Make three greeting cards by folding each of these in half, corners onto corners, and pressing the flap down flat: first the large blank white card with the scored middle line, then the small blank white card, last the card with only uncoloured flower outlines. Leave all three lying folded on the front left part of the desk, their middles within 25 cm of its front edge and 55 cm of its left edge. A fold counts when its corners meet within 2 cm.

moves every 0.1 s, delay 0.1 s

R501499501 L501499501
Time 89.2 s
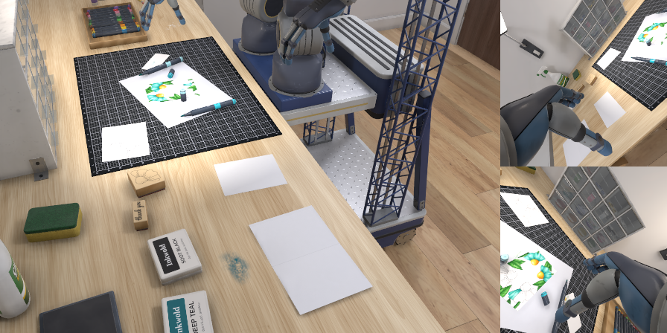C540 R443627549500600500406500465081t513490603i518589604m503590605r489590602e517543612 L530605462500600500594500535081t513510603i518411604m503411605r489410602e537543544

Lt506497501i500497499m500499500
Lt531478501i501492497m500492499r500497499
Lt549452489i503479488m500481496r499489496
Lt543431472i504474481m500470487r497477487
Lt510425460i504477481m500471483r496474483
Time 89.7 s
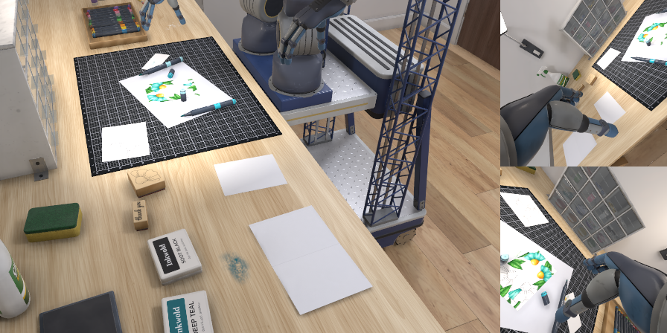C540 R443627549500600500406500465081t513490603i518589604m503590605r489590602e517543612 L530605462500600500594500535077t543492604i519403601m503402604r489406601e537543544

Lt488446469m500485489
Li501496496m500492493r499492493
Lt490491496i499500500m500498498r500497497
Lt495504504i494520515m500515510r500508507
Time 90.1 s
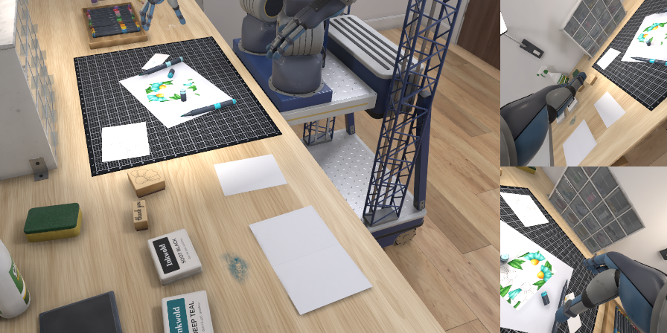C540 R443627549500600500406500465081t513490603i518589604m503590605r489590602e517543612 L530605462500600500594500535027t554418565i522382585m503375589r486381585e537542544

Lt493517509i492549523m500561514r502546517
Lt485529509i494566516m501584486r505578498
Lt475537501i498552505m502568462r506573464
Lt477531495i500529498m502531462
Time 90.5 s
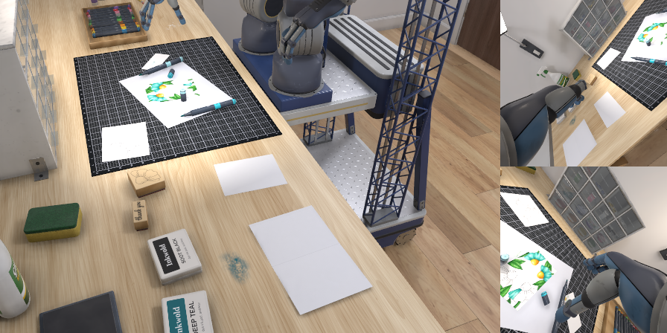C540 R443627549500600500406500465081t513490603i518589604m503590605r489590602e517543612 L530605462500600500594500535000t543430574i514427608m504433602r489426601e537543544

Lm501506481
Lt492510496m500501494
Lt496504499m500500498r500500496
Rt506503501i500503499m500501500 Lt497502499i500505499r500499496
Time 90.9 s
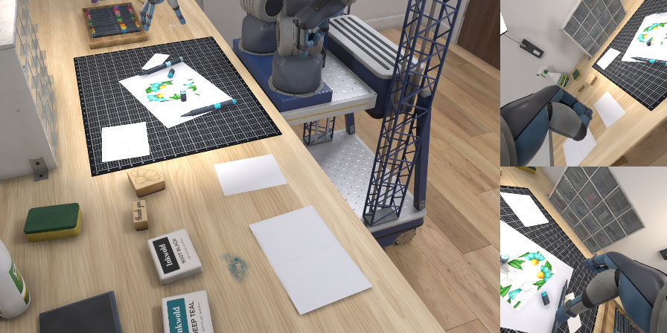C540 R443627549500600500406500465081t513490603i518589604m503590605r489590602e517543612 L530605462500600500594500535000t520461568i514455606m505463563r492467559e537543544

Rt531522501i501508497m500508499r500503499
Rt549548489i503521488m500521494r499511496
Rt543569472i504526481m500528489r497523487
Rt510575460i504523481m500525486r496526483
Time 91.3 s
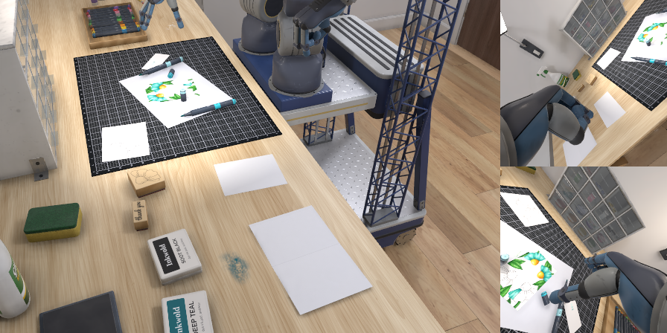C540 R443627549500600500406500465077t543508604i519597601m503599604r489594601e517543612 L530605462500600500594500535000t518463568i515461604m505463563r492466555e537543544

Rt489554469m500518487
Rt482529483m501510491
Rt488511494r499504496
Rt492505498m500503497
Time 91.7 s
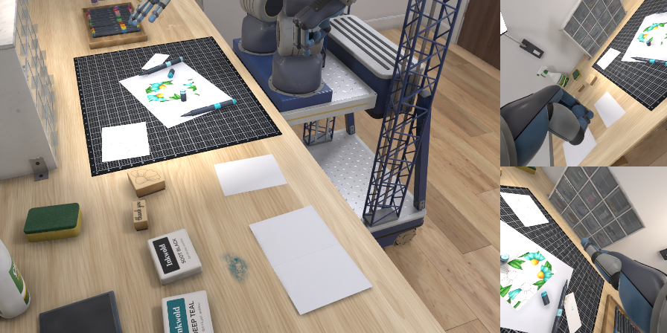C540 R443627549500600500406500465027t554582565i522618585m503626588r485619585e517543612 L530605462500600500594500535000t517463568i515461604m505463563r492466555e537543544

R498501493500495501500 L499504489500495500500
R494503481499488501500m500501499 L496511471500488500500
R491504474498483501500 L493516459500483500500
R490503473498482502500 L493517457500481500500
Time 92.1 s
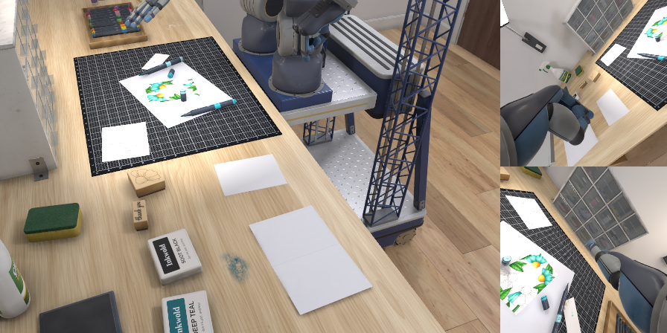C540 R442628545499600500409499458024t547587563i522618584m504629585r485621582e514542611 L530608456500600500591500542000t517463568i515461604m505463563r492466555e537543541

R491504473499481502500 L493516457499480500500
R491504472499481501500 L494516456499480500500
R490504472498481501500 L494516456499481500500
R490503473498482502500 L493516457499481500500
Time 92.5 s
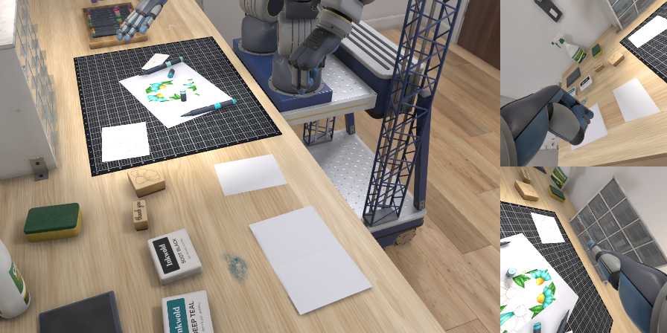C540 R438630533498600498424497435024t547587563i522618584m504629585r485621582e505543604 L526615437500600501575499566000t517463568i515461604m505463563r492466555e536544528

R491504474498482502500 L493516457499481500500
R492504473498481502500 L493517457499481500500
R495504472498481502500 L493517457499481500500
R500505471498481502500 L494516457499481500500
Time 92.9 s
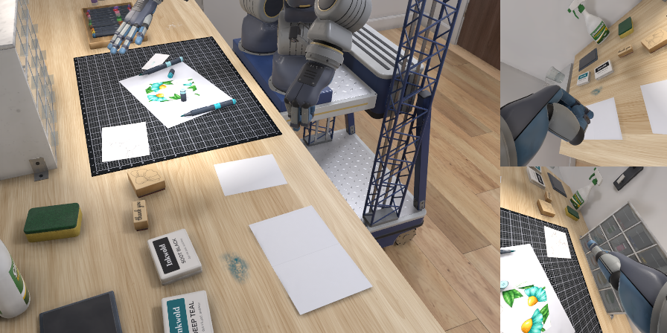C540 R433632521497600494445494417024t547587563i522618584m504629585r485621582e495545597 L523623418500600500554500584000t517463568i515461604m505463563r492466555e533549514

R508507469499483501500 L494516457500481500500
R516508468499486500500 L493516457500481500500
R526510467499489500500 L494516457499481500500
R532511466499490500500 L496517458499481500500
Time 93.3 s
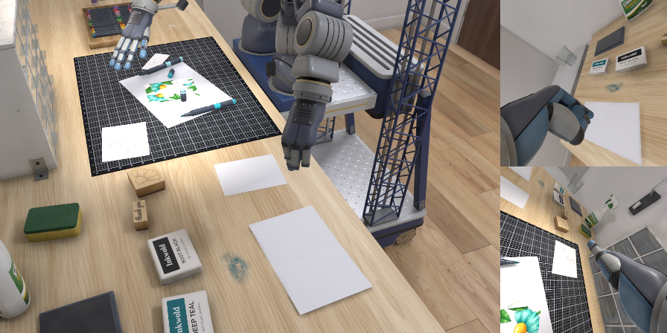C540 R436635508498600492467492406024t547587563i522618584m504629585r485621582e484548593 L520630399500600501528499596000t517463568i515461604m505463563r492466555e526556500

R537512464500490500500 L502519459499483500500
R538512464500490500500 L508521461499486500500
R538512464500490501500 L516523463499490500500
R538512465500490500500 L522526464499493500500
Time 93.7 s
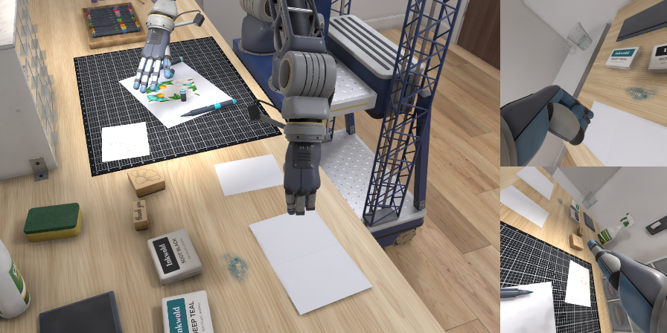C540 R453641490499600492483491402024t547587563i522618584m504629585r485621582e482553581 L521640379500600500502500600000t517463568i515461604m505463563r492466555e517573481

R539512464499490500500 L527527465500495500500
R538512464499491500500 L530528466500496500500
R538512465500491500500 L531528468499496500500
R538512465500490500500 L529527469499496500500
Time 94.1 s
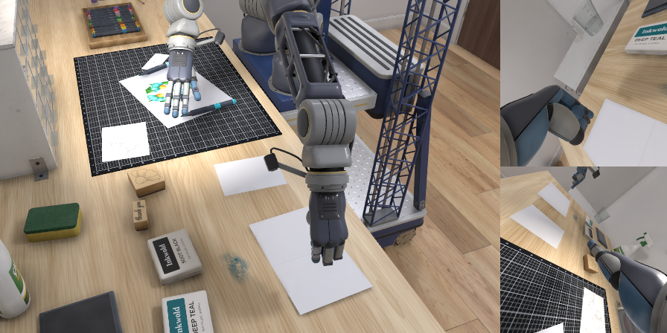C540 R467646476500600491496491400024t547587563i522618584m504629585r485621582e482556572 L531650366500600501495499600000t517463568i515461604m505463563r492466555e521587470

R538513465500490500500 L522519476
R538512464499490500500 L512510488
R537512465499490500500 L504502497
R536513465500490500500 L501499500
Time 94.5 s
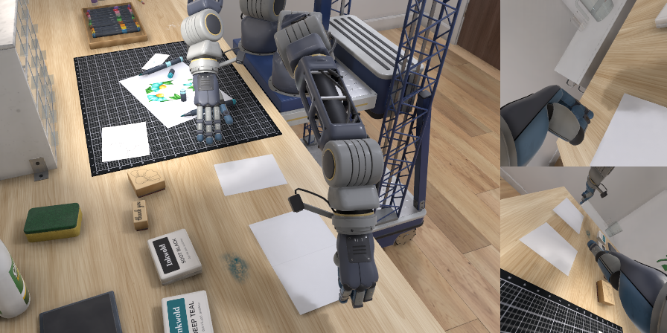C540 R483652461501600492510491401024t547587563i522618584m504629585r485621582e485564558 L540659356500600500492500600000t517463568i515461604m505463563r492466555e529603462

R535513466500491500500
R533514467499493500500
R530515468499495500500 L500498501500499500500
R528515469499496500500
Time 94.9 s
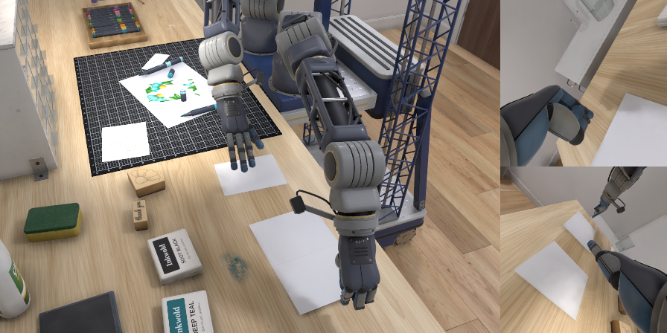C540 R498658446502600492523492403024t547587563i522618584m504629585r485621582e490574545 L540660355500600500492500600000t517463568i515461604m505463563r492466555e529604462

R526515470499497500500
R524515472500497500500
R519511479
R510505489499499500500
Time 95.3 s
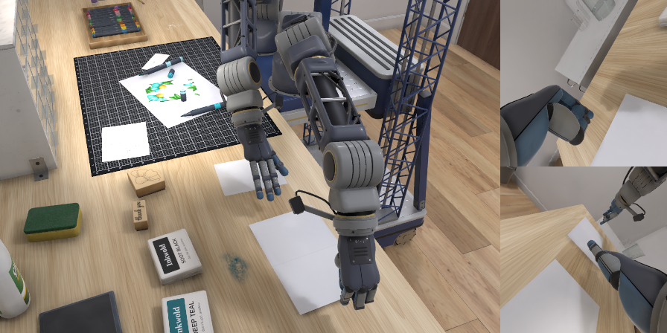C540 R509665432503600492529492405024t547587563i522618584m504629585r485621582e497587534 L540660355500600500491500600000t517463568i515461604m505463563r492466555e529604462

hold
R500499500
hold
hold
hold
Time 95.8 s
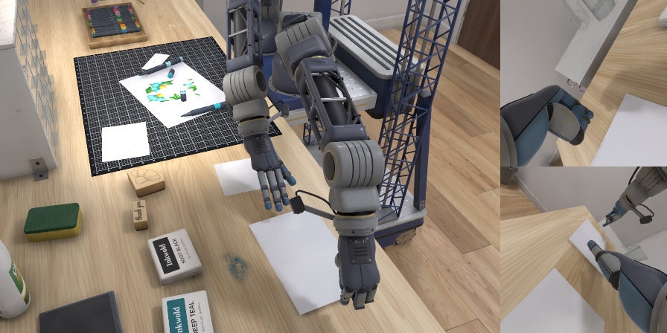C540 R512667429503600491529491405024t547587563i522618584m504629585r485621582e499590531 L540660355500600500491500600000t517463568i515461604m505463563r492466555e529604462

hold
R501498501
R501497502 L500498502
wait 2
R500500501
R499508498 L500499503
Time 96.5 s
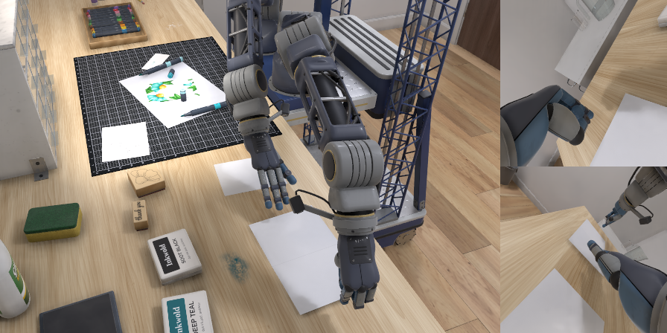C540 R512666429503600491529491405024t547587563i522618584m504629585r485621582e499590532 L540659356500600500491500600000t517463568i515461604m505463563r492466555e529603462

R498516495500499500500 L499501504
R499518498 L498502505
R499514501 L498502505500500501500
R500508502 L498502505
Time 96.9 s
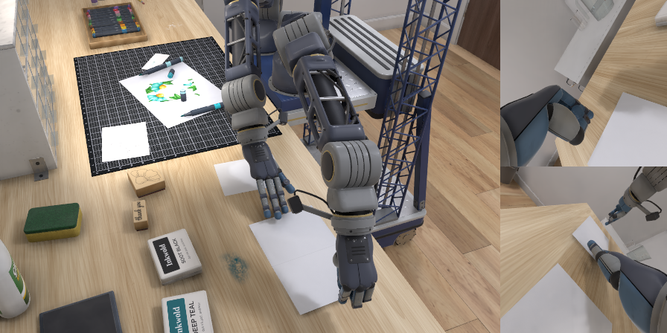C540 R511672428503600492530491405024t547587563i522618584m504629585r485621582e498594530 L539661357500600500491500600000t517463568i515461604m505463563r492466555e528602462

L498502504
R500500502i500502497 L499501503
Ri500502496m500498502
Ri500501497
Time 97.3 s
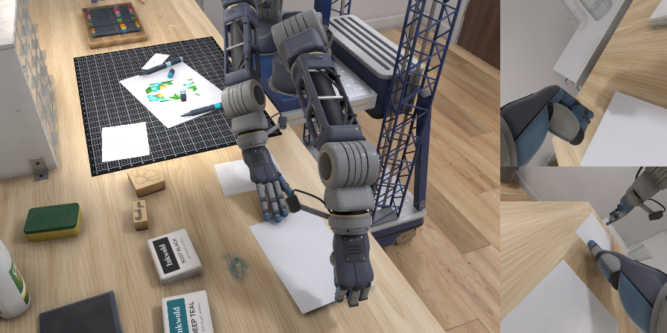C540 R511674428503600491530491405025t547587563i522619583m504630584r485621582e497595529 L538662358500600500491500600000t517463568i515461604m505463563r492466555e527600463

Ri500501497
Ri500502496m500497503
Ri500502496 L500499501
R500502501i500502495m500497504 L500506501
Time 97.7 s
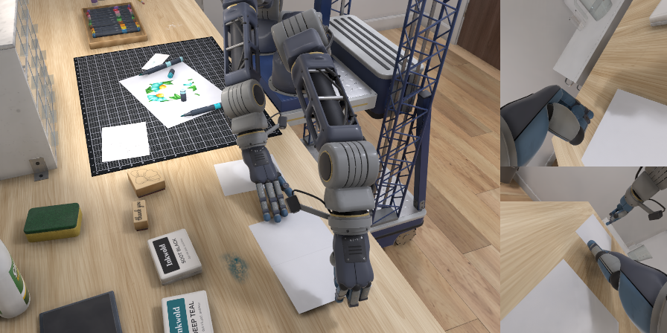C540 R511674428503600491530491405025t547587563i522619583m504630584r485621582e497595529 L538662358500600500491500600000t517463568i515461604m505463563r492466555e527600463

R501504501i500502496 L499513501
Ri500501498 L498512504
Ri500500501m499495506 L497506506
R500502502502500501500 L497499508
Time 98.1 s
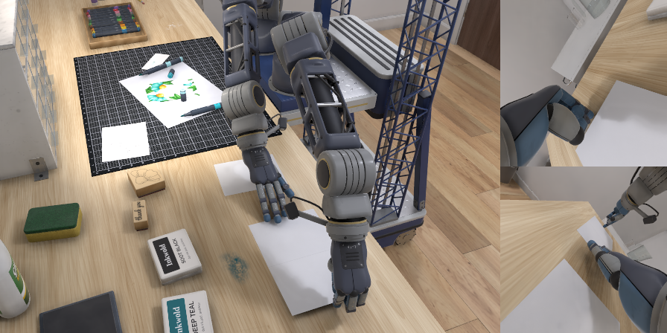C540 R511675428503599490530490405026t547587563i522621580m504631583r485622582e497595529 L538666358500600500491500600000t517463568i515461604m505463563r492466555e526601463

Rm500494507 L498495508
L498487507
Rm500493508 L498481507500501500500
Rm500492509 L497472509501501500500
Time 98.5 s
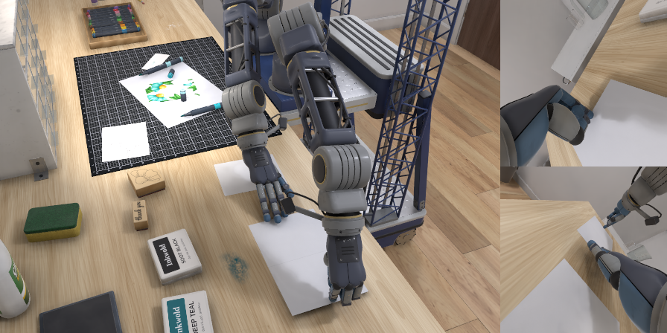C540 R511675428503599490530490405026t547587563i522621581m504631583r485622582e497595529 L537665361500600500491500600000t517463568i515461604m505463563r492466555e525596465

L496467512503500500500
Rm499491509 L494464515507500501500
Rm499491509 L493464518511500501500
Rm499491510 L491466522512500501500
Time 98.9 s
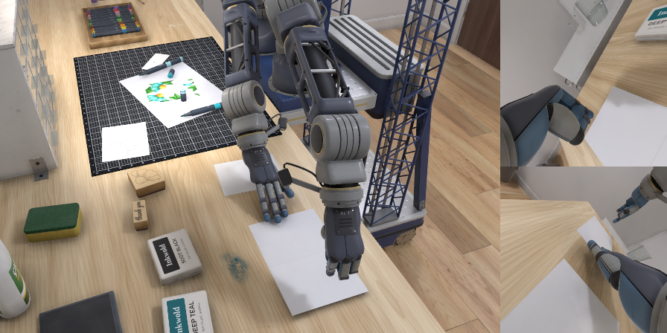C540 R511674428503599490530490405026t547587563i522621581m504631583r485622582e497595529 L535652366499600505492495600000t517463568i515461604m505463563r492466555e524589469

Rm500491510 L489470526512500501500
Rm500490510 L488474528511500501500
Rm500490510 L489478527509500501500
Rm500490510 L493486519506500501500
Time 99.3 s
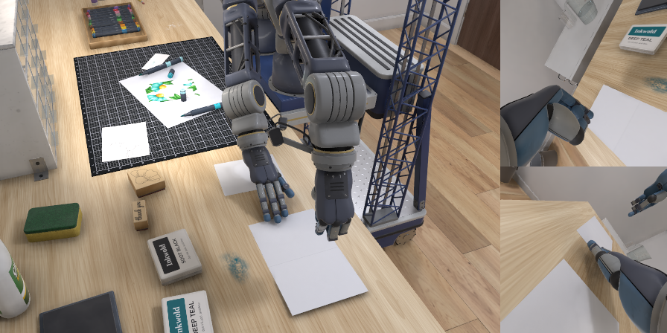C540 R511674428503599490530490405025t547587563i522621581m504630584r485622582e497595529 L530640377498598522492478597000t517463568i515461604m505463563r492466555e522583472

Rm500490510 L497493509
Rm500489511
hold
L501499501
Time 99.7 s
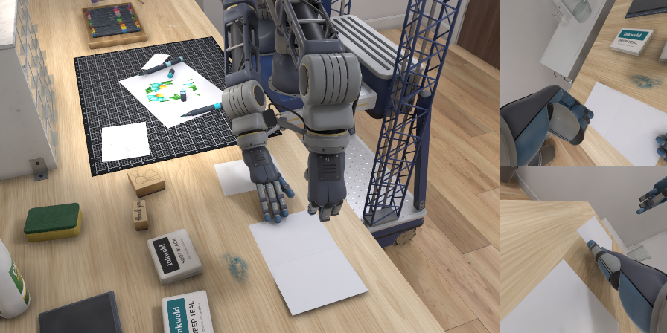C540 R511674428503599490530490405025t547587563i522621581m504630584r485622582e497595529 L528636382497596527492473596000t517463568i515461604m505463563r492466555e521580475

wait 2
Rm499488512
L503504494497500500500
L507514480493501500500
L510522470489502499500
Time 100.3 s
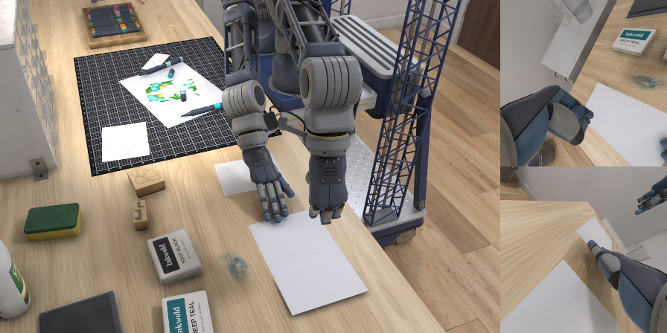C540 R511674428503599490530489405025t547587563i522621581m503629585r485622582e497595529 L529639377497597523493477597000t517463568i515461604m505463563r492466555e522583473

Rm500488512 L511524467488503499500
L511524468487503499500
L510525469487502500500
Rm500488512 L509524474490501500500
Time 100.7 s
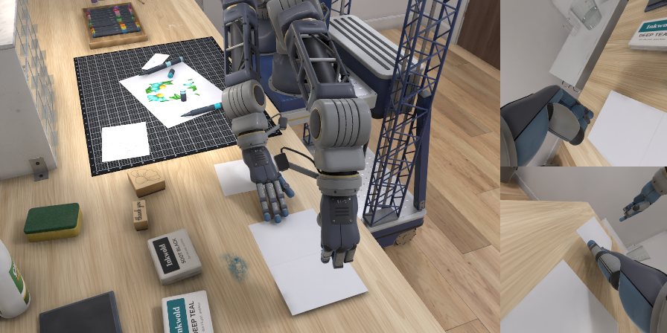C540 R511674428503599490530489405025t547587563i522621581m504629585r485622582e497595529 L533649364499600507496493600000t517463568i515461604m505463563r492466555e525590468

L507524481494501500500
R500504503m500487511 L505523487
Rm499488511 L503522491
Rm499488511 L503517494
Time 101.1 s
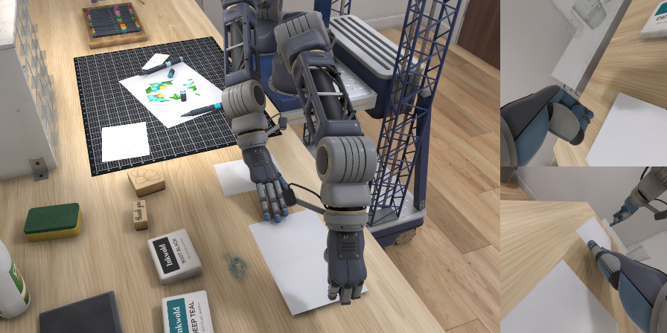C540 R511674428503599489530489405025t547587563i522621581m504629586r485622582e497595529 L535659356499600500497500600000t517463568i515461604m505463563r492466555e528601463

L502508498
Rm499488510 L501502500
hold
hold
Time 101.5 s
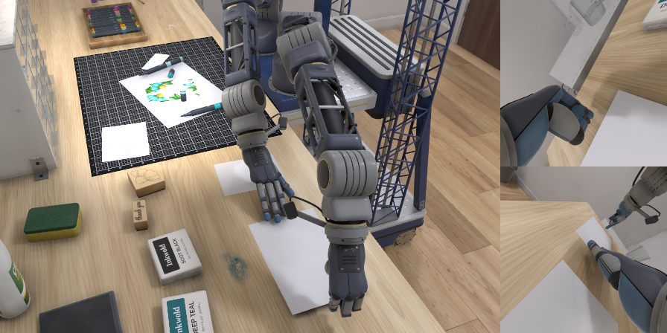C540 R511674428503599489530489405024t547587563i522621581m503628586r485622582e497595529 L536664355499600500497500600000t517463568i515461604m505463563r492466555e529606461

hold
L500505504
Rm500489511 L499511506
L498508507
R500504503m500489511 L498501507
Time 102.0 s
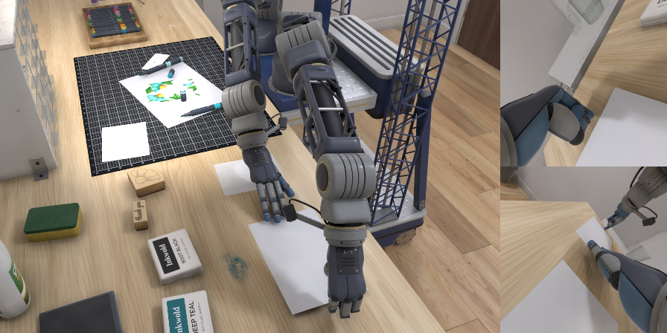C540 R511674428503599490530489405024t547587563i522621581m503628586r485622582e497595529 L536666356499600500497500600000t517463568i515461604m505463563r492466555e529605461

L498499508
L499498508
Rm500490510 L499495507i500499501
L498491507i500499500
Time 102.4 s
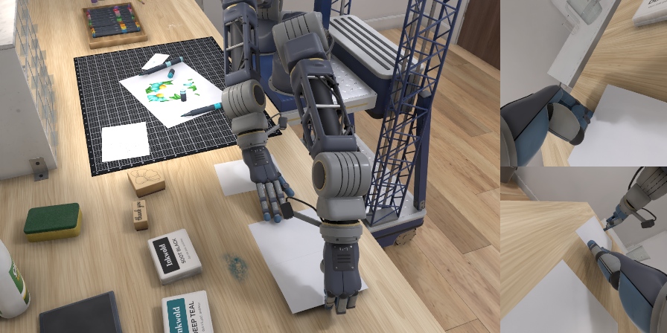C540 R511674428503599489530489405024t547587563i522621581m504628586r485622582e497595529 L535667359499600500497500600000t517463568i514460605m505463563r492466555e527600463

Rm499490510 L498484507
L498478508i500501500e492486507
Rm499490509 L497470510502499500500i500503499e492484508
L496466512505500500500e494485508
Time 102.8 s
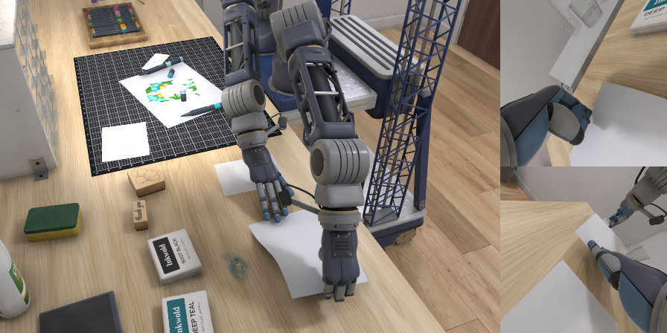C540 R511674428503599489530489405024t547587563i522621581m504628587r485622582e497595530 L534661361499600500497500600000t517463568i514457605m505463563r492466555e525595465

Rm499491509 L495465516508500500500e497487507
Rm499491509 L493467519511500500500e498490506
Rm499491509 L492469523512500500500e497490506
L491471526512500501500i500500501
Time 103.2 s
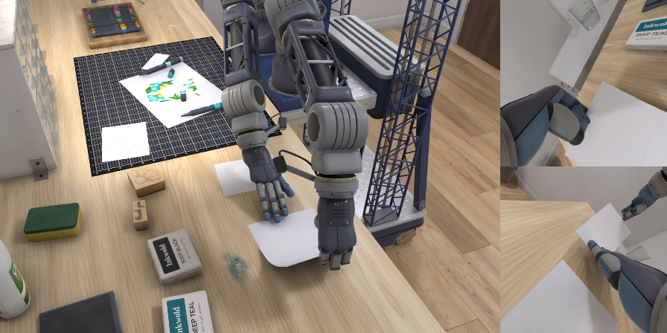C540 R511674428503599489530489405025t547587563i522621581m504629586r485622582e497595530 L531647368499599511497489599000t517463568i515460604m505463563r492466555e523589469

Rm499491508 L490475528510500501500
L492479526508500500500
L494487518505500500500
L498494508
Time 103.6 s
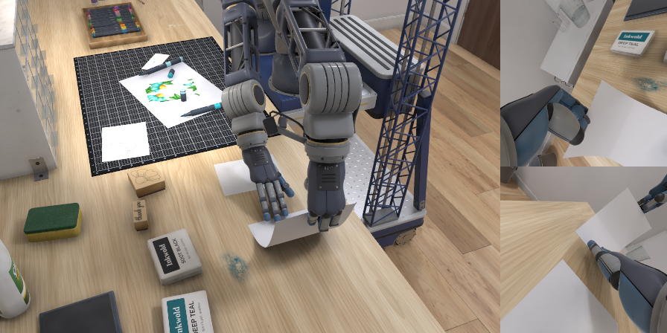C540 R511674428503599489530489405025t547587563i522621581m504629586r485622582e497595529 L527637379499597525497475597000t517463568i515461604m505463563r492466555e521583473

L500497503
hold
hold
Rm499491509
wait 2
L501499501
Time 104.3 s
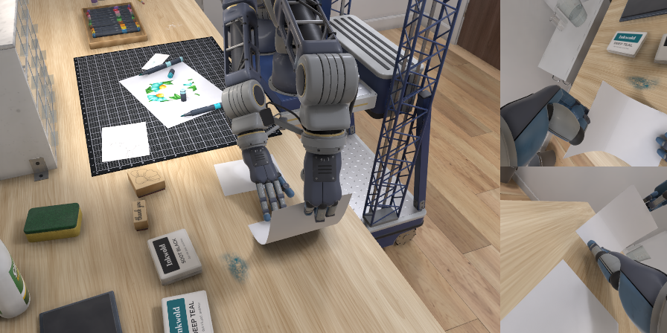C540 R511674428503599490530489405025t547587563i522621581m503629585r485622582e497595529 L526636381499596527497473596000t517463568i515461604m505463563r492466555e520581474

L502499501
hold
Rm500491509
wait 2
L495496515504498500500
L490494530506497501500
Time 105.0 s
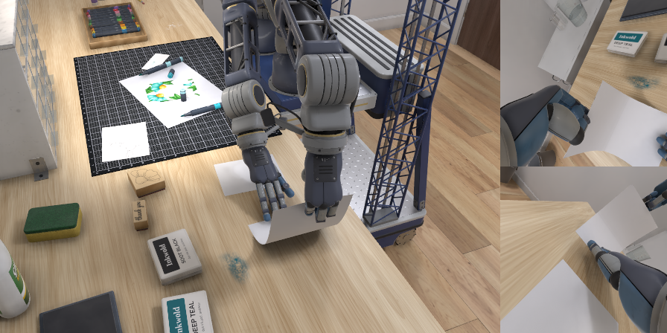C540 R511674428503599490530489405025t547587563i522621581m504629585r485622582e497595529 L527636381499596527497473596000t517463568i515461604m505463563r492466555e521581474

L487498536502496500500
Rm499491510 L489506535497496499500
L489515532493496499500i500499500
L492523527490496499500i500498501
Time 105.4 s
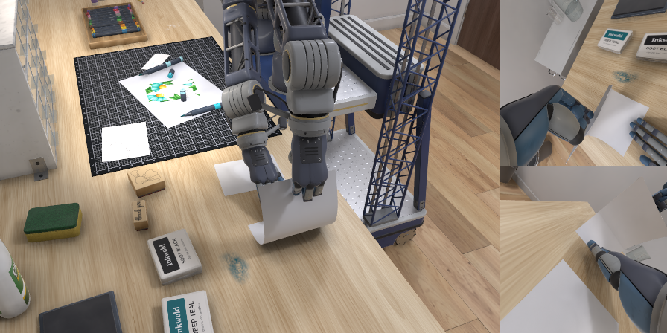C540 R511674428503599490530489405025t547587563i522621581m504629586r485622582e497595529 L521636394497595530491470595000t517463568i515461604m505463563r492466555e515570485

L494528522489496499500e495483523
Rm499493508 L496531517489497498500i499498501e500489515
L497531512489497498500e501494508
Rm499494507 L498529509490497499500i499499500e499499502
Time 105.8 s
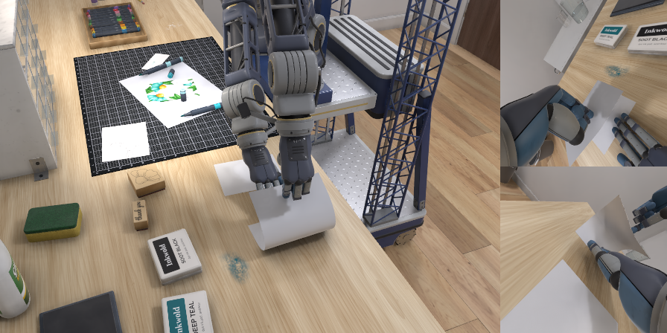C540 R511674428503599489530489405025t546587563i522621581m504629586r485622582e497595529 L519648403498599514486486598000t517463568i515460605m505463563r492466555e512562495

Rm499493507 L500525505492498499500e499502498
Rm499494506 L500520503493499499500e499504495
Rm500494506 L500512501e499503496
Rm500492507 L500506501498500500500e499502498
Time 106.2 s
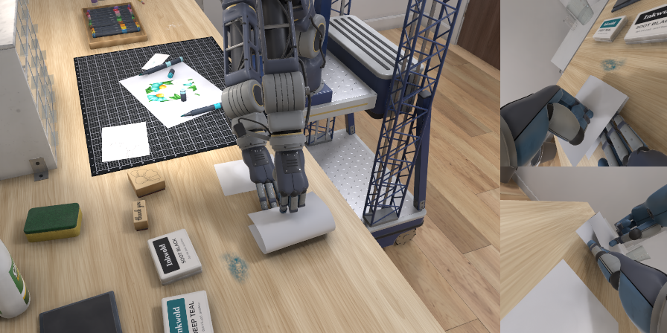C540 R511674428503599489530489405025t546587563i522621581m504629585r485622582e497595529 L518659405499600501483498598000t517463568i514459605m505463563r492466555e512563495

Le500501499
Rm499491508
Li500501500
Rm500490509 Li500502499
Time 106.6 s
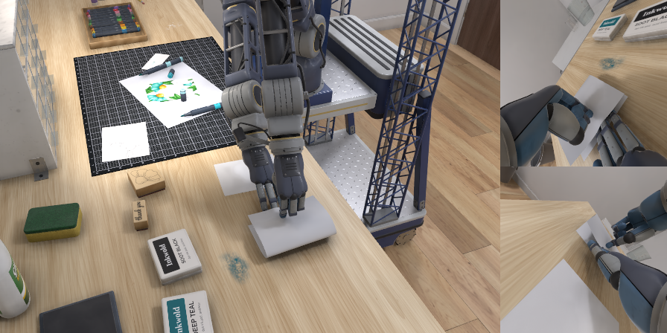C540 R511674428503599490530490405025t546587563i522621581m503630584r485622582e497595529 L518661405499600500483500598000t517463568i514458605m505463563r492466555e512563494

Rm500490510 Li500502499
hold
Li500503499
Rm500490510 Le505499499
Rm500490511 Li500503499e508498499
Le508498499
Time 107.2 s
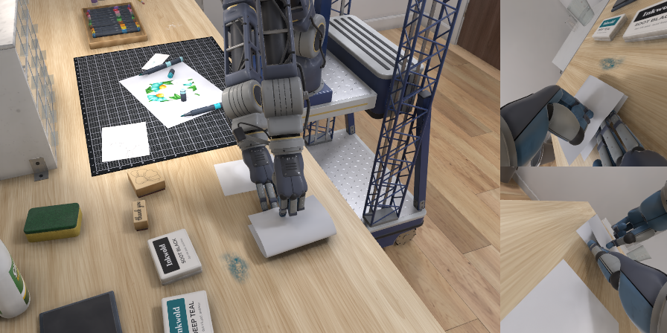C540 R511674428503599490530490405025t546587563i522621581m503629584r485622582e497595529 L518661405499600500483500598000t517463568i515461604m505463563r492466555e512563494

Le507499499
Rm500490510 Le507499499
Le508499499
Le508499499
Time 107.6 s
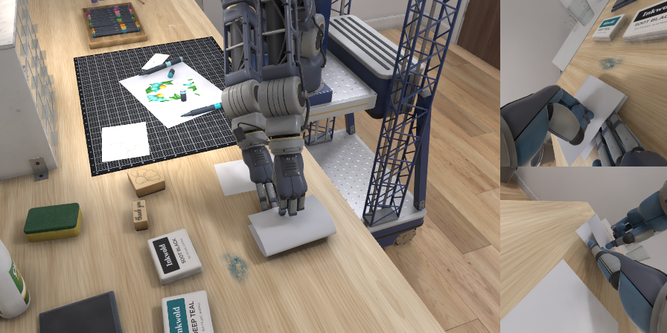C540 R511674428503599489530489405025t546587563i522621581m504629586r485622582e497595529 L518661405499600500483500598000t517463568i515462603m505463563r492466555e516562494

Li500501499e509499499
R502500502503502500500
R504495502503506500500 L501500501i500502499
R496492509 L501503502
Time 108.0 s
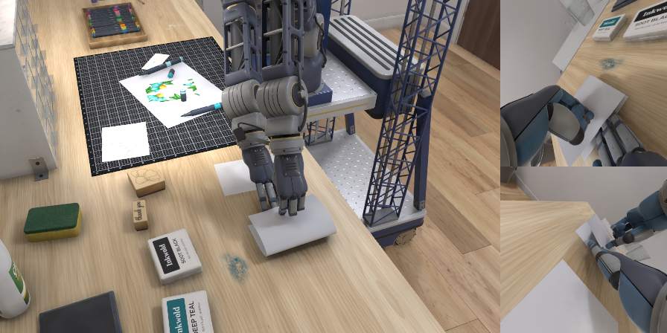C540 R511674428503599490529489405024t546587563i522621581m504628586r485622582e497595530 L518661405499600500483500598000t517463568i515463603m505463563r492466555e519562494

R484491517502502501500 L502506502i500502499
R478489514m500496503 L502509502i500501500
R484487503 L503511502
R494490491m500505495 L503510502
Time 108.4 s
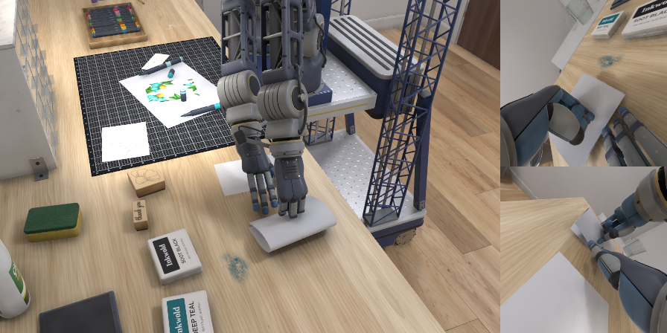C540 R506670432502600492525491403020t546587563i522620582m504620595r485621582e496589533 L518663405499600500483500598000t517463568i516467601m505463563r492466555e518563493

R502496482m500508493 L503508502
R507504483m500507493 L502505502
R505509490m500504495
R502513497 Li500499500
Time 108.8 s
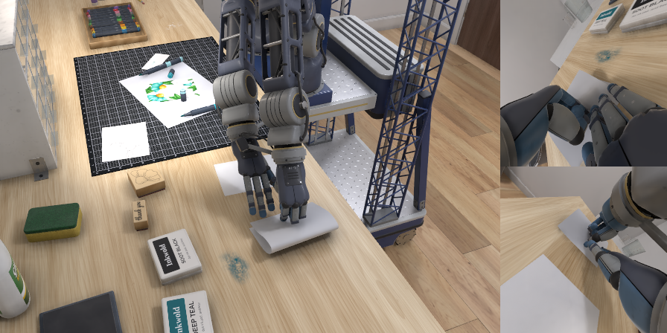C540 R505669427502600492525492403024t546587563i522620582m504627588r485622582e498594530 L519667406499600500483500598000t517463568i516467602m505463563r492466555e516564491

R501515501
R500511502 Li500498501
R500504502
Rm500498503 L501493500501501500500
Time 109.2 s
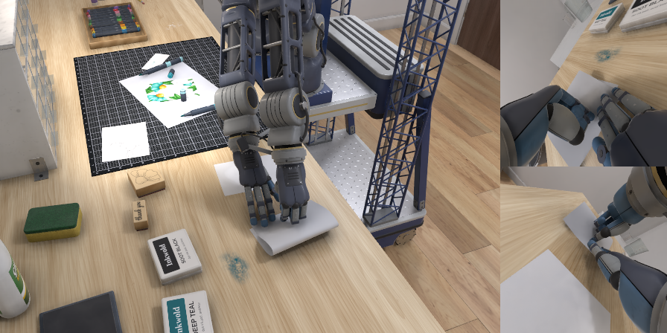C540 R505674426502600491525491404026t546587563i522621582m504630583r485622582e497597528 L519667406499600500483500598000t517463568i516466601m505463563r492466555e516564491

Rm500497504 L502485499504501500500
Rm500497505 L506477494506501501500
Rm500496505 L510473487508500502500i499498501e543498495
Ri500499501m499496506 L514472482510500502500i499497501
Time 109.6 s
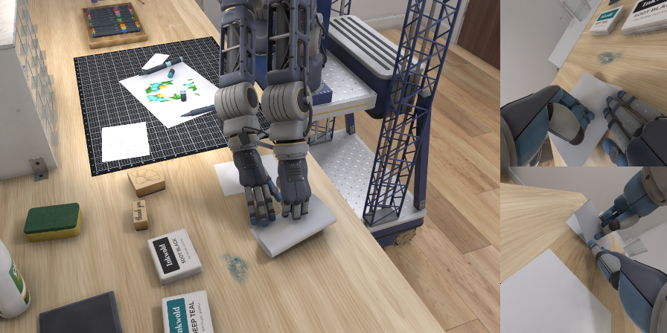C540 R505674426502600491525491404026t546587563i522621581m504631583r485622582e497597528 L520662405499600505484495599000t517463568i516465602m505463563r492466555e524563491

L516474481511499502500i499496502
Rm499495506 L511482486508499502500
Ri500498501 L506490493504500501500
Li500499500
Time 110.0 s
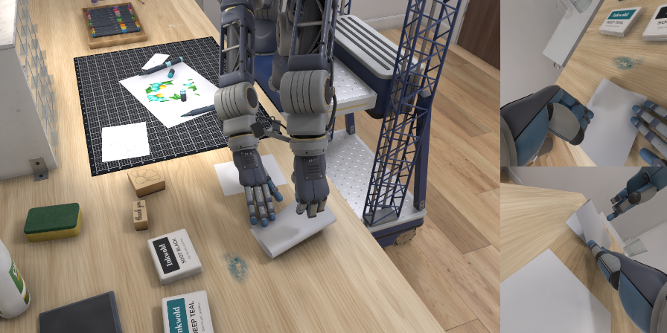C540 R505674426502600490525490404026t546587563i522621581m504631584r485622582e497597529 L526652397496598519483480597000t517463568i515460604m505463563r492466555e538566486

Rm499495506 L501498500
Ri500499501m499494506
hold
hold
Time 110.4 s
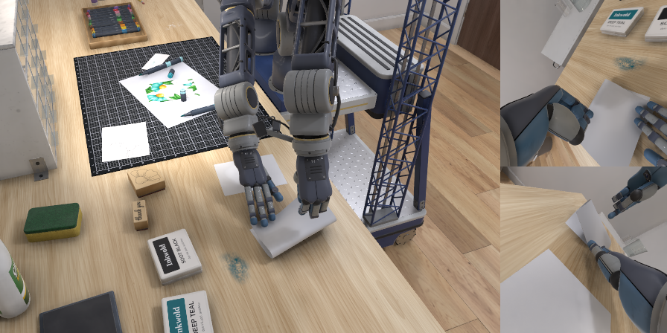C540 R505674426502600490525490404025t546587563i522620581m504630584r485622582e497597528 L526651397496598520483479596000t517463568i515460604m505463563r492466555e538566486

Rm499493507
R500502502 L501498501
Lt500500504i499494502m500500501
Ri501500501m499493508 Lt498507521i498473504m499497512r499500508
Lt497526534i500449497m498473531r498488530
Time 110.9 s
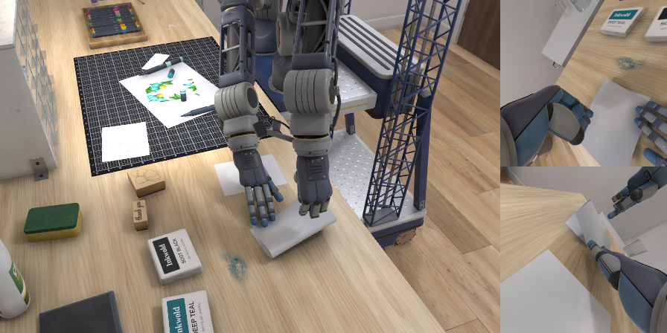C540 R505674425502600490525490404025t546587563i522619582m504630584r485622582e497597528 L526651397496598520483480596000t517463570i514456606m505463563r492466555e538566486

Rm499492508 Lt497552527i502445488m498445531r497452541
Lt496560503i502456481m499433515r498427524
Ri500501500m499492508 Lt498543491i504477486m500453499r500440505
Lt499523487i503490492r501469492
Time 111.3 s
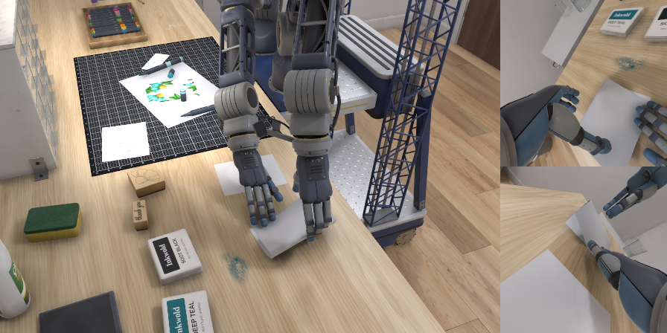C540 R505674425502599490525490404025t546587563i523620582m504629585r485622582e497597528 L526651397496598520483480596081t513517600i515396594m503405597r489411598e538566486

Lm500491496r500487493
Rm499492509 Lt500502498i501501502m500499501r500497499
L500500503498498500500t500495504i500504504m500503504r500502502
L500501504496496500500t500494505i500506506m500506506r500506505
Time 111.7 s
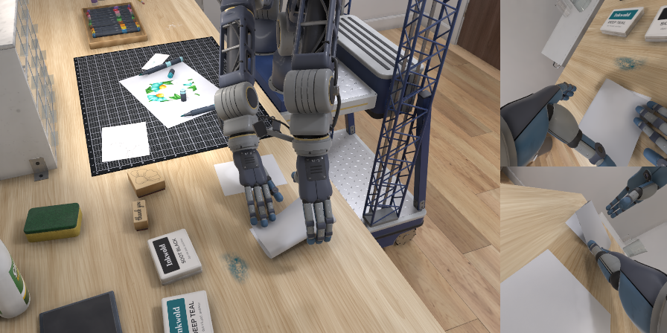C540 R505674425502599490525490404025t546587563i523621582m504630585r485622582e497597528 L526651397496598520483480596081t513530591i518391591m503392593r489392590e538566486

Ri500500499m499491509 L500501505494496499500t500490507i500507505m500505504
L500502505493496499500t500491506i500509506m500507505r500506505
L499502505493495500500i500513508m500512507r500512508
L500501505494495500500t500495503i500508505m500513507r500512507
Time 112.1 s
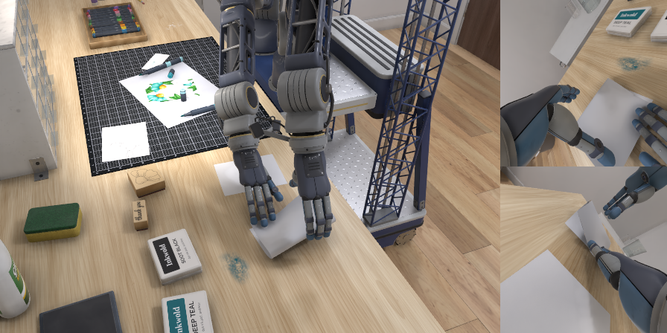C540 R505674425502599490525489404025t546587563i522620581m504629586r485622582e497597529 L526653398496599511477488597081t512519599i517401598m503400599r490399596e534564489

L500502506494495499500t500495502i500513505m500513504r500513505
L500502506493495499500t500495503m500507502
L500502505493495499500t500494503i500511503m500511501r500512500
L500502505494495500500t500492503i500509501m500508500r500507500
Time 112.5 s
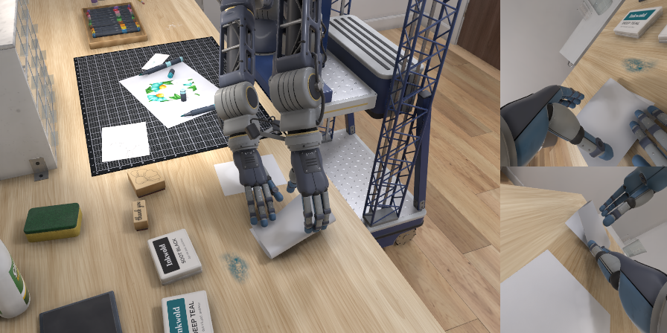C540 R505674425502599490525489404025t546587563i523620581m504629586r485622582e497597528 L525654400496600501469498595081t512513602i517414604m503414605r490414602e527561492

L500504505495496500500t500487502m500511500r500510500
L500505504495496500500t500487501i500505500m500505500r500505500
L500510503498497500500i500503500
L501515502501499501500t501498500i500501500m500499500r500499500
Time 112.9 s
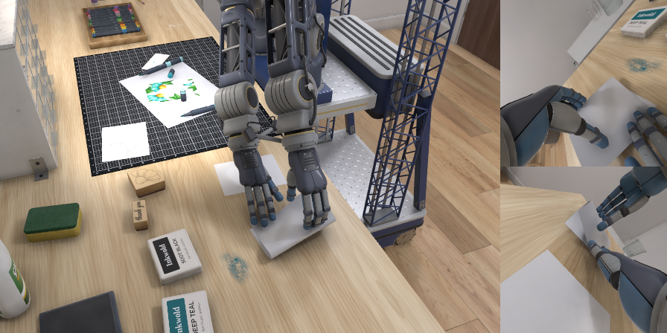C540 R505674425502599490525489404025t546587563i523620581m504629586r485622582e497597528 L525657401496600494463504593062t512498606i517423605m503424605r490424602e517562494

L502518500503500501500t500503500i500504500m500504500r500507500
Rm500491508 L500520500504501501500t500501499i500498500m500499500r500498500
L499518501504501502500
L500515501503500502500t500499499
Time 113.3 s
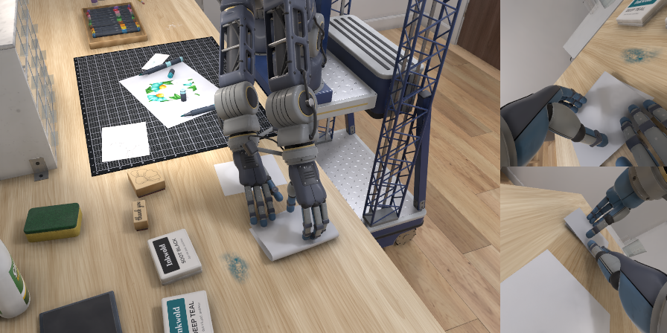C540 R505674425502599490525489404024t546587563i523620581m503628586r485622582e497597529 L525664401495600498463500593064t513499605i517424605m503421605r490426602e518565490

L500510501502500501500m501502500
Lt500501500i501498500r500499500
L500500502504500501500r500499500
L500491501507501503500i501497500
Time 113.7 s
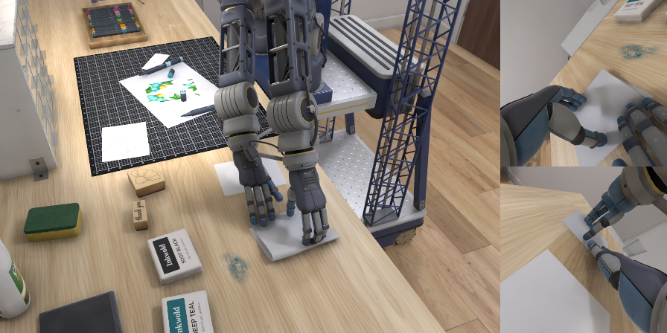C540 R505674425502599490525490404025t546587563i523620581m503629585r485622582e497597528 L525666401494600499463499593065t513499604i517423605m503420604r490422602e519566488

L501485499511501504500m501503501
Rm501492509 L502482497514501506500i500497500r500499500
L503482496516501507500i500499500m500501501e539508490
L503484496516501507500m499499500e531512487
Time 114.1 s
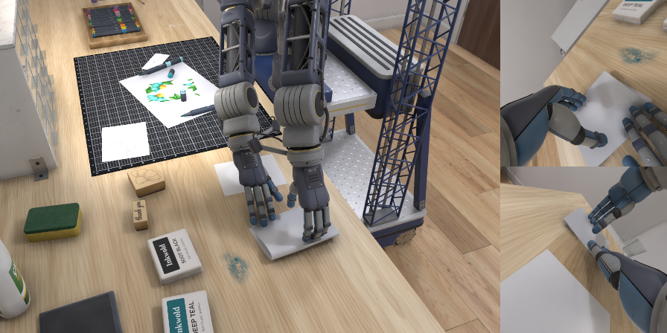C540 R505674425502599490525489404025t546587563i523620581m504629585r485622582e497597528 L526660400488598516465481592066t513500604i518420605m504423605r490421602e531566487

L502488497512501505500i500501500e519511490
L501493499506501503500
hold
Rm501492507 Li500501500
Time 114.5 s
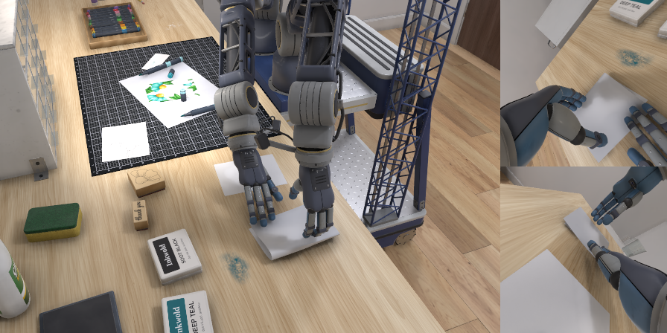C540 R505674425502599489525489404024t546587563i523620581m504628586r485622582e496597529 L526656400483594530468466588066t513500604i518421605m503422605r490421602e541570483

hold
hold
L515502507500496500500
Rm501493508 L527506513500494500500
L522513511500495500500
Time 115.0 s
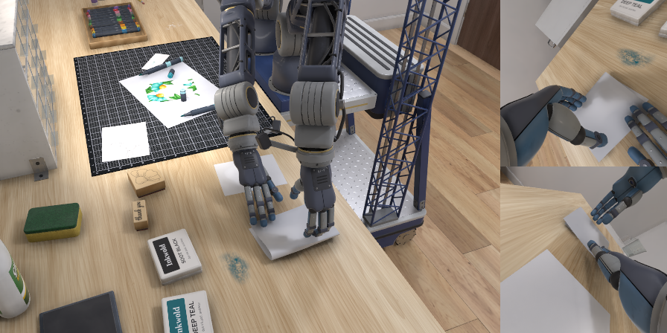C540 R505674425502599490525489404024t546587563i523620581m504628585r485622582e497597529 L528657400482594529466466588066t513500604i518421605m503422605r490421602e541569483

R501503503 L508519505
L502519502
L501512501
L500500503m500499500
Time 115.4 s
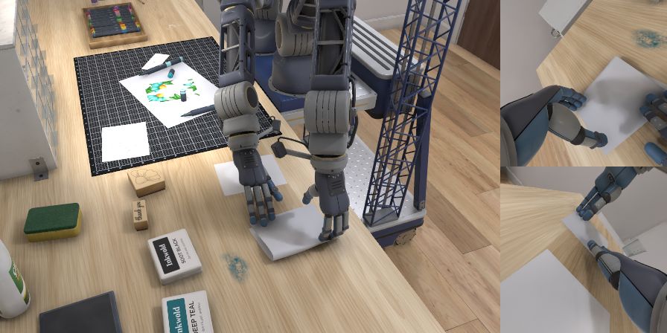C540 R505674425502599490525489404025t546587563i523620581m504629586r485622582e497597529 L533663403481594528462467586065t513500604i518422605m503422605r490421602e543569483

L498490503i499499500
Rm500492508 L490485498
L480485491
L469490486
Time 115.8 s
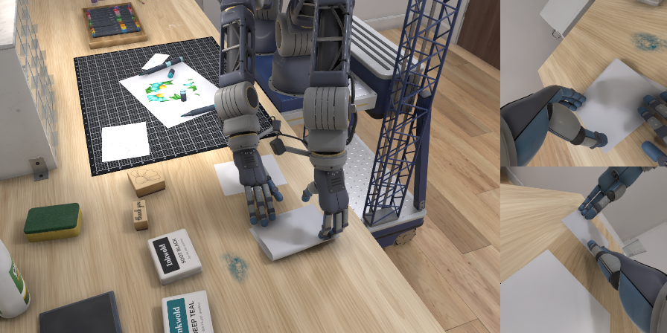C540 R505674425502599490525489404025t546587563i523620581m504629586r485622582e497597529 L532660402481594528462466586066t513500604i517421605m503421605r490421602e542569484

L465497484
L474507489
Rm500492507 L488515495
L496517499
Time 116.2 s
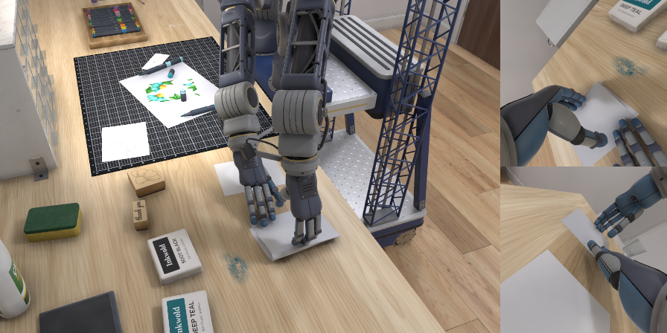C540 R505674425502599490525489404025t546587563i523620581m504629586r485622582e497597529 L519660396481594529462466586066t513500604i517421605m503421605r490421602e534574478

Rm500492507 L498514500i501501500e502506495
L499505502
L498495503i502498500m501497501
L492488500
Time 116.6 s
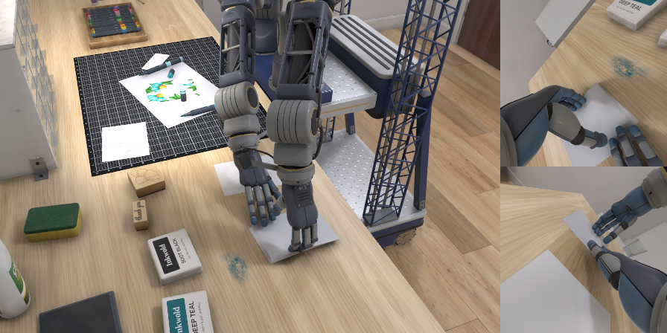C540 R505674425502599490525490404025t546587563i523620581m504629585r485622582e497597528 L518662395481594527461467586064t513500604i517423605m503423605r490421602e534574478

Rm500492509 L487485496i502499500
L483493493
L483504493i499500500
L489515496i499500500
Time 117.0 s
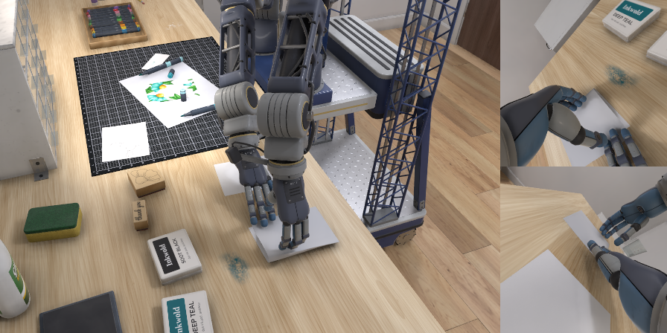C540 R505674425502599490525490404025t546587563i523620581m504629585r485622582e497597529 L513659394481594529462466586066t513500604i519421605m504421606r490421602e532575477

R500502503 L497518499
R500495503 L501512501
R499486504 L500505502
R495481512 L500493502i500494500m500494500
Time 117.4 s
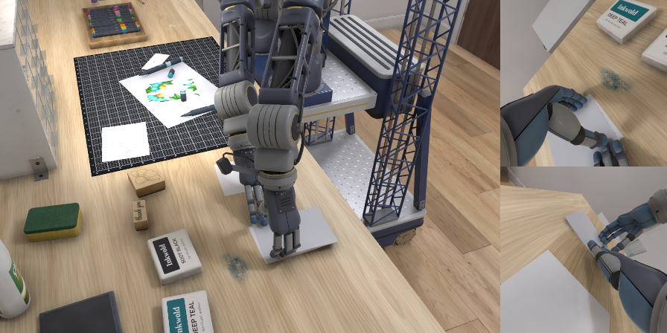C540 R505672426502600491525491404023t546587563i523620581m504625590r485622582e497595529 L510663392481594527461468586061t513500604i518426606m503426605r490423602e530578475

R491480521m500502498 L503481504501500501500t500502500i500492499m500492500r500495500
R487482529m500506494 L515475508496500499500i500492499m500494500r500497500
R487485531m500507493 L526477512492500497500t500502500i500498500m500498500
R491491523 L522485510493500497500i500501500m500501500
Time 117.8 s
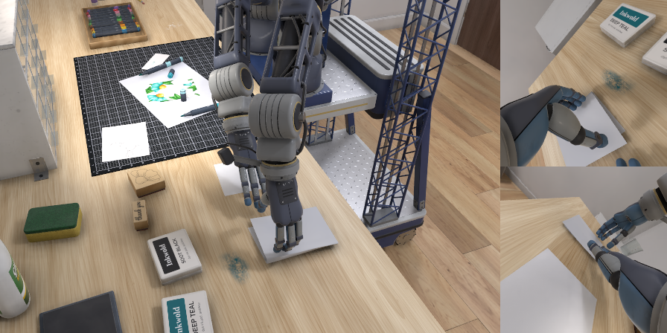C540 R502666433502600492525491403022t546587563i523620581m504625590r485622582e494586535 L513657393482595526461469587070t512501604i518418605m503418605r490419602e531574479

R496496511 L511493506
L503497502
L501498501
L500499501499500500500
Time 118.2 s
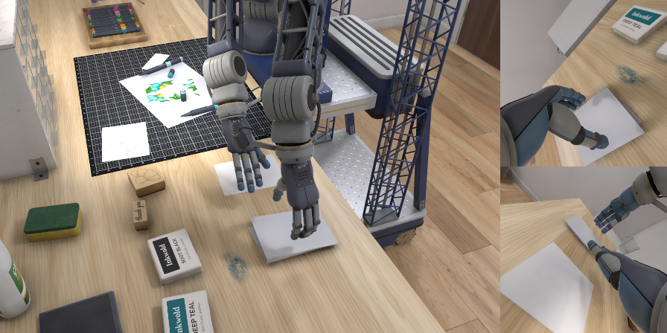C540 R499664439502600492525492403025t546587563i523620581m504629586r485622582e490581539 L519653395485597520460475588070t512502604i518419605m503419605r490419602e532569483

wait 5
R501499501
hold
hold
hold
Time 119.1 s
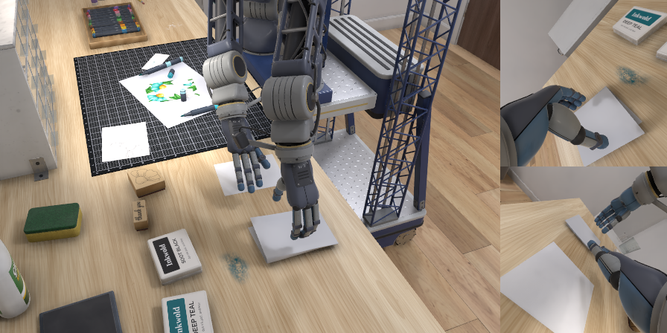C540 R499664439502600492525492403025t546587563i523620581m504629586r485622582e490581539 L519653395485597519460476589070t512502604i518419605m503419605r490419602e532568484

L494506500495503498500
L487513500489506495500
L484516500487507495500
L485515500488506495500
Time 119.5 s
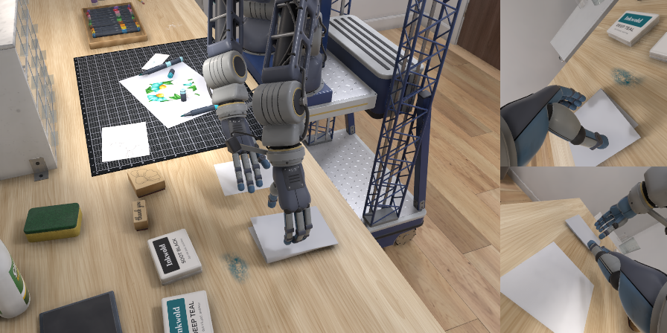C540 R499664439502600492525492403025t546587563i523620581m504629586r485622582e490581539 L515657395490599510465487593070t512502604i518419605m503419605r490419602e528568484

L492513499492504497500e483503500
L498510497
L503507495
L502504495501500501500
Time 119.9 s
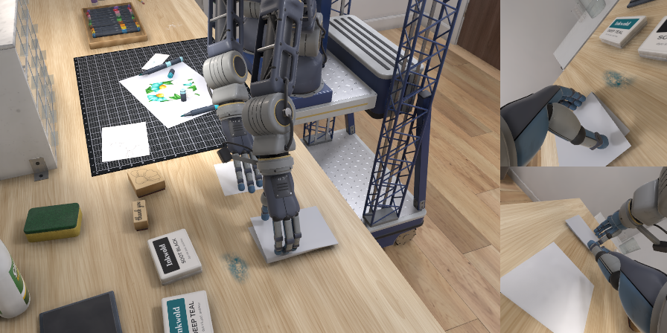C540 R499664439502600492525492403025t546587563i523620581m504629586r485622582e490581539 L512663393494600501469497595070t512502604i518419605m503419605r490419602e521570484

L503503495502500501500
L503504496
L502507498
L501509500502500500500m500498501
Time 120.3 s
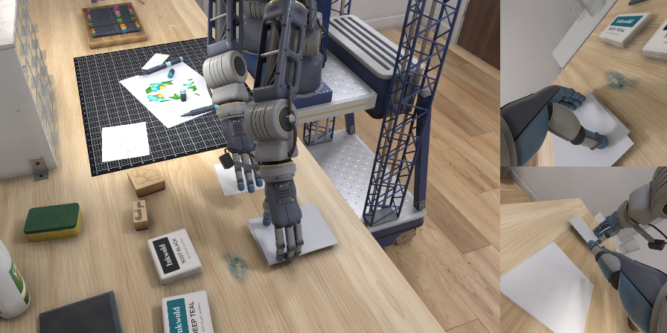C540 R499664439502600492525492403025t546587563i523620581m504629586r485622582e490581539 L513664390493600502469496595070t513502604i518419605m503420604r490419602e523571482

L500511502503500501500
L500511502504500502500
hold
L500506503i500502501r500501500
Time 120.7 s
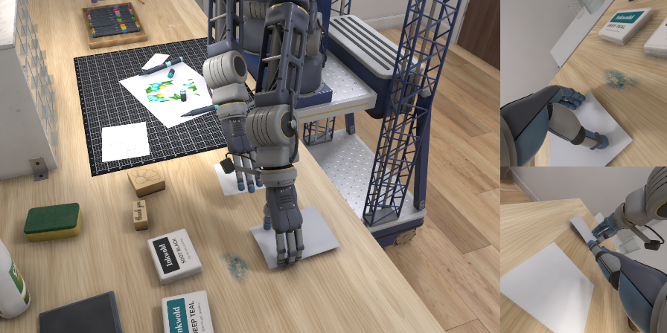C540 R499664439502600492525492403025t546587563i523620581m504629586r485622582e490581539 L513666390492600504469494595071t512502604i518419605m503419605r490418602e524573480

L500498504
L500488504504500501500
L500479503508500502500m501501501
L500474502510501504500
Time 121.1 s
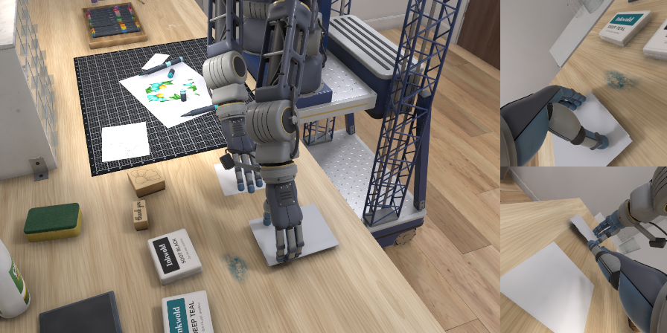C540 R499664439502600492525492403025t546587563i523620581m504629586r485622582e490581539 L513661391491599510469488594070t512502604i518420606m503419606r490419602e527572481

L500479502507501503500i500499500
L500489501
L500496501501500501500m499500499
hold
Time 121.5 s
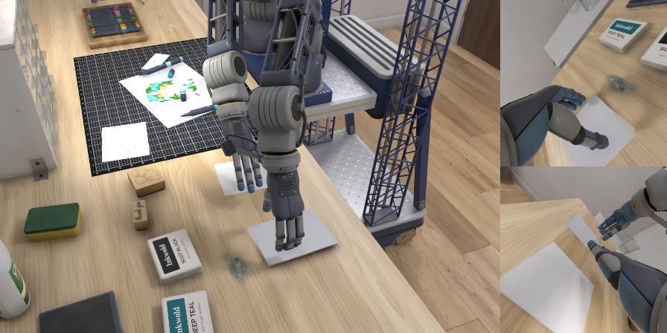C540 R499664439502600492525492403025t546587563i523620581m504629586r485622582e490581539 L513656391489598516470481594071t512502604i518419606m504419606r490419602e531571481

hold
hold
R486490515500503500500 L500496509496507499500t500507499i500493499m500493500r500493500
R472480530500506500500 L500493517492513499500t500506499i500495499m500494500r500494500
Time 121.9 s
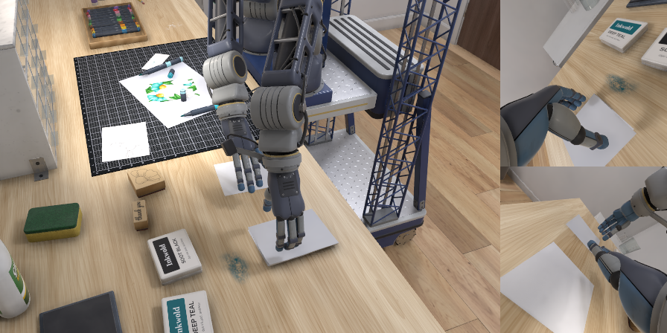C540 R499664440502600492525492403025t546587563i523620581m504629586r485622582e490581539 L513656391489598516471481594071t512502604i518419606m503419605r490419602e531571481

R465475536499507500500 L499491522490516500500t500512496i500488495m500487497r500487497
R466477536500506500500 L499493522490516500500t500505499i500497499m500496500r500496500
R466478537500506500500 L499493521491516499500t500510496i500487493m500487494r500490495
R467479538500507500500 L499493521491516499500t500507496i500493496m500493496r500493496
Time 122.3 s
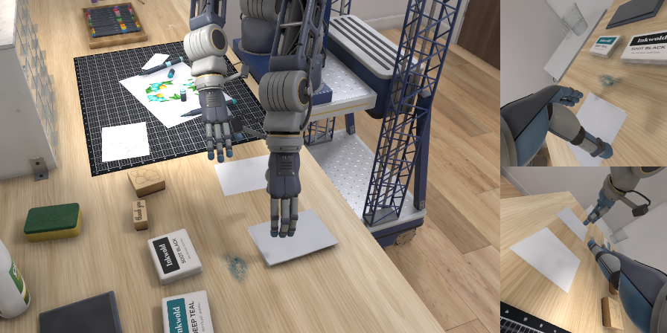C540 R484654455501600491515491401025t546587563i523620581m504629586r485622582e484570552 L513653400492600504494496600081t512513602i518409603m503408604r490408601e534563490

R468482539500509500500 L499495522490516500500t500513492i500484489m500484489r500484489
R469484541501510500500 L498497522491516500500t499509495i500496498m500497498r500495497
R469486543501511500500e503479533 L497499521495517500500t499510492i500490492m500490492r500492494
R469486543500511500500e504481533 L497501521498518499500t501506494r500493494
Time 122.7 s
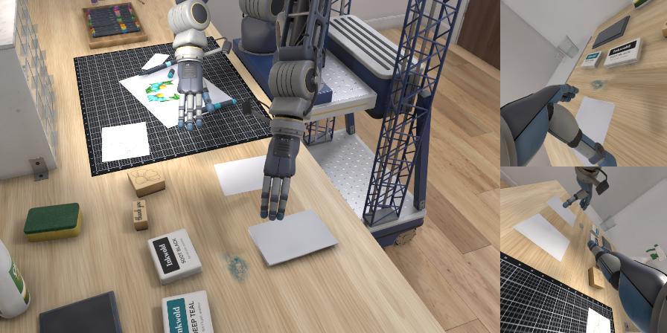C540 R470647472500600491501491400025t546587563i523620581m504629586r485622582e481560567 L512652408493599493518509598081t512525595i518396596m503396596r490396594e538557498

R469487543500511500500 L496502521500518499500r500493494
R469487542500511500500 L494504521501518499500t501502497
R471488541500511500500 L495505520502518500500
R474489537501510500500 L495506520502519500500
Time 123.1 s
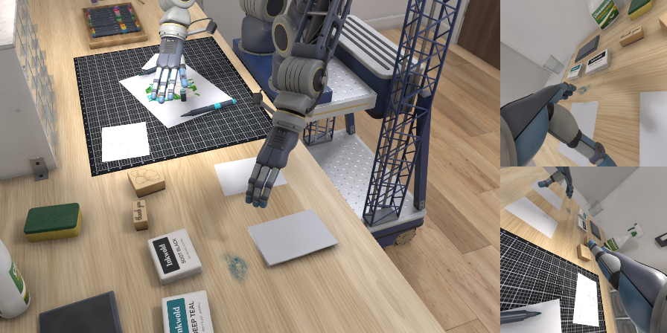C540 R456641490499600491485491402025t546587563i523620581m504629586r485622582e482553581 L509653417493600495544508590081t513531590i518390590m503390591r489389588e553558499

R483492525501506500500 L495506520501519499500
R493496512500503500500 L493506521501519499500e541525494
L493507521502519499500
L494506520502518499500
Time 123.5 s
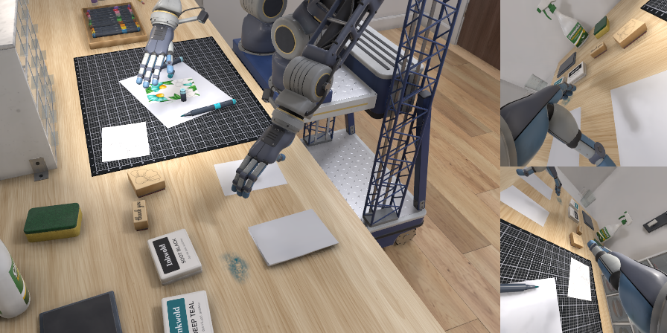C540 R450639498498600491476491403025t546587563i523620581m504629586r485622582e484549588 L507656426493600499567505574081t513531589i518390590m503389591r489389587e571567497

L494506521502518499500
L494507521502519499500
L494507521502519499500
L494506521501518499500
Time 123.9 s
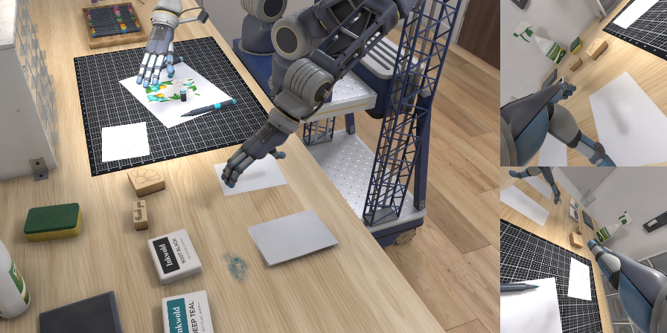C540 R450639498498600492476491403025t546587563i523620581m504629586r485622582e484549589 L503660436496600503587502550081t513531589i518390590m503389591r489389587e586582493

R500499501 L494506520501518499500
L495506518502516499500
L497504512501511500500
L499501506
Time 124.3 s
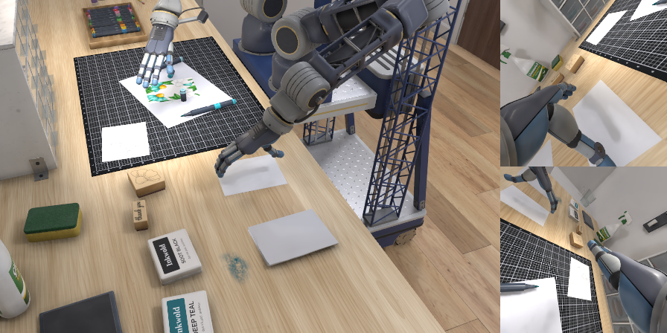C540 R450639498498600492477491403025t546587563i523620581m504629586r485622582e484549588 L501663443498600505596500529081t513531589i518390590m503389591r489389587e590590490

L500500503500501500500
hold
hold
hold
L500508502501500500500
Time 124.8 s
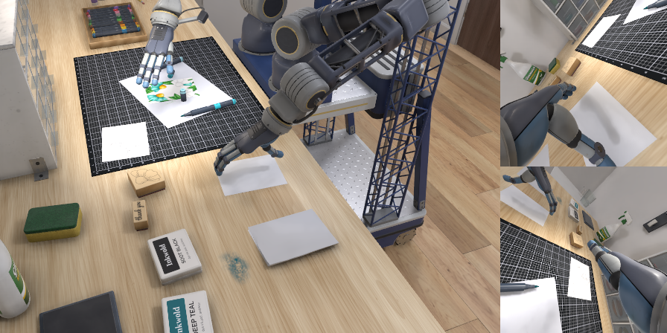C540 R450639498498600492476491403025t546587563i523620581m504629586r485622582e484549589 L501663443498600505596500528081t513531589i518390590m503389591r489389587e590590490

L499516504502500501500
L499517504e501511493
L500513502
L500509501
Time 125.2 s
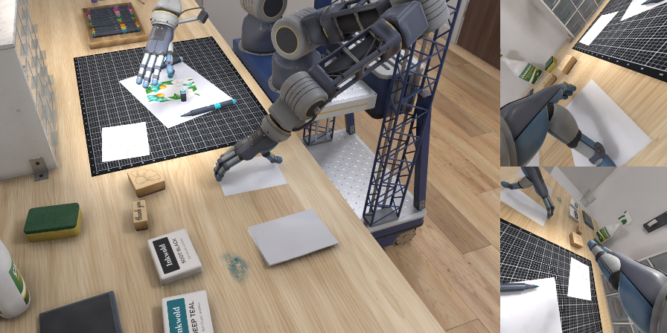C540 R450639498498600492477491403025t546587563i523620581m504629586r485622582e484549588 L501668444498600507596500528081t513531589i518390590m503389591r489389587e591593488

L501505501t500500501r500501501
L501501501t499497503i500502501m500501501r500506505
L501500501t499493506i500504503m500503503
L501499501t500487509i500508505m500506503
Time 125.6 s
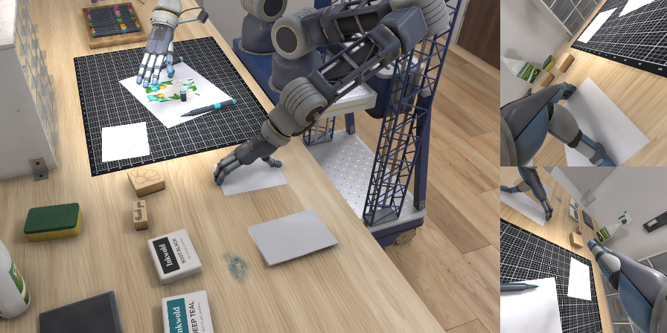C540 R450639498498600492476491403025t546587563i523620581m504629586r485622582e484549588 L501671444497600507596501528081t513531589i518391590m503389590r490391589e590594487

L501498501t500484510i500508505m500506503
L501498501t500484510i500508504m500506503r500504503
L501499501t500485508
L501499500t500486507i500506503m500503501
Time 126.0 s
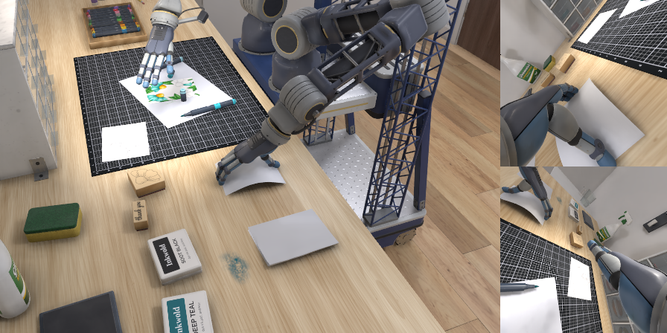C540 R450639498498600492477491403025t546587563i523620581m504629586r485622582e484549588 L501669444498600507596500528081t513525594i518397594m503394593r490394592e590593487

L500499500t500487507m500503502r500502501
L500498501t500488506i500505503r500502502
L500498501t500488505i500505503m500502502r500503502
L501499501t500488504i500505503m500503502r500503502
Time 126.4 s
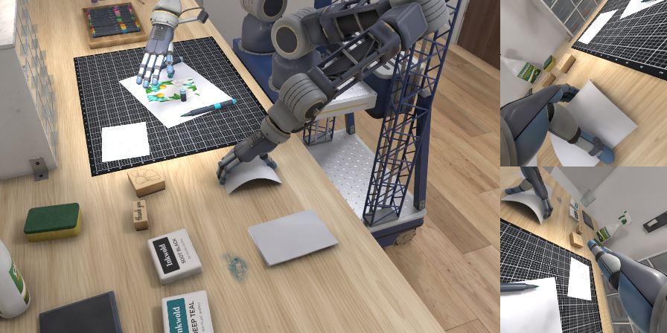C540 R450639498498600492476491403025t546587563i523620581m504629586r485622582e484549588 L501668444498600507596500528081t513517599i518402596m503398595r490397594e590593488

Lt500488504i500505503m500504503r500504502
Lt500489504i500506503m500504503r500504502
Lt500488503i500506503m500504502r500503502
Lt500487503i500506503m500504502r500503503
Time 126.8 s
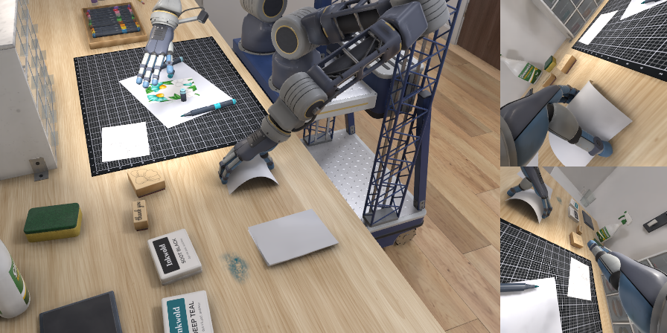C540 R450639498498600492477491403025t546587563i523620581m504629586r485622582e484549588 L501668444498600507596500528081t514511602i518406599m503402598r490401597e590593488

Lt500486503i500506503m500504502r500503502
Lt499489502r500504502
Lt499492502i500503502m500502502r500504502
Lt499497501i500502501r500504502
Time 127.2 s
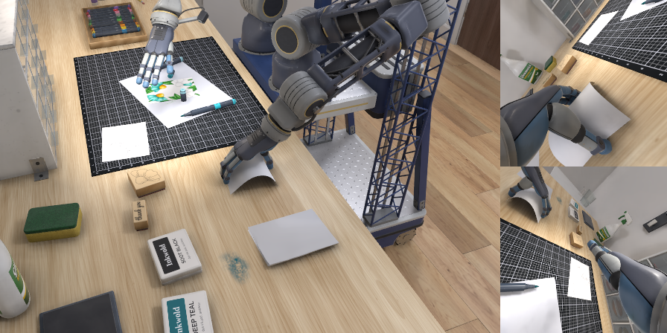C540 R450639498498600492477491403025t546587563i523620581m504629586r485622582e484549588 L501667444498600507596500528081t514509603i518409602m503406601r490405599e590592488

Lt499499500i500500501m500500501
Lt499498500i500501500m500501501r500503502
L501501501t499494501i500504501m500502501r500503502
L501499501t499492502i500505502m500503502r500504501
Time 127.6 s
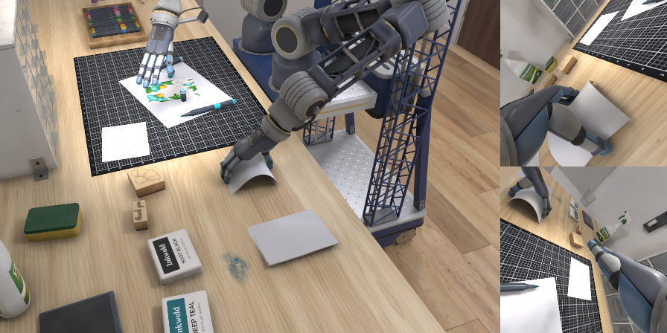C540 R450639498498600492476491403025t546587563i523620581m504629586r485622582e484549588 L501667444497600507596501528081t514509602i518409602m503407602r490407601e590593488

L501497501t499491502i500504502
L501496501t500492502i500504502
L501496501t500494501i500504501m500502501r500502501
L501496500t500493502i500506502m500505502r500504501
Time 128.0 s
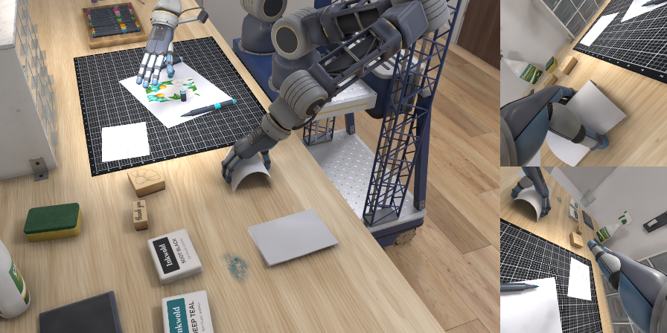C540 R450639498498600492477491403025t546587563i523620581m504629586r485622582e484549588 L501666444497600507596500528078t513501605i518413604m503410604r490411602e591593488

L501496500t500488502i500511503m500510502r500510500
Lt500488501i500511502m500511501r500511500
L501498501
hold
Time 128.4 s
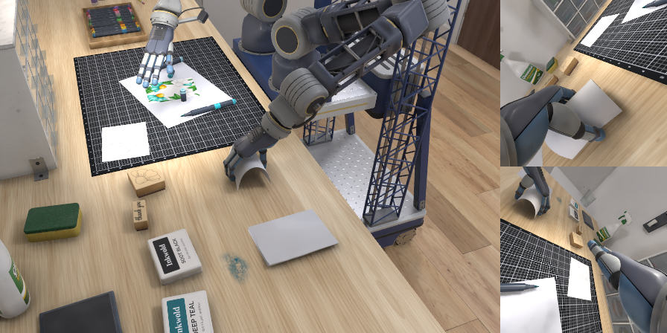C540 R450639498498600492477491403025t546587563i523620581m504629586r485622582e484549588 L501666444498600507596500528056t513491606i518423607m503420605r490421602e591592489

Lt500496499i500504500m500503500r500503500
Lt500495499i500504500m500503500r500504500
Li500505500m500503500
L500498501t500492498i500508499m500507500r500508500
Lt500491497i500509498m500509499r500509500
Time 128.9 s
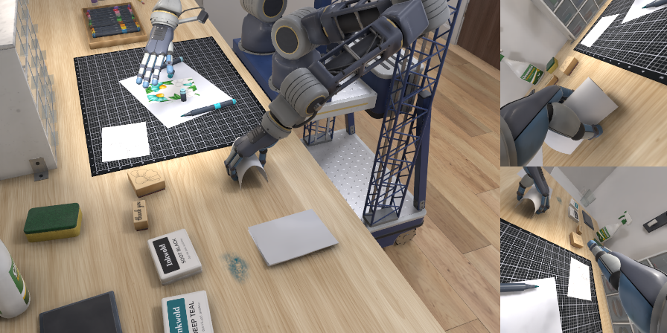C540 R450639498498600492476491403025t546587563i523620581m504629586r485622582e484549588 L501665444498600507596500528047t513485605i518428607m503424605r490425602e591592489

Lt501491497i500509498m500509499r500509500
Lt501491498i500509499m500509499r500509500
Lt500493499i500507499m500507500r500507500
Lt500494499i500506499m500506500r500506500
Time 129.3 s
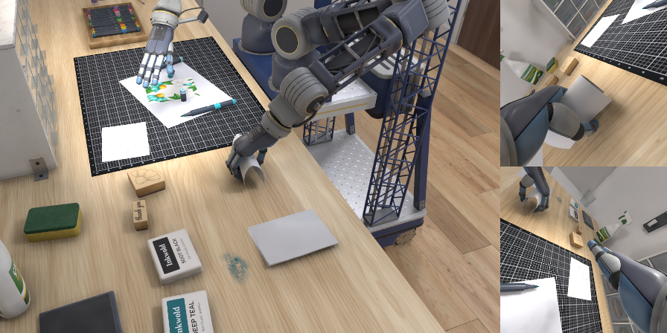C540 R450639498498600492476491403025t546587563i523620581m504629586r485622582e484549588 L501665444498600507596500528027t514476603i518439605m503435604r490436602e591592489

Lt500494499i500506499m500505500r500506500
L501498500t500495499m500504500
Lt500495499i500505500m500504500r500504500
Lt500496499m500504499r500504500
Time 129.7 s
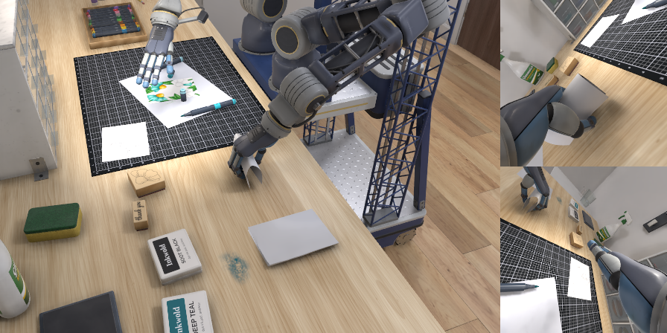C540 R450639498498600492476491403025t546587563i523620581m504629586r485622582e484549588 L501665444498600507596500528013t514470602i518446604m503442604r490443602e591592489

Lt500496499i500504499m500504499r500504500
Lt500496499i499504499r500504500
Lm500502500
Lt500497500i500503500
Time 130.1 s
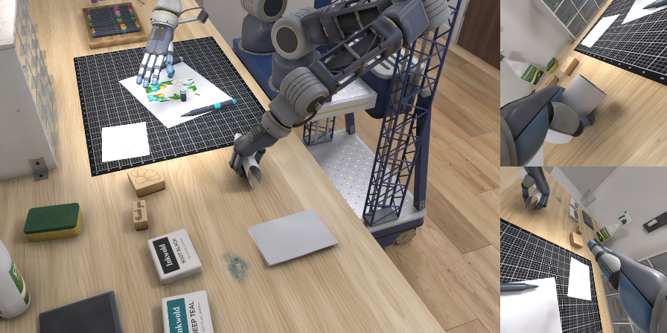C540 R450639498498600492476491403025t546587563i523620581m504629586r485622582e484549588 L501665444498600507596500528006t514466601i518449603m503446604r490448602e591592489

Lt500497500m500502501r500502500
Lt500497499m500502500
Lt500496499i500503499m500503500r500503500
Lt500496499i500504499m500503499
hold
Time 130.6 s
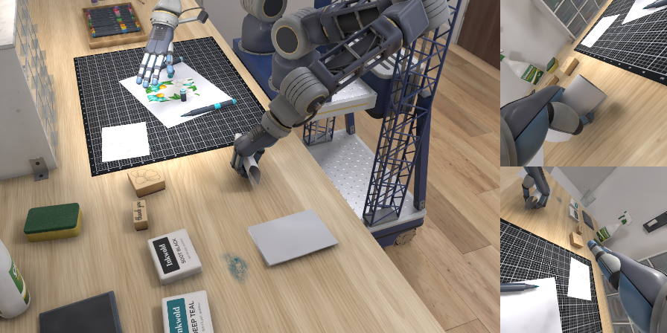C540 R450639498498600492477491403025t546587563i523620581m504629586r485622582e484549588 L501665444498600507596500528000t514463601i518451604m503450604r490451603e591592489

Lt500496499r500502499
Lm500501500
L500501501499500499500t500502500i499500500m500498501r499498500
L500502501t499511502i500494501m500494501r500493500
L501501501499500500500t499522503i500485502m500485502r500487500
L501500501t499522502i500484501m500487501
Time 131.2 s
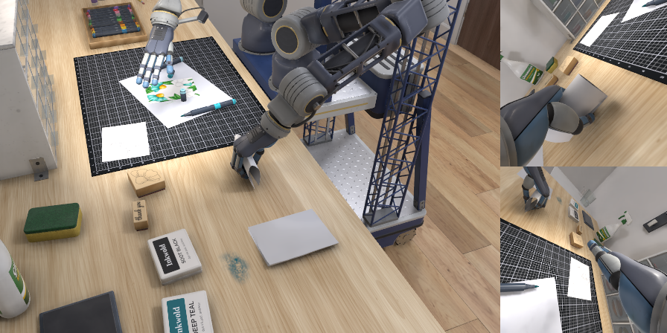C540 R450639498498600492476491403025t546587563i523620581m504629586r485622582e484549588 L501666444498600506596500528009t513469603i517448605m503447604r489448602e590591489

Lt500518501i500488500r500490500
Lt500511500i500496500
Lt500505500
Li500497500m500495500r500495500
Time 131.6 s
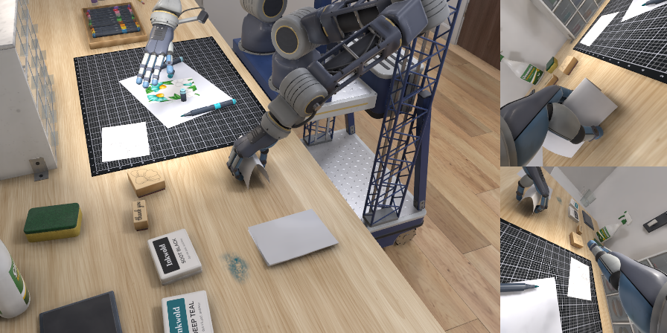C540 R450639498498600492477491403025t546587563i523620581m504629586r485622582e484549588 L501666444498600506596500528042t513490605i518434605m503436605r490436602e590591489

Lt500499500r500495500
hold
Lt500498500m500499500
Lt500503500i500496500m500496500r500495500
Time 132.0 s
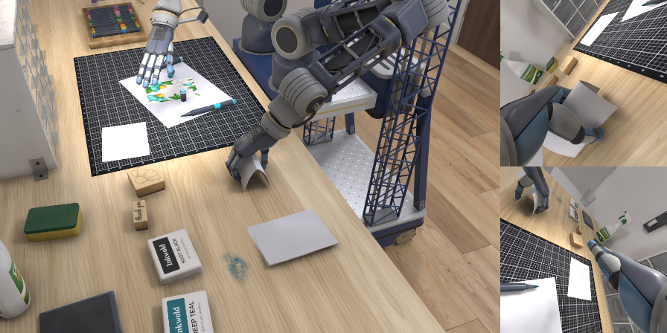C540 R450639498498600492476491403025t546587563i523620581m504629586r485622582e484549588 L501666444498600506596500528048t513491605i518431605m503431605r489431602e590591489

hold
hold
hold
Lt500504500i500495500m500495500r500496500
Lt500504500
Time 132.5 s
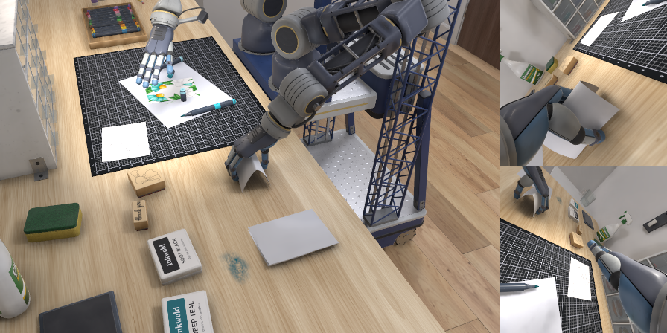C540 R450639498498600492476491403025t546587563i523620581m504629586r485622582e484549588 L501666444498600506596500528055t512494604i518427605m503427605r489426602e590591489

hold
hold
Lt500505500i500496500m500496500r500495500
Li500496500
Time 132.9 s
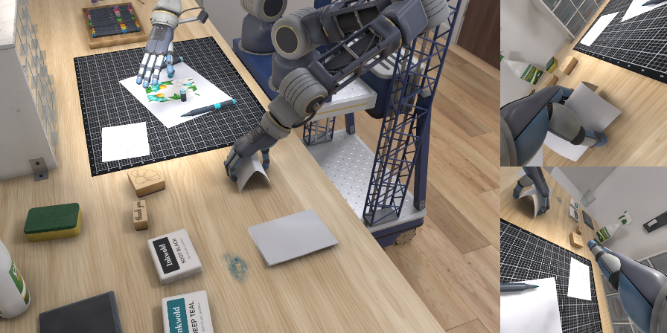C540 R450639498498600492477491403025t546587563i523620581m504629586r485622582e484549588 L501666444498600506596500528064t512499605i518423605m503422605r489423602e590591489

hold
hold
Lt500504500i500495500m500495500r500495500
hold
hold
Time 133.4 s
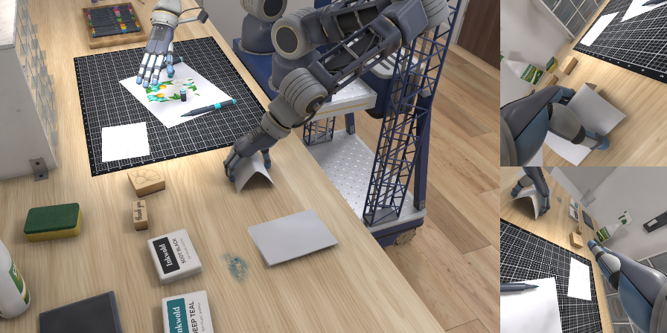C540 R450639498498600492477491403025t546587563i523620581m504629586r485622582e484549588 L501666444498600506596500528074t512504604i518417606m503418605r489417603e590591489

hold
Lt500504499i500497499m500496500r500496500
hold
Li500497499
hold
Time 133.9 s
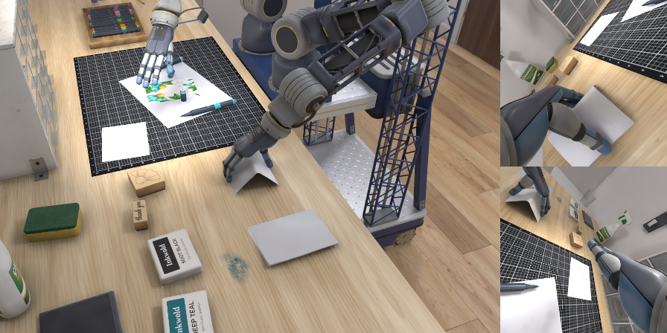C540 R450639498498600492476491403025t546587563i523620581m504629586r485622582e484549588 L501666444498600506596500528081t512510603i518412605m503411606r489411602e590591489

Lt500503498i500495497m500495497r500495497
Lt500504498
hold
hold
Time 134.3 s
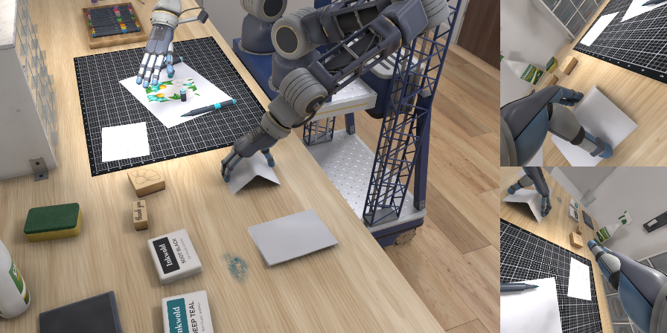C540 R450639498498600492476491403025t546587563i523620581m504629586r485622582e484549588 L501666444498600506596500528081t512513602i518409604m503406603r489406600e590591489

Lt500505498i500491495m500496498r500496497
Lt500505497i500491495
Li500492495
hold
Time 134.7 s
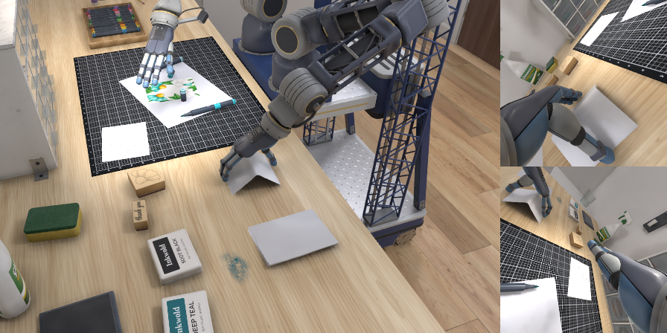C540 R450639498498600492476491403025t546587563i523620581m504629586r485622582e484549588 L501666444498600506596500528081t512518599i518405601m503403601r489402597e590591489

hold
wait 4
L501496501
L501494501
hold
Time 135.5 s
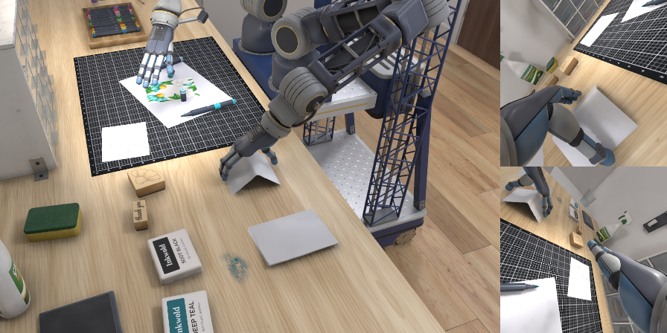C540 R450639498498600492476491403025t546587563i523620581m504629586r485622582e484549588 L501665444498600506596500528081t512519598i517403601m503402601r489402597e590591489

hold
Li500501500m501502501
L500498500t500498501i500504501m501501500r500503503
L500496500t500494503i500511505m500503501r500509505
L500496500t500496503i500504502m500505503r500504503
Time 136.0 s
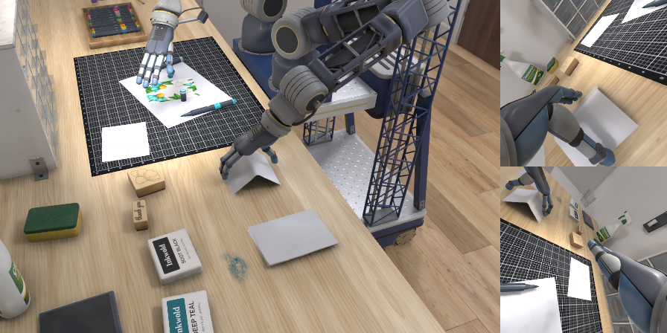C540 R450639498498600492476491403025t546587563i523620581m504629586r485622582e484549588 L501665444498600506596500528081t512519599i517407603m504403601r489402597e590591489

L501497500t500497502r500506503
Lt500498502m500504503
Lt500495502i500501500m500501500
Lt500490503i500507502m500501500r500506500
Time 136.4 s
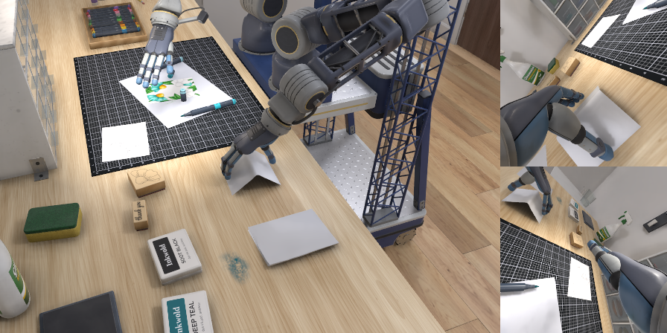C540 R450639498498600492477491403025t546587563i523620581m504629586r485622582e484549588 L501664444498600506596500528081t512515602i517411604m503408604r489409602e590591489

Lt500493503i500503501m500506501
L501498501t500497501i500502500m500504501
Lm500504501
Lt500496501i501500500m500501500
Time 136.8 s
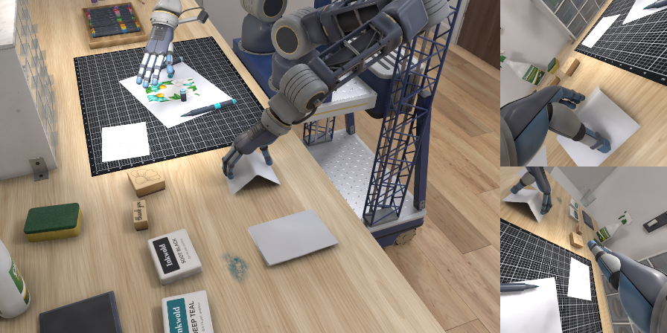C540 R450639498498600492476491403025t546587563i523620581m504629586r485622582e484549588 L501664444498600506596500528081t512507604i517416606m503412605r489415602e590591490

Lt500490502i500503501m500503500r500504500
Lt500495500i500505500m500505500r500505500
L500498500m500505500
Lt500501499m500505500
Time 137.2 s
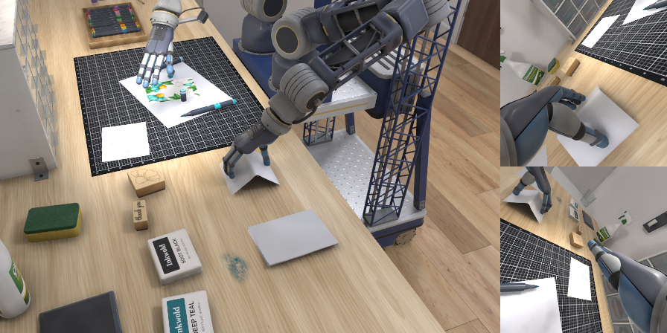C540 R450639498498600492477491403025t546587563i523620581m504629586r485622582e484549588 L501663444498600506596500528069t512500605i518420606m504417605r489419602e590590490

Lt500496500i500502500r500504500
L501499501t501487501i500506501m500505500r500505500
Lt500496500i500504500m500505500
Lt500503500i500499500m500501500r500504500
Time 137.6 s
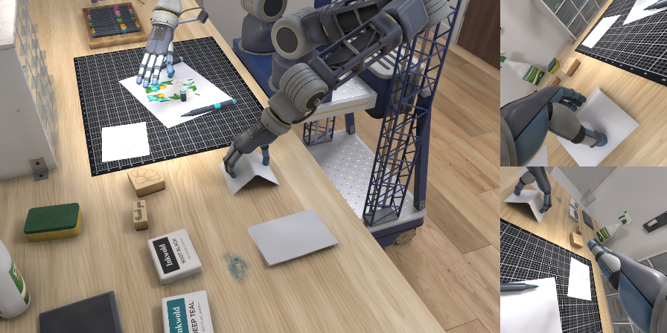C540 R450639498498600492477491403025t546587563i523620581m504629586r485622582e484549588 L501663444498600506596500528063t513497605i518423606m504421605r489423602e590590490

Lt500498500i500502500m500501500r500503500
Lt500488499i500507500m500503500r500503500
Lt501482499i500510500m500505500
Lt501485499i500509500m500505500r500502500
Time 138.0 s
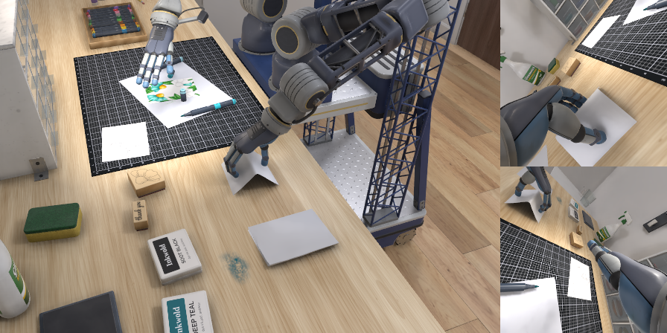C540 R450639498498600492476491403025t546587563i523620581m504629586r485622582e484549588 L501663444498600506596500528056t513493605i518426606m504424605r489427602e590590490

L500498501t501486497i500511499m500509499r500507500
Lt501487497i500512498m500510499r500510500
Lt500488497i500512498m500510499r500510500
L501499501i500509499m500508500r500508500
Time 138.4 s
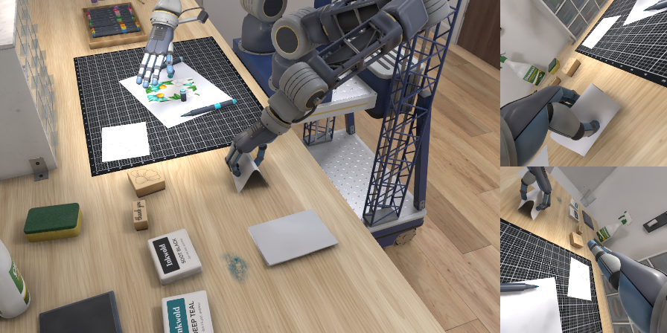C540 R450639498498600492476491403025t546587563i523620581m504629586r485622582e484549588 L501663444498600506596500528029t514477603i518437605m504434605r489434602e590590490

Lt500493498i500508499m500506499r500507500
Lt501494498i500506499m500505499r500506500
L501499500i500505499m500504500r500505500
L501498500t500495499i500505499m500504500r500504500
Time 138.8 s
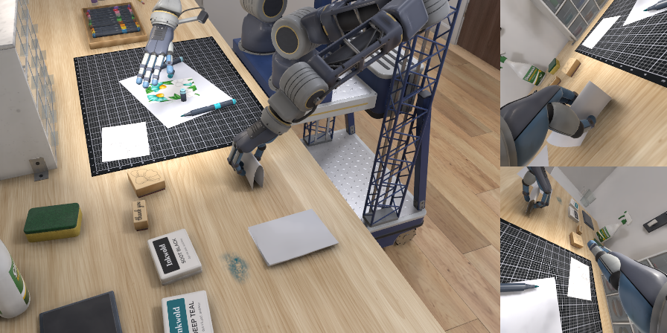C540 R450639498498600492476491403025t546587563i523620581m504629586r485622582e484549588 L501663444498600506596500528010t514468601i518447604m504443603r489444602e590590490

Lm500503500
Lt500495500i499504500m500503500r500503500
Lt501496499i499504499m500503500r500503500
L500498501t501495499i500505499m500503500r500503500
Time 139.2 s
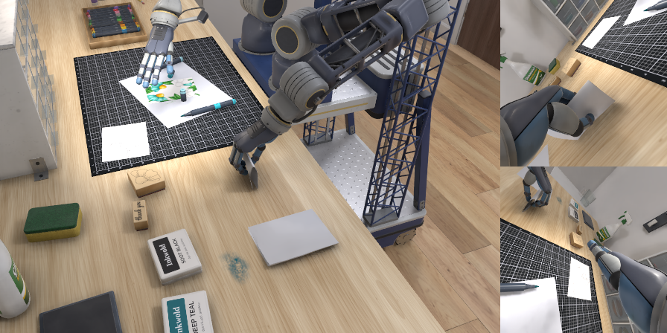C540 R450639498498600492476491403025t546587563i523620581m504629586r485622582e484549588 L501662444498600506596500528003t513464601i517450604m504447604r489448602e590590490

Li500505499m500503500r500503500
L501498501t501495499m500503500r500503500
L501498501t501494498i500506499m500503500r500503500
Lr500503500
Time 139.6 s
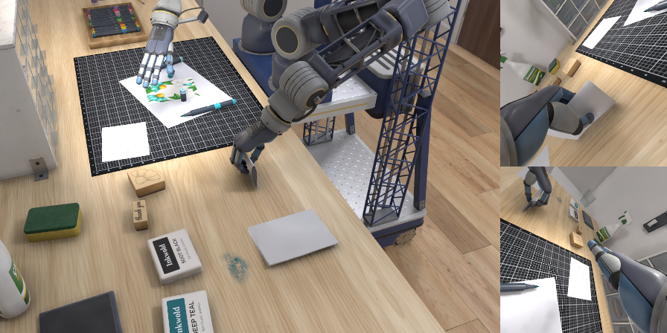C540 R450639498498600492476491403025t546587563i523620581m504629586r485622582e484549588 L501662444498600506596500528000t514464601i517452604m504450604r489450602e590590490

Lt501493497i500507498m500502499r500503500
Lt501492497m500503499r500503500
hold
Li499507498
Lt500491497
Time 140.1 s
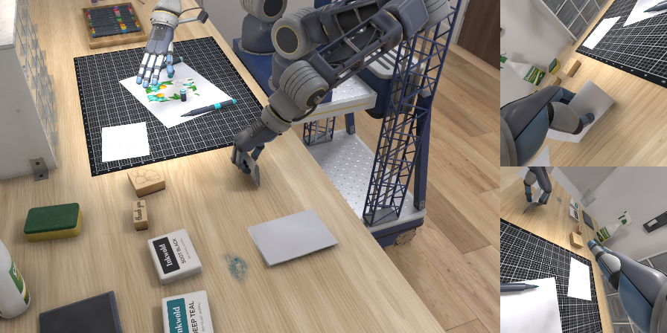C540 R450639498498600492477491403025t546587563i523620581m504629586r485622582e484549588 L501662444498600506596500528000t514464602i518452605m504452604r489454603e590590490

L501498500i499508497r500502499
L501491500501497499500m500503499
L502486500503493499500t501490496
L503489499504489498500i500509497
L504495498506485497500e488481506
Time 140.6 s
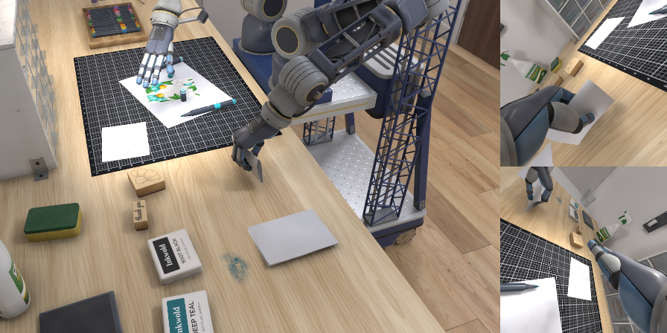C540 R450639498498600492476491403025t546587563i523620581m504629586r485622582e484549588 L501659444499600508594499533000t513464602i517452605m504453604r489455602e589587491

L503498498507483496500e485480505
L504499497507483496500
L504500497506483496500m500503499r501502500
L504500498506483496500
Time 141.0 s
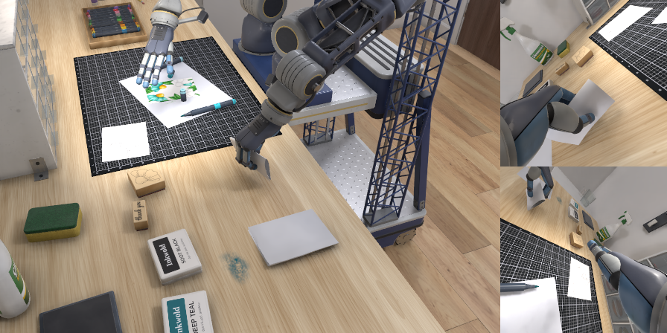C540 R450639498498600492477491403025t546587563i523620581m504629586r485622582e484550589 L503658443501598517584490553000t514464602i518452605m504453604r489455602e583579494

L504500498507483497500
L504499498507483497500
L505499498507483496500
L505499498506483496500
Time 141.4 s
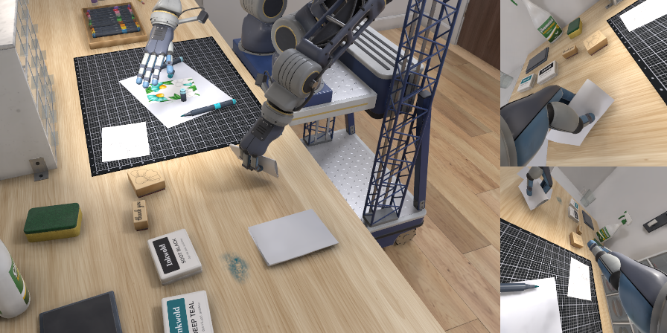C540 R450639498498600492477491403025t546587563i523620581m504629586r485622582e484549588 L504658442500596528567479571000t514464602i518452605m503453604r490456603e575571495

L505500497506483496500
L504500497507483496500
L504500498507483497500
L505500498506483497500
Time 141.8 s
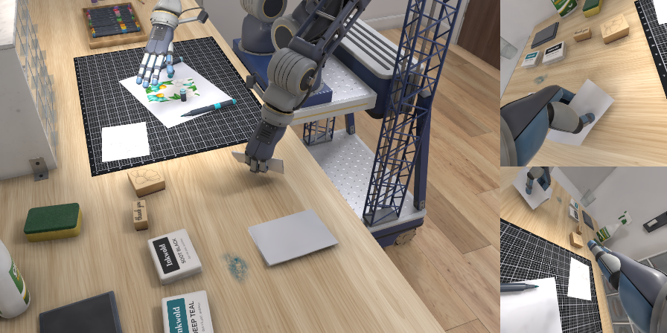C540 R450639498498600492476491403025t546587563i523620581m504629586r485622582e484549589 L506659441498593537546468583000t514464602i518452605m503453604r490456603e567566496

L505499498507483496500e488496498
L505499498507484496500
L505500498507484496500
L505500498506483496500
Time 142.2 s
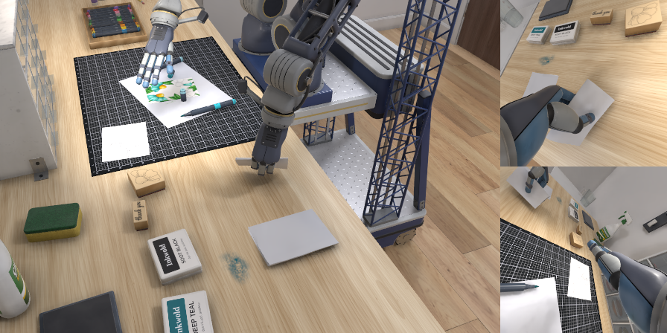C540 R450639498498600492476491403025t546587563i523620581m504629586r485622582e484549588 L507659440491588546519456588000t514464602i518452605m503453604r490456603e560563495

L505500498506483496500
L505500498507483497500
L505500499507483497500
L505500499507484497500
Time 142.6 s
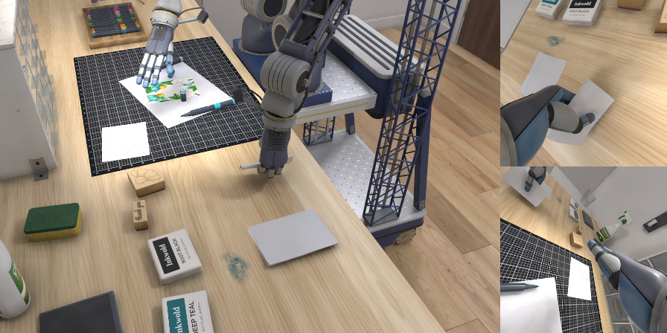C540 R450639498498600492476491403025t546587563i523620581m504629586r485622582e484549588 L509659439484584551497448585000t514464602i518452605m503453604r490456603e557563494

L504502499509487498500
L503505499512491500500
L502508499515496503500e511522478
L502509499515500504500e513526476
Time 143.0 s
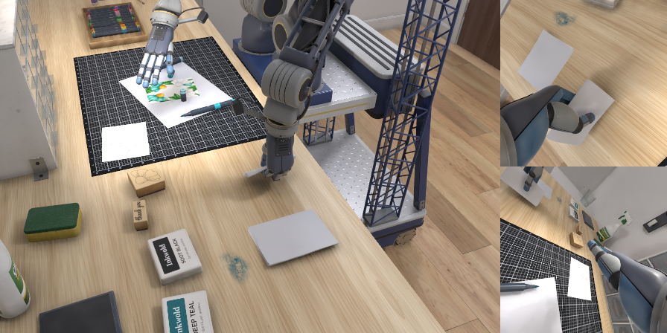C540 R450639498498600492477491403025t546587563i523620581m504629586r485622582e484549588 L510660438476577559480437575000t514464602i518452605m503453604r490456603e555565490

L502510499510501503500
L501510499
L501506499
L501501499499500500500
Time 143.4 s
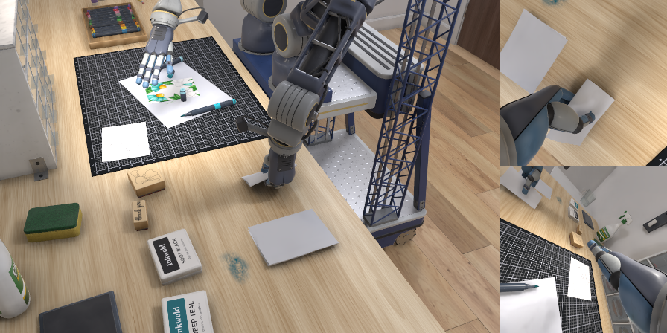C540 R450639498498600492476491403025t546587563i523620581m504629586r485622582e484549589 L510664438473567570483426565000t514464602i518452605m503453604r490456603e559574483

L502498497497500500500t500494498i499506498m500500499r499498500
L503495493494499498500t499504501i500498500m500495501r499492500
L504493490489499496500t498517502i500488500m500490501r500487500
R504500501500499500500 L505493489485499495500t499513502i500493500m500493501r501492499
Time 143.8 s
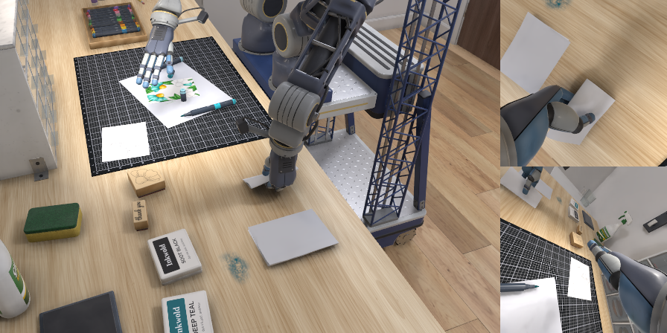C540 R450639498498600492477491403025t546587563i523620581m504629586r485622582e484549588 L511664436473570566481429568000t514464603i517452605m503452604r489453603e558573484

R521508502500494500500 L505495489482499495500t499523501i500484500m500486501r501485500
R539517502500488500500 L504497490482499494500t500509500i500496500m500495500r500495500
R548521503500485500500 L504498491482499494500t500514500i500487500m500486500r500489500
R550521503500485500500 L504499492482499494500t500501500i500498500m500496500r500496500
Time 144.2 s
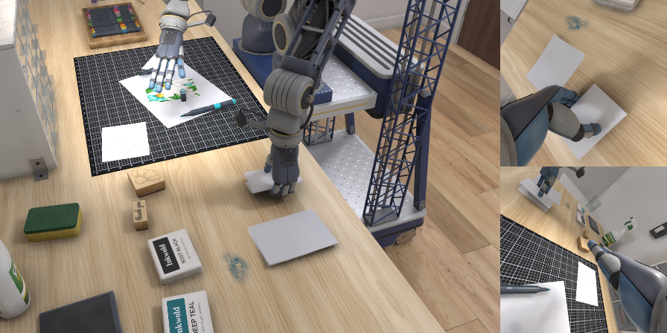C540 R461644499499600492488492401025t546587563i523620581m504629586r485622582e480550590 L513663430480587545475451584035t513486605i518438605m503439605r490439602e551563491

R550521503500485500500 L503500495482499494500t500509500i500489500m500489500r500488500e478485515
R549521502500485500500 L502501496482499494500t500502500i500496500m500496500r500494500e473487514
R549521502500485500500 L502501496482499494500t500509500i500490500m500490500r500489500e467488514
R546520502499485500500 L502500497483499494500e464490512
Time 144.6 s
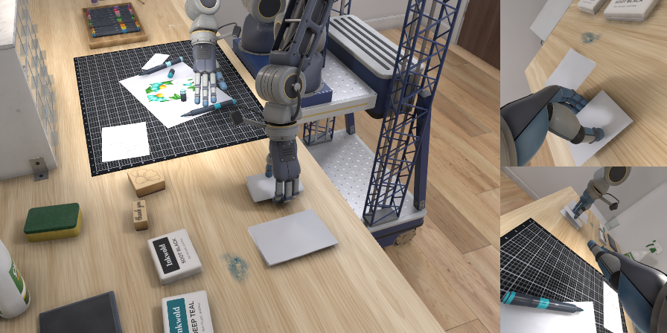C540 R479653499500600492508492401025t546587563i523620581m504629586r485622582e474553589 L514664427487596523471474592051t512492605i518429606m503429606r490429602e543559496

R529512502499491500500 L501500499489500497500
R511504501500497500500
hold
hold
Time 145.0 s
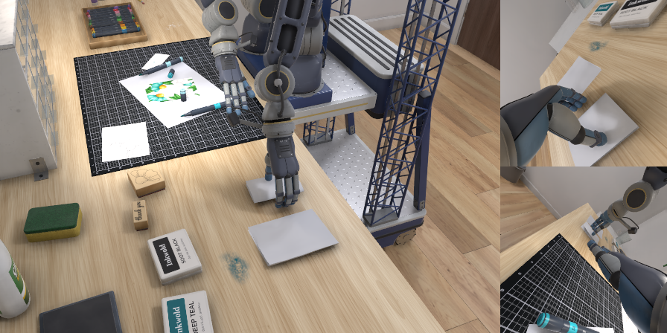C540 R492658500501600492521492403025t546587563i523620581m504629586r485622582e469557584 L515665425491599507470491595063t512498605i518423606m503423606r490422602e533556499

R500499501
hold
L501498502497500499500t500498500m500501500r500506500
L501497503492501497500t500493500i500503500m500502499e481496509
L500496505488501496500t500499500i500501500m500501500
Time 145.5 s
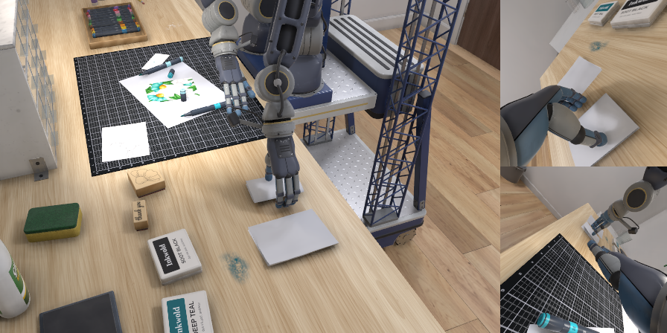C540 R492658500501600492521492403025t546587563i523620581m504629586r485622582e469557585 L515665425492600506469492595063t512498605i518423606m503423606r490423602e532556499

L500496505487501496500t500500499m500501500r500500499e496497506
L500496505487501496500t500499500i500501500m500501500r500502500
L499497504489501497500t500499500i500500499r500501500
L498498504493501499500t500495500i500506500m500505500r500505500
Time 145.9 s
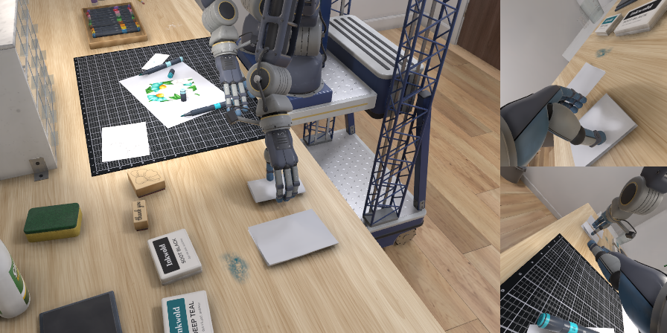C540 R492658500501600492521492403025t546587563i523620581m504629586r485622582e469557585 L515663427499599486472513595058t513495604i518425606m503425605r490428602e529555502

L499499505496500500500t500495500i500505500m500505500r500505500
L499499505497500499500t500493500i500508500m500507500r500505500
L499500505497500499500i500505500r500505500
R501499500 L499500504497500499500t500496500i500505500m500505500r500505500
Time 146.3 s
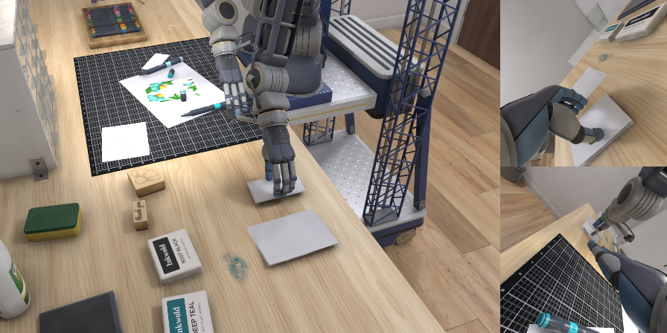C540 R492658500501600492521492403025t546587563i523620581m504629586r485622582e469557585 L514663428500598480472519594048t513490604i517430605m503430605r490433602e529554502

R504501493 L500500504500500500500t500496500i500505500m500505500r500505500
R509504485 L500501503503500501500t500496500i500505500m500505500
R512506480500501500500 L501502501509500503500t500496500i500504500m500505500
R513506478 L502503499515501504500t500498500i500501500m500501500r500503500
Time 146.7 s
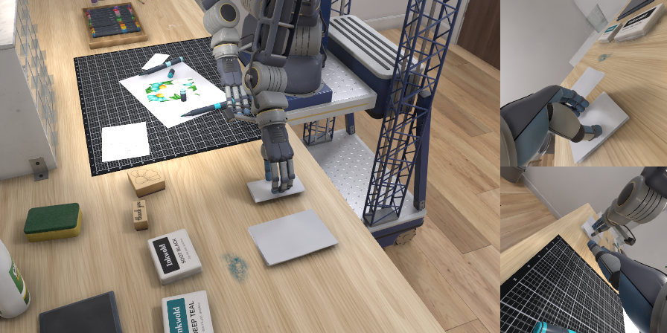C540 R494659497502600492521492403025t546587563i523620581m504629586r485622582e470558581 L514663429500598480472519594036t513485604i517437605m503436605r490439602e529554503

R512506479500501500500 L501502498516501504500t500493499i500504499m500502499r500504500
R510505482 L501502498514501504500t501488498i500507499m500503499r500504500
R509504484 L501502498513501504500t501488498i500507499m500504500e509503493
R510504484499501500500 L501503498513501504500t500494499r500503500
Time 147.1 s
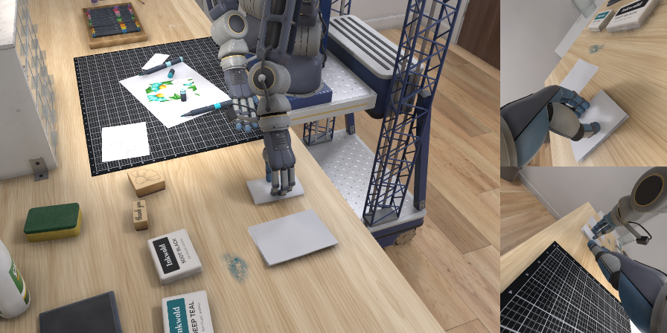C540 R498662488502600492520492402025t546587563i523620581m504629586r485622582e474560571 L514665429494600501473497596026t513479604i517441605m503439604r490442602e528554503

R511505482 L502503499515501505500t500499500m500503500r500503500
R512506479500501500500 L501501499517501505500t500502500i500500501m500501500r500502500
R513505478 L501500500517501505500t500504501i500497501r500498500
R513505479500501500500 L501499500516501505500t499511501i500490501m500493501r500490500
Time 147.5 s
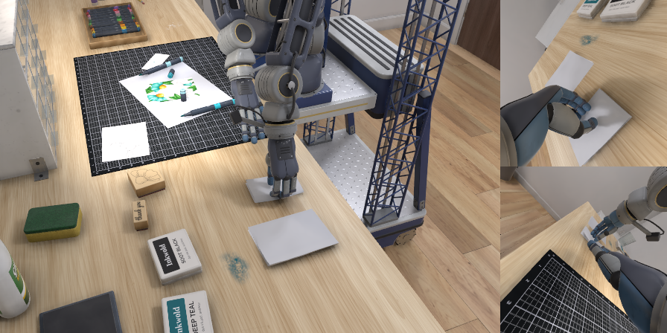C540 R503665480502600492519492402025t546587563i523620581m504629586r485622582e478563563 L514666428488597522474476594016t513473603i517446604m503443604r490446602e539558497

R511506480 L501498500516501505500t499509501i500492500m500494501r500493500
R509504484 L501498500516501505500t500511501i500487500m500489501r500490500e524519482
R505501492 L501498500516501504500i500488500m500490501r499492500
R502500498 L501499501512501503500i500489500m500490501r499493500
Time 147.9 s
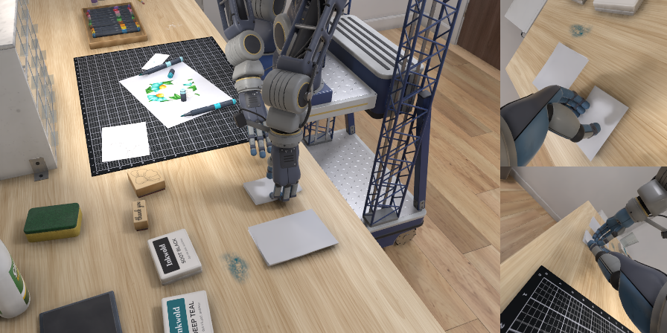C540 R507667471502600492518492402025t546587563i523620581m504629586r485622582e484566556 L514664428482588544478453586032t512483604i517439605m503439604r490438602e550564490

L501501501507501502500t500502500i500491501m500491501r499495500
Lr500496500
Lm501493502
hold
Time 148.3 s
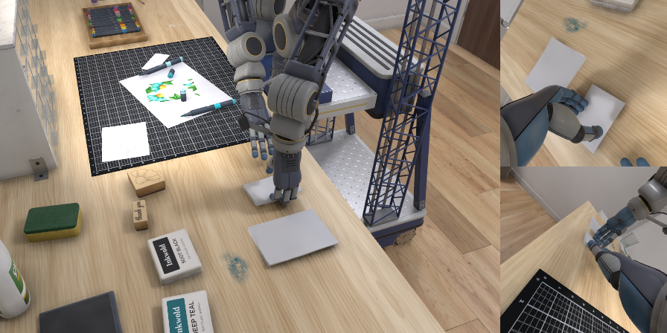C540 R508668470502600492518492402025t546587563i523620581m504629586r485622582e484566555 L513663428479582553481443580041t513488605i517434605m503434604r489432602e553568487

L501503502i501493500m501493502
hold
R498500491500497500500 Li501493500r500499500
R495502477500490500500
R495506472500488500500
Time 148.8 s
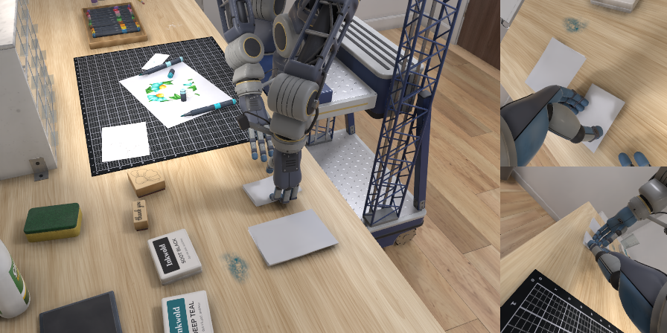C540 R507668467502600492521492403025t546587563i523620581m504629586r485622582e484567554 L514663428480582553481443580042t513488604i518433605m504434605r490431602e553568487

R495508476500490500500
R498509485499494500500 Lr500500501
R499511494 Li500493501m500493502
R500510499 Lr499501501
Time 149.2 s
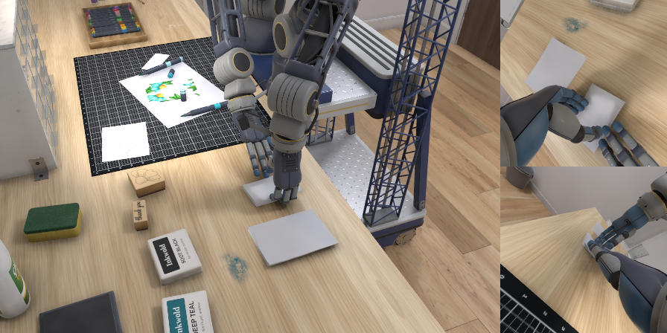C540 R505672458503600492534491406025t546587563i523620581m504629586r485622582e483575547 L514663428480582553481443580042t513488604i518433605m504434605r490432602e553568487

R501506500500500500500 L501503502
L501497502
R501501501 L501488503m500493501r500501499
Rm500498502 L501486500499496499500
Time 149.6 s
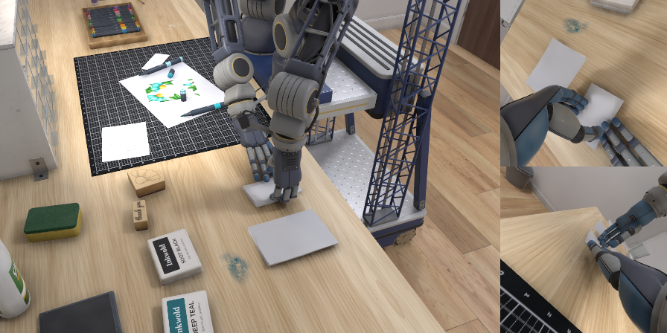C540 R505674458503600491534491406026t546587563i523620581m504631584r485622582e481577546 L514661429480582554481443580047t513488604i518428606m504428607r489433603e553567488

L502491496496490498500i500502499m500501499
R500500501m500497503 L502499495494488498500i500506499m500505499
L501505496495489498500m500506499
R501500500m500496504 L501509498497493499500
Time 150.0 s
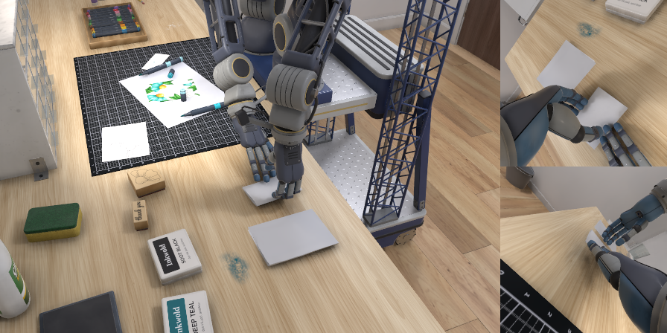C540 R505674458503600491534491406025t546587563i523620581m504631583r485622582e481577546 L514660427475585546469448580045t513488604i518431605m504430606r489433602e551565490

R502500499 L500512500498497499500
R503500497m500496505 L501511501i500501500
R504501495
R505502494
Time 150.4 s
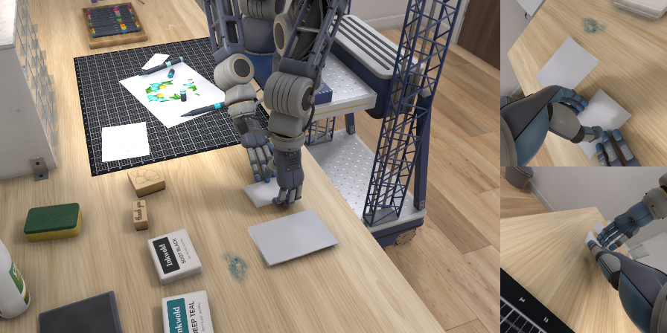C540 R506674457503600491533490406025t546587563i523620581m504629585r485622582e481577545 L514664425474587542465451580041t513488604i518434605m503435605r489433602e548565489

R505503493 L500502503
R504503495
R503503498 Li500498501m500498501
Lm500497501
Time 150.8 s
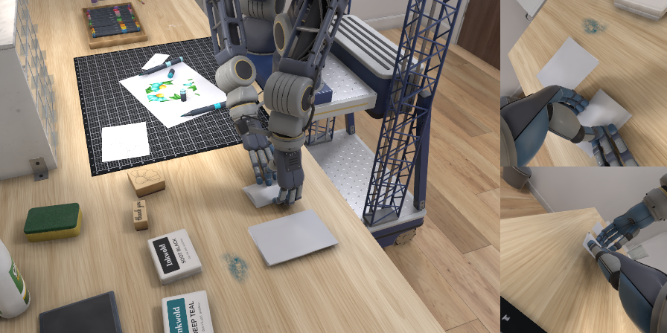C540 R507674454503599490533489406024t546587563i523620581m503628587r485622582e482578544 L514664425474587542465451580041t513488604i518435605m504435605r489433602e548565489

hold
Rm501499501
R503503499 Li499497500
R504503497 Lm499496501
R504503497m501499501
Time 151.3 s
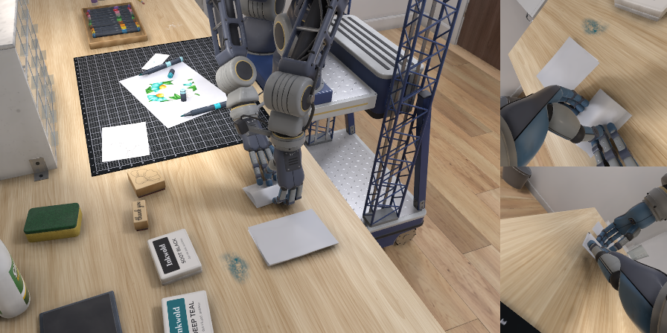C540 R507674454503599490533489406024t546587563i523620581m503628586r485622582e483579544 L514663425474587542465451580041t513488604i518434605m503435605r489433602e548565489

hold
Rm501499501 Li500497500m500496502
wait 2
R501498503 Li500497500m500495502
R499492506
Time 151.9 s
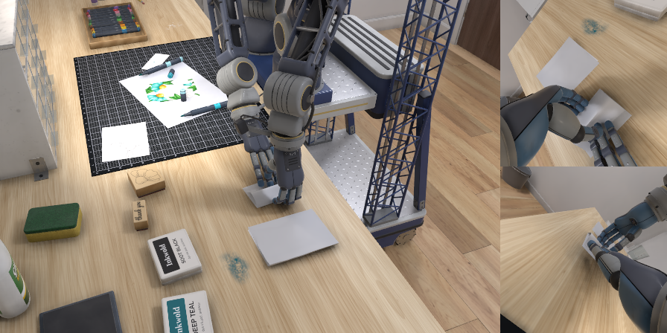C540 R507673453504599490533490406025t546587563i523620581m504629585r485622582e484579543 L514663425474587542465451580042t513488604i517432605m503435605r489433602e548565489

R494486514502499501500m501499502
R489481525 L500502503
R484480532m500501499 L499495503e504500501
R482484535m499501499 L497484503500499500500i501499500m500494501e502495507
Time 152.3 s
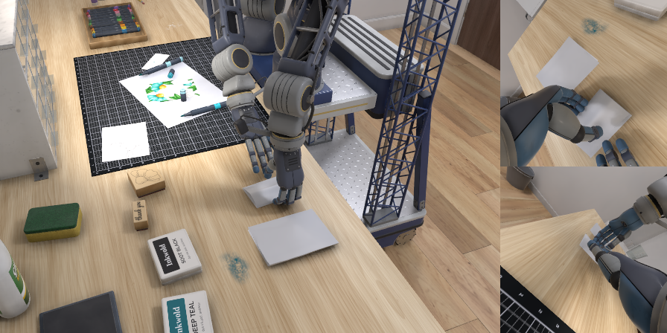C540 R504668461503600492534491406024t546587563i523620581m504628587r485622582e483573548 L514663426474587542465451580043t513488604i517432605m503434605r489433602e548565489

R486489527 L490483501494498497500i500501500
R493494515 L479491500488497494500i500502500m500502499
R498497506 L477502499487497494500m500504499
L483510500490498496500
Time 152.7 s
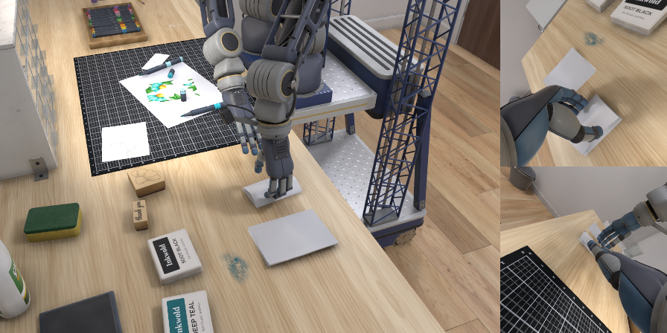C540 R499664470503600492534491406025t546587563i523620581m504629586r485622582e477568558 L508659425478592531460462583044t513488604i518432605m503430606r489433602e543561493

L491515501495498498500
R501500500 L497515501498499499500
L500505500
L501490501
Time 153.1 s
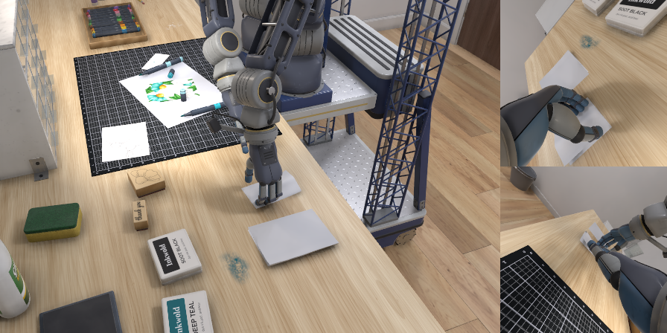C540 R499664470503600492534492406025t546587563i523620581m504629586r485622582e477567558 L504665425480595524457469585041t513488604i517434605m503435605r489433602e535561492

L508485505499500500500
L519486511498500499500
L530491517497500498500e510486522
R500499501 L536496521496500498500e509485524
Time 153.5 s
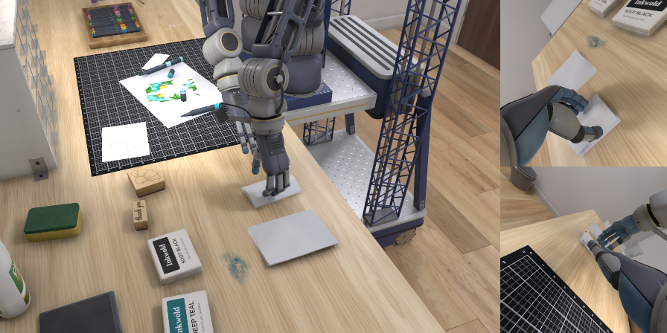C540 R499664470503600492534492406025t546587563i523620581m504629586r485622582e477567558 L509660428482596522456472585042t513488604i518433605m503433605r489433602e537558497

L530506518496500498500e504491515
L515516509
L504518503
R501499501 L501511501
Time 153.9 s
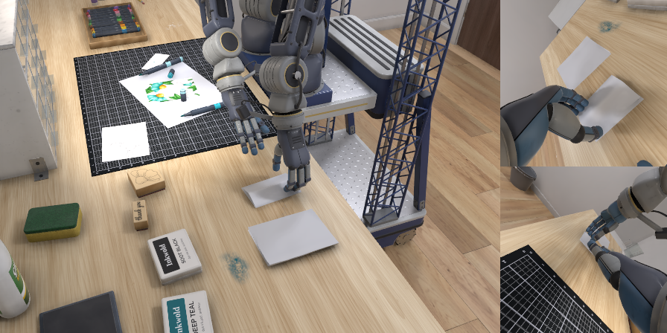C540 R499664470503600492534492406025t546587563i523620581m504629586r485622582e477567558 L519665433484597518456476586042t513488604i518434605m503434605r489433602e538555501

L501497501
L500483501t500501500i500498500m500497501r501499500
L496474495t500502500i500497500m500496500r501498500
L490474488
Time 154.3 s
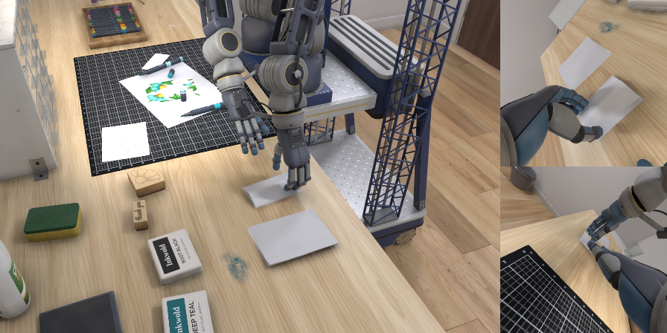C540 R499664470503600492534492406025t546587563i523620581m504629586r485622582e477567558 L519661433484597518456476586043t513488604i518433605m503433605r489433602e538554503

L489481488m500499500
L494490493
L498495498
L500498500
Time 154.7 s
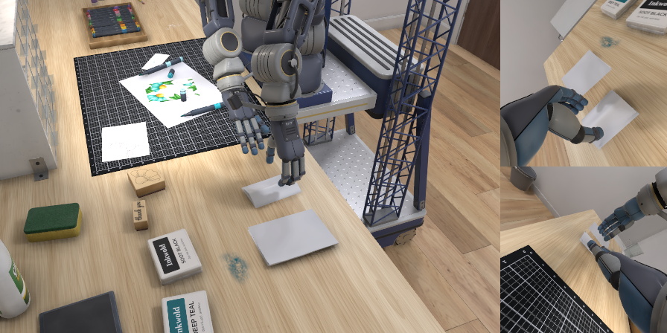C540 R499664470503600492534492406025t546587563i523620581m504629586r485622582e477567558 L515654429484597519456476586046t513490604i518431605m503431605r490431602e539554504

hold
hold
R483489513500507500500 L497488501496506498500t500505500i500495500m500496500r500495500
R466480526500513500500 L492478502491512497500t500506500m500495500r500494500
R458475532500515500500 L488475504489515496500t500509500i500492500m500492500r500491500
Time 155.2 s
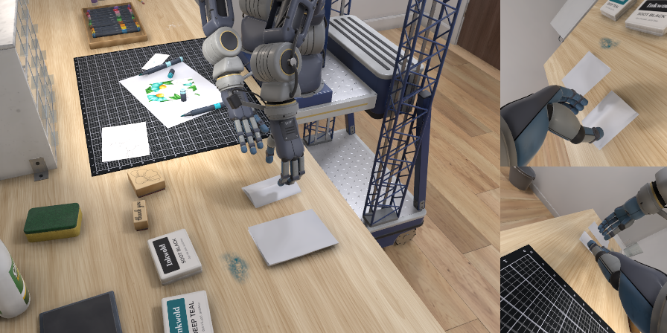C540 R496663472503600492530492405025t546587563i523620581m504629586r485622582e477566561 L515653428485597517458478588048t513491604i518430605m503430605r490430602e538553505

R459476531500515500500 L485479506490515496500t500505500i500496500m500495500r500495500
R458475531500516500500e512478533 L480484509493510497500t500507500i500493500m500493500r500493500
R458476531500516500500 L475489512t500505500m500494500
R459476531500515500500 L470494515498500500500t500506500i500494500m500493500r500494500
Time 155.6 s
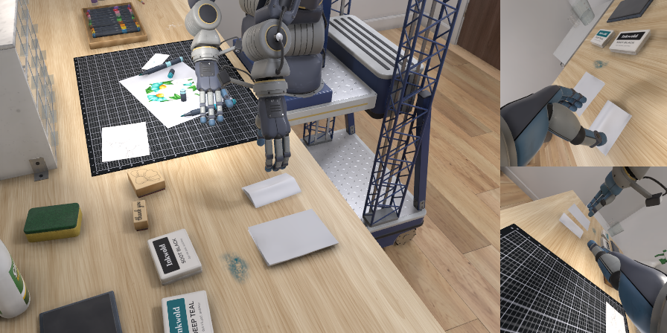C540 R478652485501600491508491401025t546587563i523620581m504629586r485622582e478556576 L508644430493600505476493597064t512499605i518423605m503423605r490422602e535549514

R459477531500515500500 L467498517t500505500i500495500m500495500r500495500
R460477533501516500500 L466498518499500500500t500505500i500495500m500495500r500495500
R462480536501516500500 L466498519t500505499i500495499m500495500r500494500e492500501
R465483539501515500500 L466498518499500500500t500504499i500496499m500495500r500495500
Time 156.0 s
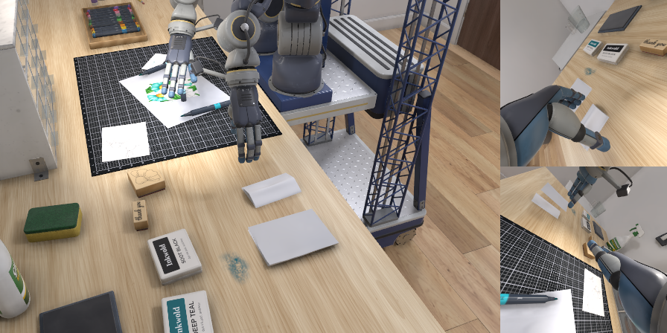C540 R460643498499600492485492402025t546587563i523620581m504629586r485622582e486549588 L494643437493600503476495597079t512506604i518414605m503415606r490415602e529548517

R466487543502515500500 L466499518t500504499i500497499m500495499r500495499
R467489545502515500500 L465499518499500500500t500505498i500495498m500496498r500496498
R468489546502515499500 L466499518t500505498i500494497m500495497r500495497
R468489545502514499500 L466499518499500500500t500505497i500494497m500495497r500496498
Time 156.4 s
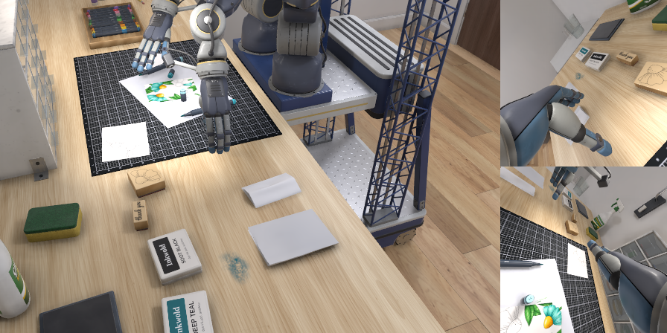C540 R445637516498600494463493407025t546587563i523620581m504629586r485622582e494545596 L479642444493600502476496597081t512511603i518410604m503409605r490408601e525548517

R468489545502514499500 L466498518499500500500t500504497i500494496m500495497r500496498
R468490546502515499500 L466498518499500500500t500505497i500492496m500495498r500496497
R468490546502515499500 L466499518499500500500i500494496
R468490546502515499500 L466499517499500499500t500506497i500490494m501495497r500495497
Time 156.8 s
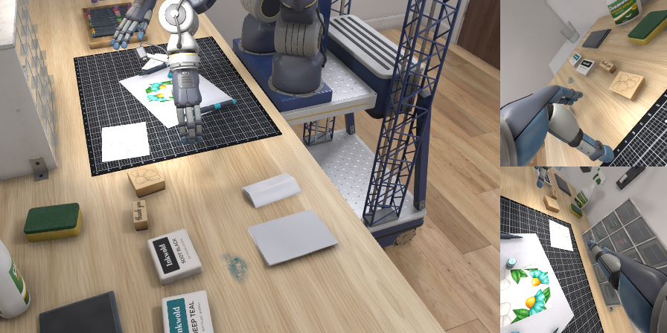C540 R431632535499600496444496418025t546587563i523620581m504629586r485622582e498544602 L464642452494600501476498597081t512517600i518407602m503403601r490403598e519549516

R468489545502515500500 L467499518499500499500i500492494m501496496r500495497e484507492
R469489543502514500500 L467502518499500500500t498506496i500493494m500495495r500494496e483509491
R472490540502513499500 L468507517t500502498i500496496m500498498r500497498e480510490
R482494526501509499500 L469514517499501500500t501505496i500493494m500496497r500496497e476513489
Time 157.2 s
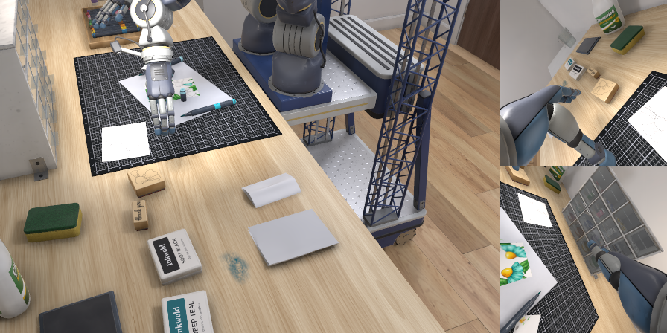C540 R417628554499600499427499432025t546587563i523620581m504629586r485622582e499543605 L450643459495600499475499597081t512523597i517399598m504398597r490397594e512553512

R493497512 L470520516i500495495m500496497r500496497
L471525515t501504497i500496496m500495497r500495496
R500498501 L472528515t500504497i500496496m500495496r500495496
L473528515t500504496
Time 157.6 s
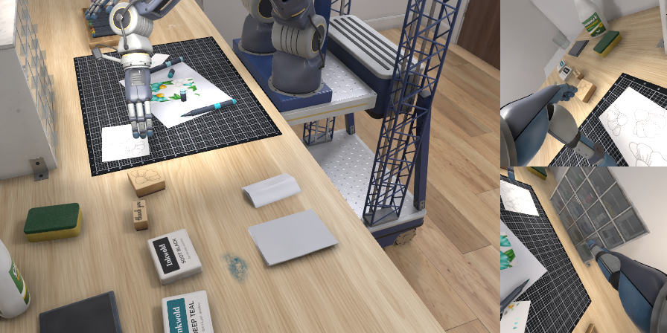C540 R412626562500600500422500438025t546587563i523620581m503629586r485622582e498544606 L436651466495600499476500597081t513527593i517394593m503393594r489392591e501559508

L475525513
L484516509
L493507504
hold
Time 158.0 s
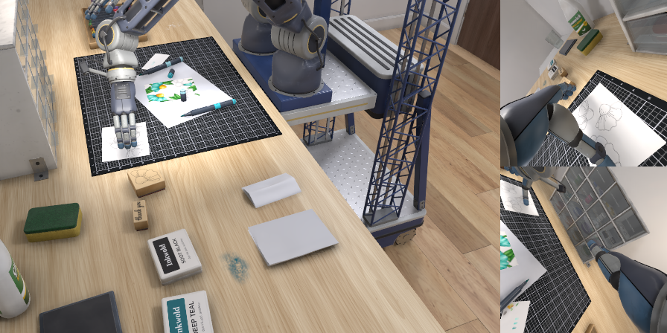C540 R412626561500600500422500438025t546587563i523620581m503629586r485622582e498544606 L426661471495600498476500597081t513531589i518390590m503390591r489389588e490566505

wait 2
L501499501
L501501501
L500508501500499501500
L499515501500499502500e493509494
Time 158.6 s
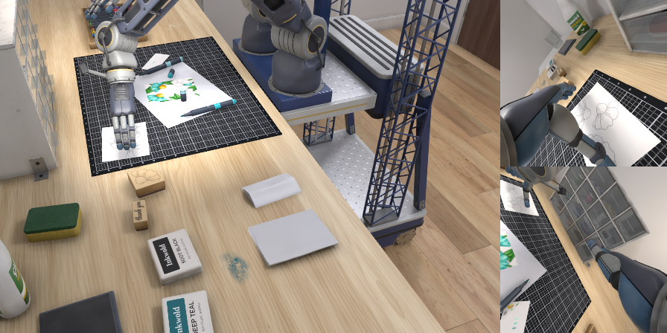C540 R412626561500600500422500438025t546587563i523620581m503629586r485622582e498544606 L426662472495600498476500597081t513531589i518390590m503390591r489389588e489567505

L499517501e493509493
L500514501e494508495
L500509501
L501504500r500501501
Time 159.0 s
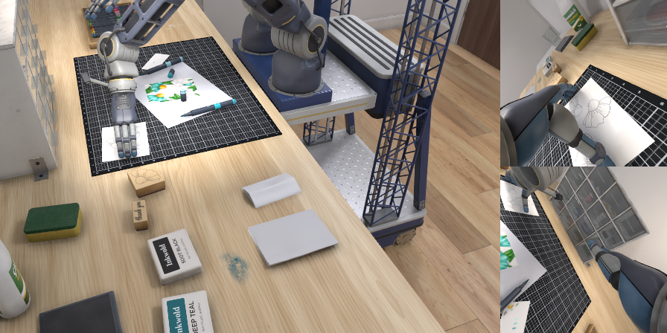C540 R412626561500600500422500438025t546587563i523620581m503629586r485622582e498543606 L425669472493600498475500597081t513531589i518390590m503390591r489389588e487570503

L501501500t500497502i500502501m500502501r500506505
L501500500t500493505i500504503m500503502
L501499501t500488508i500507505m500505503
L501498501t500485510i500508505m500506503
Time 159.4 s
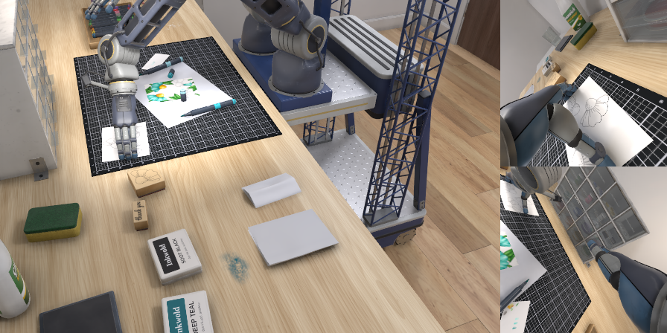C540 R412626561500600500422500438025t546587563i523620581m503629586r485622582e498544606 L425670472493600498475501597081t513530590i517392591m503390590r489391590e486571503

L501498501t500485509i500508504
L501498500t500486508m500504502r500503502
L501498499t500487507i500505503m500503502r500503502
L502498499t500488506i500504502m500503502
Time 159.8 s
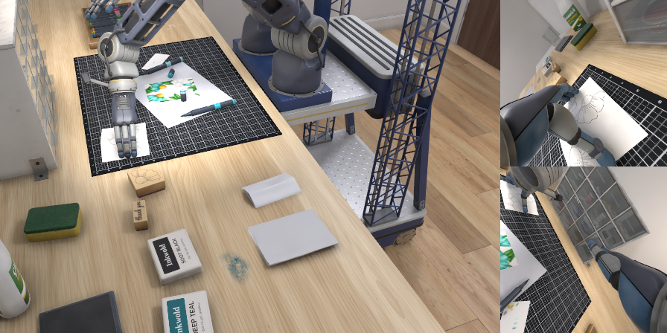C540 R412626561500600500422500438025t546587563i523620581m503629586r485622582e498544606 L425669472493600499476500597081t513522595i517399595m503395593r489394593e487570503

L502498500499500500500t500488506i500505503m500503502r500503502
L501498500t500488505i500506503m500503502r500503502
Lt500488505i500506503m500503502r500504502
Lt501487504i500507503m500504502r500504502
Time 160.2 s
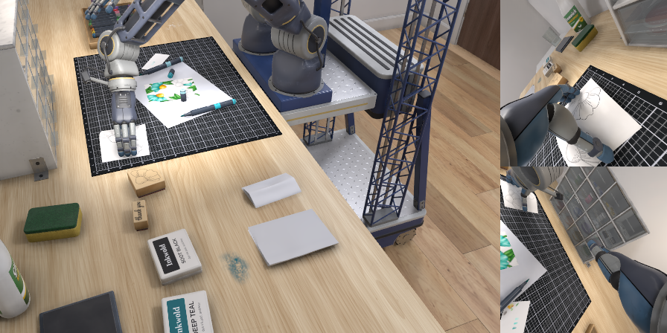C540 R412626561500600500422500438025t546587563i523620581m503629586r485622582e498544606 L425667472492600498475500597081t513515600i517402597m503399596r490398595e487569504

Lt501488504i500506503m500504502r500503502
Lt501488503i500506503m500503502r500503502
Lt500488503i500506503m500503502r500503502
Lt500488503i500507503m500503502r500503502
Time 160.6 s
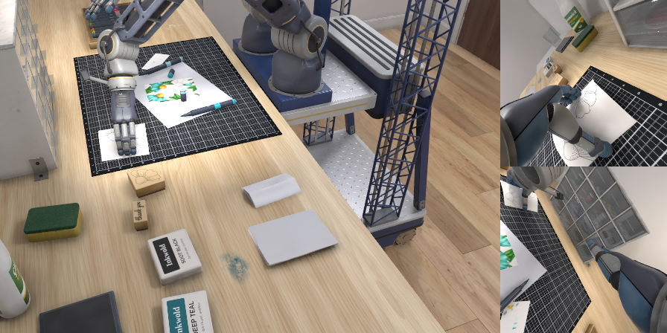C540 R412626561500600500422500438025t546587563i523620581m503629586r485622582e498544606 L425667472492600498475500597081t513511602i517405599m504403598r490402597e487569504

L502502500t500488503m500503502r500503502
Lt500491502i500505502r500503502
Lt500496501i500502501m500501502r500503502
Lt499500500i500500501r500503502
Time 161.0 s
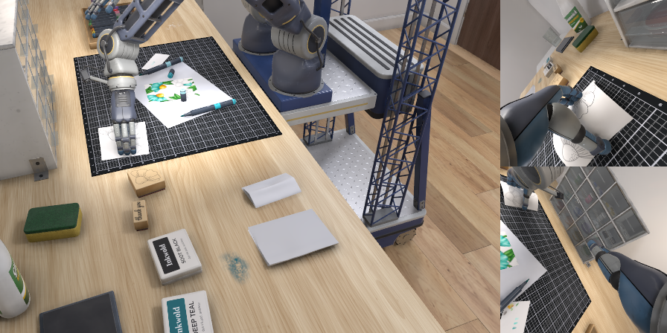C540 R412626561500600500422500438025t546587563i523620581m503629586r485622582e498544606 L425667472492600498475500597081t513509603i517409601m504405600r490406600e487569504

Lt500501500r500503502
Lt500502499i500499500r500503501
Li500499500m500500501r500503501
Lt500505498i500497499m500499501
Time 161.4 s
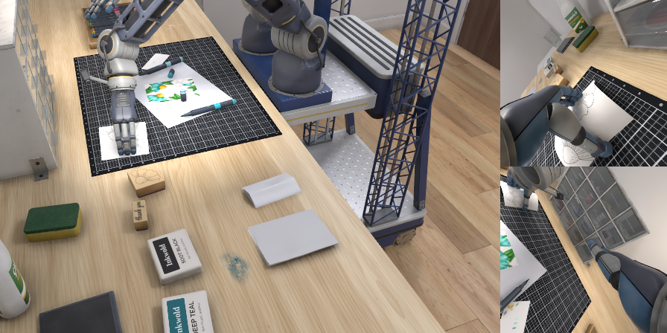C540 R412626561500600500422500438025t546587563i523620581m503629586r485622582e498544606 L425667472493600497475501597081t513511602i517408602m504406601r490408601e487569504

hold
hold
hold
L502500500
L502497500t499495502i500502501m500500501
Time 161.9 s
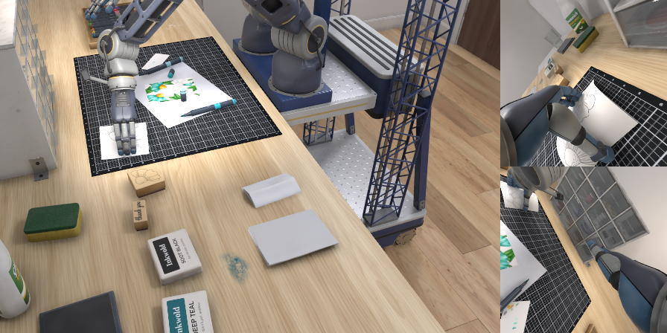C540 R412626562500600500422500438025t546587563i523620581m503629586r485622582e498544606 L425667472493600497476502597081t513516600i518406601m504406602r490408601e487569504

L501496500t499491503i500505502m499502501
L501495500t500486504i500507503m499504501
L501495500t500487503i500507502
L501496500m500503501r500502501
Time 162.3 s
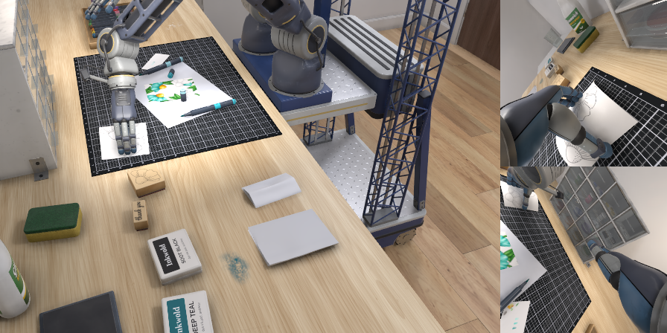C540 R412626561500600500422500438025t546587563i523620581m503629586r485622582e498544606 L425666472493600498475501597081t513510602i517409602m503407603r490409602e488569504

L500497501t500494501i500504501
L500497501t500495501i500505502m500505502r500504500
Lt500493502i500506503m500505502r500505500
L501499500i500506503
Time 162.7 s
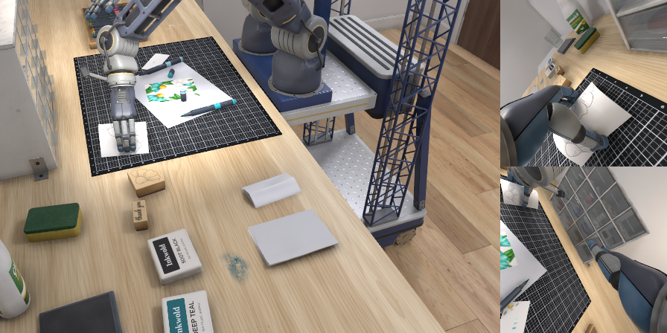C540 R412626561500600500422500438025t546587563i523620581m503629586r485622582e498544606 L425664472493600498475500597076t513501604i517414604m503412604r490412602e488568505

Lt500493502i500506502m500504501r500504500
Lt500490501i500509501m500508500r500506500
Li500509501r500507500
Lt500493500
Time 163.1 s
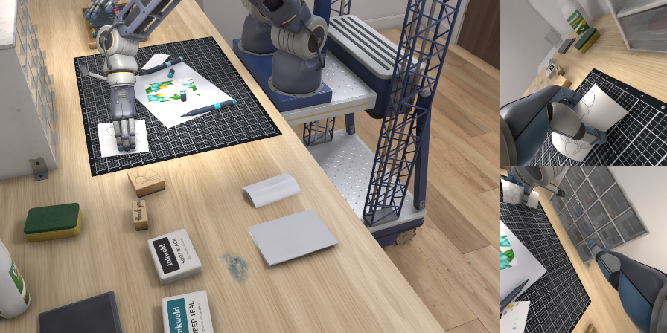C540 R412626561500600500422500438025t546587563i523620581m503629586r485622582e498544606 L425664472493600498475500597065t513495606i517419606m503417605r490417602e488568505

Lt500495499i500505500m500503500r500504500
L501500500t500495499i500505500r500503500
Li500505499m500503500r499503500
Lt500499499i500504499m500504500r499505500
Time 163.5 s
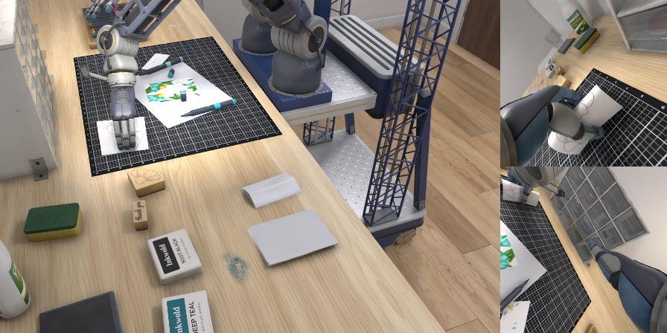C540 R412626561500600500422500438025t546587563i523620581m503629586r485622582e498544606 L425664472493600498475500597051t513488606i518425606m503423605r490424602e488568504

Li500505499m500505500r500507500
Lm500505500r500508500
Li500504500m500504500r500507500
Lm500503500r500505500
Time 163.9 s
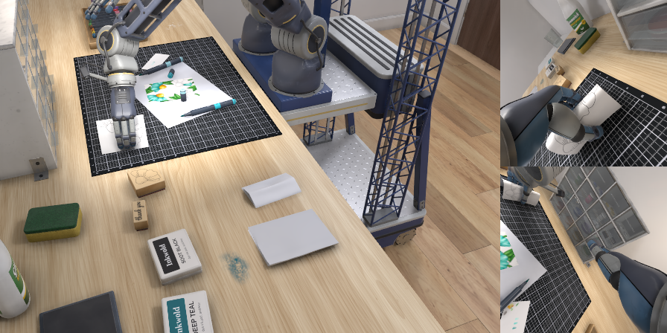C540 R412626561500600500422500438025t546587563i523620581m503629586r485622582e498544606 L425664472493600498475500597047t513488605i518429605m503428605r489430602e488568504

Lm500502500r500504500
Lm500502500r500503500
Lt499500500
L500498501498500500500t500503500i500498500m500498500r500497500
L500498501496499499500t500506500i500495500m500496500r500493500
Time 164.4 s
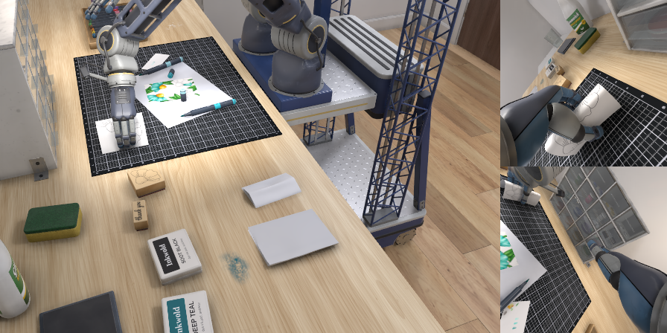C540 R412626561500600500422500438025t546587563i523620581m503629586r485622582e498544606 L425664472493600498475500597044t513488605i517432605m503431605r489435602e488568504

L501498501t500507500i500494500m500494500r500490500
L501498501t500506500
Lt500504500
hold
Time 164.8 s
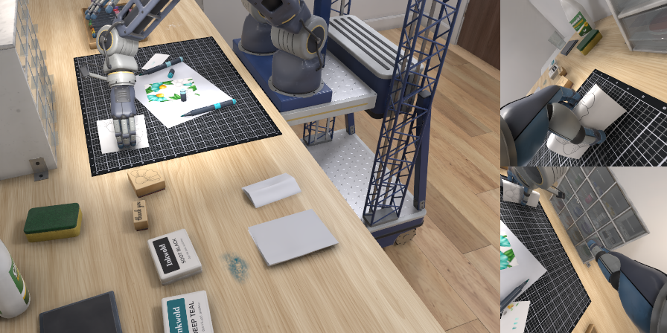C540 R412626561500600500422500438025t546587563i523620581m503629586r485622582e498544606 L425664472494600494475504597058t513496605i518426605m503426605r489426602e487568506

hold
Lt500495500i500503500m500502500r500505500
Lt500493500
Lt500496500i500501500m500501500r500502500
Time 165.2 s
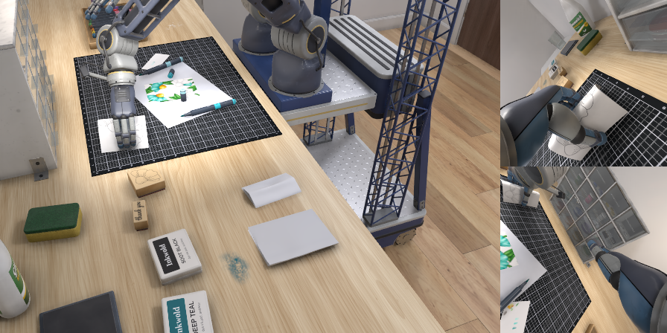C540 R412626561500600500422500438025t546587563i523620581m503629586r485622582e498544606 L425664472494600494475504597058t513496605i518426605m503426605r489427602e487568506

L500500500t500506500i500493500m500494500r500492500
L500501500501500500500t500510500i500491500m500491500r500488500
Lt500509500r500491500
L501500500501501500500t500511499i500493500m500491500r500492500
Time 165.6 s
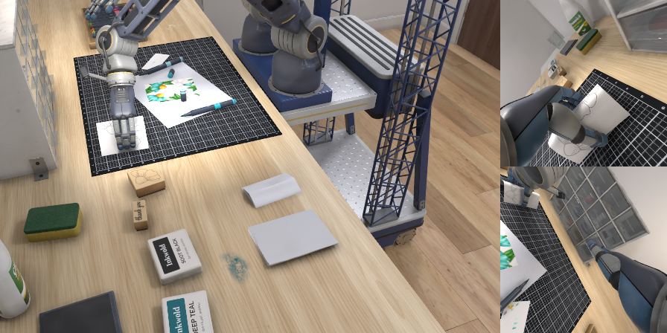C540 R412626561500600500422500438025t546587563i523620581m503629586r485622582e498544606 L425664472494600495475503597070t513502605i518420606m503420605r489419603e487568505

L501500500t500511497i500493499m500490500r500492500
L501500500501500500500t500509497i500493498m500493499r500492499
Lt500504499i500494498m500494498r500493497
L501500500501500500500t500503498i500494497m500496497r500494497
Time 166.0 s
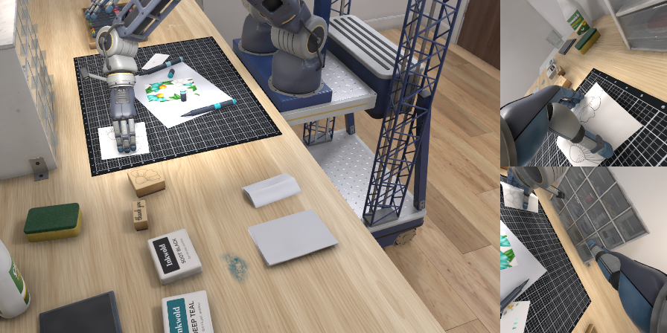C540 R412626561500600500422500438025t546587563i523620581m503629586r485622582e498544606 L425665472494600496475502597081t513513602i518411604m503409605r489410602e487568505

L501501500501500500500t500505497i500492495m500493496r500492496
L500500500501500500500t500506496i500495496
L500499500501500500500t500502499i500494496m500496498r500496497
L501496500t499504498i500493496m500496498r500497498
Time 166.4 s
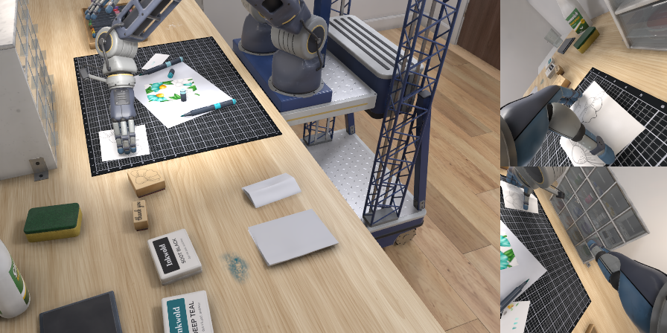C540 R412626561500600500422500438025t546587563i523620581m503629586r485622582e498544606 L425665472494600498475501597081t513518600i517406602m503403601r489402598e487569504

L501492500t500503498i500494496
L501485500501500498500t500502498i500495496
L500480500501500497500i500496497
L500479501501500497500i500497497e505496501
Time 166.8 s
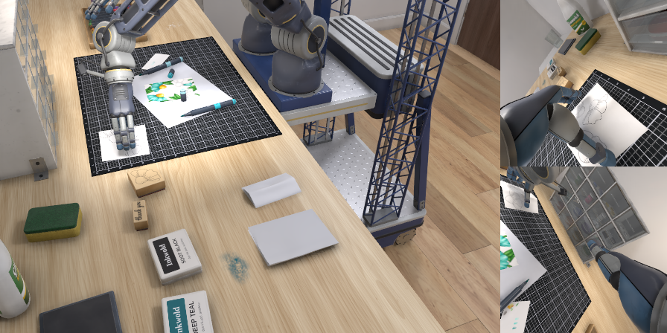C540 R412626561500600500422500438025t546587563i523620581m503629586r485622582e498544606 L425661472496600499475500597081t513521598i517403601m503399599r489400596e489567505

L501482501501500497500i500497497
L501488500i501497497
Li501497497
Li501497497
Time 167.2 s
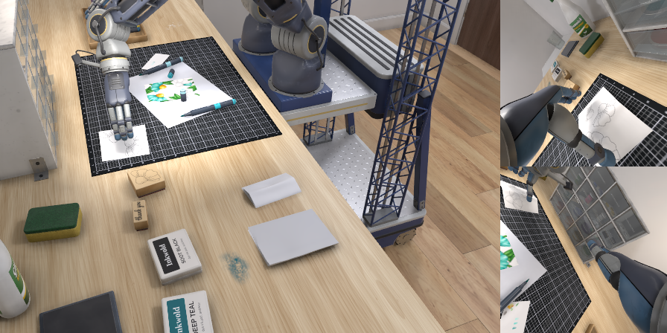C540 R412626561500600500422500438025t546587563i523620581m503629586r485622582e498544606 L425655472499600500475500597081t513521597i517403600m503399599r489400596e490566506

Li500497497
Li500497497
Li500497497
L501499500500503500500i500497497
L501498500500511500500i500497497
L500498500500522500500i500497497
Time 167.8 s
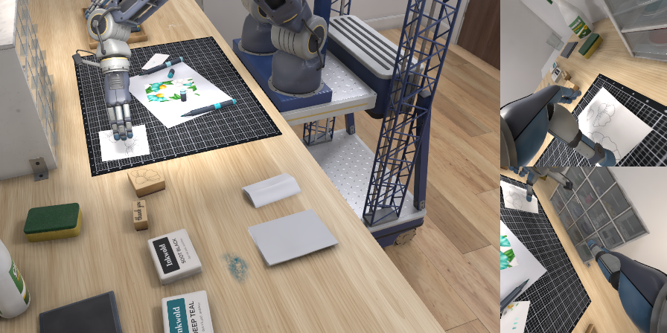C540 R412626561500600500422500438025t546587563i523620581m503629586r485622582e498544606 L425655472499600500479500598081t513521597i517403600m503399599r489400596e491566506

L501499500499532500500i500497497
L501499501500540500500i500497497e526488497
L501499501500546500500i500497497
L501499500500549500500i500497497
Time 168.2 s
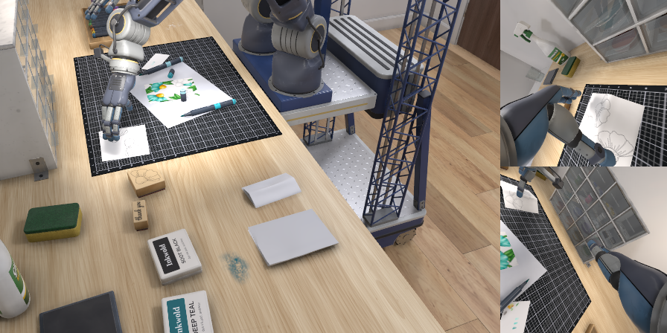C540 R412626561500600500422500438025t546587563i523620581m503629586r485622582e498544606 L425655472500600500529500596081t513521597i517403600m503399599r489400596e499561506

L501499501500545501500i501497497e527497486
L501499500501541501500i501497497e527505476
L501500500501538500500i501497497e528513466
L501499500500535500500i500497497
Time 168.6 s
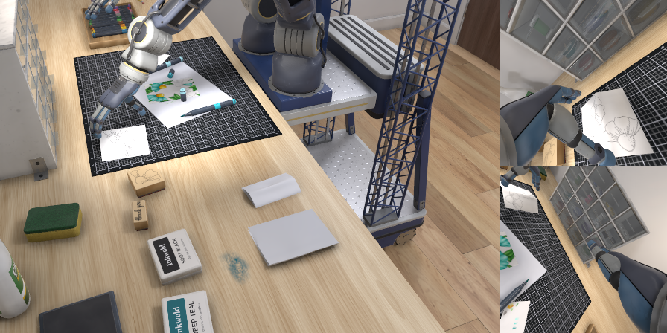C540 R412626561500600500422500438025t546587563i523620581m503629586r485622582e498543606 L425655472500600500582500558081t513521597i518403600m503399599r489400596e511560500

L500499500500533500500i500497497e533535449
L500499500500533500500i500497497
L501499499500535500500i500497497
L501499500500538501500i500497497
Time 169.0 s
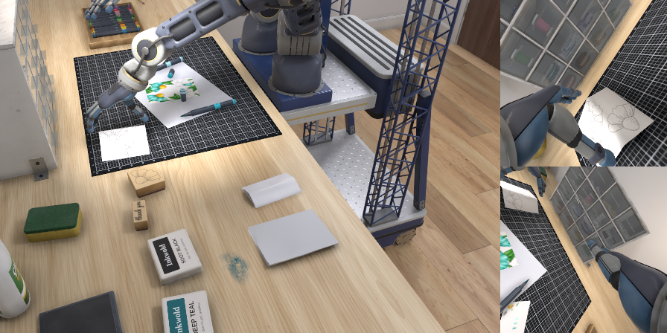C540 R412626561500600500422500438025t546587563i523620581m503629586r485622582e498543606 L425655472500600500599500512081t513521597i518403600m503399599r489400596e524573480

L501499500500541501500i500497497e509574458
L501499500500545500500i500497497
L501500500500547500500i500497497
L501500501500545500500i500497497
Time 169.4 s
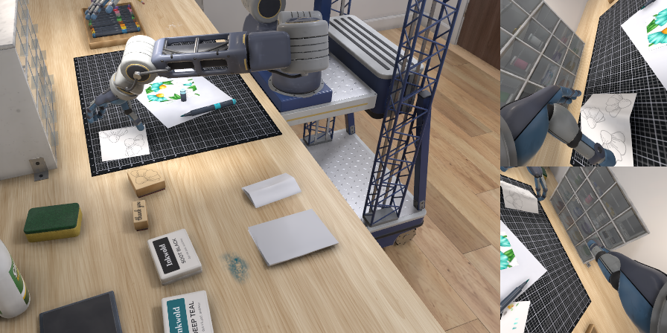C540 R412626561500600500422500438025t546587563i523620581m503629586r485622582e498544606 L425655472500600501588500452081t513521597i517402600m503399599r489400596e528602462

L501500501500540500500i500497497
L500499501500534500500i501497497e468519502
L501502501499528499500i501498497m500501500
L503510503498520497500
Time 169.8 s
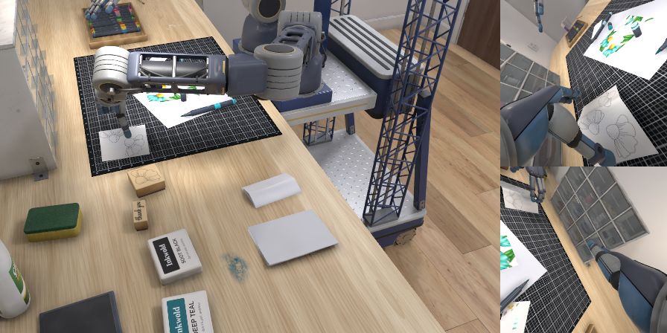C540 R412626561500600500422500438025t546587563i523620581m503629586r485622582e498544606 L425655472500600501549501413081t513521597i517402600m503399599r489400596e516615460

L504515503497513495500i500500498
L504517503496511495500
L504515503497509496500
L503509502498505498500
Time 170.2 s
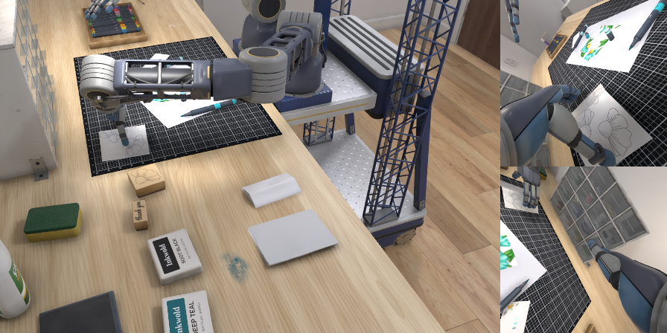C540 R412626561500600500422500438025t546587563i523620581m503629586r485622582e498544606 L426662473506600496529495405081t513521597i518401598m503400599r489400596e508618462

L502503501499502499500
hold
L500499501
hold
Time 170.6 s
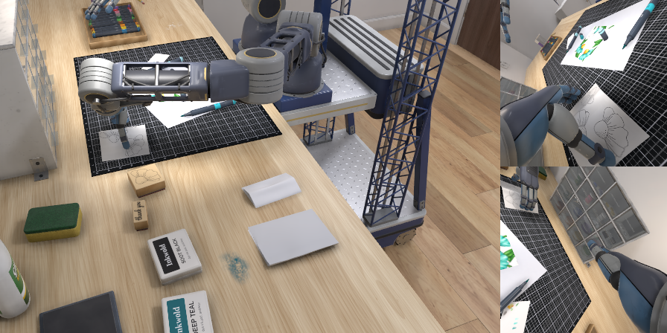C540 R412626561500600500422500438025t546587563i523620581m503629586r485622582e498544606 L427663473507600495526493404081t513521597i518401598m503400599r489400596e507619462

hold
L500500502t500497502i500499500r500503502
L500501503t500496502i499500500m500501500r500505503
L500501503501500500500t500499501i500503502m500505503r500505503
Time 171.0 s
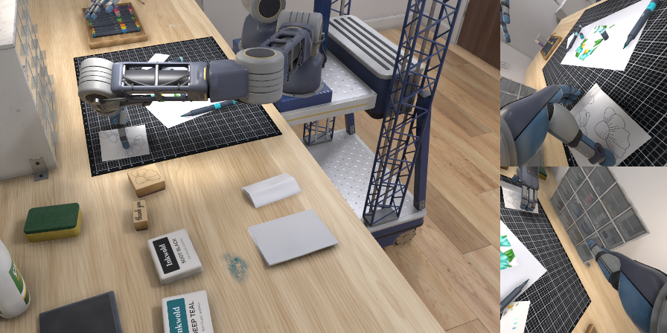C540 R412626561500600500422500438025t546587563i523620581m503629586r485622582e498544606 L427664473507600495526493404081t513519599i518401598m503400599r489402598e507619462

L500501503t500493504i500509506m500510506r500506503
Lt500498501i500503502m500499499r500501501
L500498501t500493502i500502500m500500499r500502501
Lt500497501i500509503m500505502r500505502
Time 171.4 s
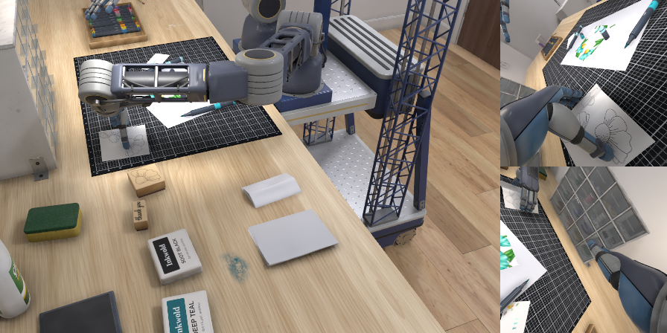C540 R412626561500600500422500438025t546587563i523620581m503629586r485622582e498544606 L426664474508600496526494404081t513514601i517406602m503404601r489406600e507619462

L501497501t500493503i500510503m500510504r500512502
L501498501499500500500t500494503i500510503m500510504r500512501
Lt500492502i500507501m500510501r500512500
L500498501498500500500t500492501i500507500r500505500
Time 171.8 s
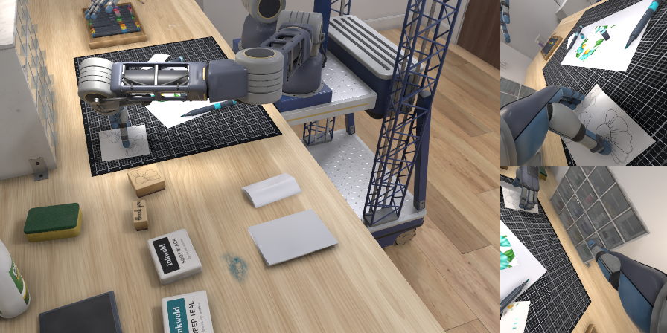C540 R412626561500600500422500438025t546587563i523620581m503629586r485622582e498544606 L426664474508600495526493404081t512508604i517416605m503414605r489418602e507619462

Lt500494500i500506500m500510500r500506500
L501498501498500499500t500490500i500506500m500505500r500505500
L501498501497500499500t500490500i500506500m500510500r500505500e498501500
L500497502497500499500t500489500i500506500m500505500r500505500e498499501
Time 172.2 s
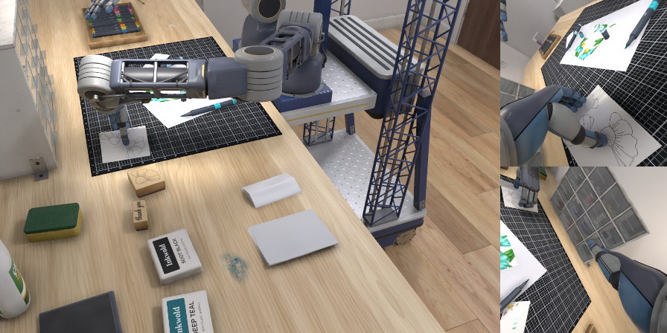C540 R412626561500600500422500438025t546587563i523620581m503629586r485622582e498544606 L426663474509599492526490404062t513498605i517424605m503423605r489426602e506618462

L500497502497500499500t500491500i500506500m500510500r500505500
L501497502496500499500t500496500i500506500m500505500r500505500
L501497501495501499500t500492500i500511500m500510500r500510500
L500497501495501499500t500496500i500503500m500501500r500506500
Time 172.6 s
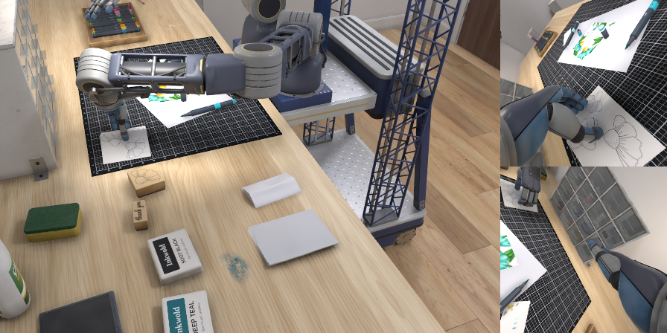C540 R412626561500600500422500438025t546587563i523620581m503629586r485622582e498544606 L426662475510599487526485405044t513489605i517432605m503432605r489432602e506616463

L500497502495500499500t501489499i500505500m500502500r500505500
L500496502495500499500t501483497i500508499m500504499r500504500
L500496502496500499500t501484497i500510499m500506499
L500496501497500499500t501487497i500509499m500507499r500505500
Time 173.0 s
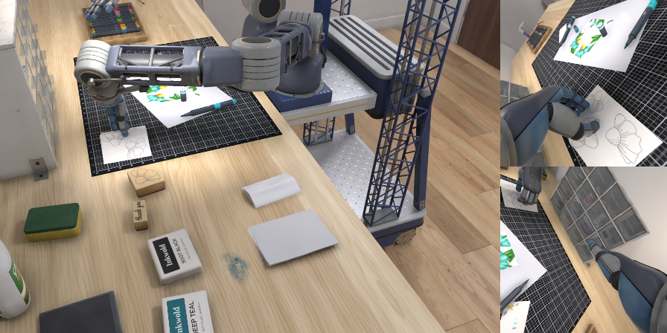C540 R412626561500600500422500438025t546587563i523620581m503629586r485622582e498544606 L426661475512597479525477406019t513472603i517443604m503438605r489440602e505612464

L501495501497500499500t501491497i500507498m500507499r500506500
L501494500500500500500i500506499m500506499r500506500
L501494499504500501500t500496499m500505499r500505500
L501495498506500502500t500497500i500503500
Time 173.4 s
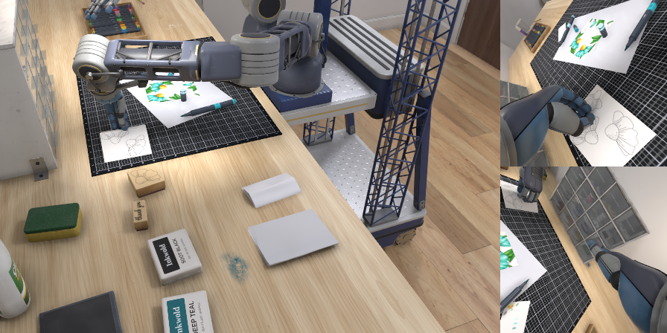C540 R412626561500600500422500438025t546587563i523620581m503629586r485622582e498544606 L426660475512597479525476406004t514464600i517450603m503445604r489446602e504611465

L501494499506500502500t500497500i500503500m500503500r500503500
L501494500504500501500t500497499i500503499m500503500r500503500
L501495500t498508504i500498502m500501502r500504500
Lt498507504i500499502m500502502r500505500
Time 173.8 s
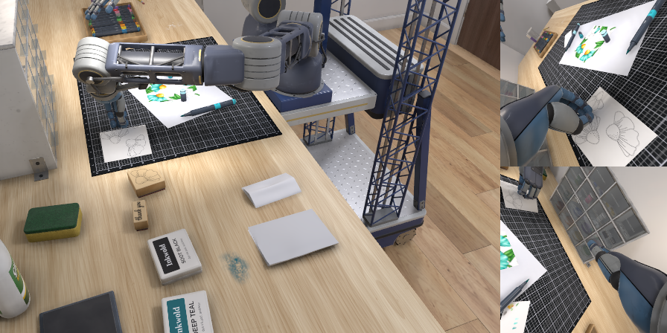C540 R412626561500600500422500438025t546587563i523620581m503629586r485622582e498544606 L426658474510598486525484405000t514462600i517452603m503449604r489449602e505612464

Lt499505504m500503502r500505500
Lt500499501i500504500m500505500r500505500
Lt500496500i500505500m500506499r500505500
Lt500495500i500505500m500506500
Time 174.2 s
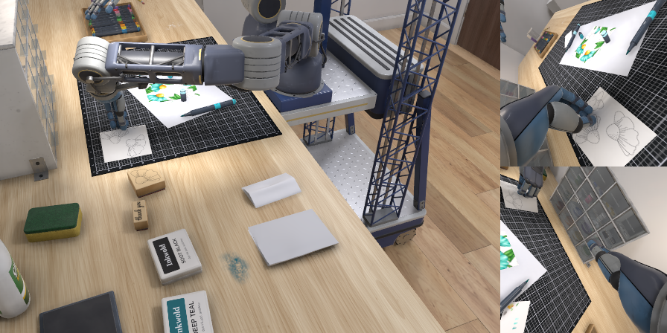C540 R412626561500600500422500438025t546587563i523620581m503629586r485622582e498544606 L426657474510598486525484405003t513468604i517453605m503452605r489455602e505612464

Li500505500m500505500
Lt500495498i500504498m500501499
Lt501487495i500509497m500504498
L501498501500500501500t502485494i499509496
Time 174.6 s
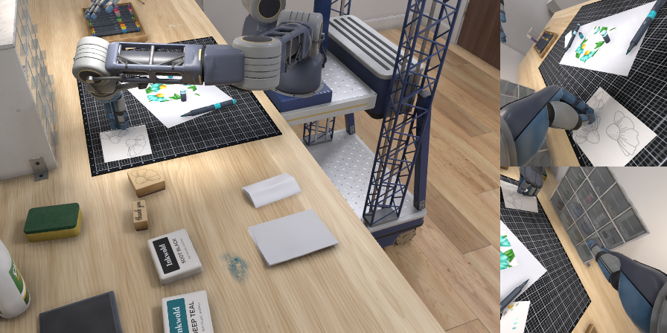C540 R412626561500600500422500438025t546587563i523620581m503629586r485622582e498544606 L426657474510598486525484405000t512464604i517456605m503457605r489458602e505612464

Lt501495499i500504499m500501500
Lt501497500
Lt501498499i500503499
hold
Lm500501500
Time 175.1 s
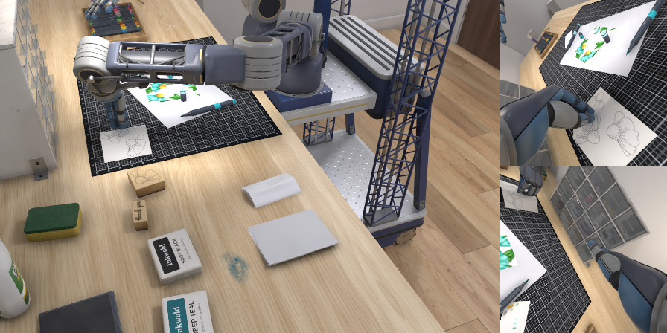C540 R412626561500600500422500438025t546587563i523620581m503629586r485622582e498544606 L426657474509599486525484405000t512463604i518456606m503457605r489458602e506612464

hold
Lt500501500i500498500m500496501r500495501
Lt499524503i502474503m499471503r498470503
Lt499551496i503449495m498445494r496443493
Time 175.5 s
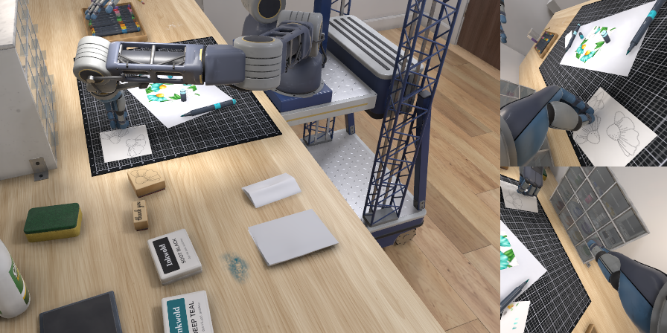C540 R412626561500600500422500438025t546587563i523620581m503629586r485622582e498544606 L426657474509599486525484405000t512465604i518455606m503455606r489455603e506612464

Lt500561486i500440484m501439484r500440484
Lt501543484i498460483m501459483
Lt501523486i497483489r503482489
Li499493494
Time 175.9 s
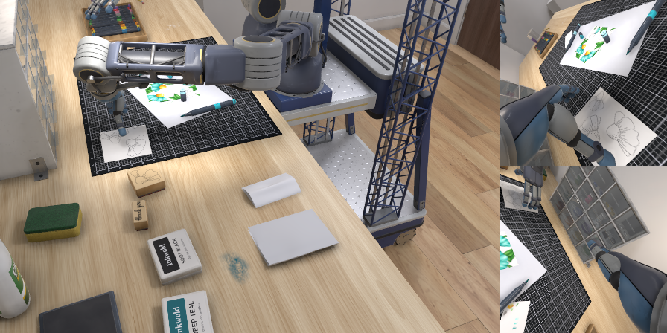C540 R412626561500600500422500438025t546587563i523620581m503629586r485622582e498544606 L426657474510599486525484405081t512525594i518394594m503392593r488392590e506612464

Lt501504497r501498498
Lt500502498
L501504498502498501500t500500501i500501501m500502502r500502501
L504513493508496503500m500502501
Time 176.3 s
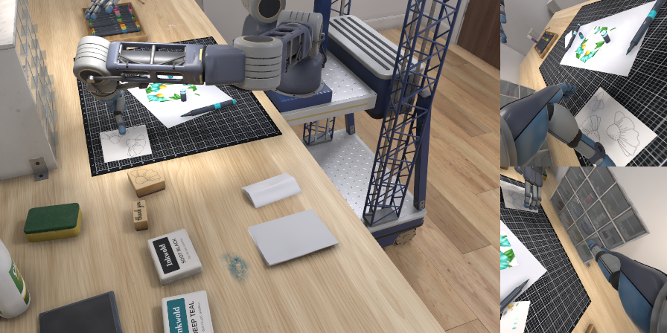C540 R412626561500600500422500438025t546587563i523620581m503629586r485622582e498544606 L426657474509599486526484405081t513531589i518390590m503390591r489389588e506612464

L506519490511496504500t500499501i500502501m500501500r500503503
L506519492510496504500t500496503i500504502m500502500
L503515495508497503500t500497502i500501501m500501501r500503503
L502510498i500502502
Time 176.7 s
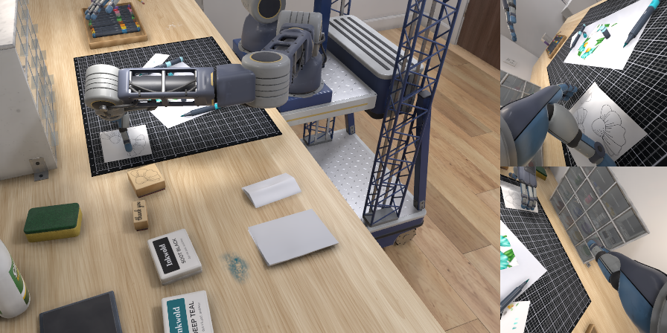C540 R412626561500600500422500438025t546587563i523620581m503629586r485622582e498544606 L428665471505600500532499405081t512528592i518394592m503392592r489392590e510620461

L501505500502500500500t500501499i500502502m500502502r500504503
L501500500t500498502i500505504m500504504r500505503
L500498500t500492506i500505504m500510508r500505504
L500496501501500501500t500491507i500506504m500504504r500505503
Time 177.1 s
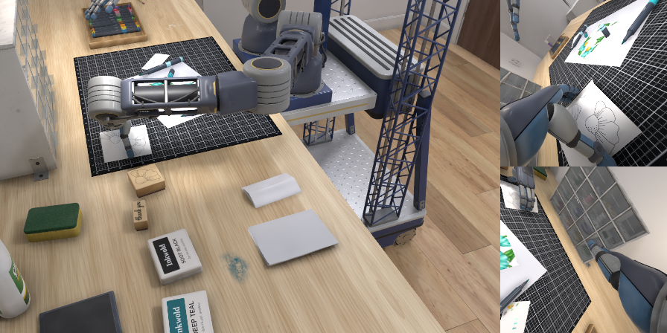C540 R412626561500600500422500438025t546587563i523620581m503629586r485622582e498544606 L428667471504600504532502405081t513526593i517397595m503395595r489397594e511623460

L500496501t500491506i500506504m500508506r500505503
L501496500t500493504i500506504m500506504r500505503
L501496500t500494503i500511506m500512506r500510506
L501496500t500495502i500506503m500507503r500504503
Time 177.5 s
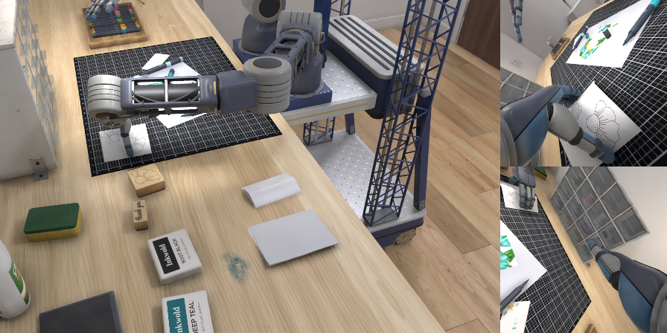C540 R412626561500600500422500438025t546587563i523620581m503629586r485622582e498544606 L428666471504600505532503405081t512516601i517404600m503404602r490403598e511623460

L501497501501500500500t500494503i500506503m500506502r500505503
Lt500491503i500502501m500501500r500505501
L500499500t500485504i500506502m500503500
L500499500t501480504i500509502m500505500r500505500
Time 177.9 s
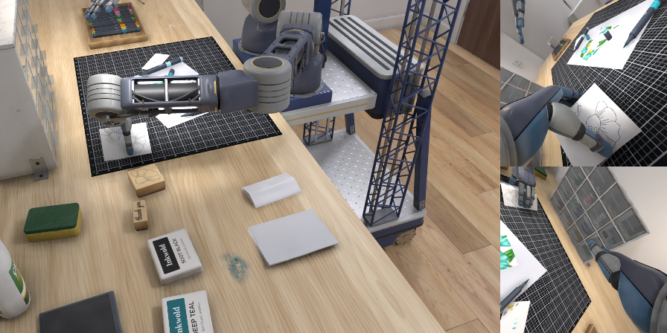C540 R412626561500600500422500438025t546587563i523620581m503629586r485622582e498544606 L428665471504600506532504405081t512510603i517411604m503409605r490411602e511623460

Lt500486503m500505501r500504500
Lt500490502i500505502m500504501r500504500
Lt500495500i500504501m500504500r500506500
Lt500498500i500503501m500503500
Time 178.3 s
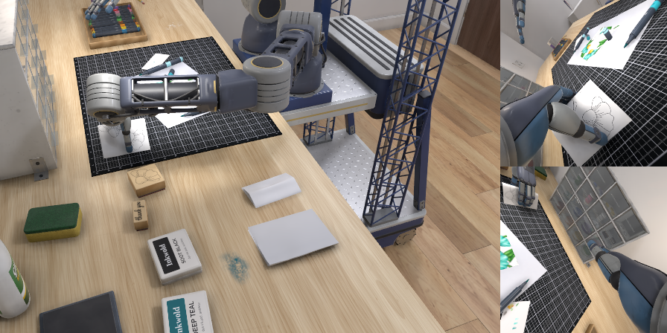C540 R412626561500600500422500438025t546587563i523620581m503629586r485622582e498544606 L428665471504600506532504405070t513498606i517416606m503415605r490416602e510623460

Lt500501499i500502500m500501500
Lt500502499i500498499m500499500
Lt500502499
Lt500502500
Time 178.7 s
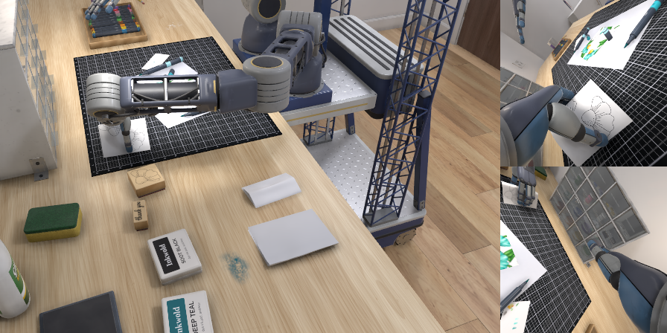C540 R412626561500600500422500438025t546587563i523620581m503629586r485622582e498544606 L428665471504600506532504405070t513500605i517419607m503416605r490420602e510622460

hold
Lt500501500
L501499501t500502500i500496499r500499500
L501498502499500500500t500503499r500497500
L500497502t500495500i500498499m500502500r500500501
L500496503t500487501i500504501m500505500r500501500
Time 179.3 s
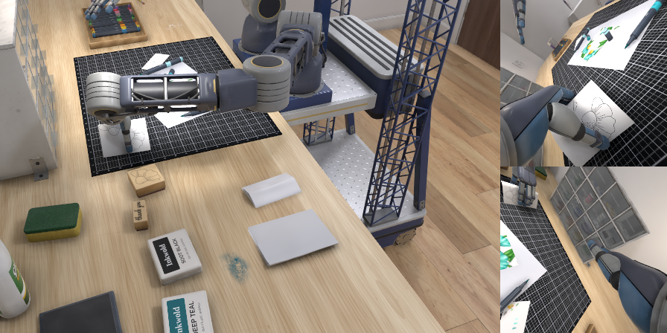C540 R412626561500600500422500438025t546587563i523620581m503629586r485622582e498544606 L428664471504600505532504405075t512504605i517417606m503416605r490418602e510622460

L500496503498500500500t501482501i500507501m500506500
L500496503497500499500t501485500i500506501m500506500r500503500
L500495503496500499500t501489499i500505500m500505500r500503500
L500496503496500499500t500492499i500503499m500504500r500504500
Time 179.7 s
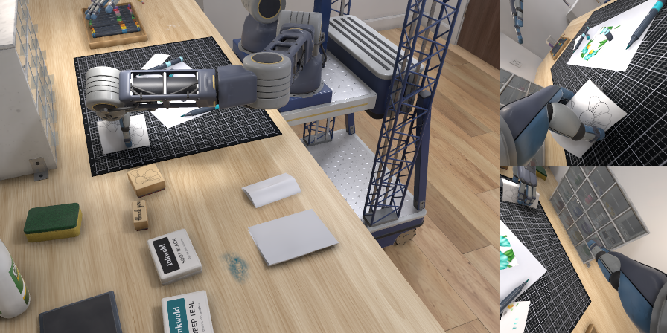C540 R412626561500600500422500438025t546587563i523620581m503629586r485622582e498544606 L428663472504600502532501405054t513489606i517425608m503422605r490420602e510620461

L500497502t500491498i500505498m500507500r500507500e498501500
Lt500495499m500507500r500509500e498503500
Lt500499499i501502497m500506500r500509500
Li501500498m500505500r500508500
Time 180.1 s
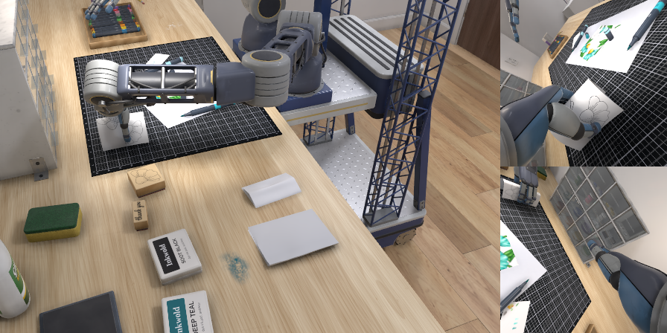C540 R412626561500600500422500438025t546587563i523620581m503629586r485622582e498544606 L427663473505600499532497405038t513481604i517432607m503429605r490427602e510619461

Lt500500499i500503499m500506500r500508500
Lt499500500i500502500m500504500
Lm500503500r500505500
hold
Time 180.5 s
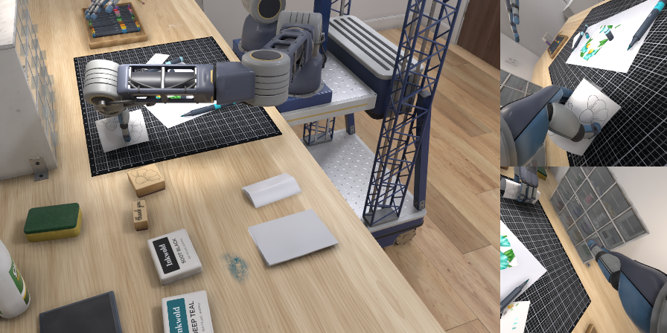C540 R412626561500600500422500438025t546587563i523620581m503629586r485622582e498544606 L427662473505600499532497405036t513483604i517433605m503436605r490437602e510619461

Lr500503500
Li500501500m500501500
Lt500501500i500500499r500501500
L501498501498500499500t500506500i500496500m500495500r500494501
L501498501497501499500t500509500i500494500m500492500r500490500
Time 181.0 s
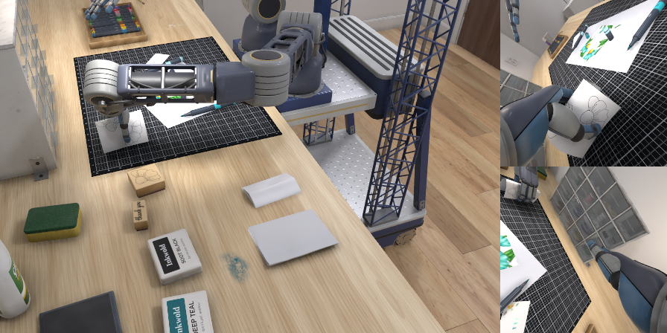C540 R412626561500600500422500438025t546587563i523620581m503629586r485622582e498544606 L427662473505600499532497405036t513484604i518434605m503437605r490439602e510619461

L500498501497501499500t500515500i500488500m500485500r500483500
L500499501497500499500t500514500m500488500r500484499
Lt500511500r500491499
Lt500507499
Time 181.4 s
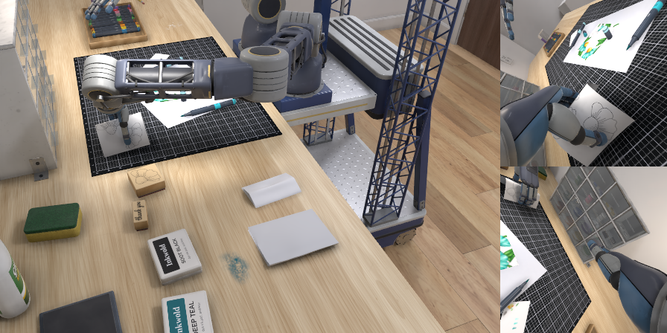C540 R412626561500600500422500438025t546587563i523620581m503629586r485622582e498544606 L427662473507600494532492405066t513500605i518422605m503422605r490421602e509617462

Lt500501500
Lt500498500
Lt500497500
Lt500501500i500496500m500496500r500496500
L502500499501499501500t500505500i500495500m500494500r500494500
L502501497502499501500t500502500i500497500m500497500r500497500
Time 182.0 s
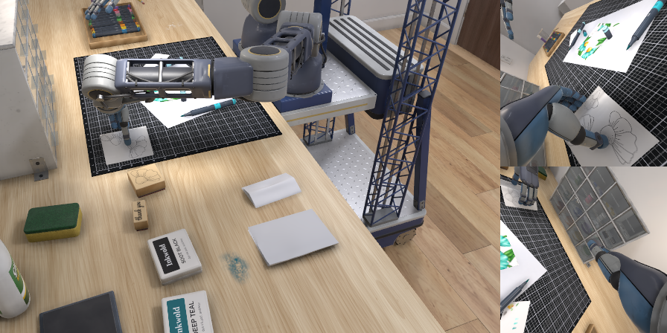C540 R412626561500600500422500438025t546587563i523620581m503629586r485622582e498544606 L427662473507600494532492405070t513502604i518420605m503420605r490419602e509617462

L503502495502498501500t500509498i500491498m500491499r500492499
L503502495502498501500t500503499i500496500m500497500r500497500
L503503495502498500500t500511495i500487494m500487495r500487495
L502503496502499500500t500506497i500495498m500496499r500496500
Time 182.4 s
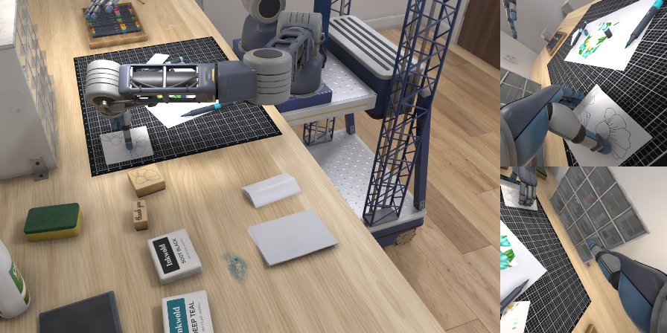C540 R412626561500600500422500438025t546587563i523620581m503629586r485622582e498544606 L428663471506600498534496406081t513510603i518411604m503412605r489411601e511619461

L502503498503499501500t500509495i500492495m500491495r500491496
L502504498504499502500t500503499i500501500m501500500r500500501
L501502499503500502500t500499501
L501500500502500501500t500499500i500504502m500503502r500504502
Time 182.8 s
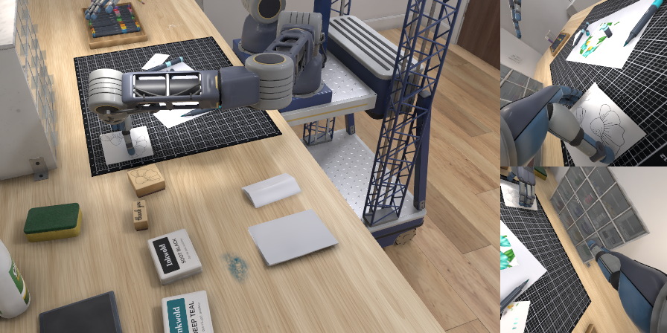C540 R412626561500600500422500438025t546587563i523620581m503629586r485622582e498544606 L429665469504600503536501407081t513518600i518405601m504404602r489404599e512622460

L500498501t500496502i500504502m500504502r500506502
L500498501t500494503i500506504m500504503r500507502
L500497502t500491504i500503502m500504502
Li500505502m500507501r500506501
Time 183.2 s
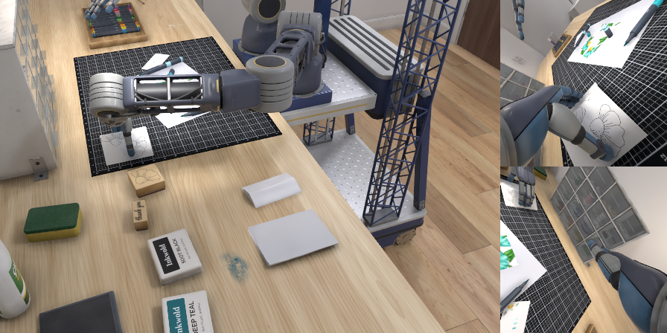C540 R412626561500600500422500438025t546587563i523620581m503629586r485622582e498544606 L429665470504600504536502407081t513514602i518410603m504408604r489410601e512622460

L501497501t500497501i500499500m500501500r500503500
L500498501t500492502i500503501m500502501r500503500
L500498501t500484503i500508502m500505501r500503500
Lt500481503i500511503m500508501r500503500
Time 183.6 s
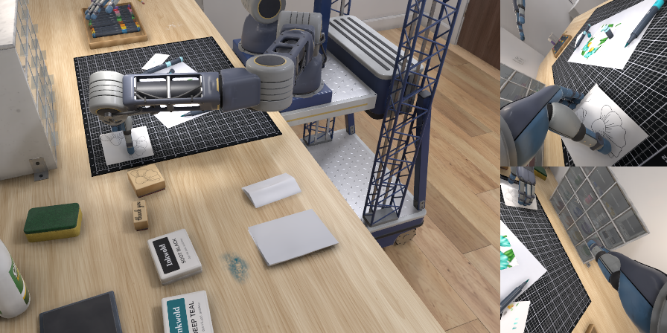C540 R412626561500600500422500438025t546587563i523620581m503629586r485622582e498544606 L428664470504600504536502407081t513508604i518412604m504411605r490415602e512622460

L501499501t500484502i500510502m500508500r500504500
Lt500489501r500503500
Lt500493500i500505501m500503500r500503500
Lt501495499i500504500m500502500
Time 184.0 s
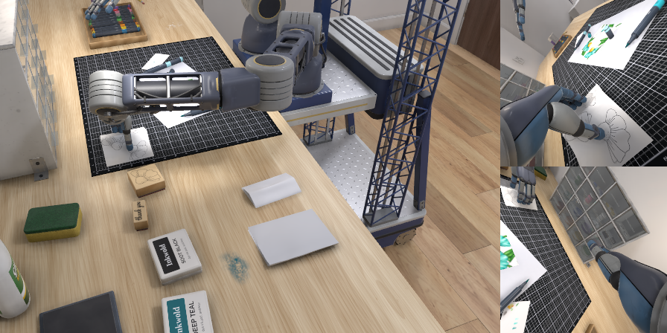C540 R412626561500600500422500438025t546587563i523620581m503629586r485622582e498544606 L428664470504600504536502407056t513489607i518423607m504420606r490419602e512621460

Lr500502500
L501496500t500502499i500500499r500501500
L501493500499500500500t500513500i500493499m500496500r500496500
L501492499t499521498i500488498m500492499r500493500
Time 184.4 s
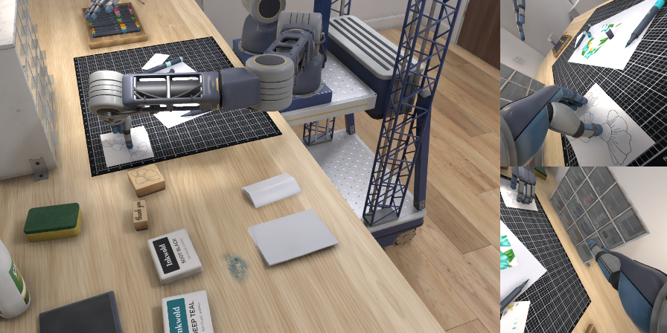C540 R412626561500600500422500438025t546587563i523620581m503629586r485622582e498544606 L428664470504600504536502407050t513486606i518426607m504422606r490421602e512621460

L501494500499500500500i500491499m500494500r500494500
L501498500t500516496i500489497m500490499r500491499
L501501500t500507498i500496499m500496500r500496500
L501502500t500511495i500491495m500491496r500490497
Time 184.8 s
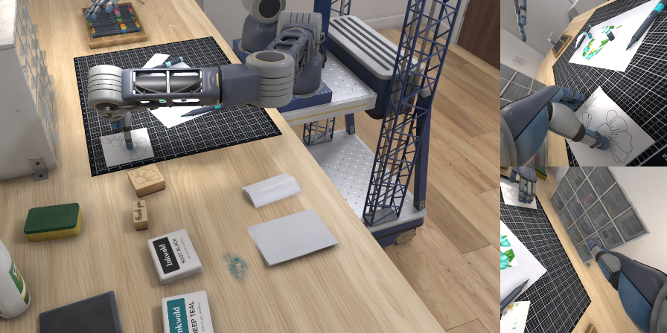C540 R412626561500600500422500438025t546587563i523620581m503629586r485622582e498544606 L429662470504600502536501407080t512506604i518414605m504414605r490413602e512620460

L501502500t500505498i500497499m500499500r500499500
L501502500t500509496i500489494m500490495r500491495
L501502500i500495497m500496498r500496498
L501502500t501510494i500488492m500489492r500488492
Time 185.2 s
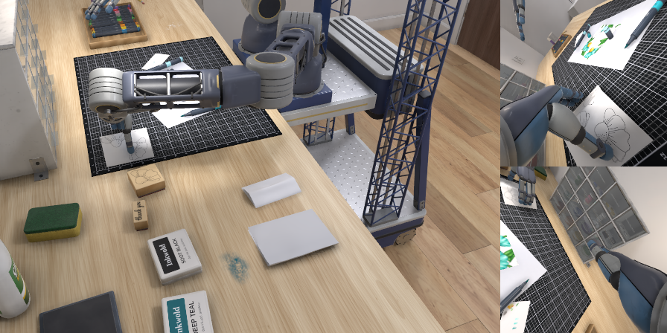C540 R412626561500600500422500438025t546587563i523620581m503629586r485622582e498544606 L429663469504600502536501407081t512515601i518407603m504407603r490407600e512620460

L501502500t502506497i500495497m500498499r500499499
L501502500499500499500t499507495i500488491m500489492r500491493
L501502500t499506494i500489491r500492494
L500500501500500500500i500490492
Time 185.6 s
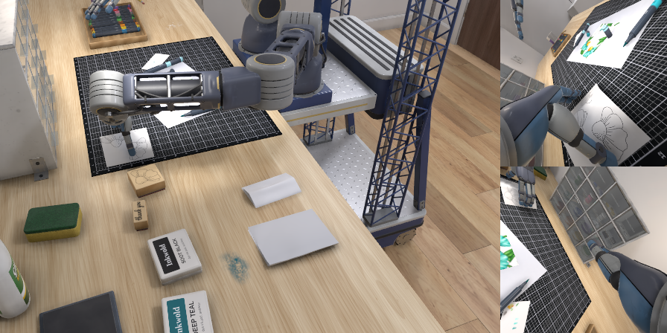C540 R412626561500600500422500438025t546587563i523620581m503629586r485622582e498544606 L429665469505600502536500407081t514524596i517401599m504398598r489399595e512621460

Lt500503496i500493494
L501499501i501495494
hold
hold
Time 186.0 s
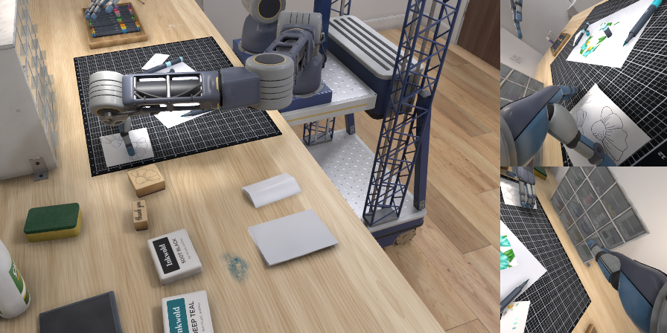C540 R412626561500600500422500438025t546587563i523620581m503629586r485622582e498544606 L429665469505600502536500407081t513530590i517391593m504391592r489391589e512621460

L502500497t500499501i500502501m500501501r500501501
L503501494t500498502i500503501r500502502
L502503495501500501500t500497502i500504502e502507499
L501504498t500498502i500505504m500505503r500504503e501508499
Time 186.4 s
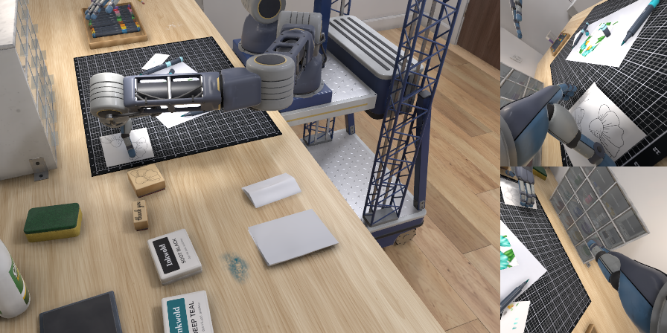C540 R412626561500600500422500438025t546587563i523620581m503629586r485622582e498544606 L429666468505600502536500407081t513529591i518392591m504391593r489392590e512621460

L501504500501500500500t500499501i499500500m500501500e499507499
L501502500501500500500t500497502i500501501m500502500r500504503
L500499501t500497502i500504503m500504503r500505504
L500497500t500495504i500510507m500510508r500506504
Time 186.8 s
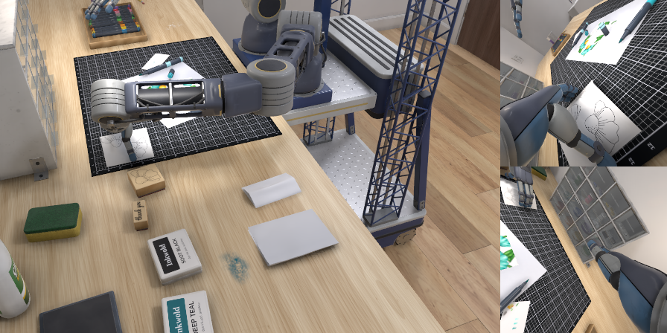C540 R412626561500600500422500438025t546587563i523620581m503629586r485622582e498543606 L430667467504600504536502407081t513527593i517394593m504394594r489396593e512624460

L500496500t500491506i500510507r500506504
L501496500501500501500t500497503i500501500m500499499r500502501
L501496501t500501499i500503502m500504502r500505503
L501496500t500496503i500510506m500511505r500506503
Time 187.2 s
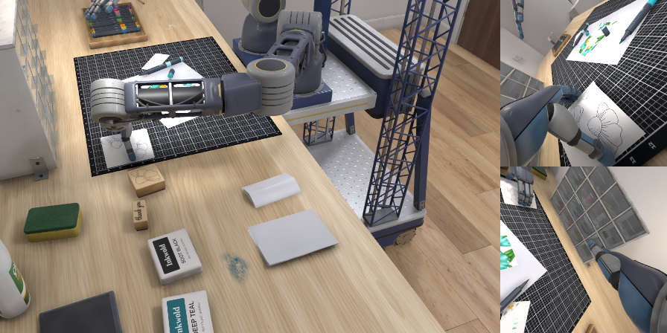C540 R412626561500600500422500438025t546587563i523620581m503629586r485622582e498543606 L429666467503600505536503407081t513519599i518403599m504402600r490402598e512624460

L500496501t500491505i500510506m500511506
L500496501i500512505m500511504r500510503
L500496501t500490504i500506502m500504501r500510502
L501496501t500487502i500504500m500505500r500509501
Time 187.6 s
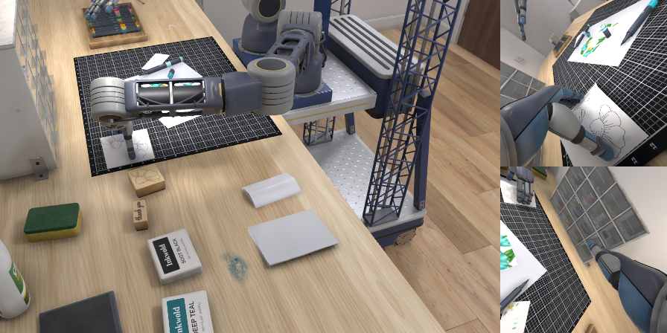C540 R412626561500600500422500438025t546587563i523620581m503629586r485622582e498543606 L429665467503600505536504407081t513514602i518413605m504412605r490409601e512623460

L501496502t500488502m500504500r500505500
L500496502i500506499m500510500r500505500
L500496502498500499500t500494500i500506499m500505500r500505500
L500496502496500498500t500494500m500509500r500510500
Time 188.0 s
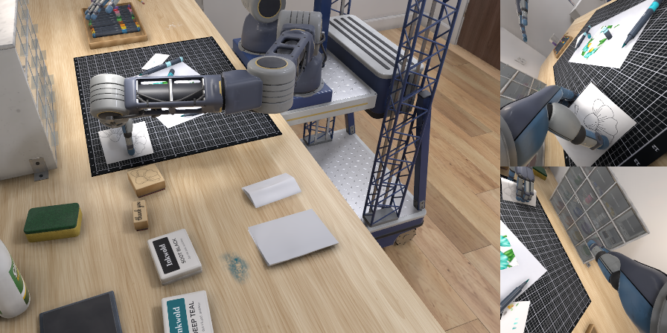C540 R412626561500600500422500438025t546587563i523620581m503629586r485622582e498543606 L429664468503600505536504407071t513502604i517419607m504419605r490419602e512622460

L500495502496500498500i500507499m500505500r500505500
L500495502496500499500t500490500i500508500m500510500r500505500
L500496502496500499500t500494500i500502500m500501500r500504500
L500496502496501499500t501487500i500505500m500503500r500506500
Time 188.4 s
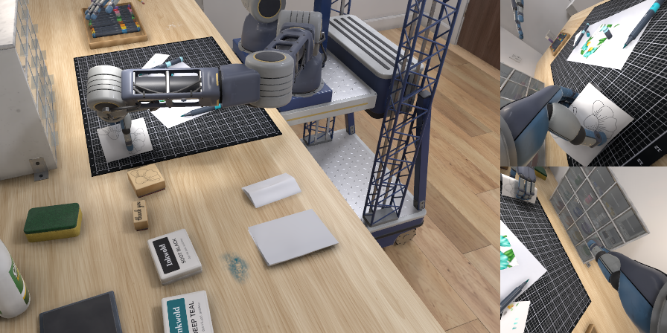C540 R412626561500600500422500438025t546587563i523620581m503629586r485622582e498543606 L429662468506600499536497407053t513494604i517429605m504429605r490427602e512618461

L500495502496501498500t501481498i500509499m500505499r500506500
L500495502496500498500t501482498i500510499r500505500
L500496503495500499500t501485497i500510499m500508499r500507500
L500496503495500499500t500489497i500509499m500508499r500508500
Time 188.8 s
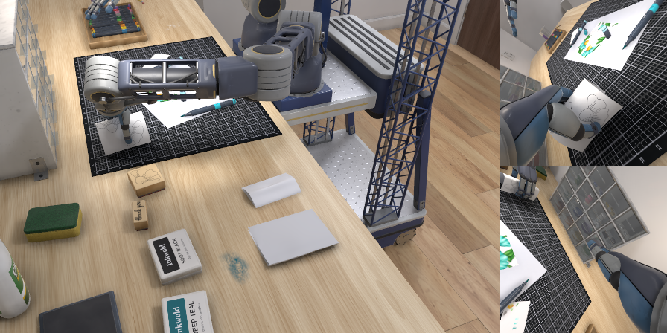C540 R412626561500600500422500438025t546587563i523620581m503629586r485622582e498543606 L429661468508599494535491407032t513479604i517436605m504433605r490433602e511616461

L500495502496500498500t500491498i500508499m500508500r500508500
L500495502497500498500t500492498i500507499m500506500r500507500
L500495502t500494499i500506499m500505500r500505500
L501495502t500494499i500506499m500505499r500505500
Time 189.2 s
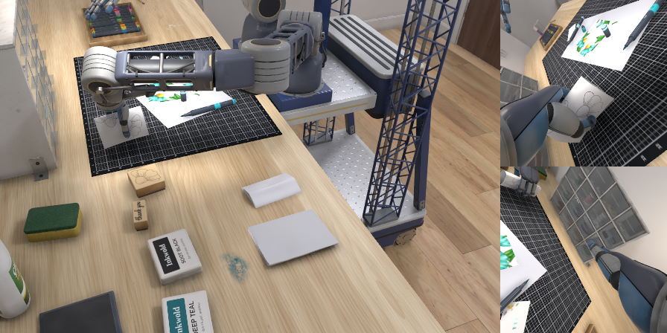C540 R412626561500600500422500438025t546587563i523620581m503629586r485622582e498543606 L429659469510599487535485407013t514468601i517445604m504442604r490442602e510613462

L501495501501500501500i500505499m500504499r500504500
L500495501502500501500t500495499i500504500m500504500r500504500
L500495501t501495499i500504500m500503500r500504500
L500495501501500501500i500504499m500503500
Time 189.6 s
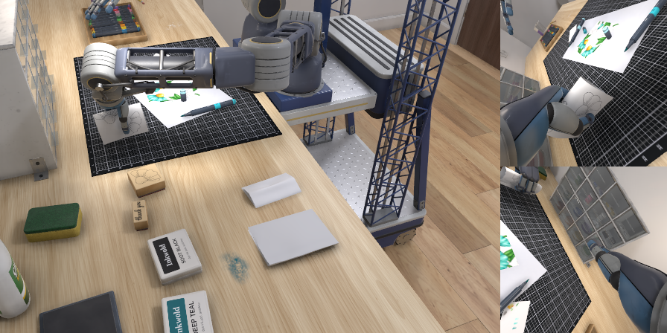C540 R412626561500600500422500438025t546587563i523620581m503629586r485622582e498543606 L429658469510599488535486407003t513464601i517450603m504447604r490447602e510612462

L501496501t501494498i500505499m500503500r500504500
L501497501500500500500i500505499m500503500
L501497501499500500500r500503500
L500497500t500493497i500506498m500503499
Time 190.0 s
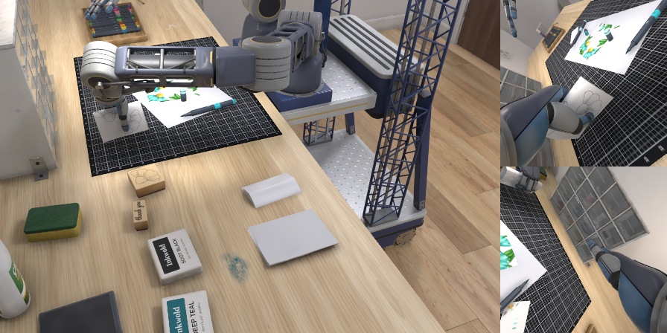C540 R412626561500600500422500438025t546587563i523620581m503629586r485622582e498543606 L429656470509599489535487407000t514463601i518451604m504451604r490451602e510612463

L501497500499500500500r500502500
L501498501i499506498
Lt500492497r500502500
Li499507498
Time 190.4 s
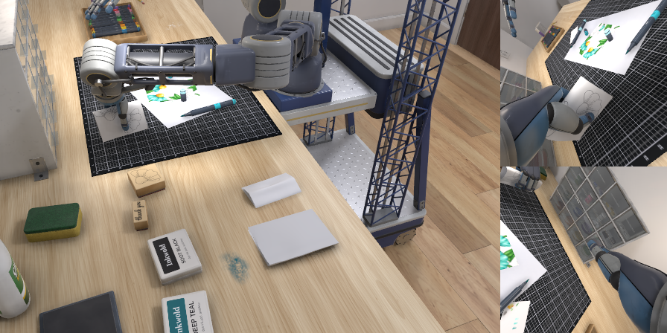C540 R412626561500600500422500438025t546587563i523620581m503629586r485622582e498543606 L429656470509599488535486407000t514463601i517452604m504452604r490453603e510611463

Lm500502500
Lt501492497
R503500498500499500500 L501497500500499500500m500503500
R514504486499492501500 L504489500500493500500t501491496m500503499r500502499
R526509473498485501500 L508481500500486500500i500508497e516489499
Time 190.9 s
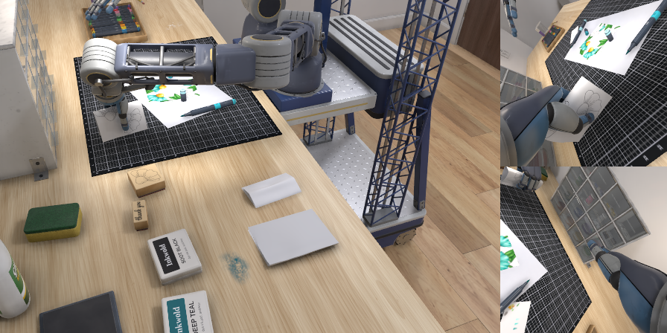C540 R414627559500600500425500434025t546587563i523620581m503629586r485622582e499543605 L429654469510599489539486409000t513463602i517452605m504453604r490454603e511610463

R532511468498482501500 L512483499500483500500e523489498
R533511466498482502500 L514490498500482500500e526490498
R533511466497481502500 L516494497500482500500
R533512467497481501500 L516496496500483500500
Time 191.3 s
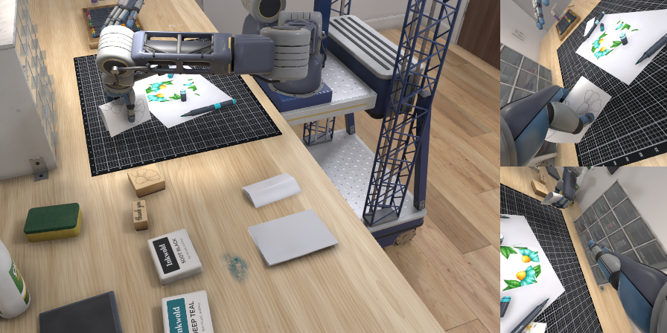C540 R426632546498600497442496418025t546587563i523620581m503629586r485622582e500543605 L434649469512599491558485420000t513463602i517452605m504453604r489455602e519606462

R533512468497481501500 L516497496500483500500
R533513470498481502500 L516498497501482500500
R533515475498482501500 L516498497500482500500
R534518481499482500500 L515498497500483500500
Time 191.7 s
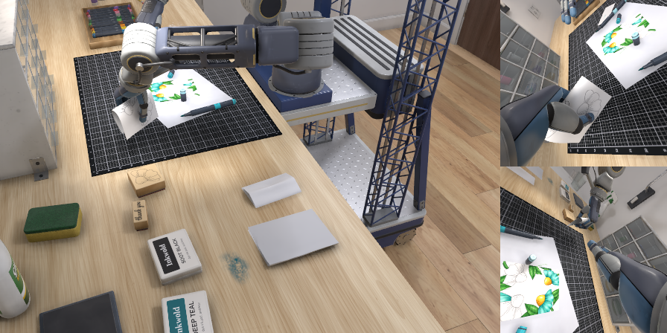C540 R440638532497600493467493406025t546587563i523620581m503629586r485622582e498544602 L441649467514599495577486438000t513463602i517452605m504453604r489455602e531601463

R534520487499481500500 L515497496500483500500e524490505
R534522491499481500500 L516497496500482500500
R534523493500481500500 L516497497500482500500
R534523494500481500500 L516498497500483500500
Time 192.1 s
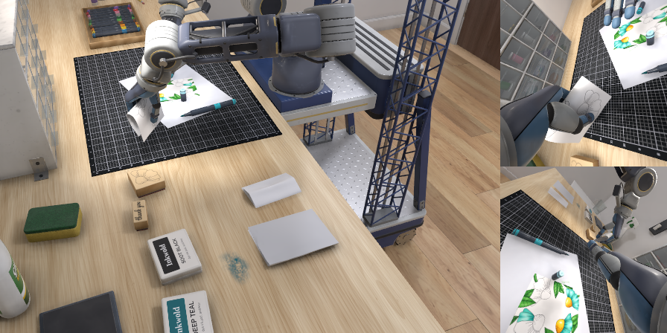C540 R454647527500600491494491401025t546587563i523620581m503629586r485622582e493545599 L447648465516599499591485460000t513463602i517452605m504453604r489455602e541596465

R533522494500482500500 L516498496500483501500
R530519494500484500500 L515497496500483500500
R520513496500489500500 L515497497500483500500
R509505499 L514498497500485500500e514486512
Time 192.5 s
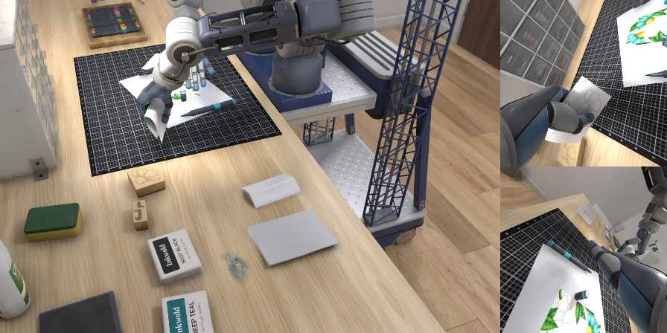C540 R467656524502600492519492402025t546587563i523620581m503629586r485622582e487548594 L453647464515599503598485484000t513463602i517452605m504453604r489455602e549588470

R503501500 L510498498500490500500e510492507
hold
R501499501500499500500 L501499501500499500500
hold
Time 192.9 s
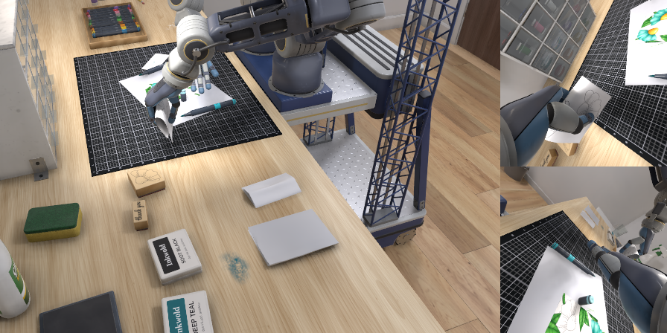C540 R469657524502600492522492403025t546587563i523620581m503629586r485622582e486548593 L456647463515599505599485497000t513463602i517452605m504453604r489455602e554584473

R500499501
L501498500
L502499500500499500500
L506500499501492498500
L511501497503485496500
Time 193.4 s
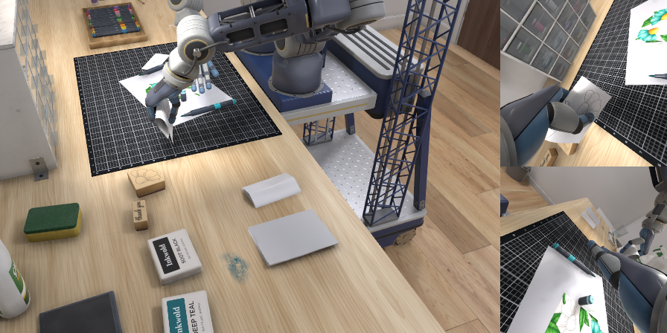C540 R468657524502600492522492403025t546587563i523620581m503629586r485622582e486548593 L457647463515599505599485497000t513463602i517452605m504453604r489455602e554584474

L514502496504482495500
L515503496505482495500
L514502495504482495500
L514502495504482495500e499488510
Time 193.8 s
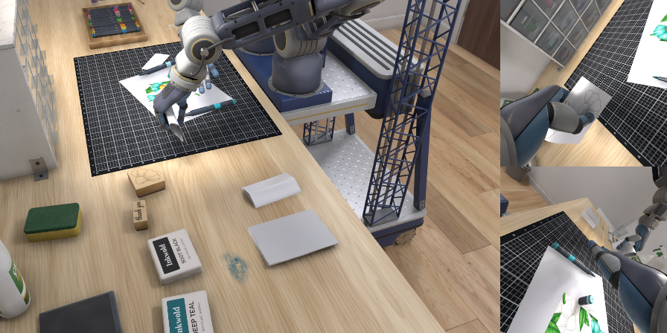C540 R468657524502600492522492403025t546587563i523620581m503629586r485622582e486548593 L463649461519597516595477523000t514463602i517452605m504453604r489455602e554576480

L514502496504482494500e499490509
L515503496505482494500e498490509
L515503496505482495500e497489510
L514502495504482495500e497489510
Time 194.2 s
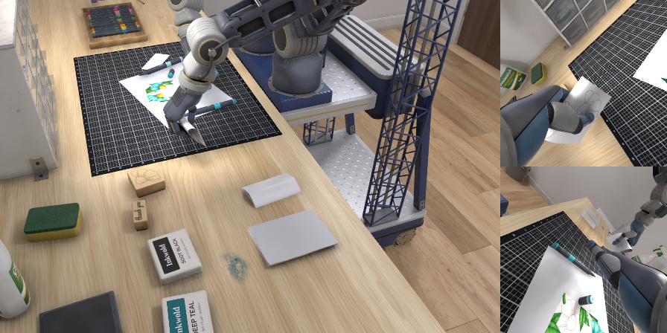C540 R468657524502600492522492403025t546587563i523620581m503629586r485622582e486548593 L468650460522594527585469543000t514463602i517452605m504453604r489455602e554572483

L514502496504482495500e496490509
L514502496504482495500e496491508
L515502496504482495500e496492507
R501500499 L515503496504482494500e496493506
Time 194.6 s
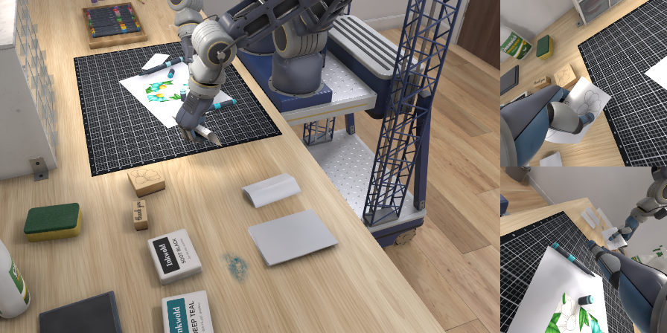C540 R468657524502600492522492403025t546587563i523620581m503629586r485622582e486548593 L474651458519590538568460561000t514463602i517452605m504453604r489455602e552568487

R501501493500501500500 L515503496504482494500
R500502485 L515502496504482495500
R500504475499502500500 L515502495504482495500
R500506467499502500500 L515502496505482495500
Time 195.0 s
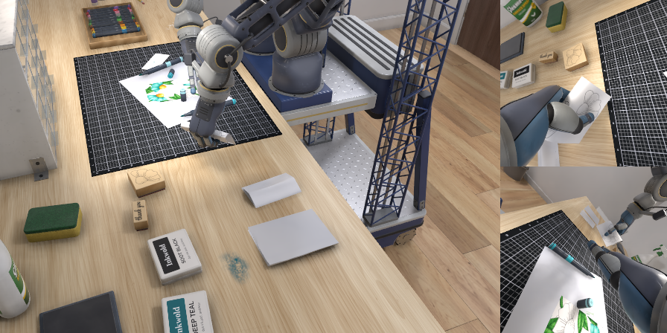C540 R468657520502600492521492403025t546587563i523620581m503629586r485622582e484549591 L480652456515586548546451574000t514463602i517452605m504453604r489455602e551565489

R500506463500502500500 L514503496505482495500
R499506462500503500500 L513503496504482495500
R499506462500503500500 L509505497505482496500e497502497
R499506462 L506506498507482498500
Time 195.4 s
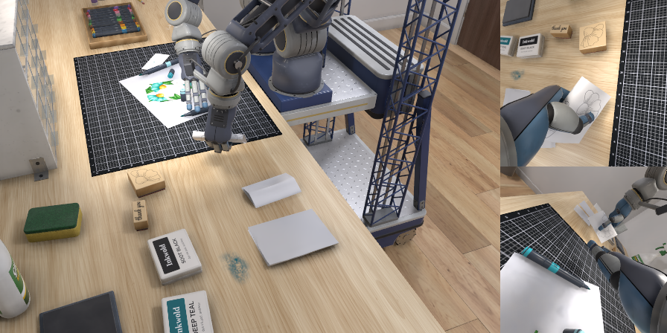C540 R468661503502600492517492402025t546587563i523620581m503629586r485622582e476556580 L486654454505581558518442579000t514463602i517452605m504453604r489455602e549564490

R501506465499502501500 L502508499508482499500
R503506469 L498508499508483500500
R505506472 L496509500508483501500
R505506474500500500500 L496510500508483501500t501491497
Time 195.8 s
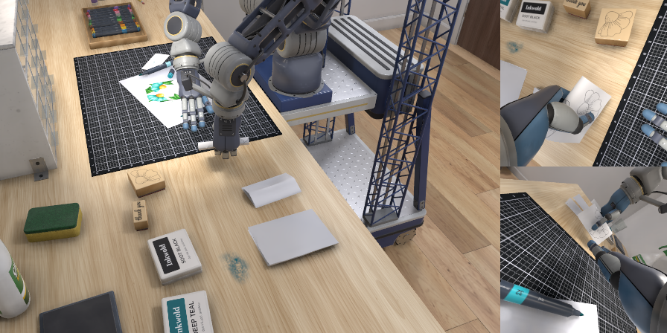C540 R468664488501600492515492401025t546587563i523620581m503629586r485622582e472562571 L485658454489574567497433574000t514463602i517452605m504453604r489455602e548567486

R505506476 L497510500507484501500
R505506478 L497510500506487501500e501510491
R504503486 L499511500503492500500m500503499e502510491
R501501494 L500511500t501490496e500507493
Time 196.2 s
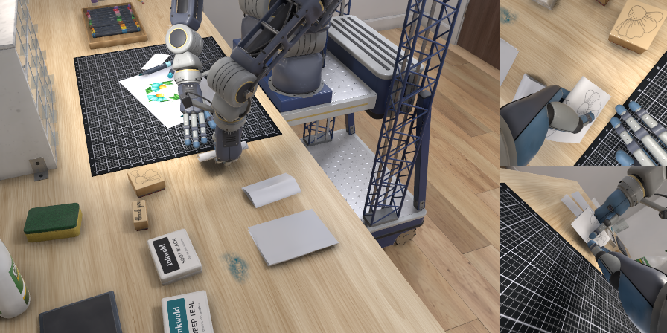C540 R470667479501600492515492401025t546587563i523620581m503629586r485622582e473565564 L483662454475567570484426565000t514463602i517451605m504453604r489455602e548570484

L500507500500500500500i500509497e499503496
Lr500502500
L501500501
R501499501 Lm500503499
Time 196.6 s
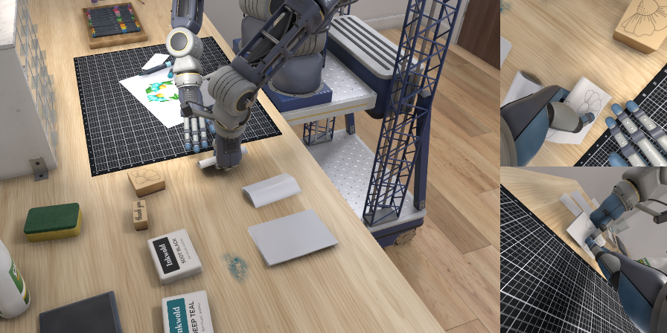C540 R470667477501600492515492401025t546587563i523620581m503629586r485622582e473566563 L483665453473566570482425564000t514463602i518452605m504454604r489456602e548572482

R501499500
R504503494
R506507489 Li499509497
R505509491
R502509496e491509495
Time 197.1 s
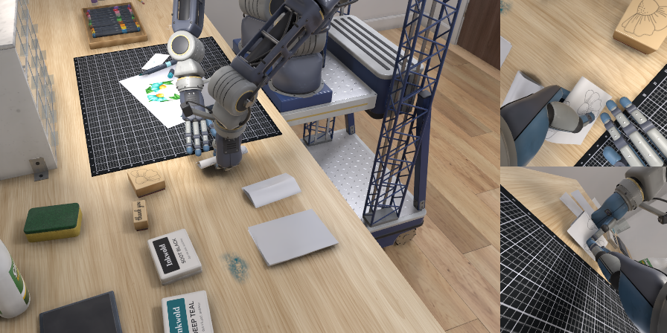C540 R472669475502600492515492401025t546587563i523620581m503629586r485622582e473568561 L483665453473567570482425564000t514463602i518452605m504454605r489456602e548572482

R501510499e490509497 Lt500493497i500507497m500501499r500499500
R501509499e490509498 L500499502499500500500t499502500i500501499m500497500r500495500
R500506500e493506499 L500498503498500500500t499508502i500497500m500495501r500493500
Ri500500501e498502499 L500497503498500500500t498512502i500494500m500491501r500490500
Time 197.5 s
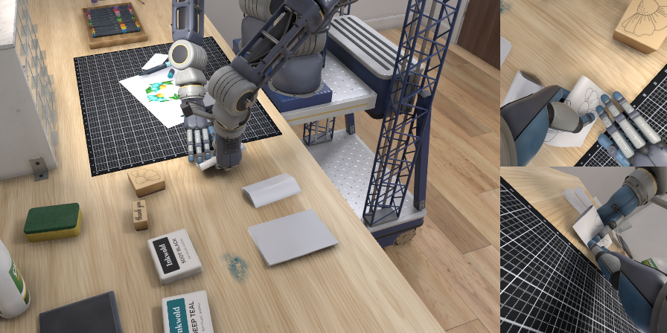C540 R472674473502600492515491402026t546587563i523621580m504631584r485622582e468572559 L483665453474567569482426565000t514465603i518451605m503454604r489454602e547571482

R500501501500500501500m500498502 L501497502498500499500t498512502i500495500m500490501r500493500
R501502502500500502500m500497503e507498496 L501497500498500499500t499509501i500495500m500489501r500494500
R502502502500500505500i500499501e519494492 L502498498498500499500t500504500i500496500m500489502
R502502502500500508500e533491487 L504498497497500499500i500497500m500489502
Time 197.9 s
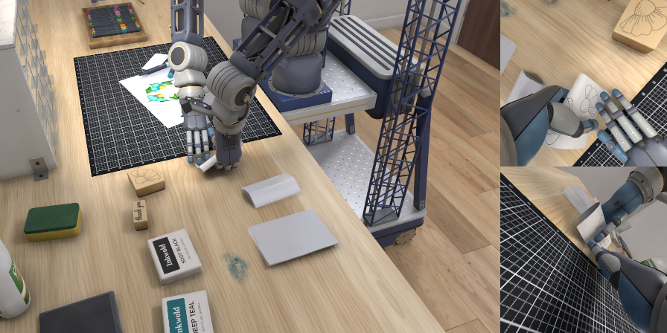C540 R472674473500600491515491402026t546587563i523621581m504631584r485622582e469572559 L483664454474569567481428567018t512476605i518444605m504448604r489446602e547570484

R501502502500500510500m500496504 L504498495497500499500t501502500i500496500m500487502r500497500
R500502501499500512500i500498502 L505498494496500499500i499496500m499488502r500497500
R500501501499500512500 L505498493494499499500t500505500i499495499m499486501r500495500
Rm501496505 L505498492492498498500m499487501
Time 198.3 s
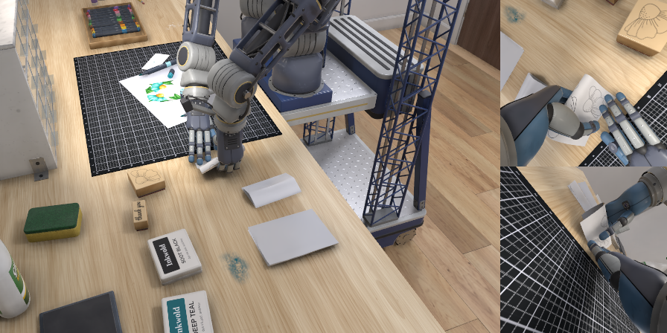C540 R471674473485598488517490402026t546587563i522622580m503630584r485622582e490568551 L485663451476574563479432571027t513479605i517438605m504441605r489441602e546567486

Ri501497503 L504499491489497496500t500506500i500495499m500486500r500495500
L503499491488497496500t500504500m500488500
Ri500497504 L503499491488497496500t500505500i501497501m500488500r500495500
L504500491488496495500i501500501m500490500
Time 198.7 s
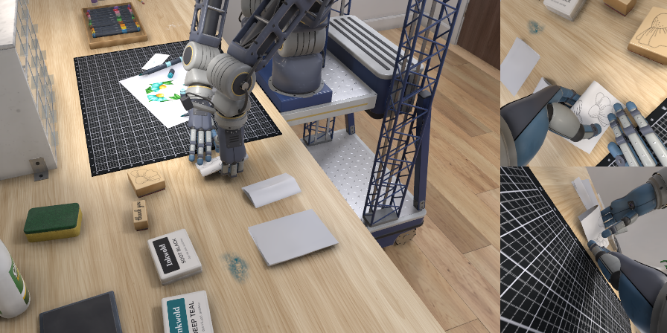C540 R471674473481597487517490402025t546587563i522621580m504629585r485622582e491568551 L486663447477582552474443578039t513484605i517434604m503433604r489437602e542564489

Ri500497504 L503500492488496495500t500505500i500499501m500490500r500495500
L502500493488496496500i500499500
Rm501496504 L502500494490497497500m500493501
Ri500497503 L502500496494498498500m500496501
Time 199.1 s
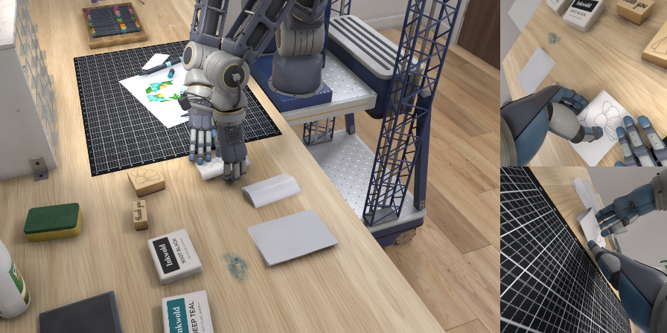C540 R471674473481597487517490402025t546587563i522621581m504629585r485622582e492568551 L487664443481591536466460585048t512489605i518432605m503426604r489431602e535560494

Lm500498502
Ri500497503 L501500500499500500500m500500502
Lm500501501
Lm500501501
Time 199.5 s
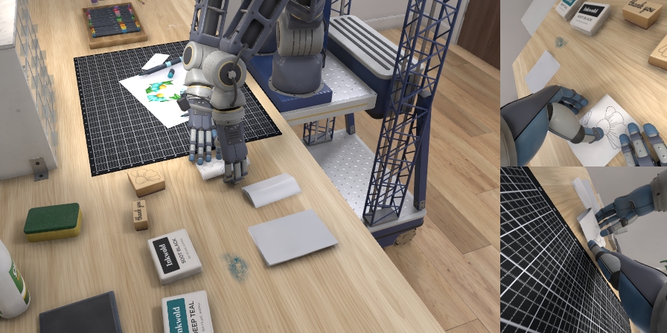C540 R471674472481597487517490402024t546587563i522621581m504628586r485622582e492568551 L487664442482594530464465587049t512490605i518431605m503426605r489431602e533559496

Rm501497504 Lm500502501
Lt500497500i500502500m500504500r500503500
L499501501501501500500m500505500
L499501501t500496500i500504500m500506499r500504500
Rm500497503 L499500501502502501500t500497500m500506500
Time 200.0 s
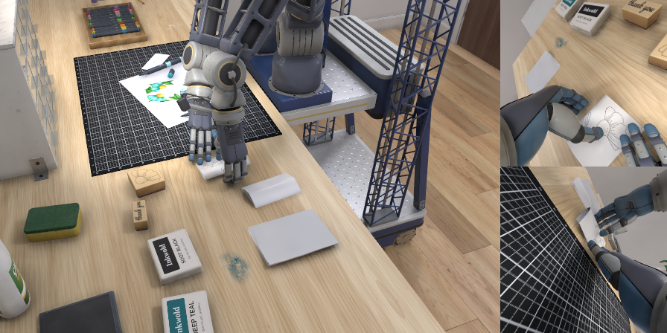C540 R471674473481597487517490402025t546587563i522621581m504629586r485622582e492568551 L487664442482594530464465587045t512489605i518433605m503430606r489433602e533559495

R501501502 L499500501t500497500m500501500r500504500e506504495
R503499503502501498500e496499502 L499500500501502501500t501492499i500504500m500502500
R505496504503502493500e489497507 L500500500501501501500t501487498i500507499m500503499
R508491506503503488500i501497503 Lt501487498i500508499m500504499
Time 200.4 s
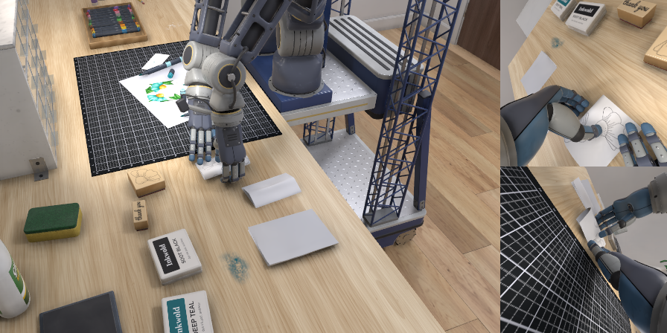C540 R471674473483598487516490402024t546587563i522620582m504628586r485622582e491567552 L487664442482593533467463587036t513484604i518436605m503435605r489437602e535560494

R509486507503504484500 Lt499503500i500499500m500502500
R509483507502504483500i500501499m500501499e466496523 L500499501t499508502i500497501
R509484506501504483500i500503497m500502498e482497515 Lt499511502m500500501
R513489506501503482500m500502497e492498507 Lt500507501
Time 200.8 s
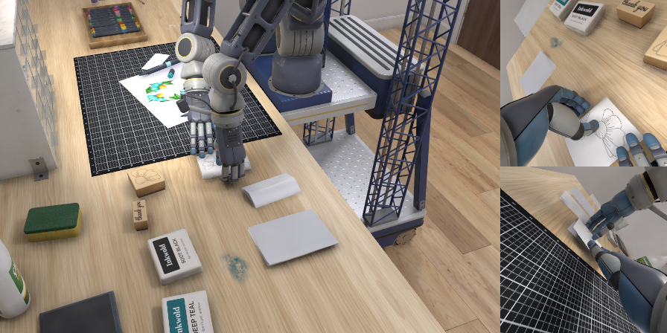C540 R475669475503600492509491401022t546587563i523618584m504626588r485622582e479566559 L486665442482592533467462587029t513480604i518439605m503438605r489437602e535560493

R512493506501503481500 Lt500505500
R513494505501502481500m500501499
R512495505501502482500 Lt500501500
R512495505500502482500 Lt500499500
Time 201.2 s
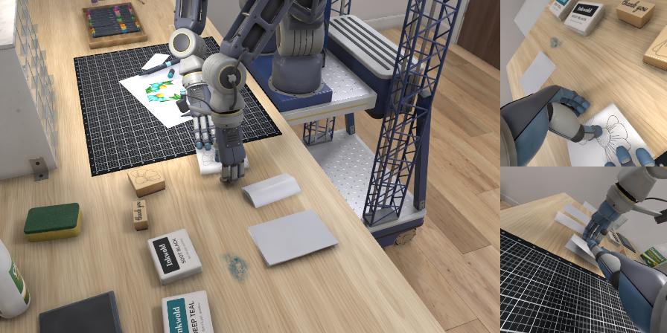C540 R481665477529595493503491400024t546587563i523620582m504628586r485622582e476565562 L486665442482592533467462587036t512487605i518438606m503438605r489437602e535560493

R512495505500502482500 Lt500498500
R512495505500502482500 Lt500497500
R512495505501502482500
R511495505501502482500 Lt500497500
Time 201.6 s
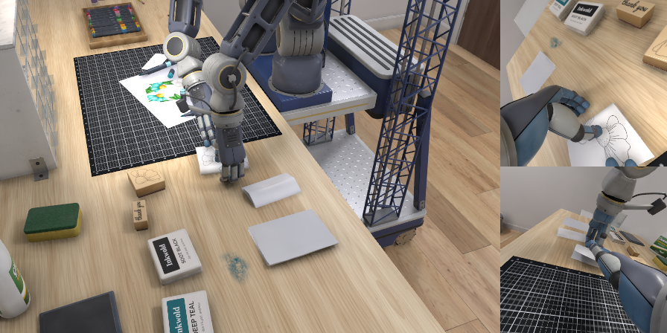C540 R487663479553585492498492400025t546587563i523620581m504629586r485622582e472567562 L486665442482592533467462587035t512486605i518438606m503438605r489437602e535560493

R510496504500502485500 Lt500497499
R506498503500501491500
hold
Lt500498500
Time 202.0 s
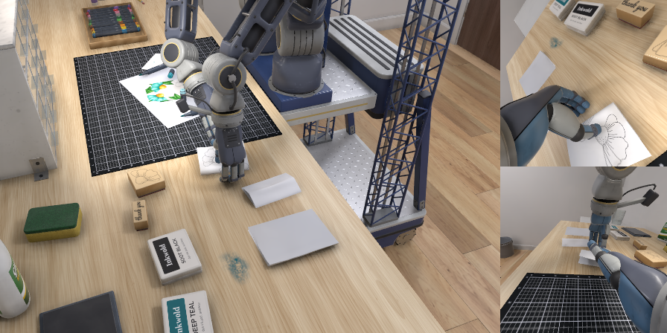C540 R491661481569572491494494400025t546587563i523620581m504629586r485622582e468570562 L486665442482592533467462587033t512483604i518438606m503438605r489437602e535560493

hold
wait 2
R508500499500509500500
R516501497500517500500e511492502
R518501497500519500500e518490499
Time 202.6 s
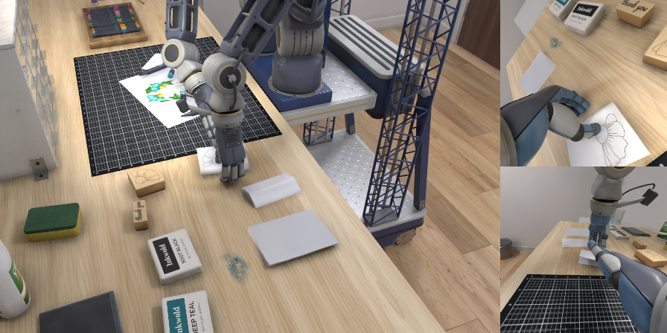C540 R492661480569571488489494401025t546587563i523620581m504629586r485622582e468569563 L486665442482592533467462587032t513482604i518439606m503438605r489437602e535560493

R517502497500518500500
R511505499500512500500 Lt501500500
R505508501
R501508501
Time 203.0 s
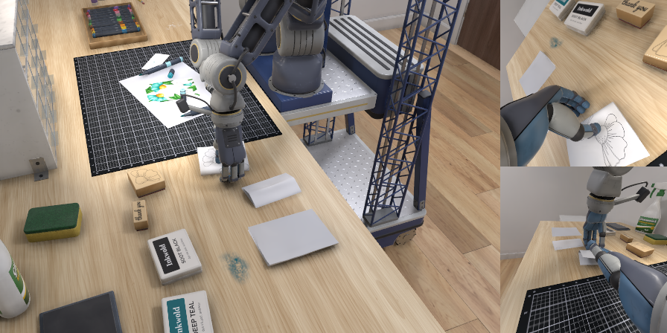C540 R498663478564571472465494406025t546587563i523620581m504629586r485622582e476566561 L486665442482592533467462587032t513482604i518439606m503438605r489437602e535560493

R500507501 L500499501500501500500
R500505500 L500499502501505500500
R501504500 L499499503503508501500
R501502499 L499498504503509501500t499500500
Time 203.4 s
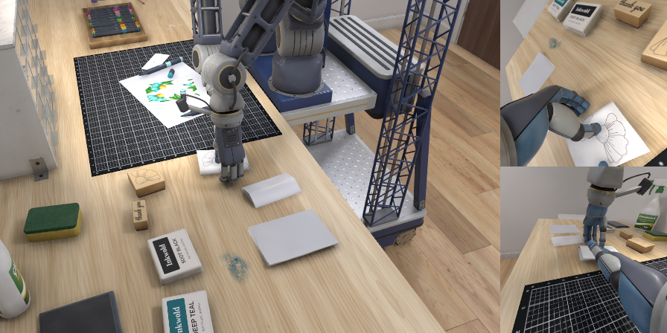C540 R498666478564571471465494407025t546587563i523620581m504629586r485622582e476568559 L486665442483592535470462587032t513483604i518439606m503438605r489437602e535561493

R501501497 L498498504503510501500
R501500496 L498499504503510501500t499501500
R502499497 L499499504503510501500
R502499497
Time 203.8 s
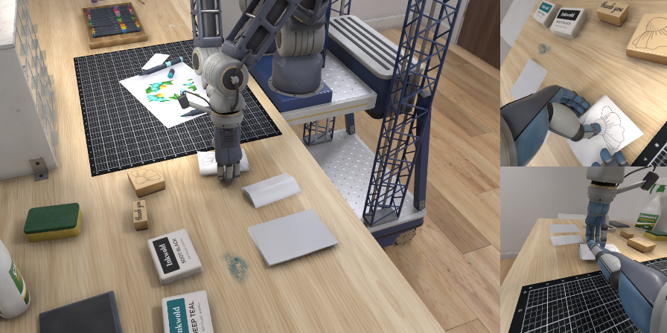C540 R499667477564571471465494407025t546587563i523620581m504629586r485622582e476569558 L485664444488590542485457589032t513483604i518439606m503438605r489437602e539562491

R501499497
R501499498 L500499501
Rr501501499
Lm500501499
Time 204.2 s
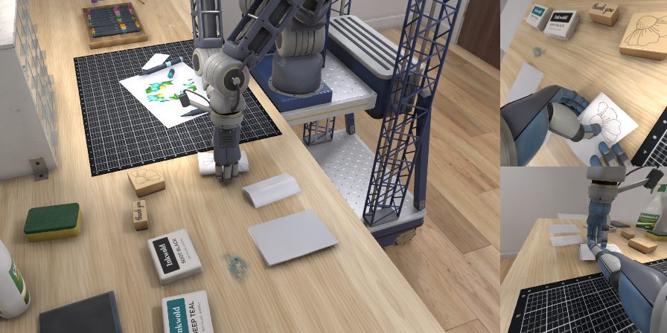C540 R499667476564571471465494407025t546587563i523620581m504629586r484621583e476569557 L485664444489590543488456589033t512483604i518438606m503437606r489437602e539562491

Rr502501498
Li500501499
L500499502496500500500
L500499502492500499500t500499500m501500500r500503500
L500499502490500498500r500504500
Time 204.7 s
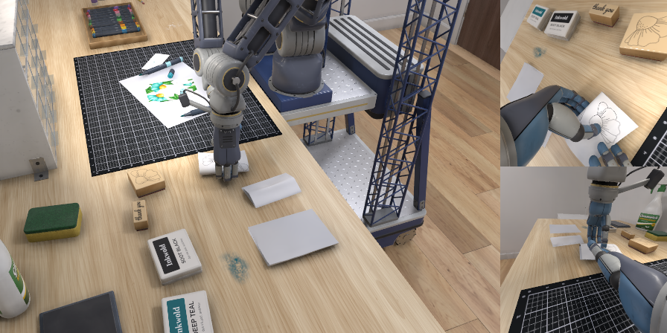C540 R499667476564571471465494407025t546587563i523620581m504629586r485621582e476569557 L485664444489590541488457590033t512483604i518438605m503437605r489437602e539562491

L501500502491500499500t501494499i500503500m500501500r500505500
R501499499 L501500501496500500500t501489498i500506499m500503499
R501499498 L501499499502500500500t501487497i500507499
R501499497r502501499 L501500498506500501500i500507499m500503500r500503499
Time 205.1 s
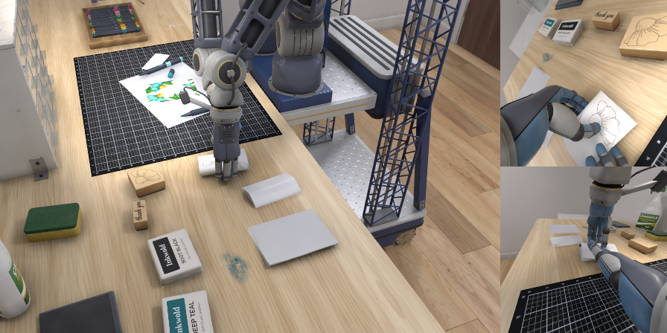C540 R499667475564571471465494407025t546587563i523620581m504629586r485621582e476569557 L485665444490595531487468594029t513480604i518439605m504438605r489441603e534559496

R501499498 L501500497507500501500t500491498m500503500r500503499
R501499498r501501499 L501499498507500501500i500505499
L501499498507500501500t500495499i500506499m500503500r500503500
R501499499 L501500497508500501500t500495499r500504500
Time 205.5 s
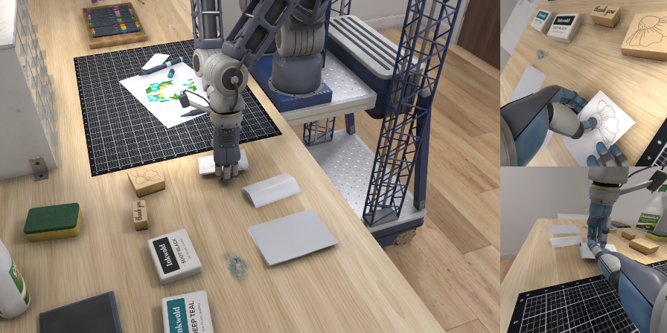C540 R499667474564571471465494407025t546587563i523620581m504629586r486622581e476569557 L485665443490591540488459590017t513472602i518442605m504442604r489443602e538562492

R501499499r500501500 L501500498507501502500t500495499i500506499m500502500
L501499499504501501500t500494499m500502500r500503500
L500499500502500500500i500505499m500502500r500503500e504504496
L500499501t500494499i499505499m500502500e503503497
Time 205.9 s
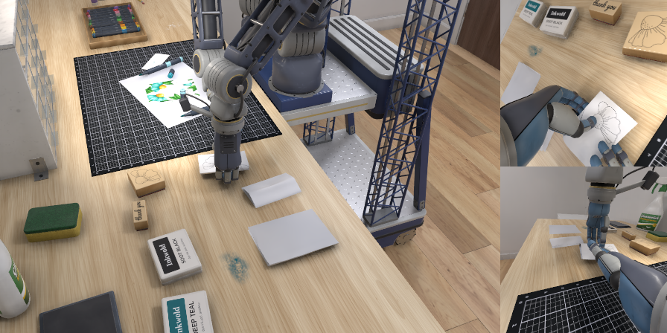C540 R499667474564571471465494407025t546587563i523620581m504629586r486623581e476570556 L486665442489587548489450586013t514470602i518445604m504444604r489445602e541565487

Li499506499r500503500
Lt500494498m500502499r500503499
Lt501494498i500506499m500502499r501504499
L501500499506500501500m500502500
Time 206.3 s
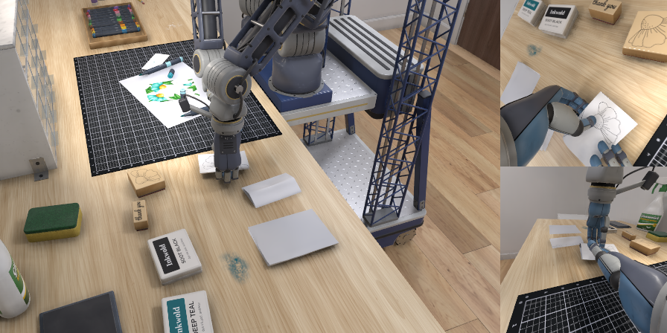C540 R499667474564571471465494407025t546587563i523620581m504629586r485622581e476570556 L485665442489586549489450586010t513469603i517446605m504446604r489447603e542566487

Rr500500499 L501500497512501502500t500494498
Rr500500499 L501501495514501503500
L501500496513501503500t500493498i500505499m500501500r500502500
Rr500500499 L501500497503500501500i500505499m500501500r500502500
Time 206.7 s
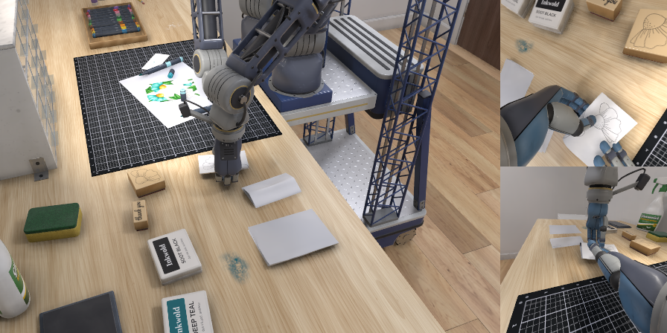C540 R499667474564571471465494407025t546587563i523620581m504629586r485621583e476570556 L485665441487577563491436577007t513469603i517449604m504449604r490450602e545574480

Rr500499500 L501500499492499498500i500505499
L501500500485499497500t500493498m499500500r500502500
Rr500503496 L501500500482499497500t500492498i500505499m500501500e489479519
L501499501481499497500
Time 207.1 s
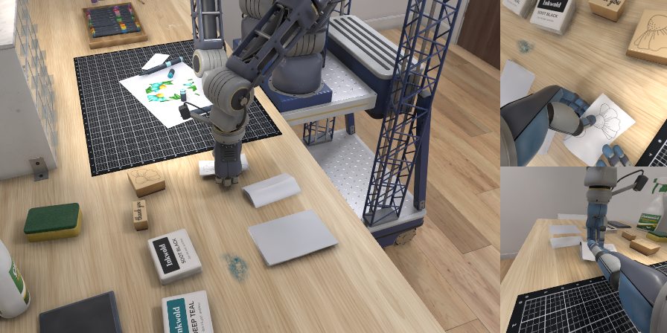C540 R499667474564571471465494407025t546587563i523620581m504629586r486618586e476570556 L486665440488582556490443582006t513468603i518450605m504450604r490451602e543570483

L501499501481499497500i500506498m500502500r500502500
L500499501482499498500r500503499
L500499501482499498500r500503499
L501499501481499497500t500496499i499504499r500501499
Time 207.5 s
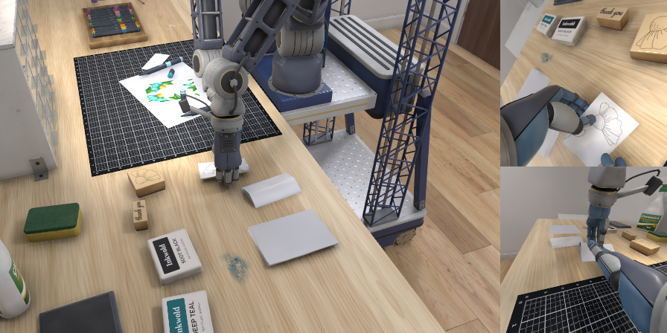C540 R499667474564571471465494407025t546587563i523620581m504629586r486619585e476570556 L486666439491595531486468594005t514467603i518450605m503450605r490452603e535561492

Rr500499500 L501500502481499497500t499502500i500501500m500499500r500498500
Rr499502497 L501500502482499497500t499505501i500499500m500498501r500496500e478495513
L500501501482499497500t499507501i500498500m500497501r500495500
Rr499504495 L500502500482499497500t499506501m500497500
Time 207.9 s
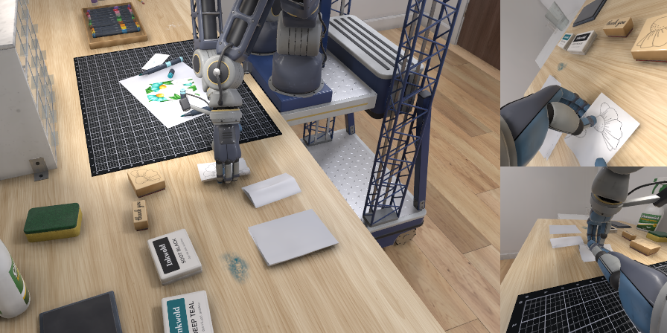C540 R499667474564571471465494407025t546587563i523620581m504629586r486618587e476570556 L486666439495600505485494599009t513470604i518448605m503449605r489450603e524556500

L500502500483499498500m500498500
L500503500489499499500
L500504500495500500500t501502501
L501504500498500500500
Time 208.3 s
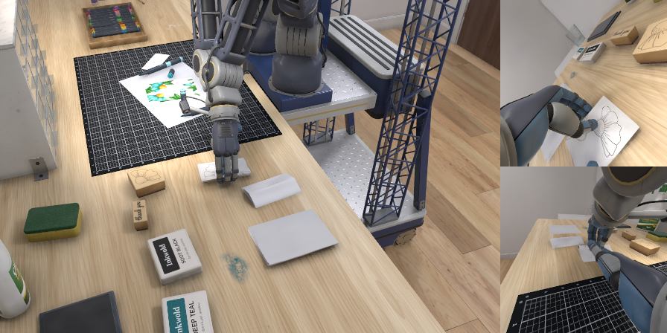C540 R499667474564571471465494407025t546587563i523620581m504629586r485619585e476570556 L486666438498598483484517597015t511475604i518447605m503447605r489447602e520557501

Rr500499500
Rr500502497 Lt502502501
hold
Rr500504495 L501504499501499500500t503503501
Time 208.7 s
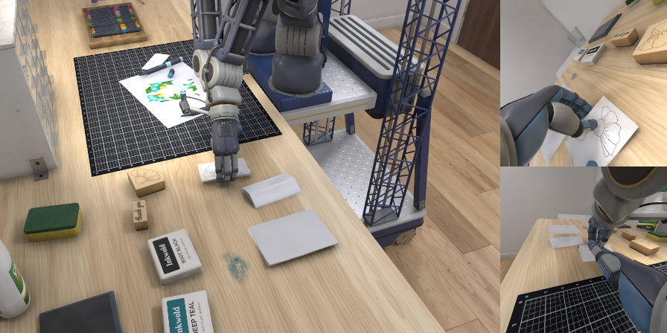C540 R499667474564571471465494407025t546587563i523620581m504629586r486618586e476570556 L486666438498598481484518597015t511474604i517447605m503447605r489447602e520557501

L502499499505497500500
L503494499509495501500i500499500r500499500
L502490499511494502500
L501489501513495503500t501502500m500499500
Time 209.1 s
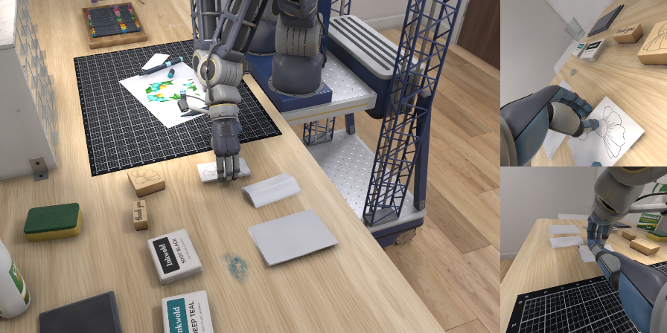C540 R499667474564571471465494407025t546587563i523620581m504629586r486619585e476570556 L487665438497600490479509597017t514476605i518447605m503447605r489446602e520556502

Rr500499500 L501491503514498504500t500500499
Rr499502497 L501494505515500504500t499499499i500499500r500499500
L501496505516501504500
L501498505515501504500
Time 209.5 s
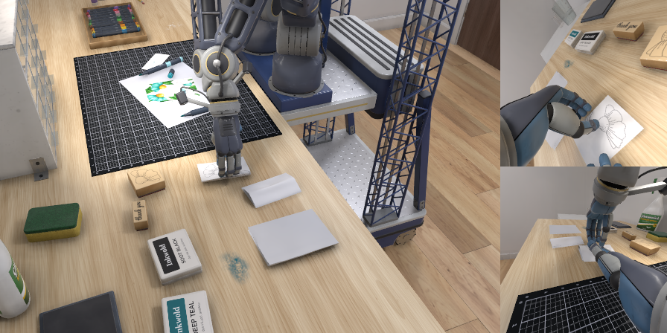C540 R499667474564571471465494407025t546587563i523620581m504629586r485618586e476570556 L487661440492599514477484596018t513476604i518446605m503446605r489445602e526555503

L501502505511501503500
Rr500503496 L500507504507500502500
L500512502
L501514501
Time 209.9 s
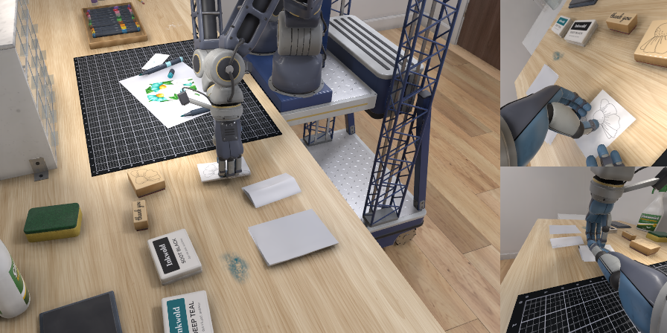C540 R499667474564571471465494407025t546587563i523620581m504629586r485619585e476570556 L486663442489596526478472593018t513476604i518445605m503446605r489445602e529556500

L501512502m500498501
L501509502
Lm500497501
L500505503m500496502
Li500497501m500495502
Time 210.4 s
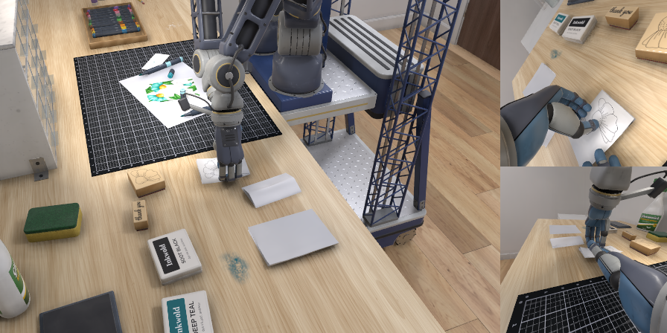C540 R499667474564571471465494407025t546587563i523620581m504629586r485619585e476570556 L487666441489596525477473594016t513476604i517448604m503448604r489446602e528557498

Lr500498501
R501499501 Li500496501m500494502r500497501
R500497504
R499494509 L501503503i500496502m500493503
R496487519 L501493503i500495502
R494480527 L504483503502501501500t499501501i500494502m500492503r500496500
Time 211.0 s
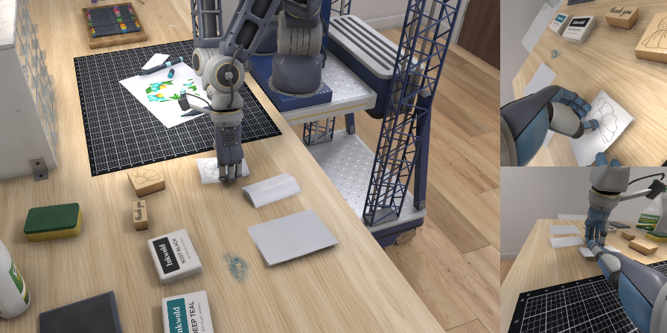C540 R499666475564571471465494407025t546587563i523620581m504629586r485619585e476569558 L487666441489596525477473594017t513476604i517447605m503447604r489446602e528557498

R494478531e502479530 L514484505506501502500t499501500r500498500e522496505
R494480530e502481529 L522492508510501502500i500501499m500499499r500500499
R496487521r500499500 L518506506508501502500i500503499m500503499
R499494510r500502497 L508516503m500504498r500501500
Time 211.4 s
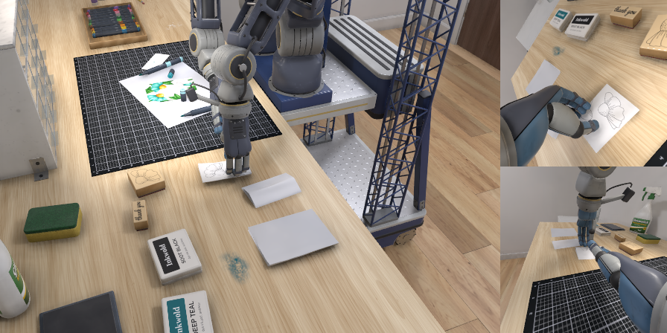C540 R496658487564571471465494407025t546587563i523620581m504629586r485619585e477560569 L492661444487593533479465591024t512477604i518442606m503440607r489442602e536556500

L502516501
R500499501 Lm500501499
L501494502
L498483502m500498501
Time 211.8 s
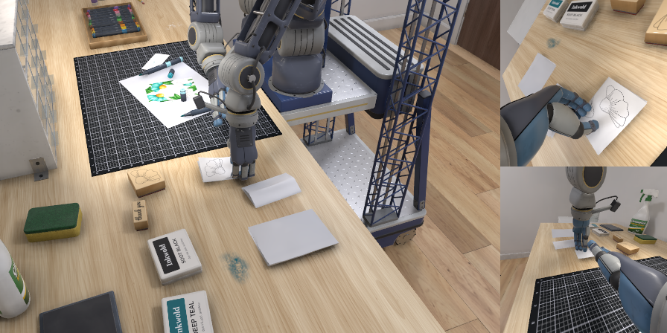C540 R495657490564571471465494407025t546587563i523620581m504629586r486619586e478559571 L493665444487593536480462590018t512477604i517447605m503446604r489444602e536558497

L484483498i500497500
L470491493i500499500
L462498491
L465502492e483513482
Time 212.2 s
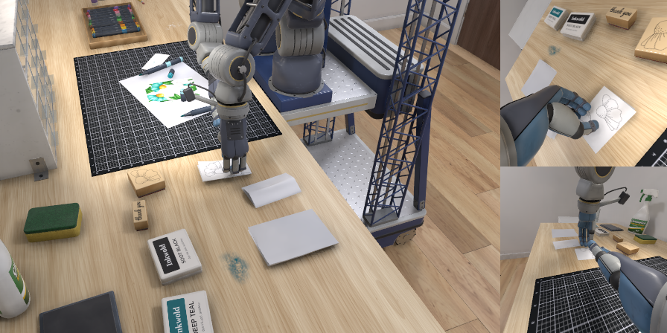C540 R495657490564571471465494407025t546587563i523620581m504629586r486619586e478559571 L487660443487592536480462590021t512477604i518444605m503444605r489444602e534558497

L479511496e489512484
L493518499
L500513500
L501503501
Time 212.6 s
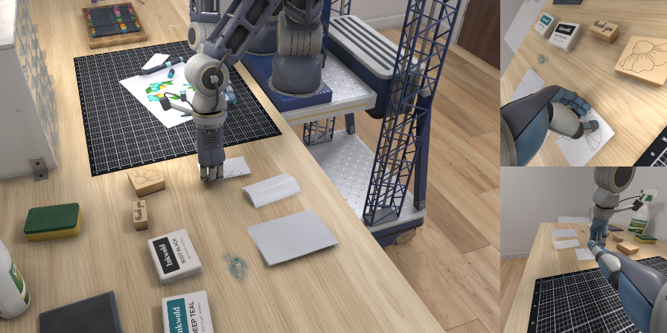C540 R495657490564571471465494407025t546587563i523620581m504629586r486619586e478559571 L477665440487592536480462590019t512477604i517446605m503445604r489444602e528563491

L501491502
L503479503499500500500t500506500i500491500m500491501r500493500
L513472506493500498500t500509500i500488500m500488501r500491500
L522473508488499497500i500492500m500492500
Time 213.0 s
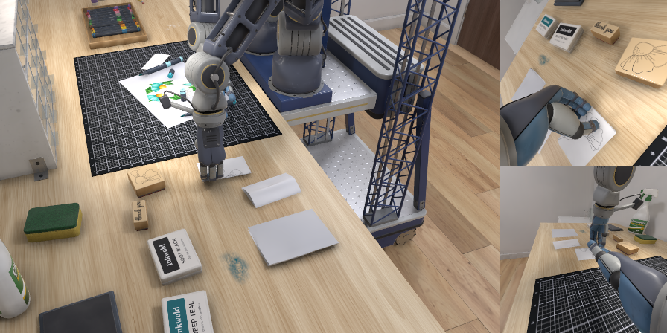C540 R495657490564571471465494407025t546587563i523620581m504629586r486619586e478559571 L477662440487593535480463591023t512478604i518443605m503443605r489442602e529561493

L519481507490499498500
L510491504
L503497501
hold
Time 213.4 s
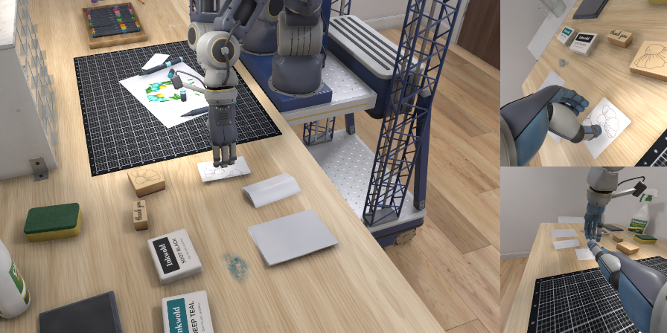C540 R495657490564571471465494407025t546587563i523620581m504629586r486619586e478559571 L484654442489597523478475594038t512485604i518435605m503435605r489435602e530553505

hold
R494491511502500507500 L503486499497502499500t500506500i500495500m500495500r500494500
R487482521504499514500 L506474497494504498500
R485477525505499517500 L507468497493505498500t500517500i500484500m500484500r500484500
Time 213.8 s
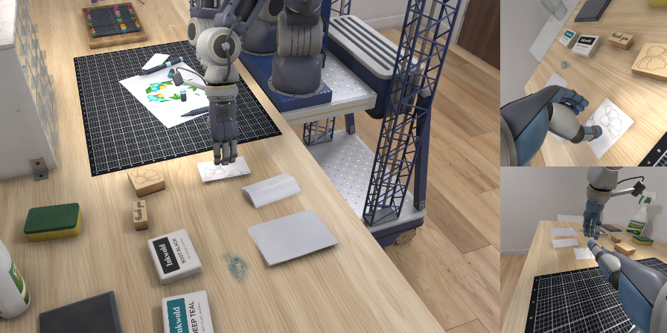C540 R492653494557578474466493406025t546587563i523620581m504629586r486619586e482554577 L485649441491598519480479596046t512489604i518431605m503431605r489431602e530551509

R485479524505499517500 L507469497494505498500t500505500i500496500m500496500r500496500
R485479525505499517500 L507469497494505497500t501513500i500488500m500487500r500488500e506492520
R485479525505499517500 L507469497494505497500t501506500i500494500m500494500r500494500
R485479524505499517500 L507468496493505498500t500515497i500484496m500482497r500484497
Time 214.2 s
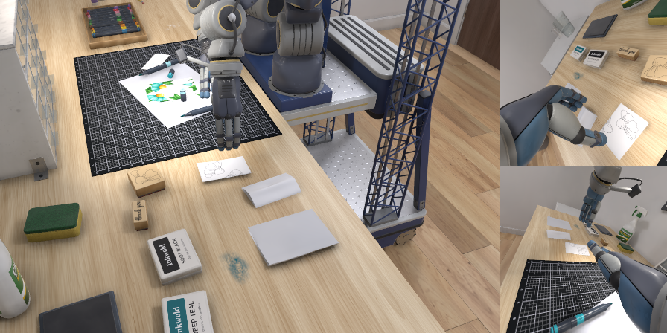C540 R486646503538590480469492405025t546587563i523620581m504629586r486619586e491548587 L488637440496599512486487598069t512501605i518420606m503420606r489420603e532548516

R486479524505499516500 L507468496493505498500t500508498i500490496m500493499r500493499
R485479524504499516500 L507470497494505498500t500513495i500485493m500485494r500487495
R485479524504499517500 L506473497495505498500t500517491i500480486m500483489r500479487
R486480524505499516500 L505482498496503499500t498518488i500483488
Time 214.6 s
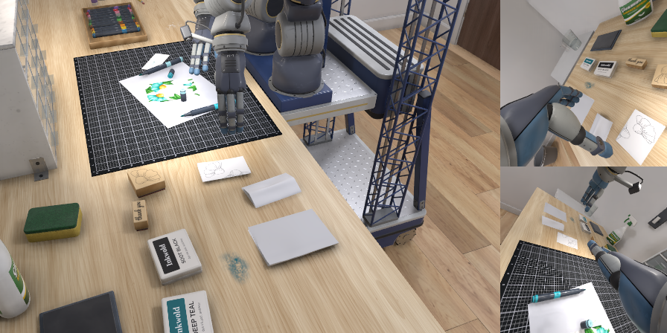C540 R478637514516598486472491404025t546587563i523620581m504629586r486619586e504544600 L490625438499600503493497600081t513515601i518404600m503405602r489406599e532545525

R488483521505499514500 L503492500t500513489m500489491
R493489514503499510500 L501498501m500493495r500496496
R497495507
Lm500498499
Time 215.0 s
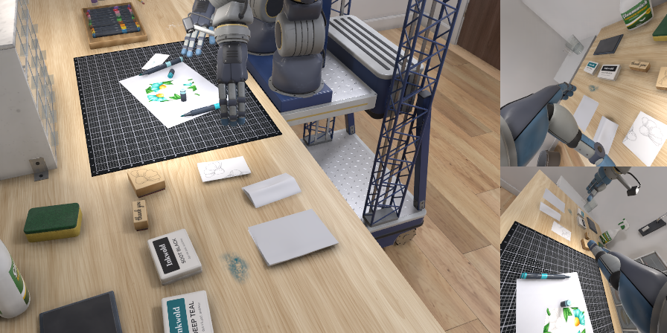C540 R473631521498600491475491404025t546587563i523620581m504629586r486619586e514543608 L491621437500600501495499600081t513530590i518390590m503390591r489389588e532545528

L501499500
hold
hold
L501499501
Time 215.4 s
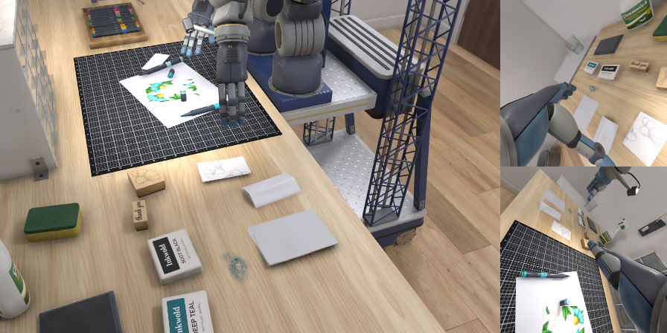C540 R473631521498600491475491404025t546587563i523620581m504629586r486619586e514543608 L491621437500600501495499600081t513531589i518390590m503389591r489389588e532545528

hold
R501499501
hold
hold
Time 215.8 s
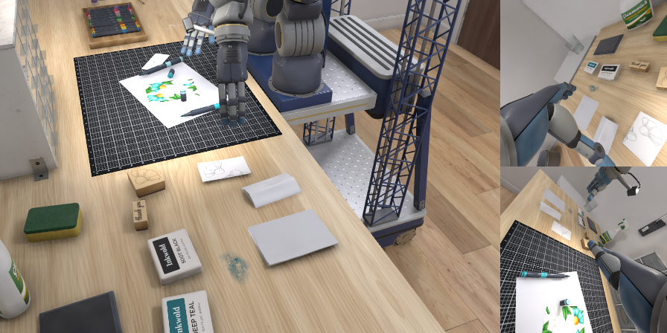C540 R473631521498600491475491404025t546587563i523620581m504629586r486619586e514543608 L491621437500600501495499600081t513531589i518390590m503389591r489389587e532545528

done
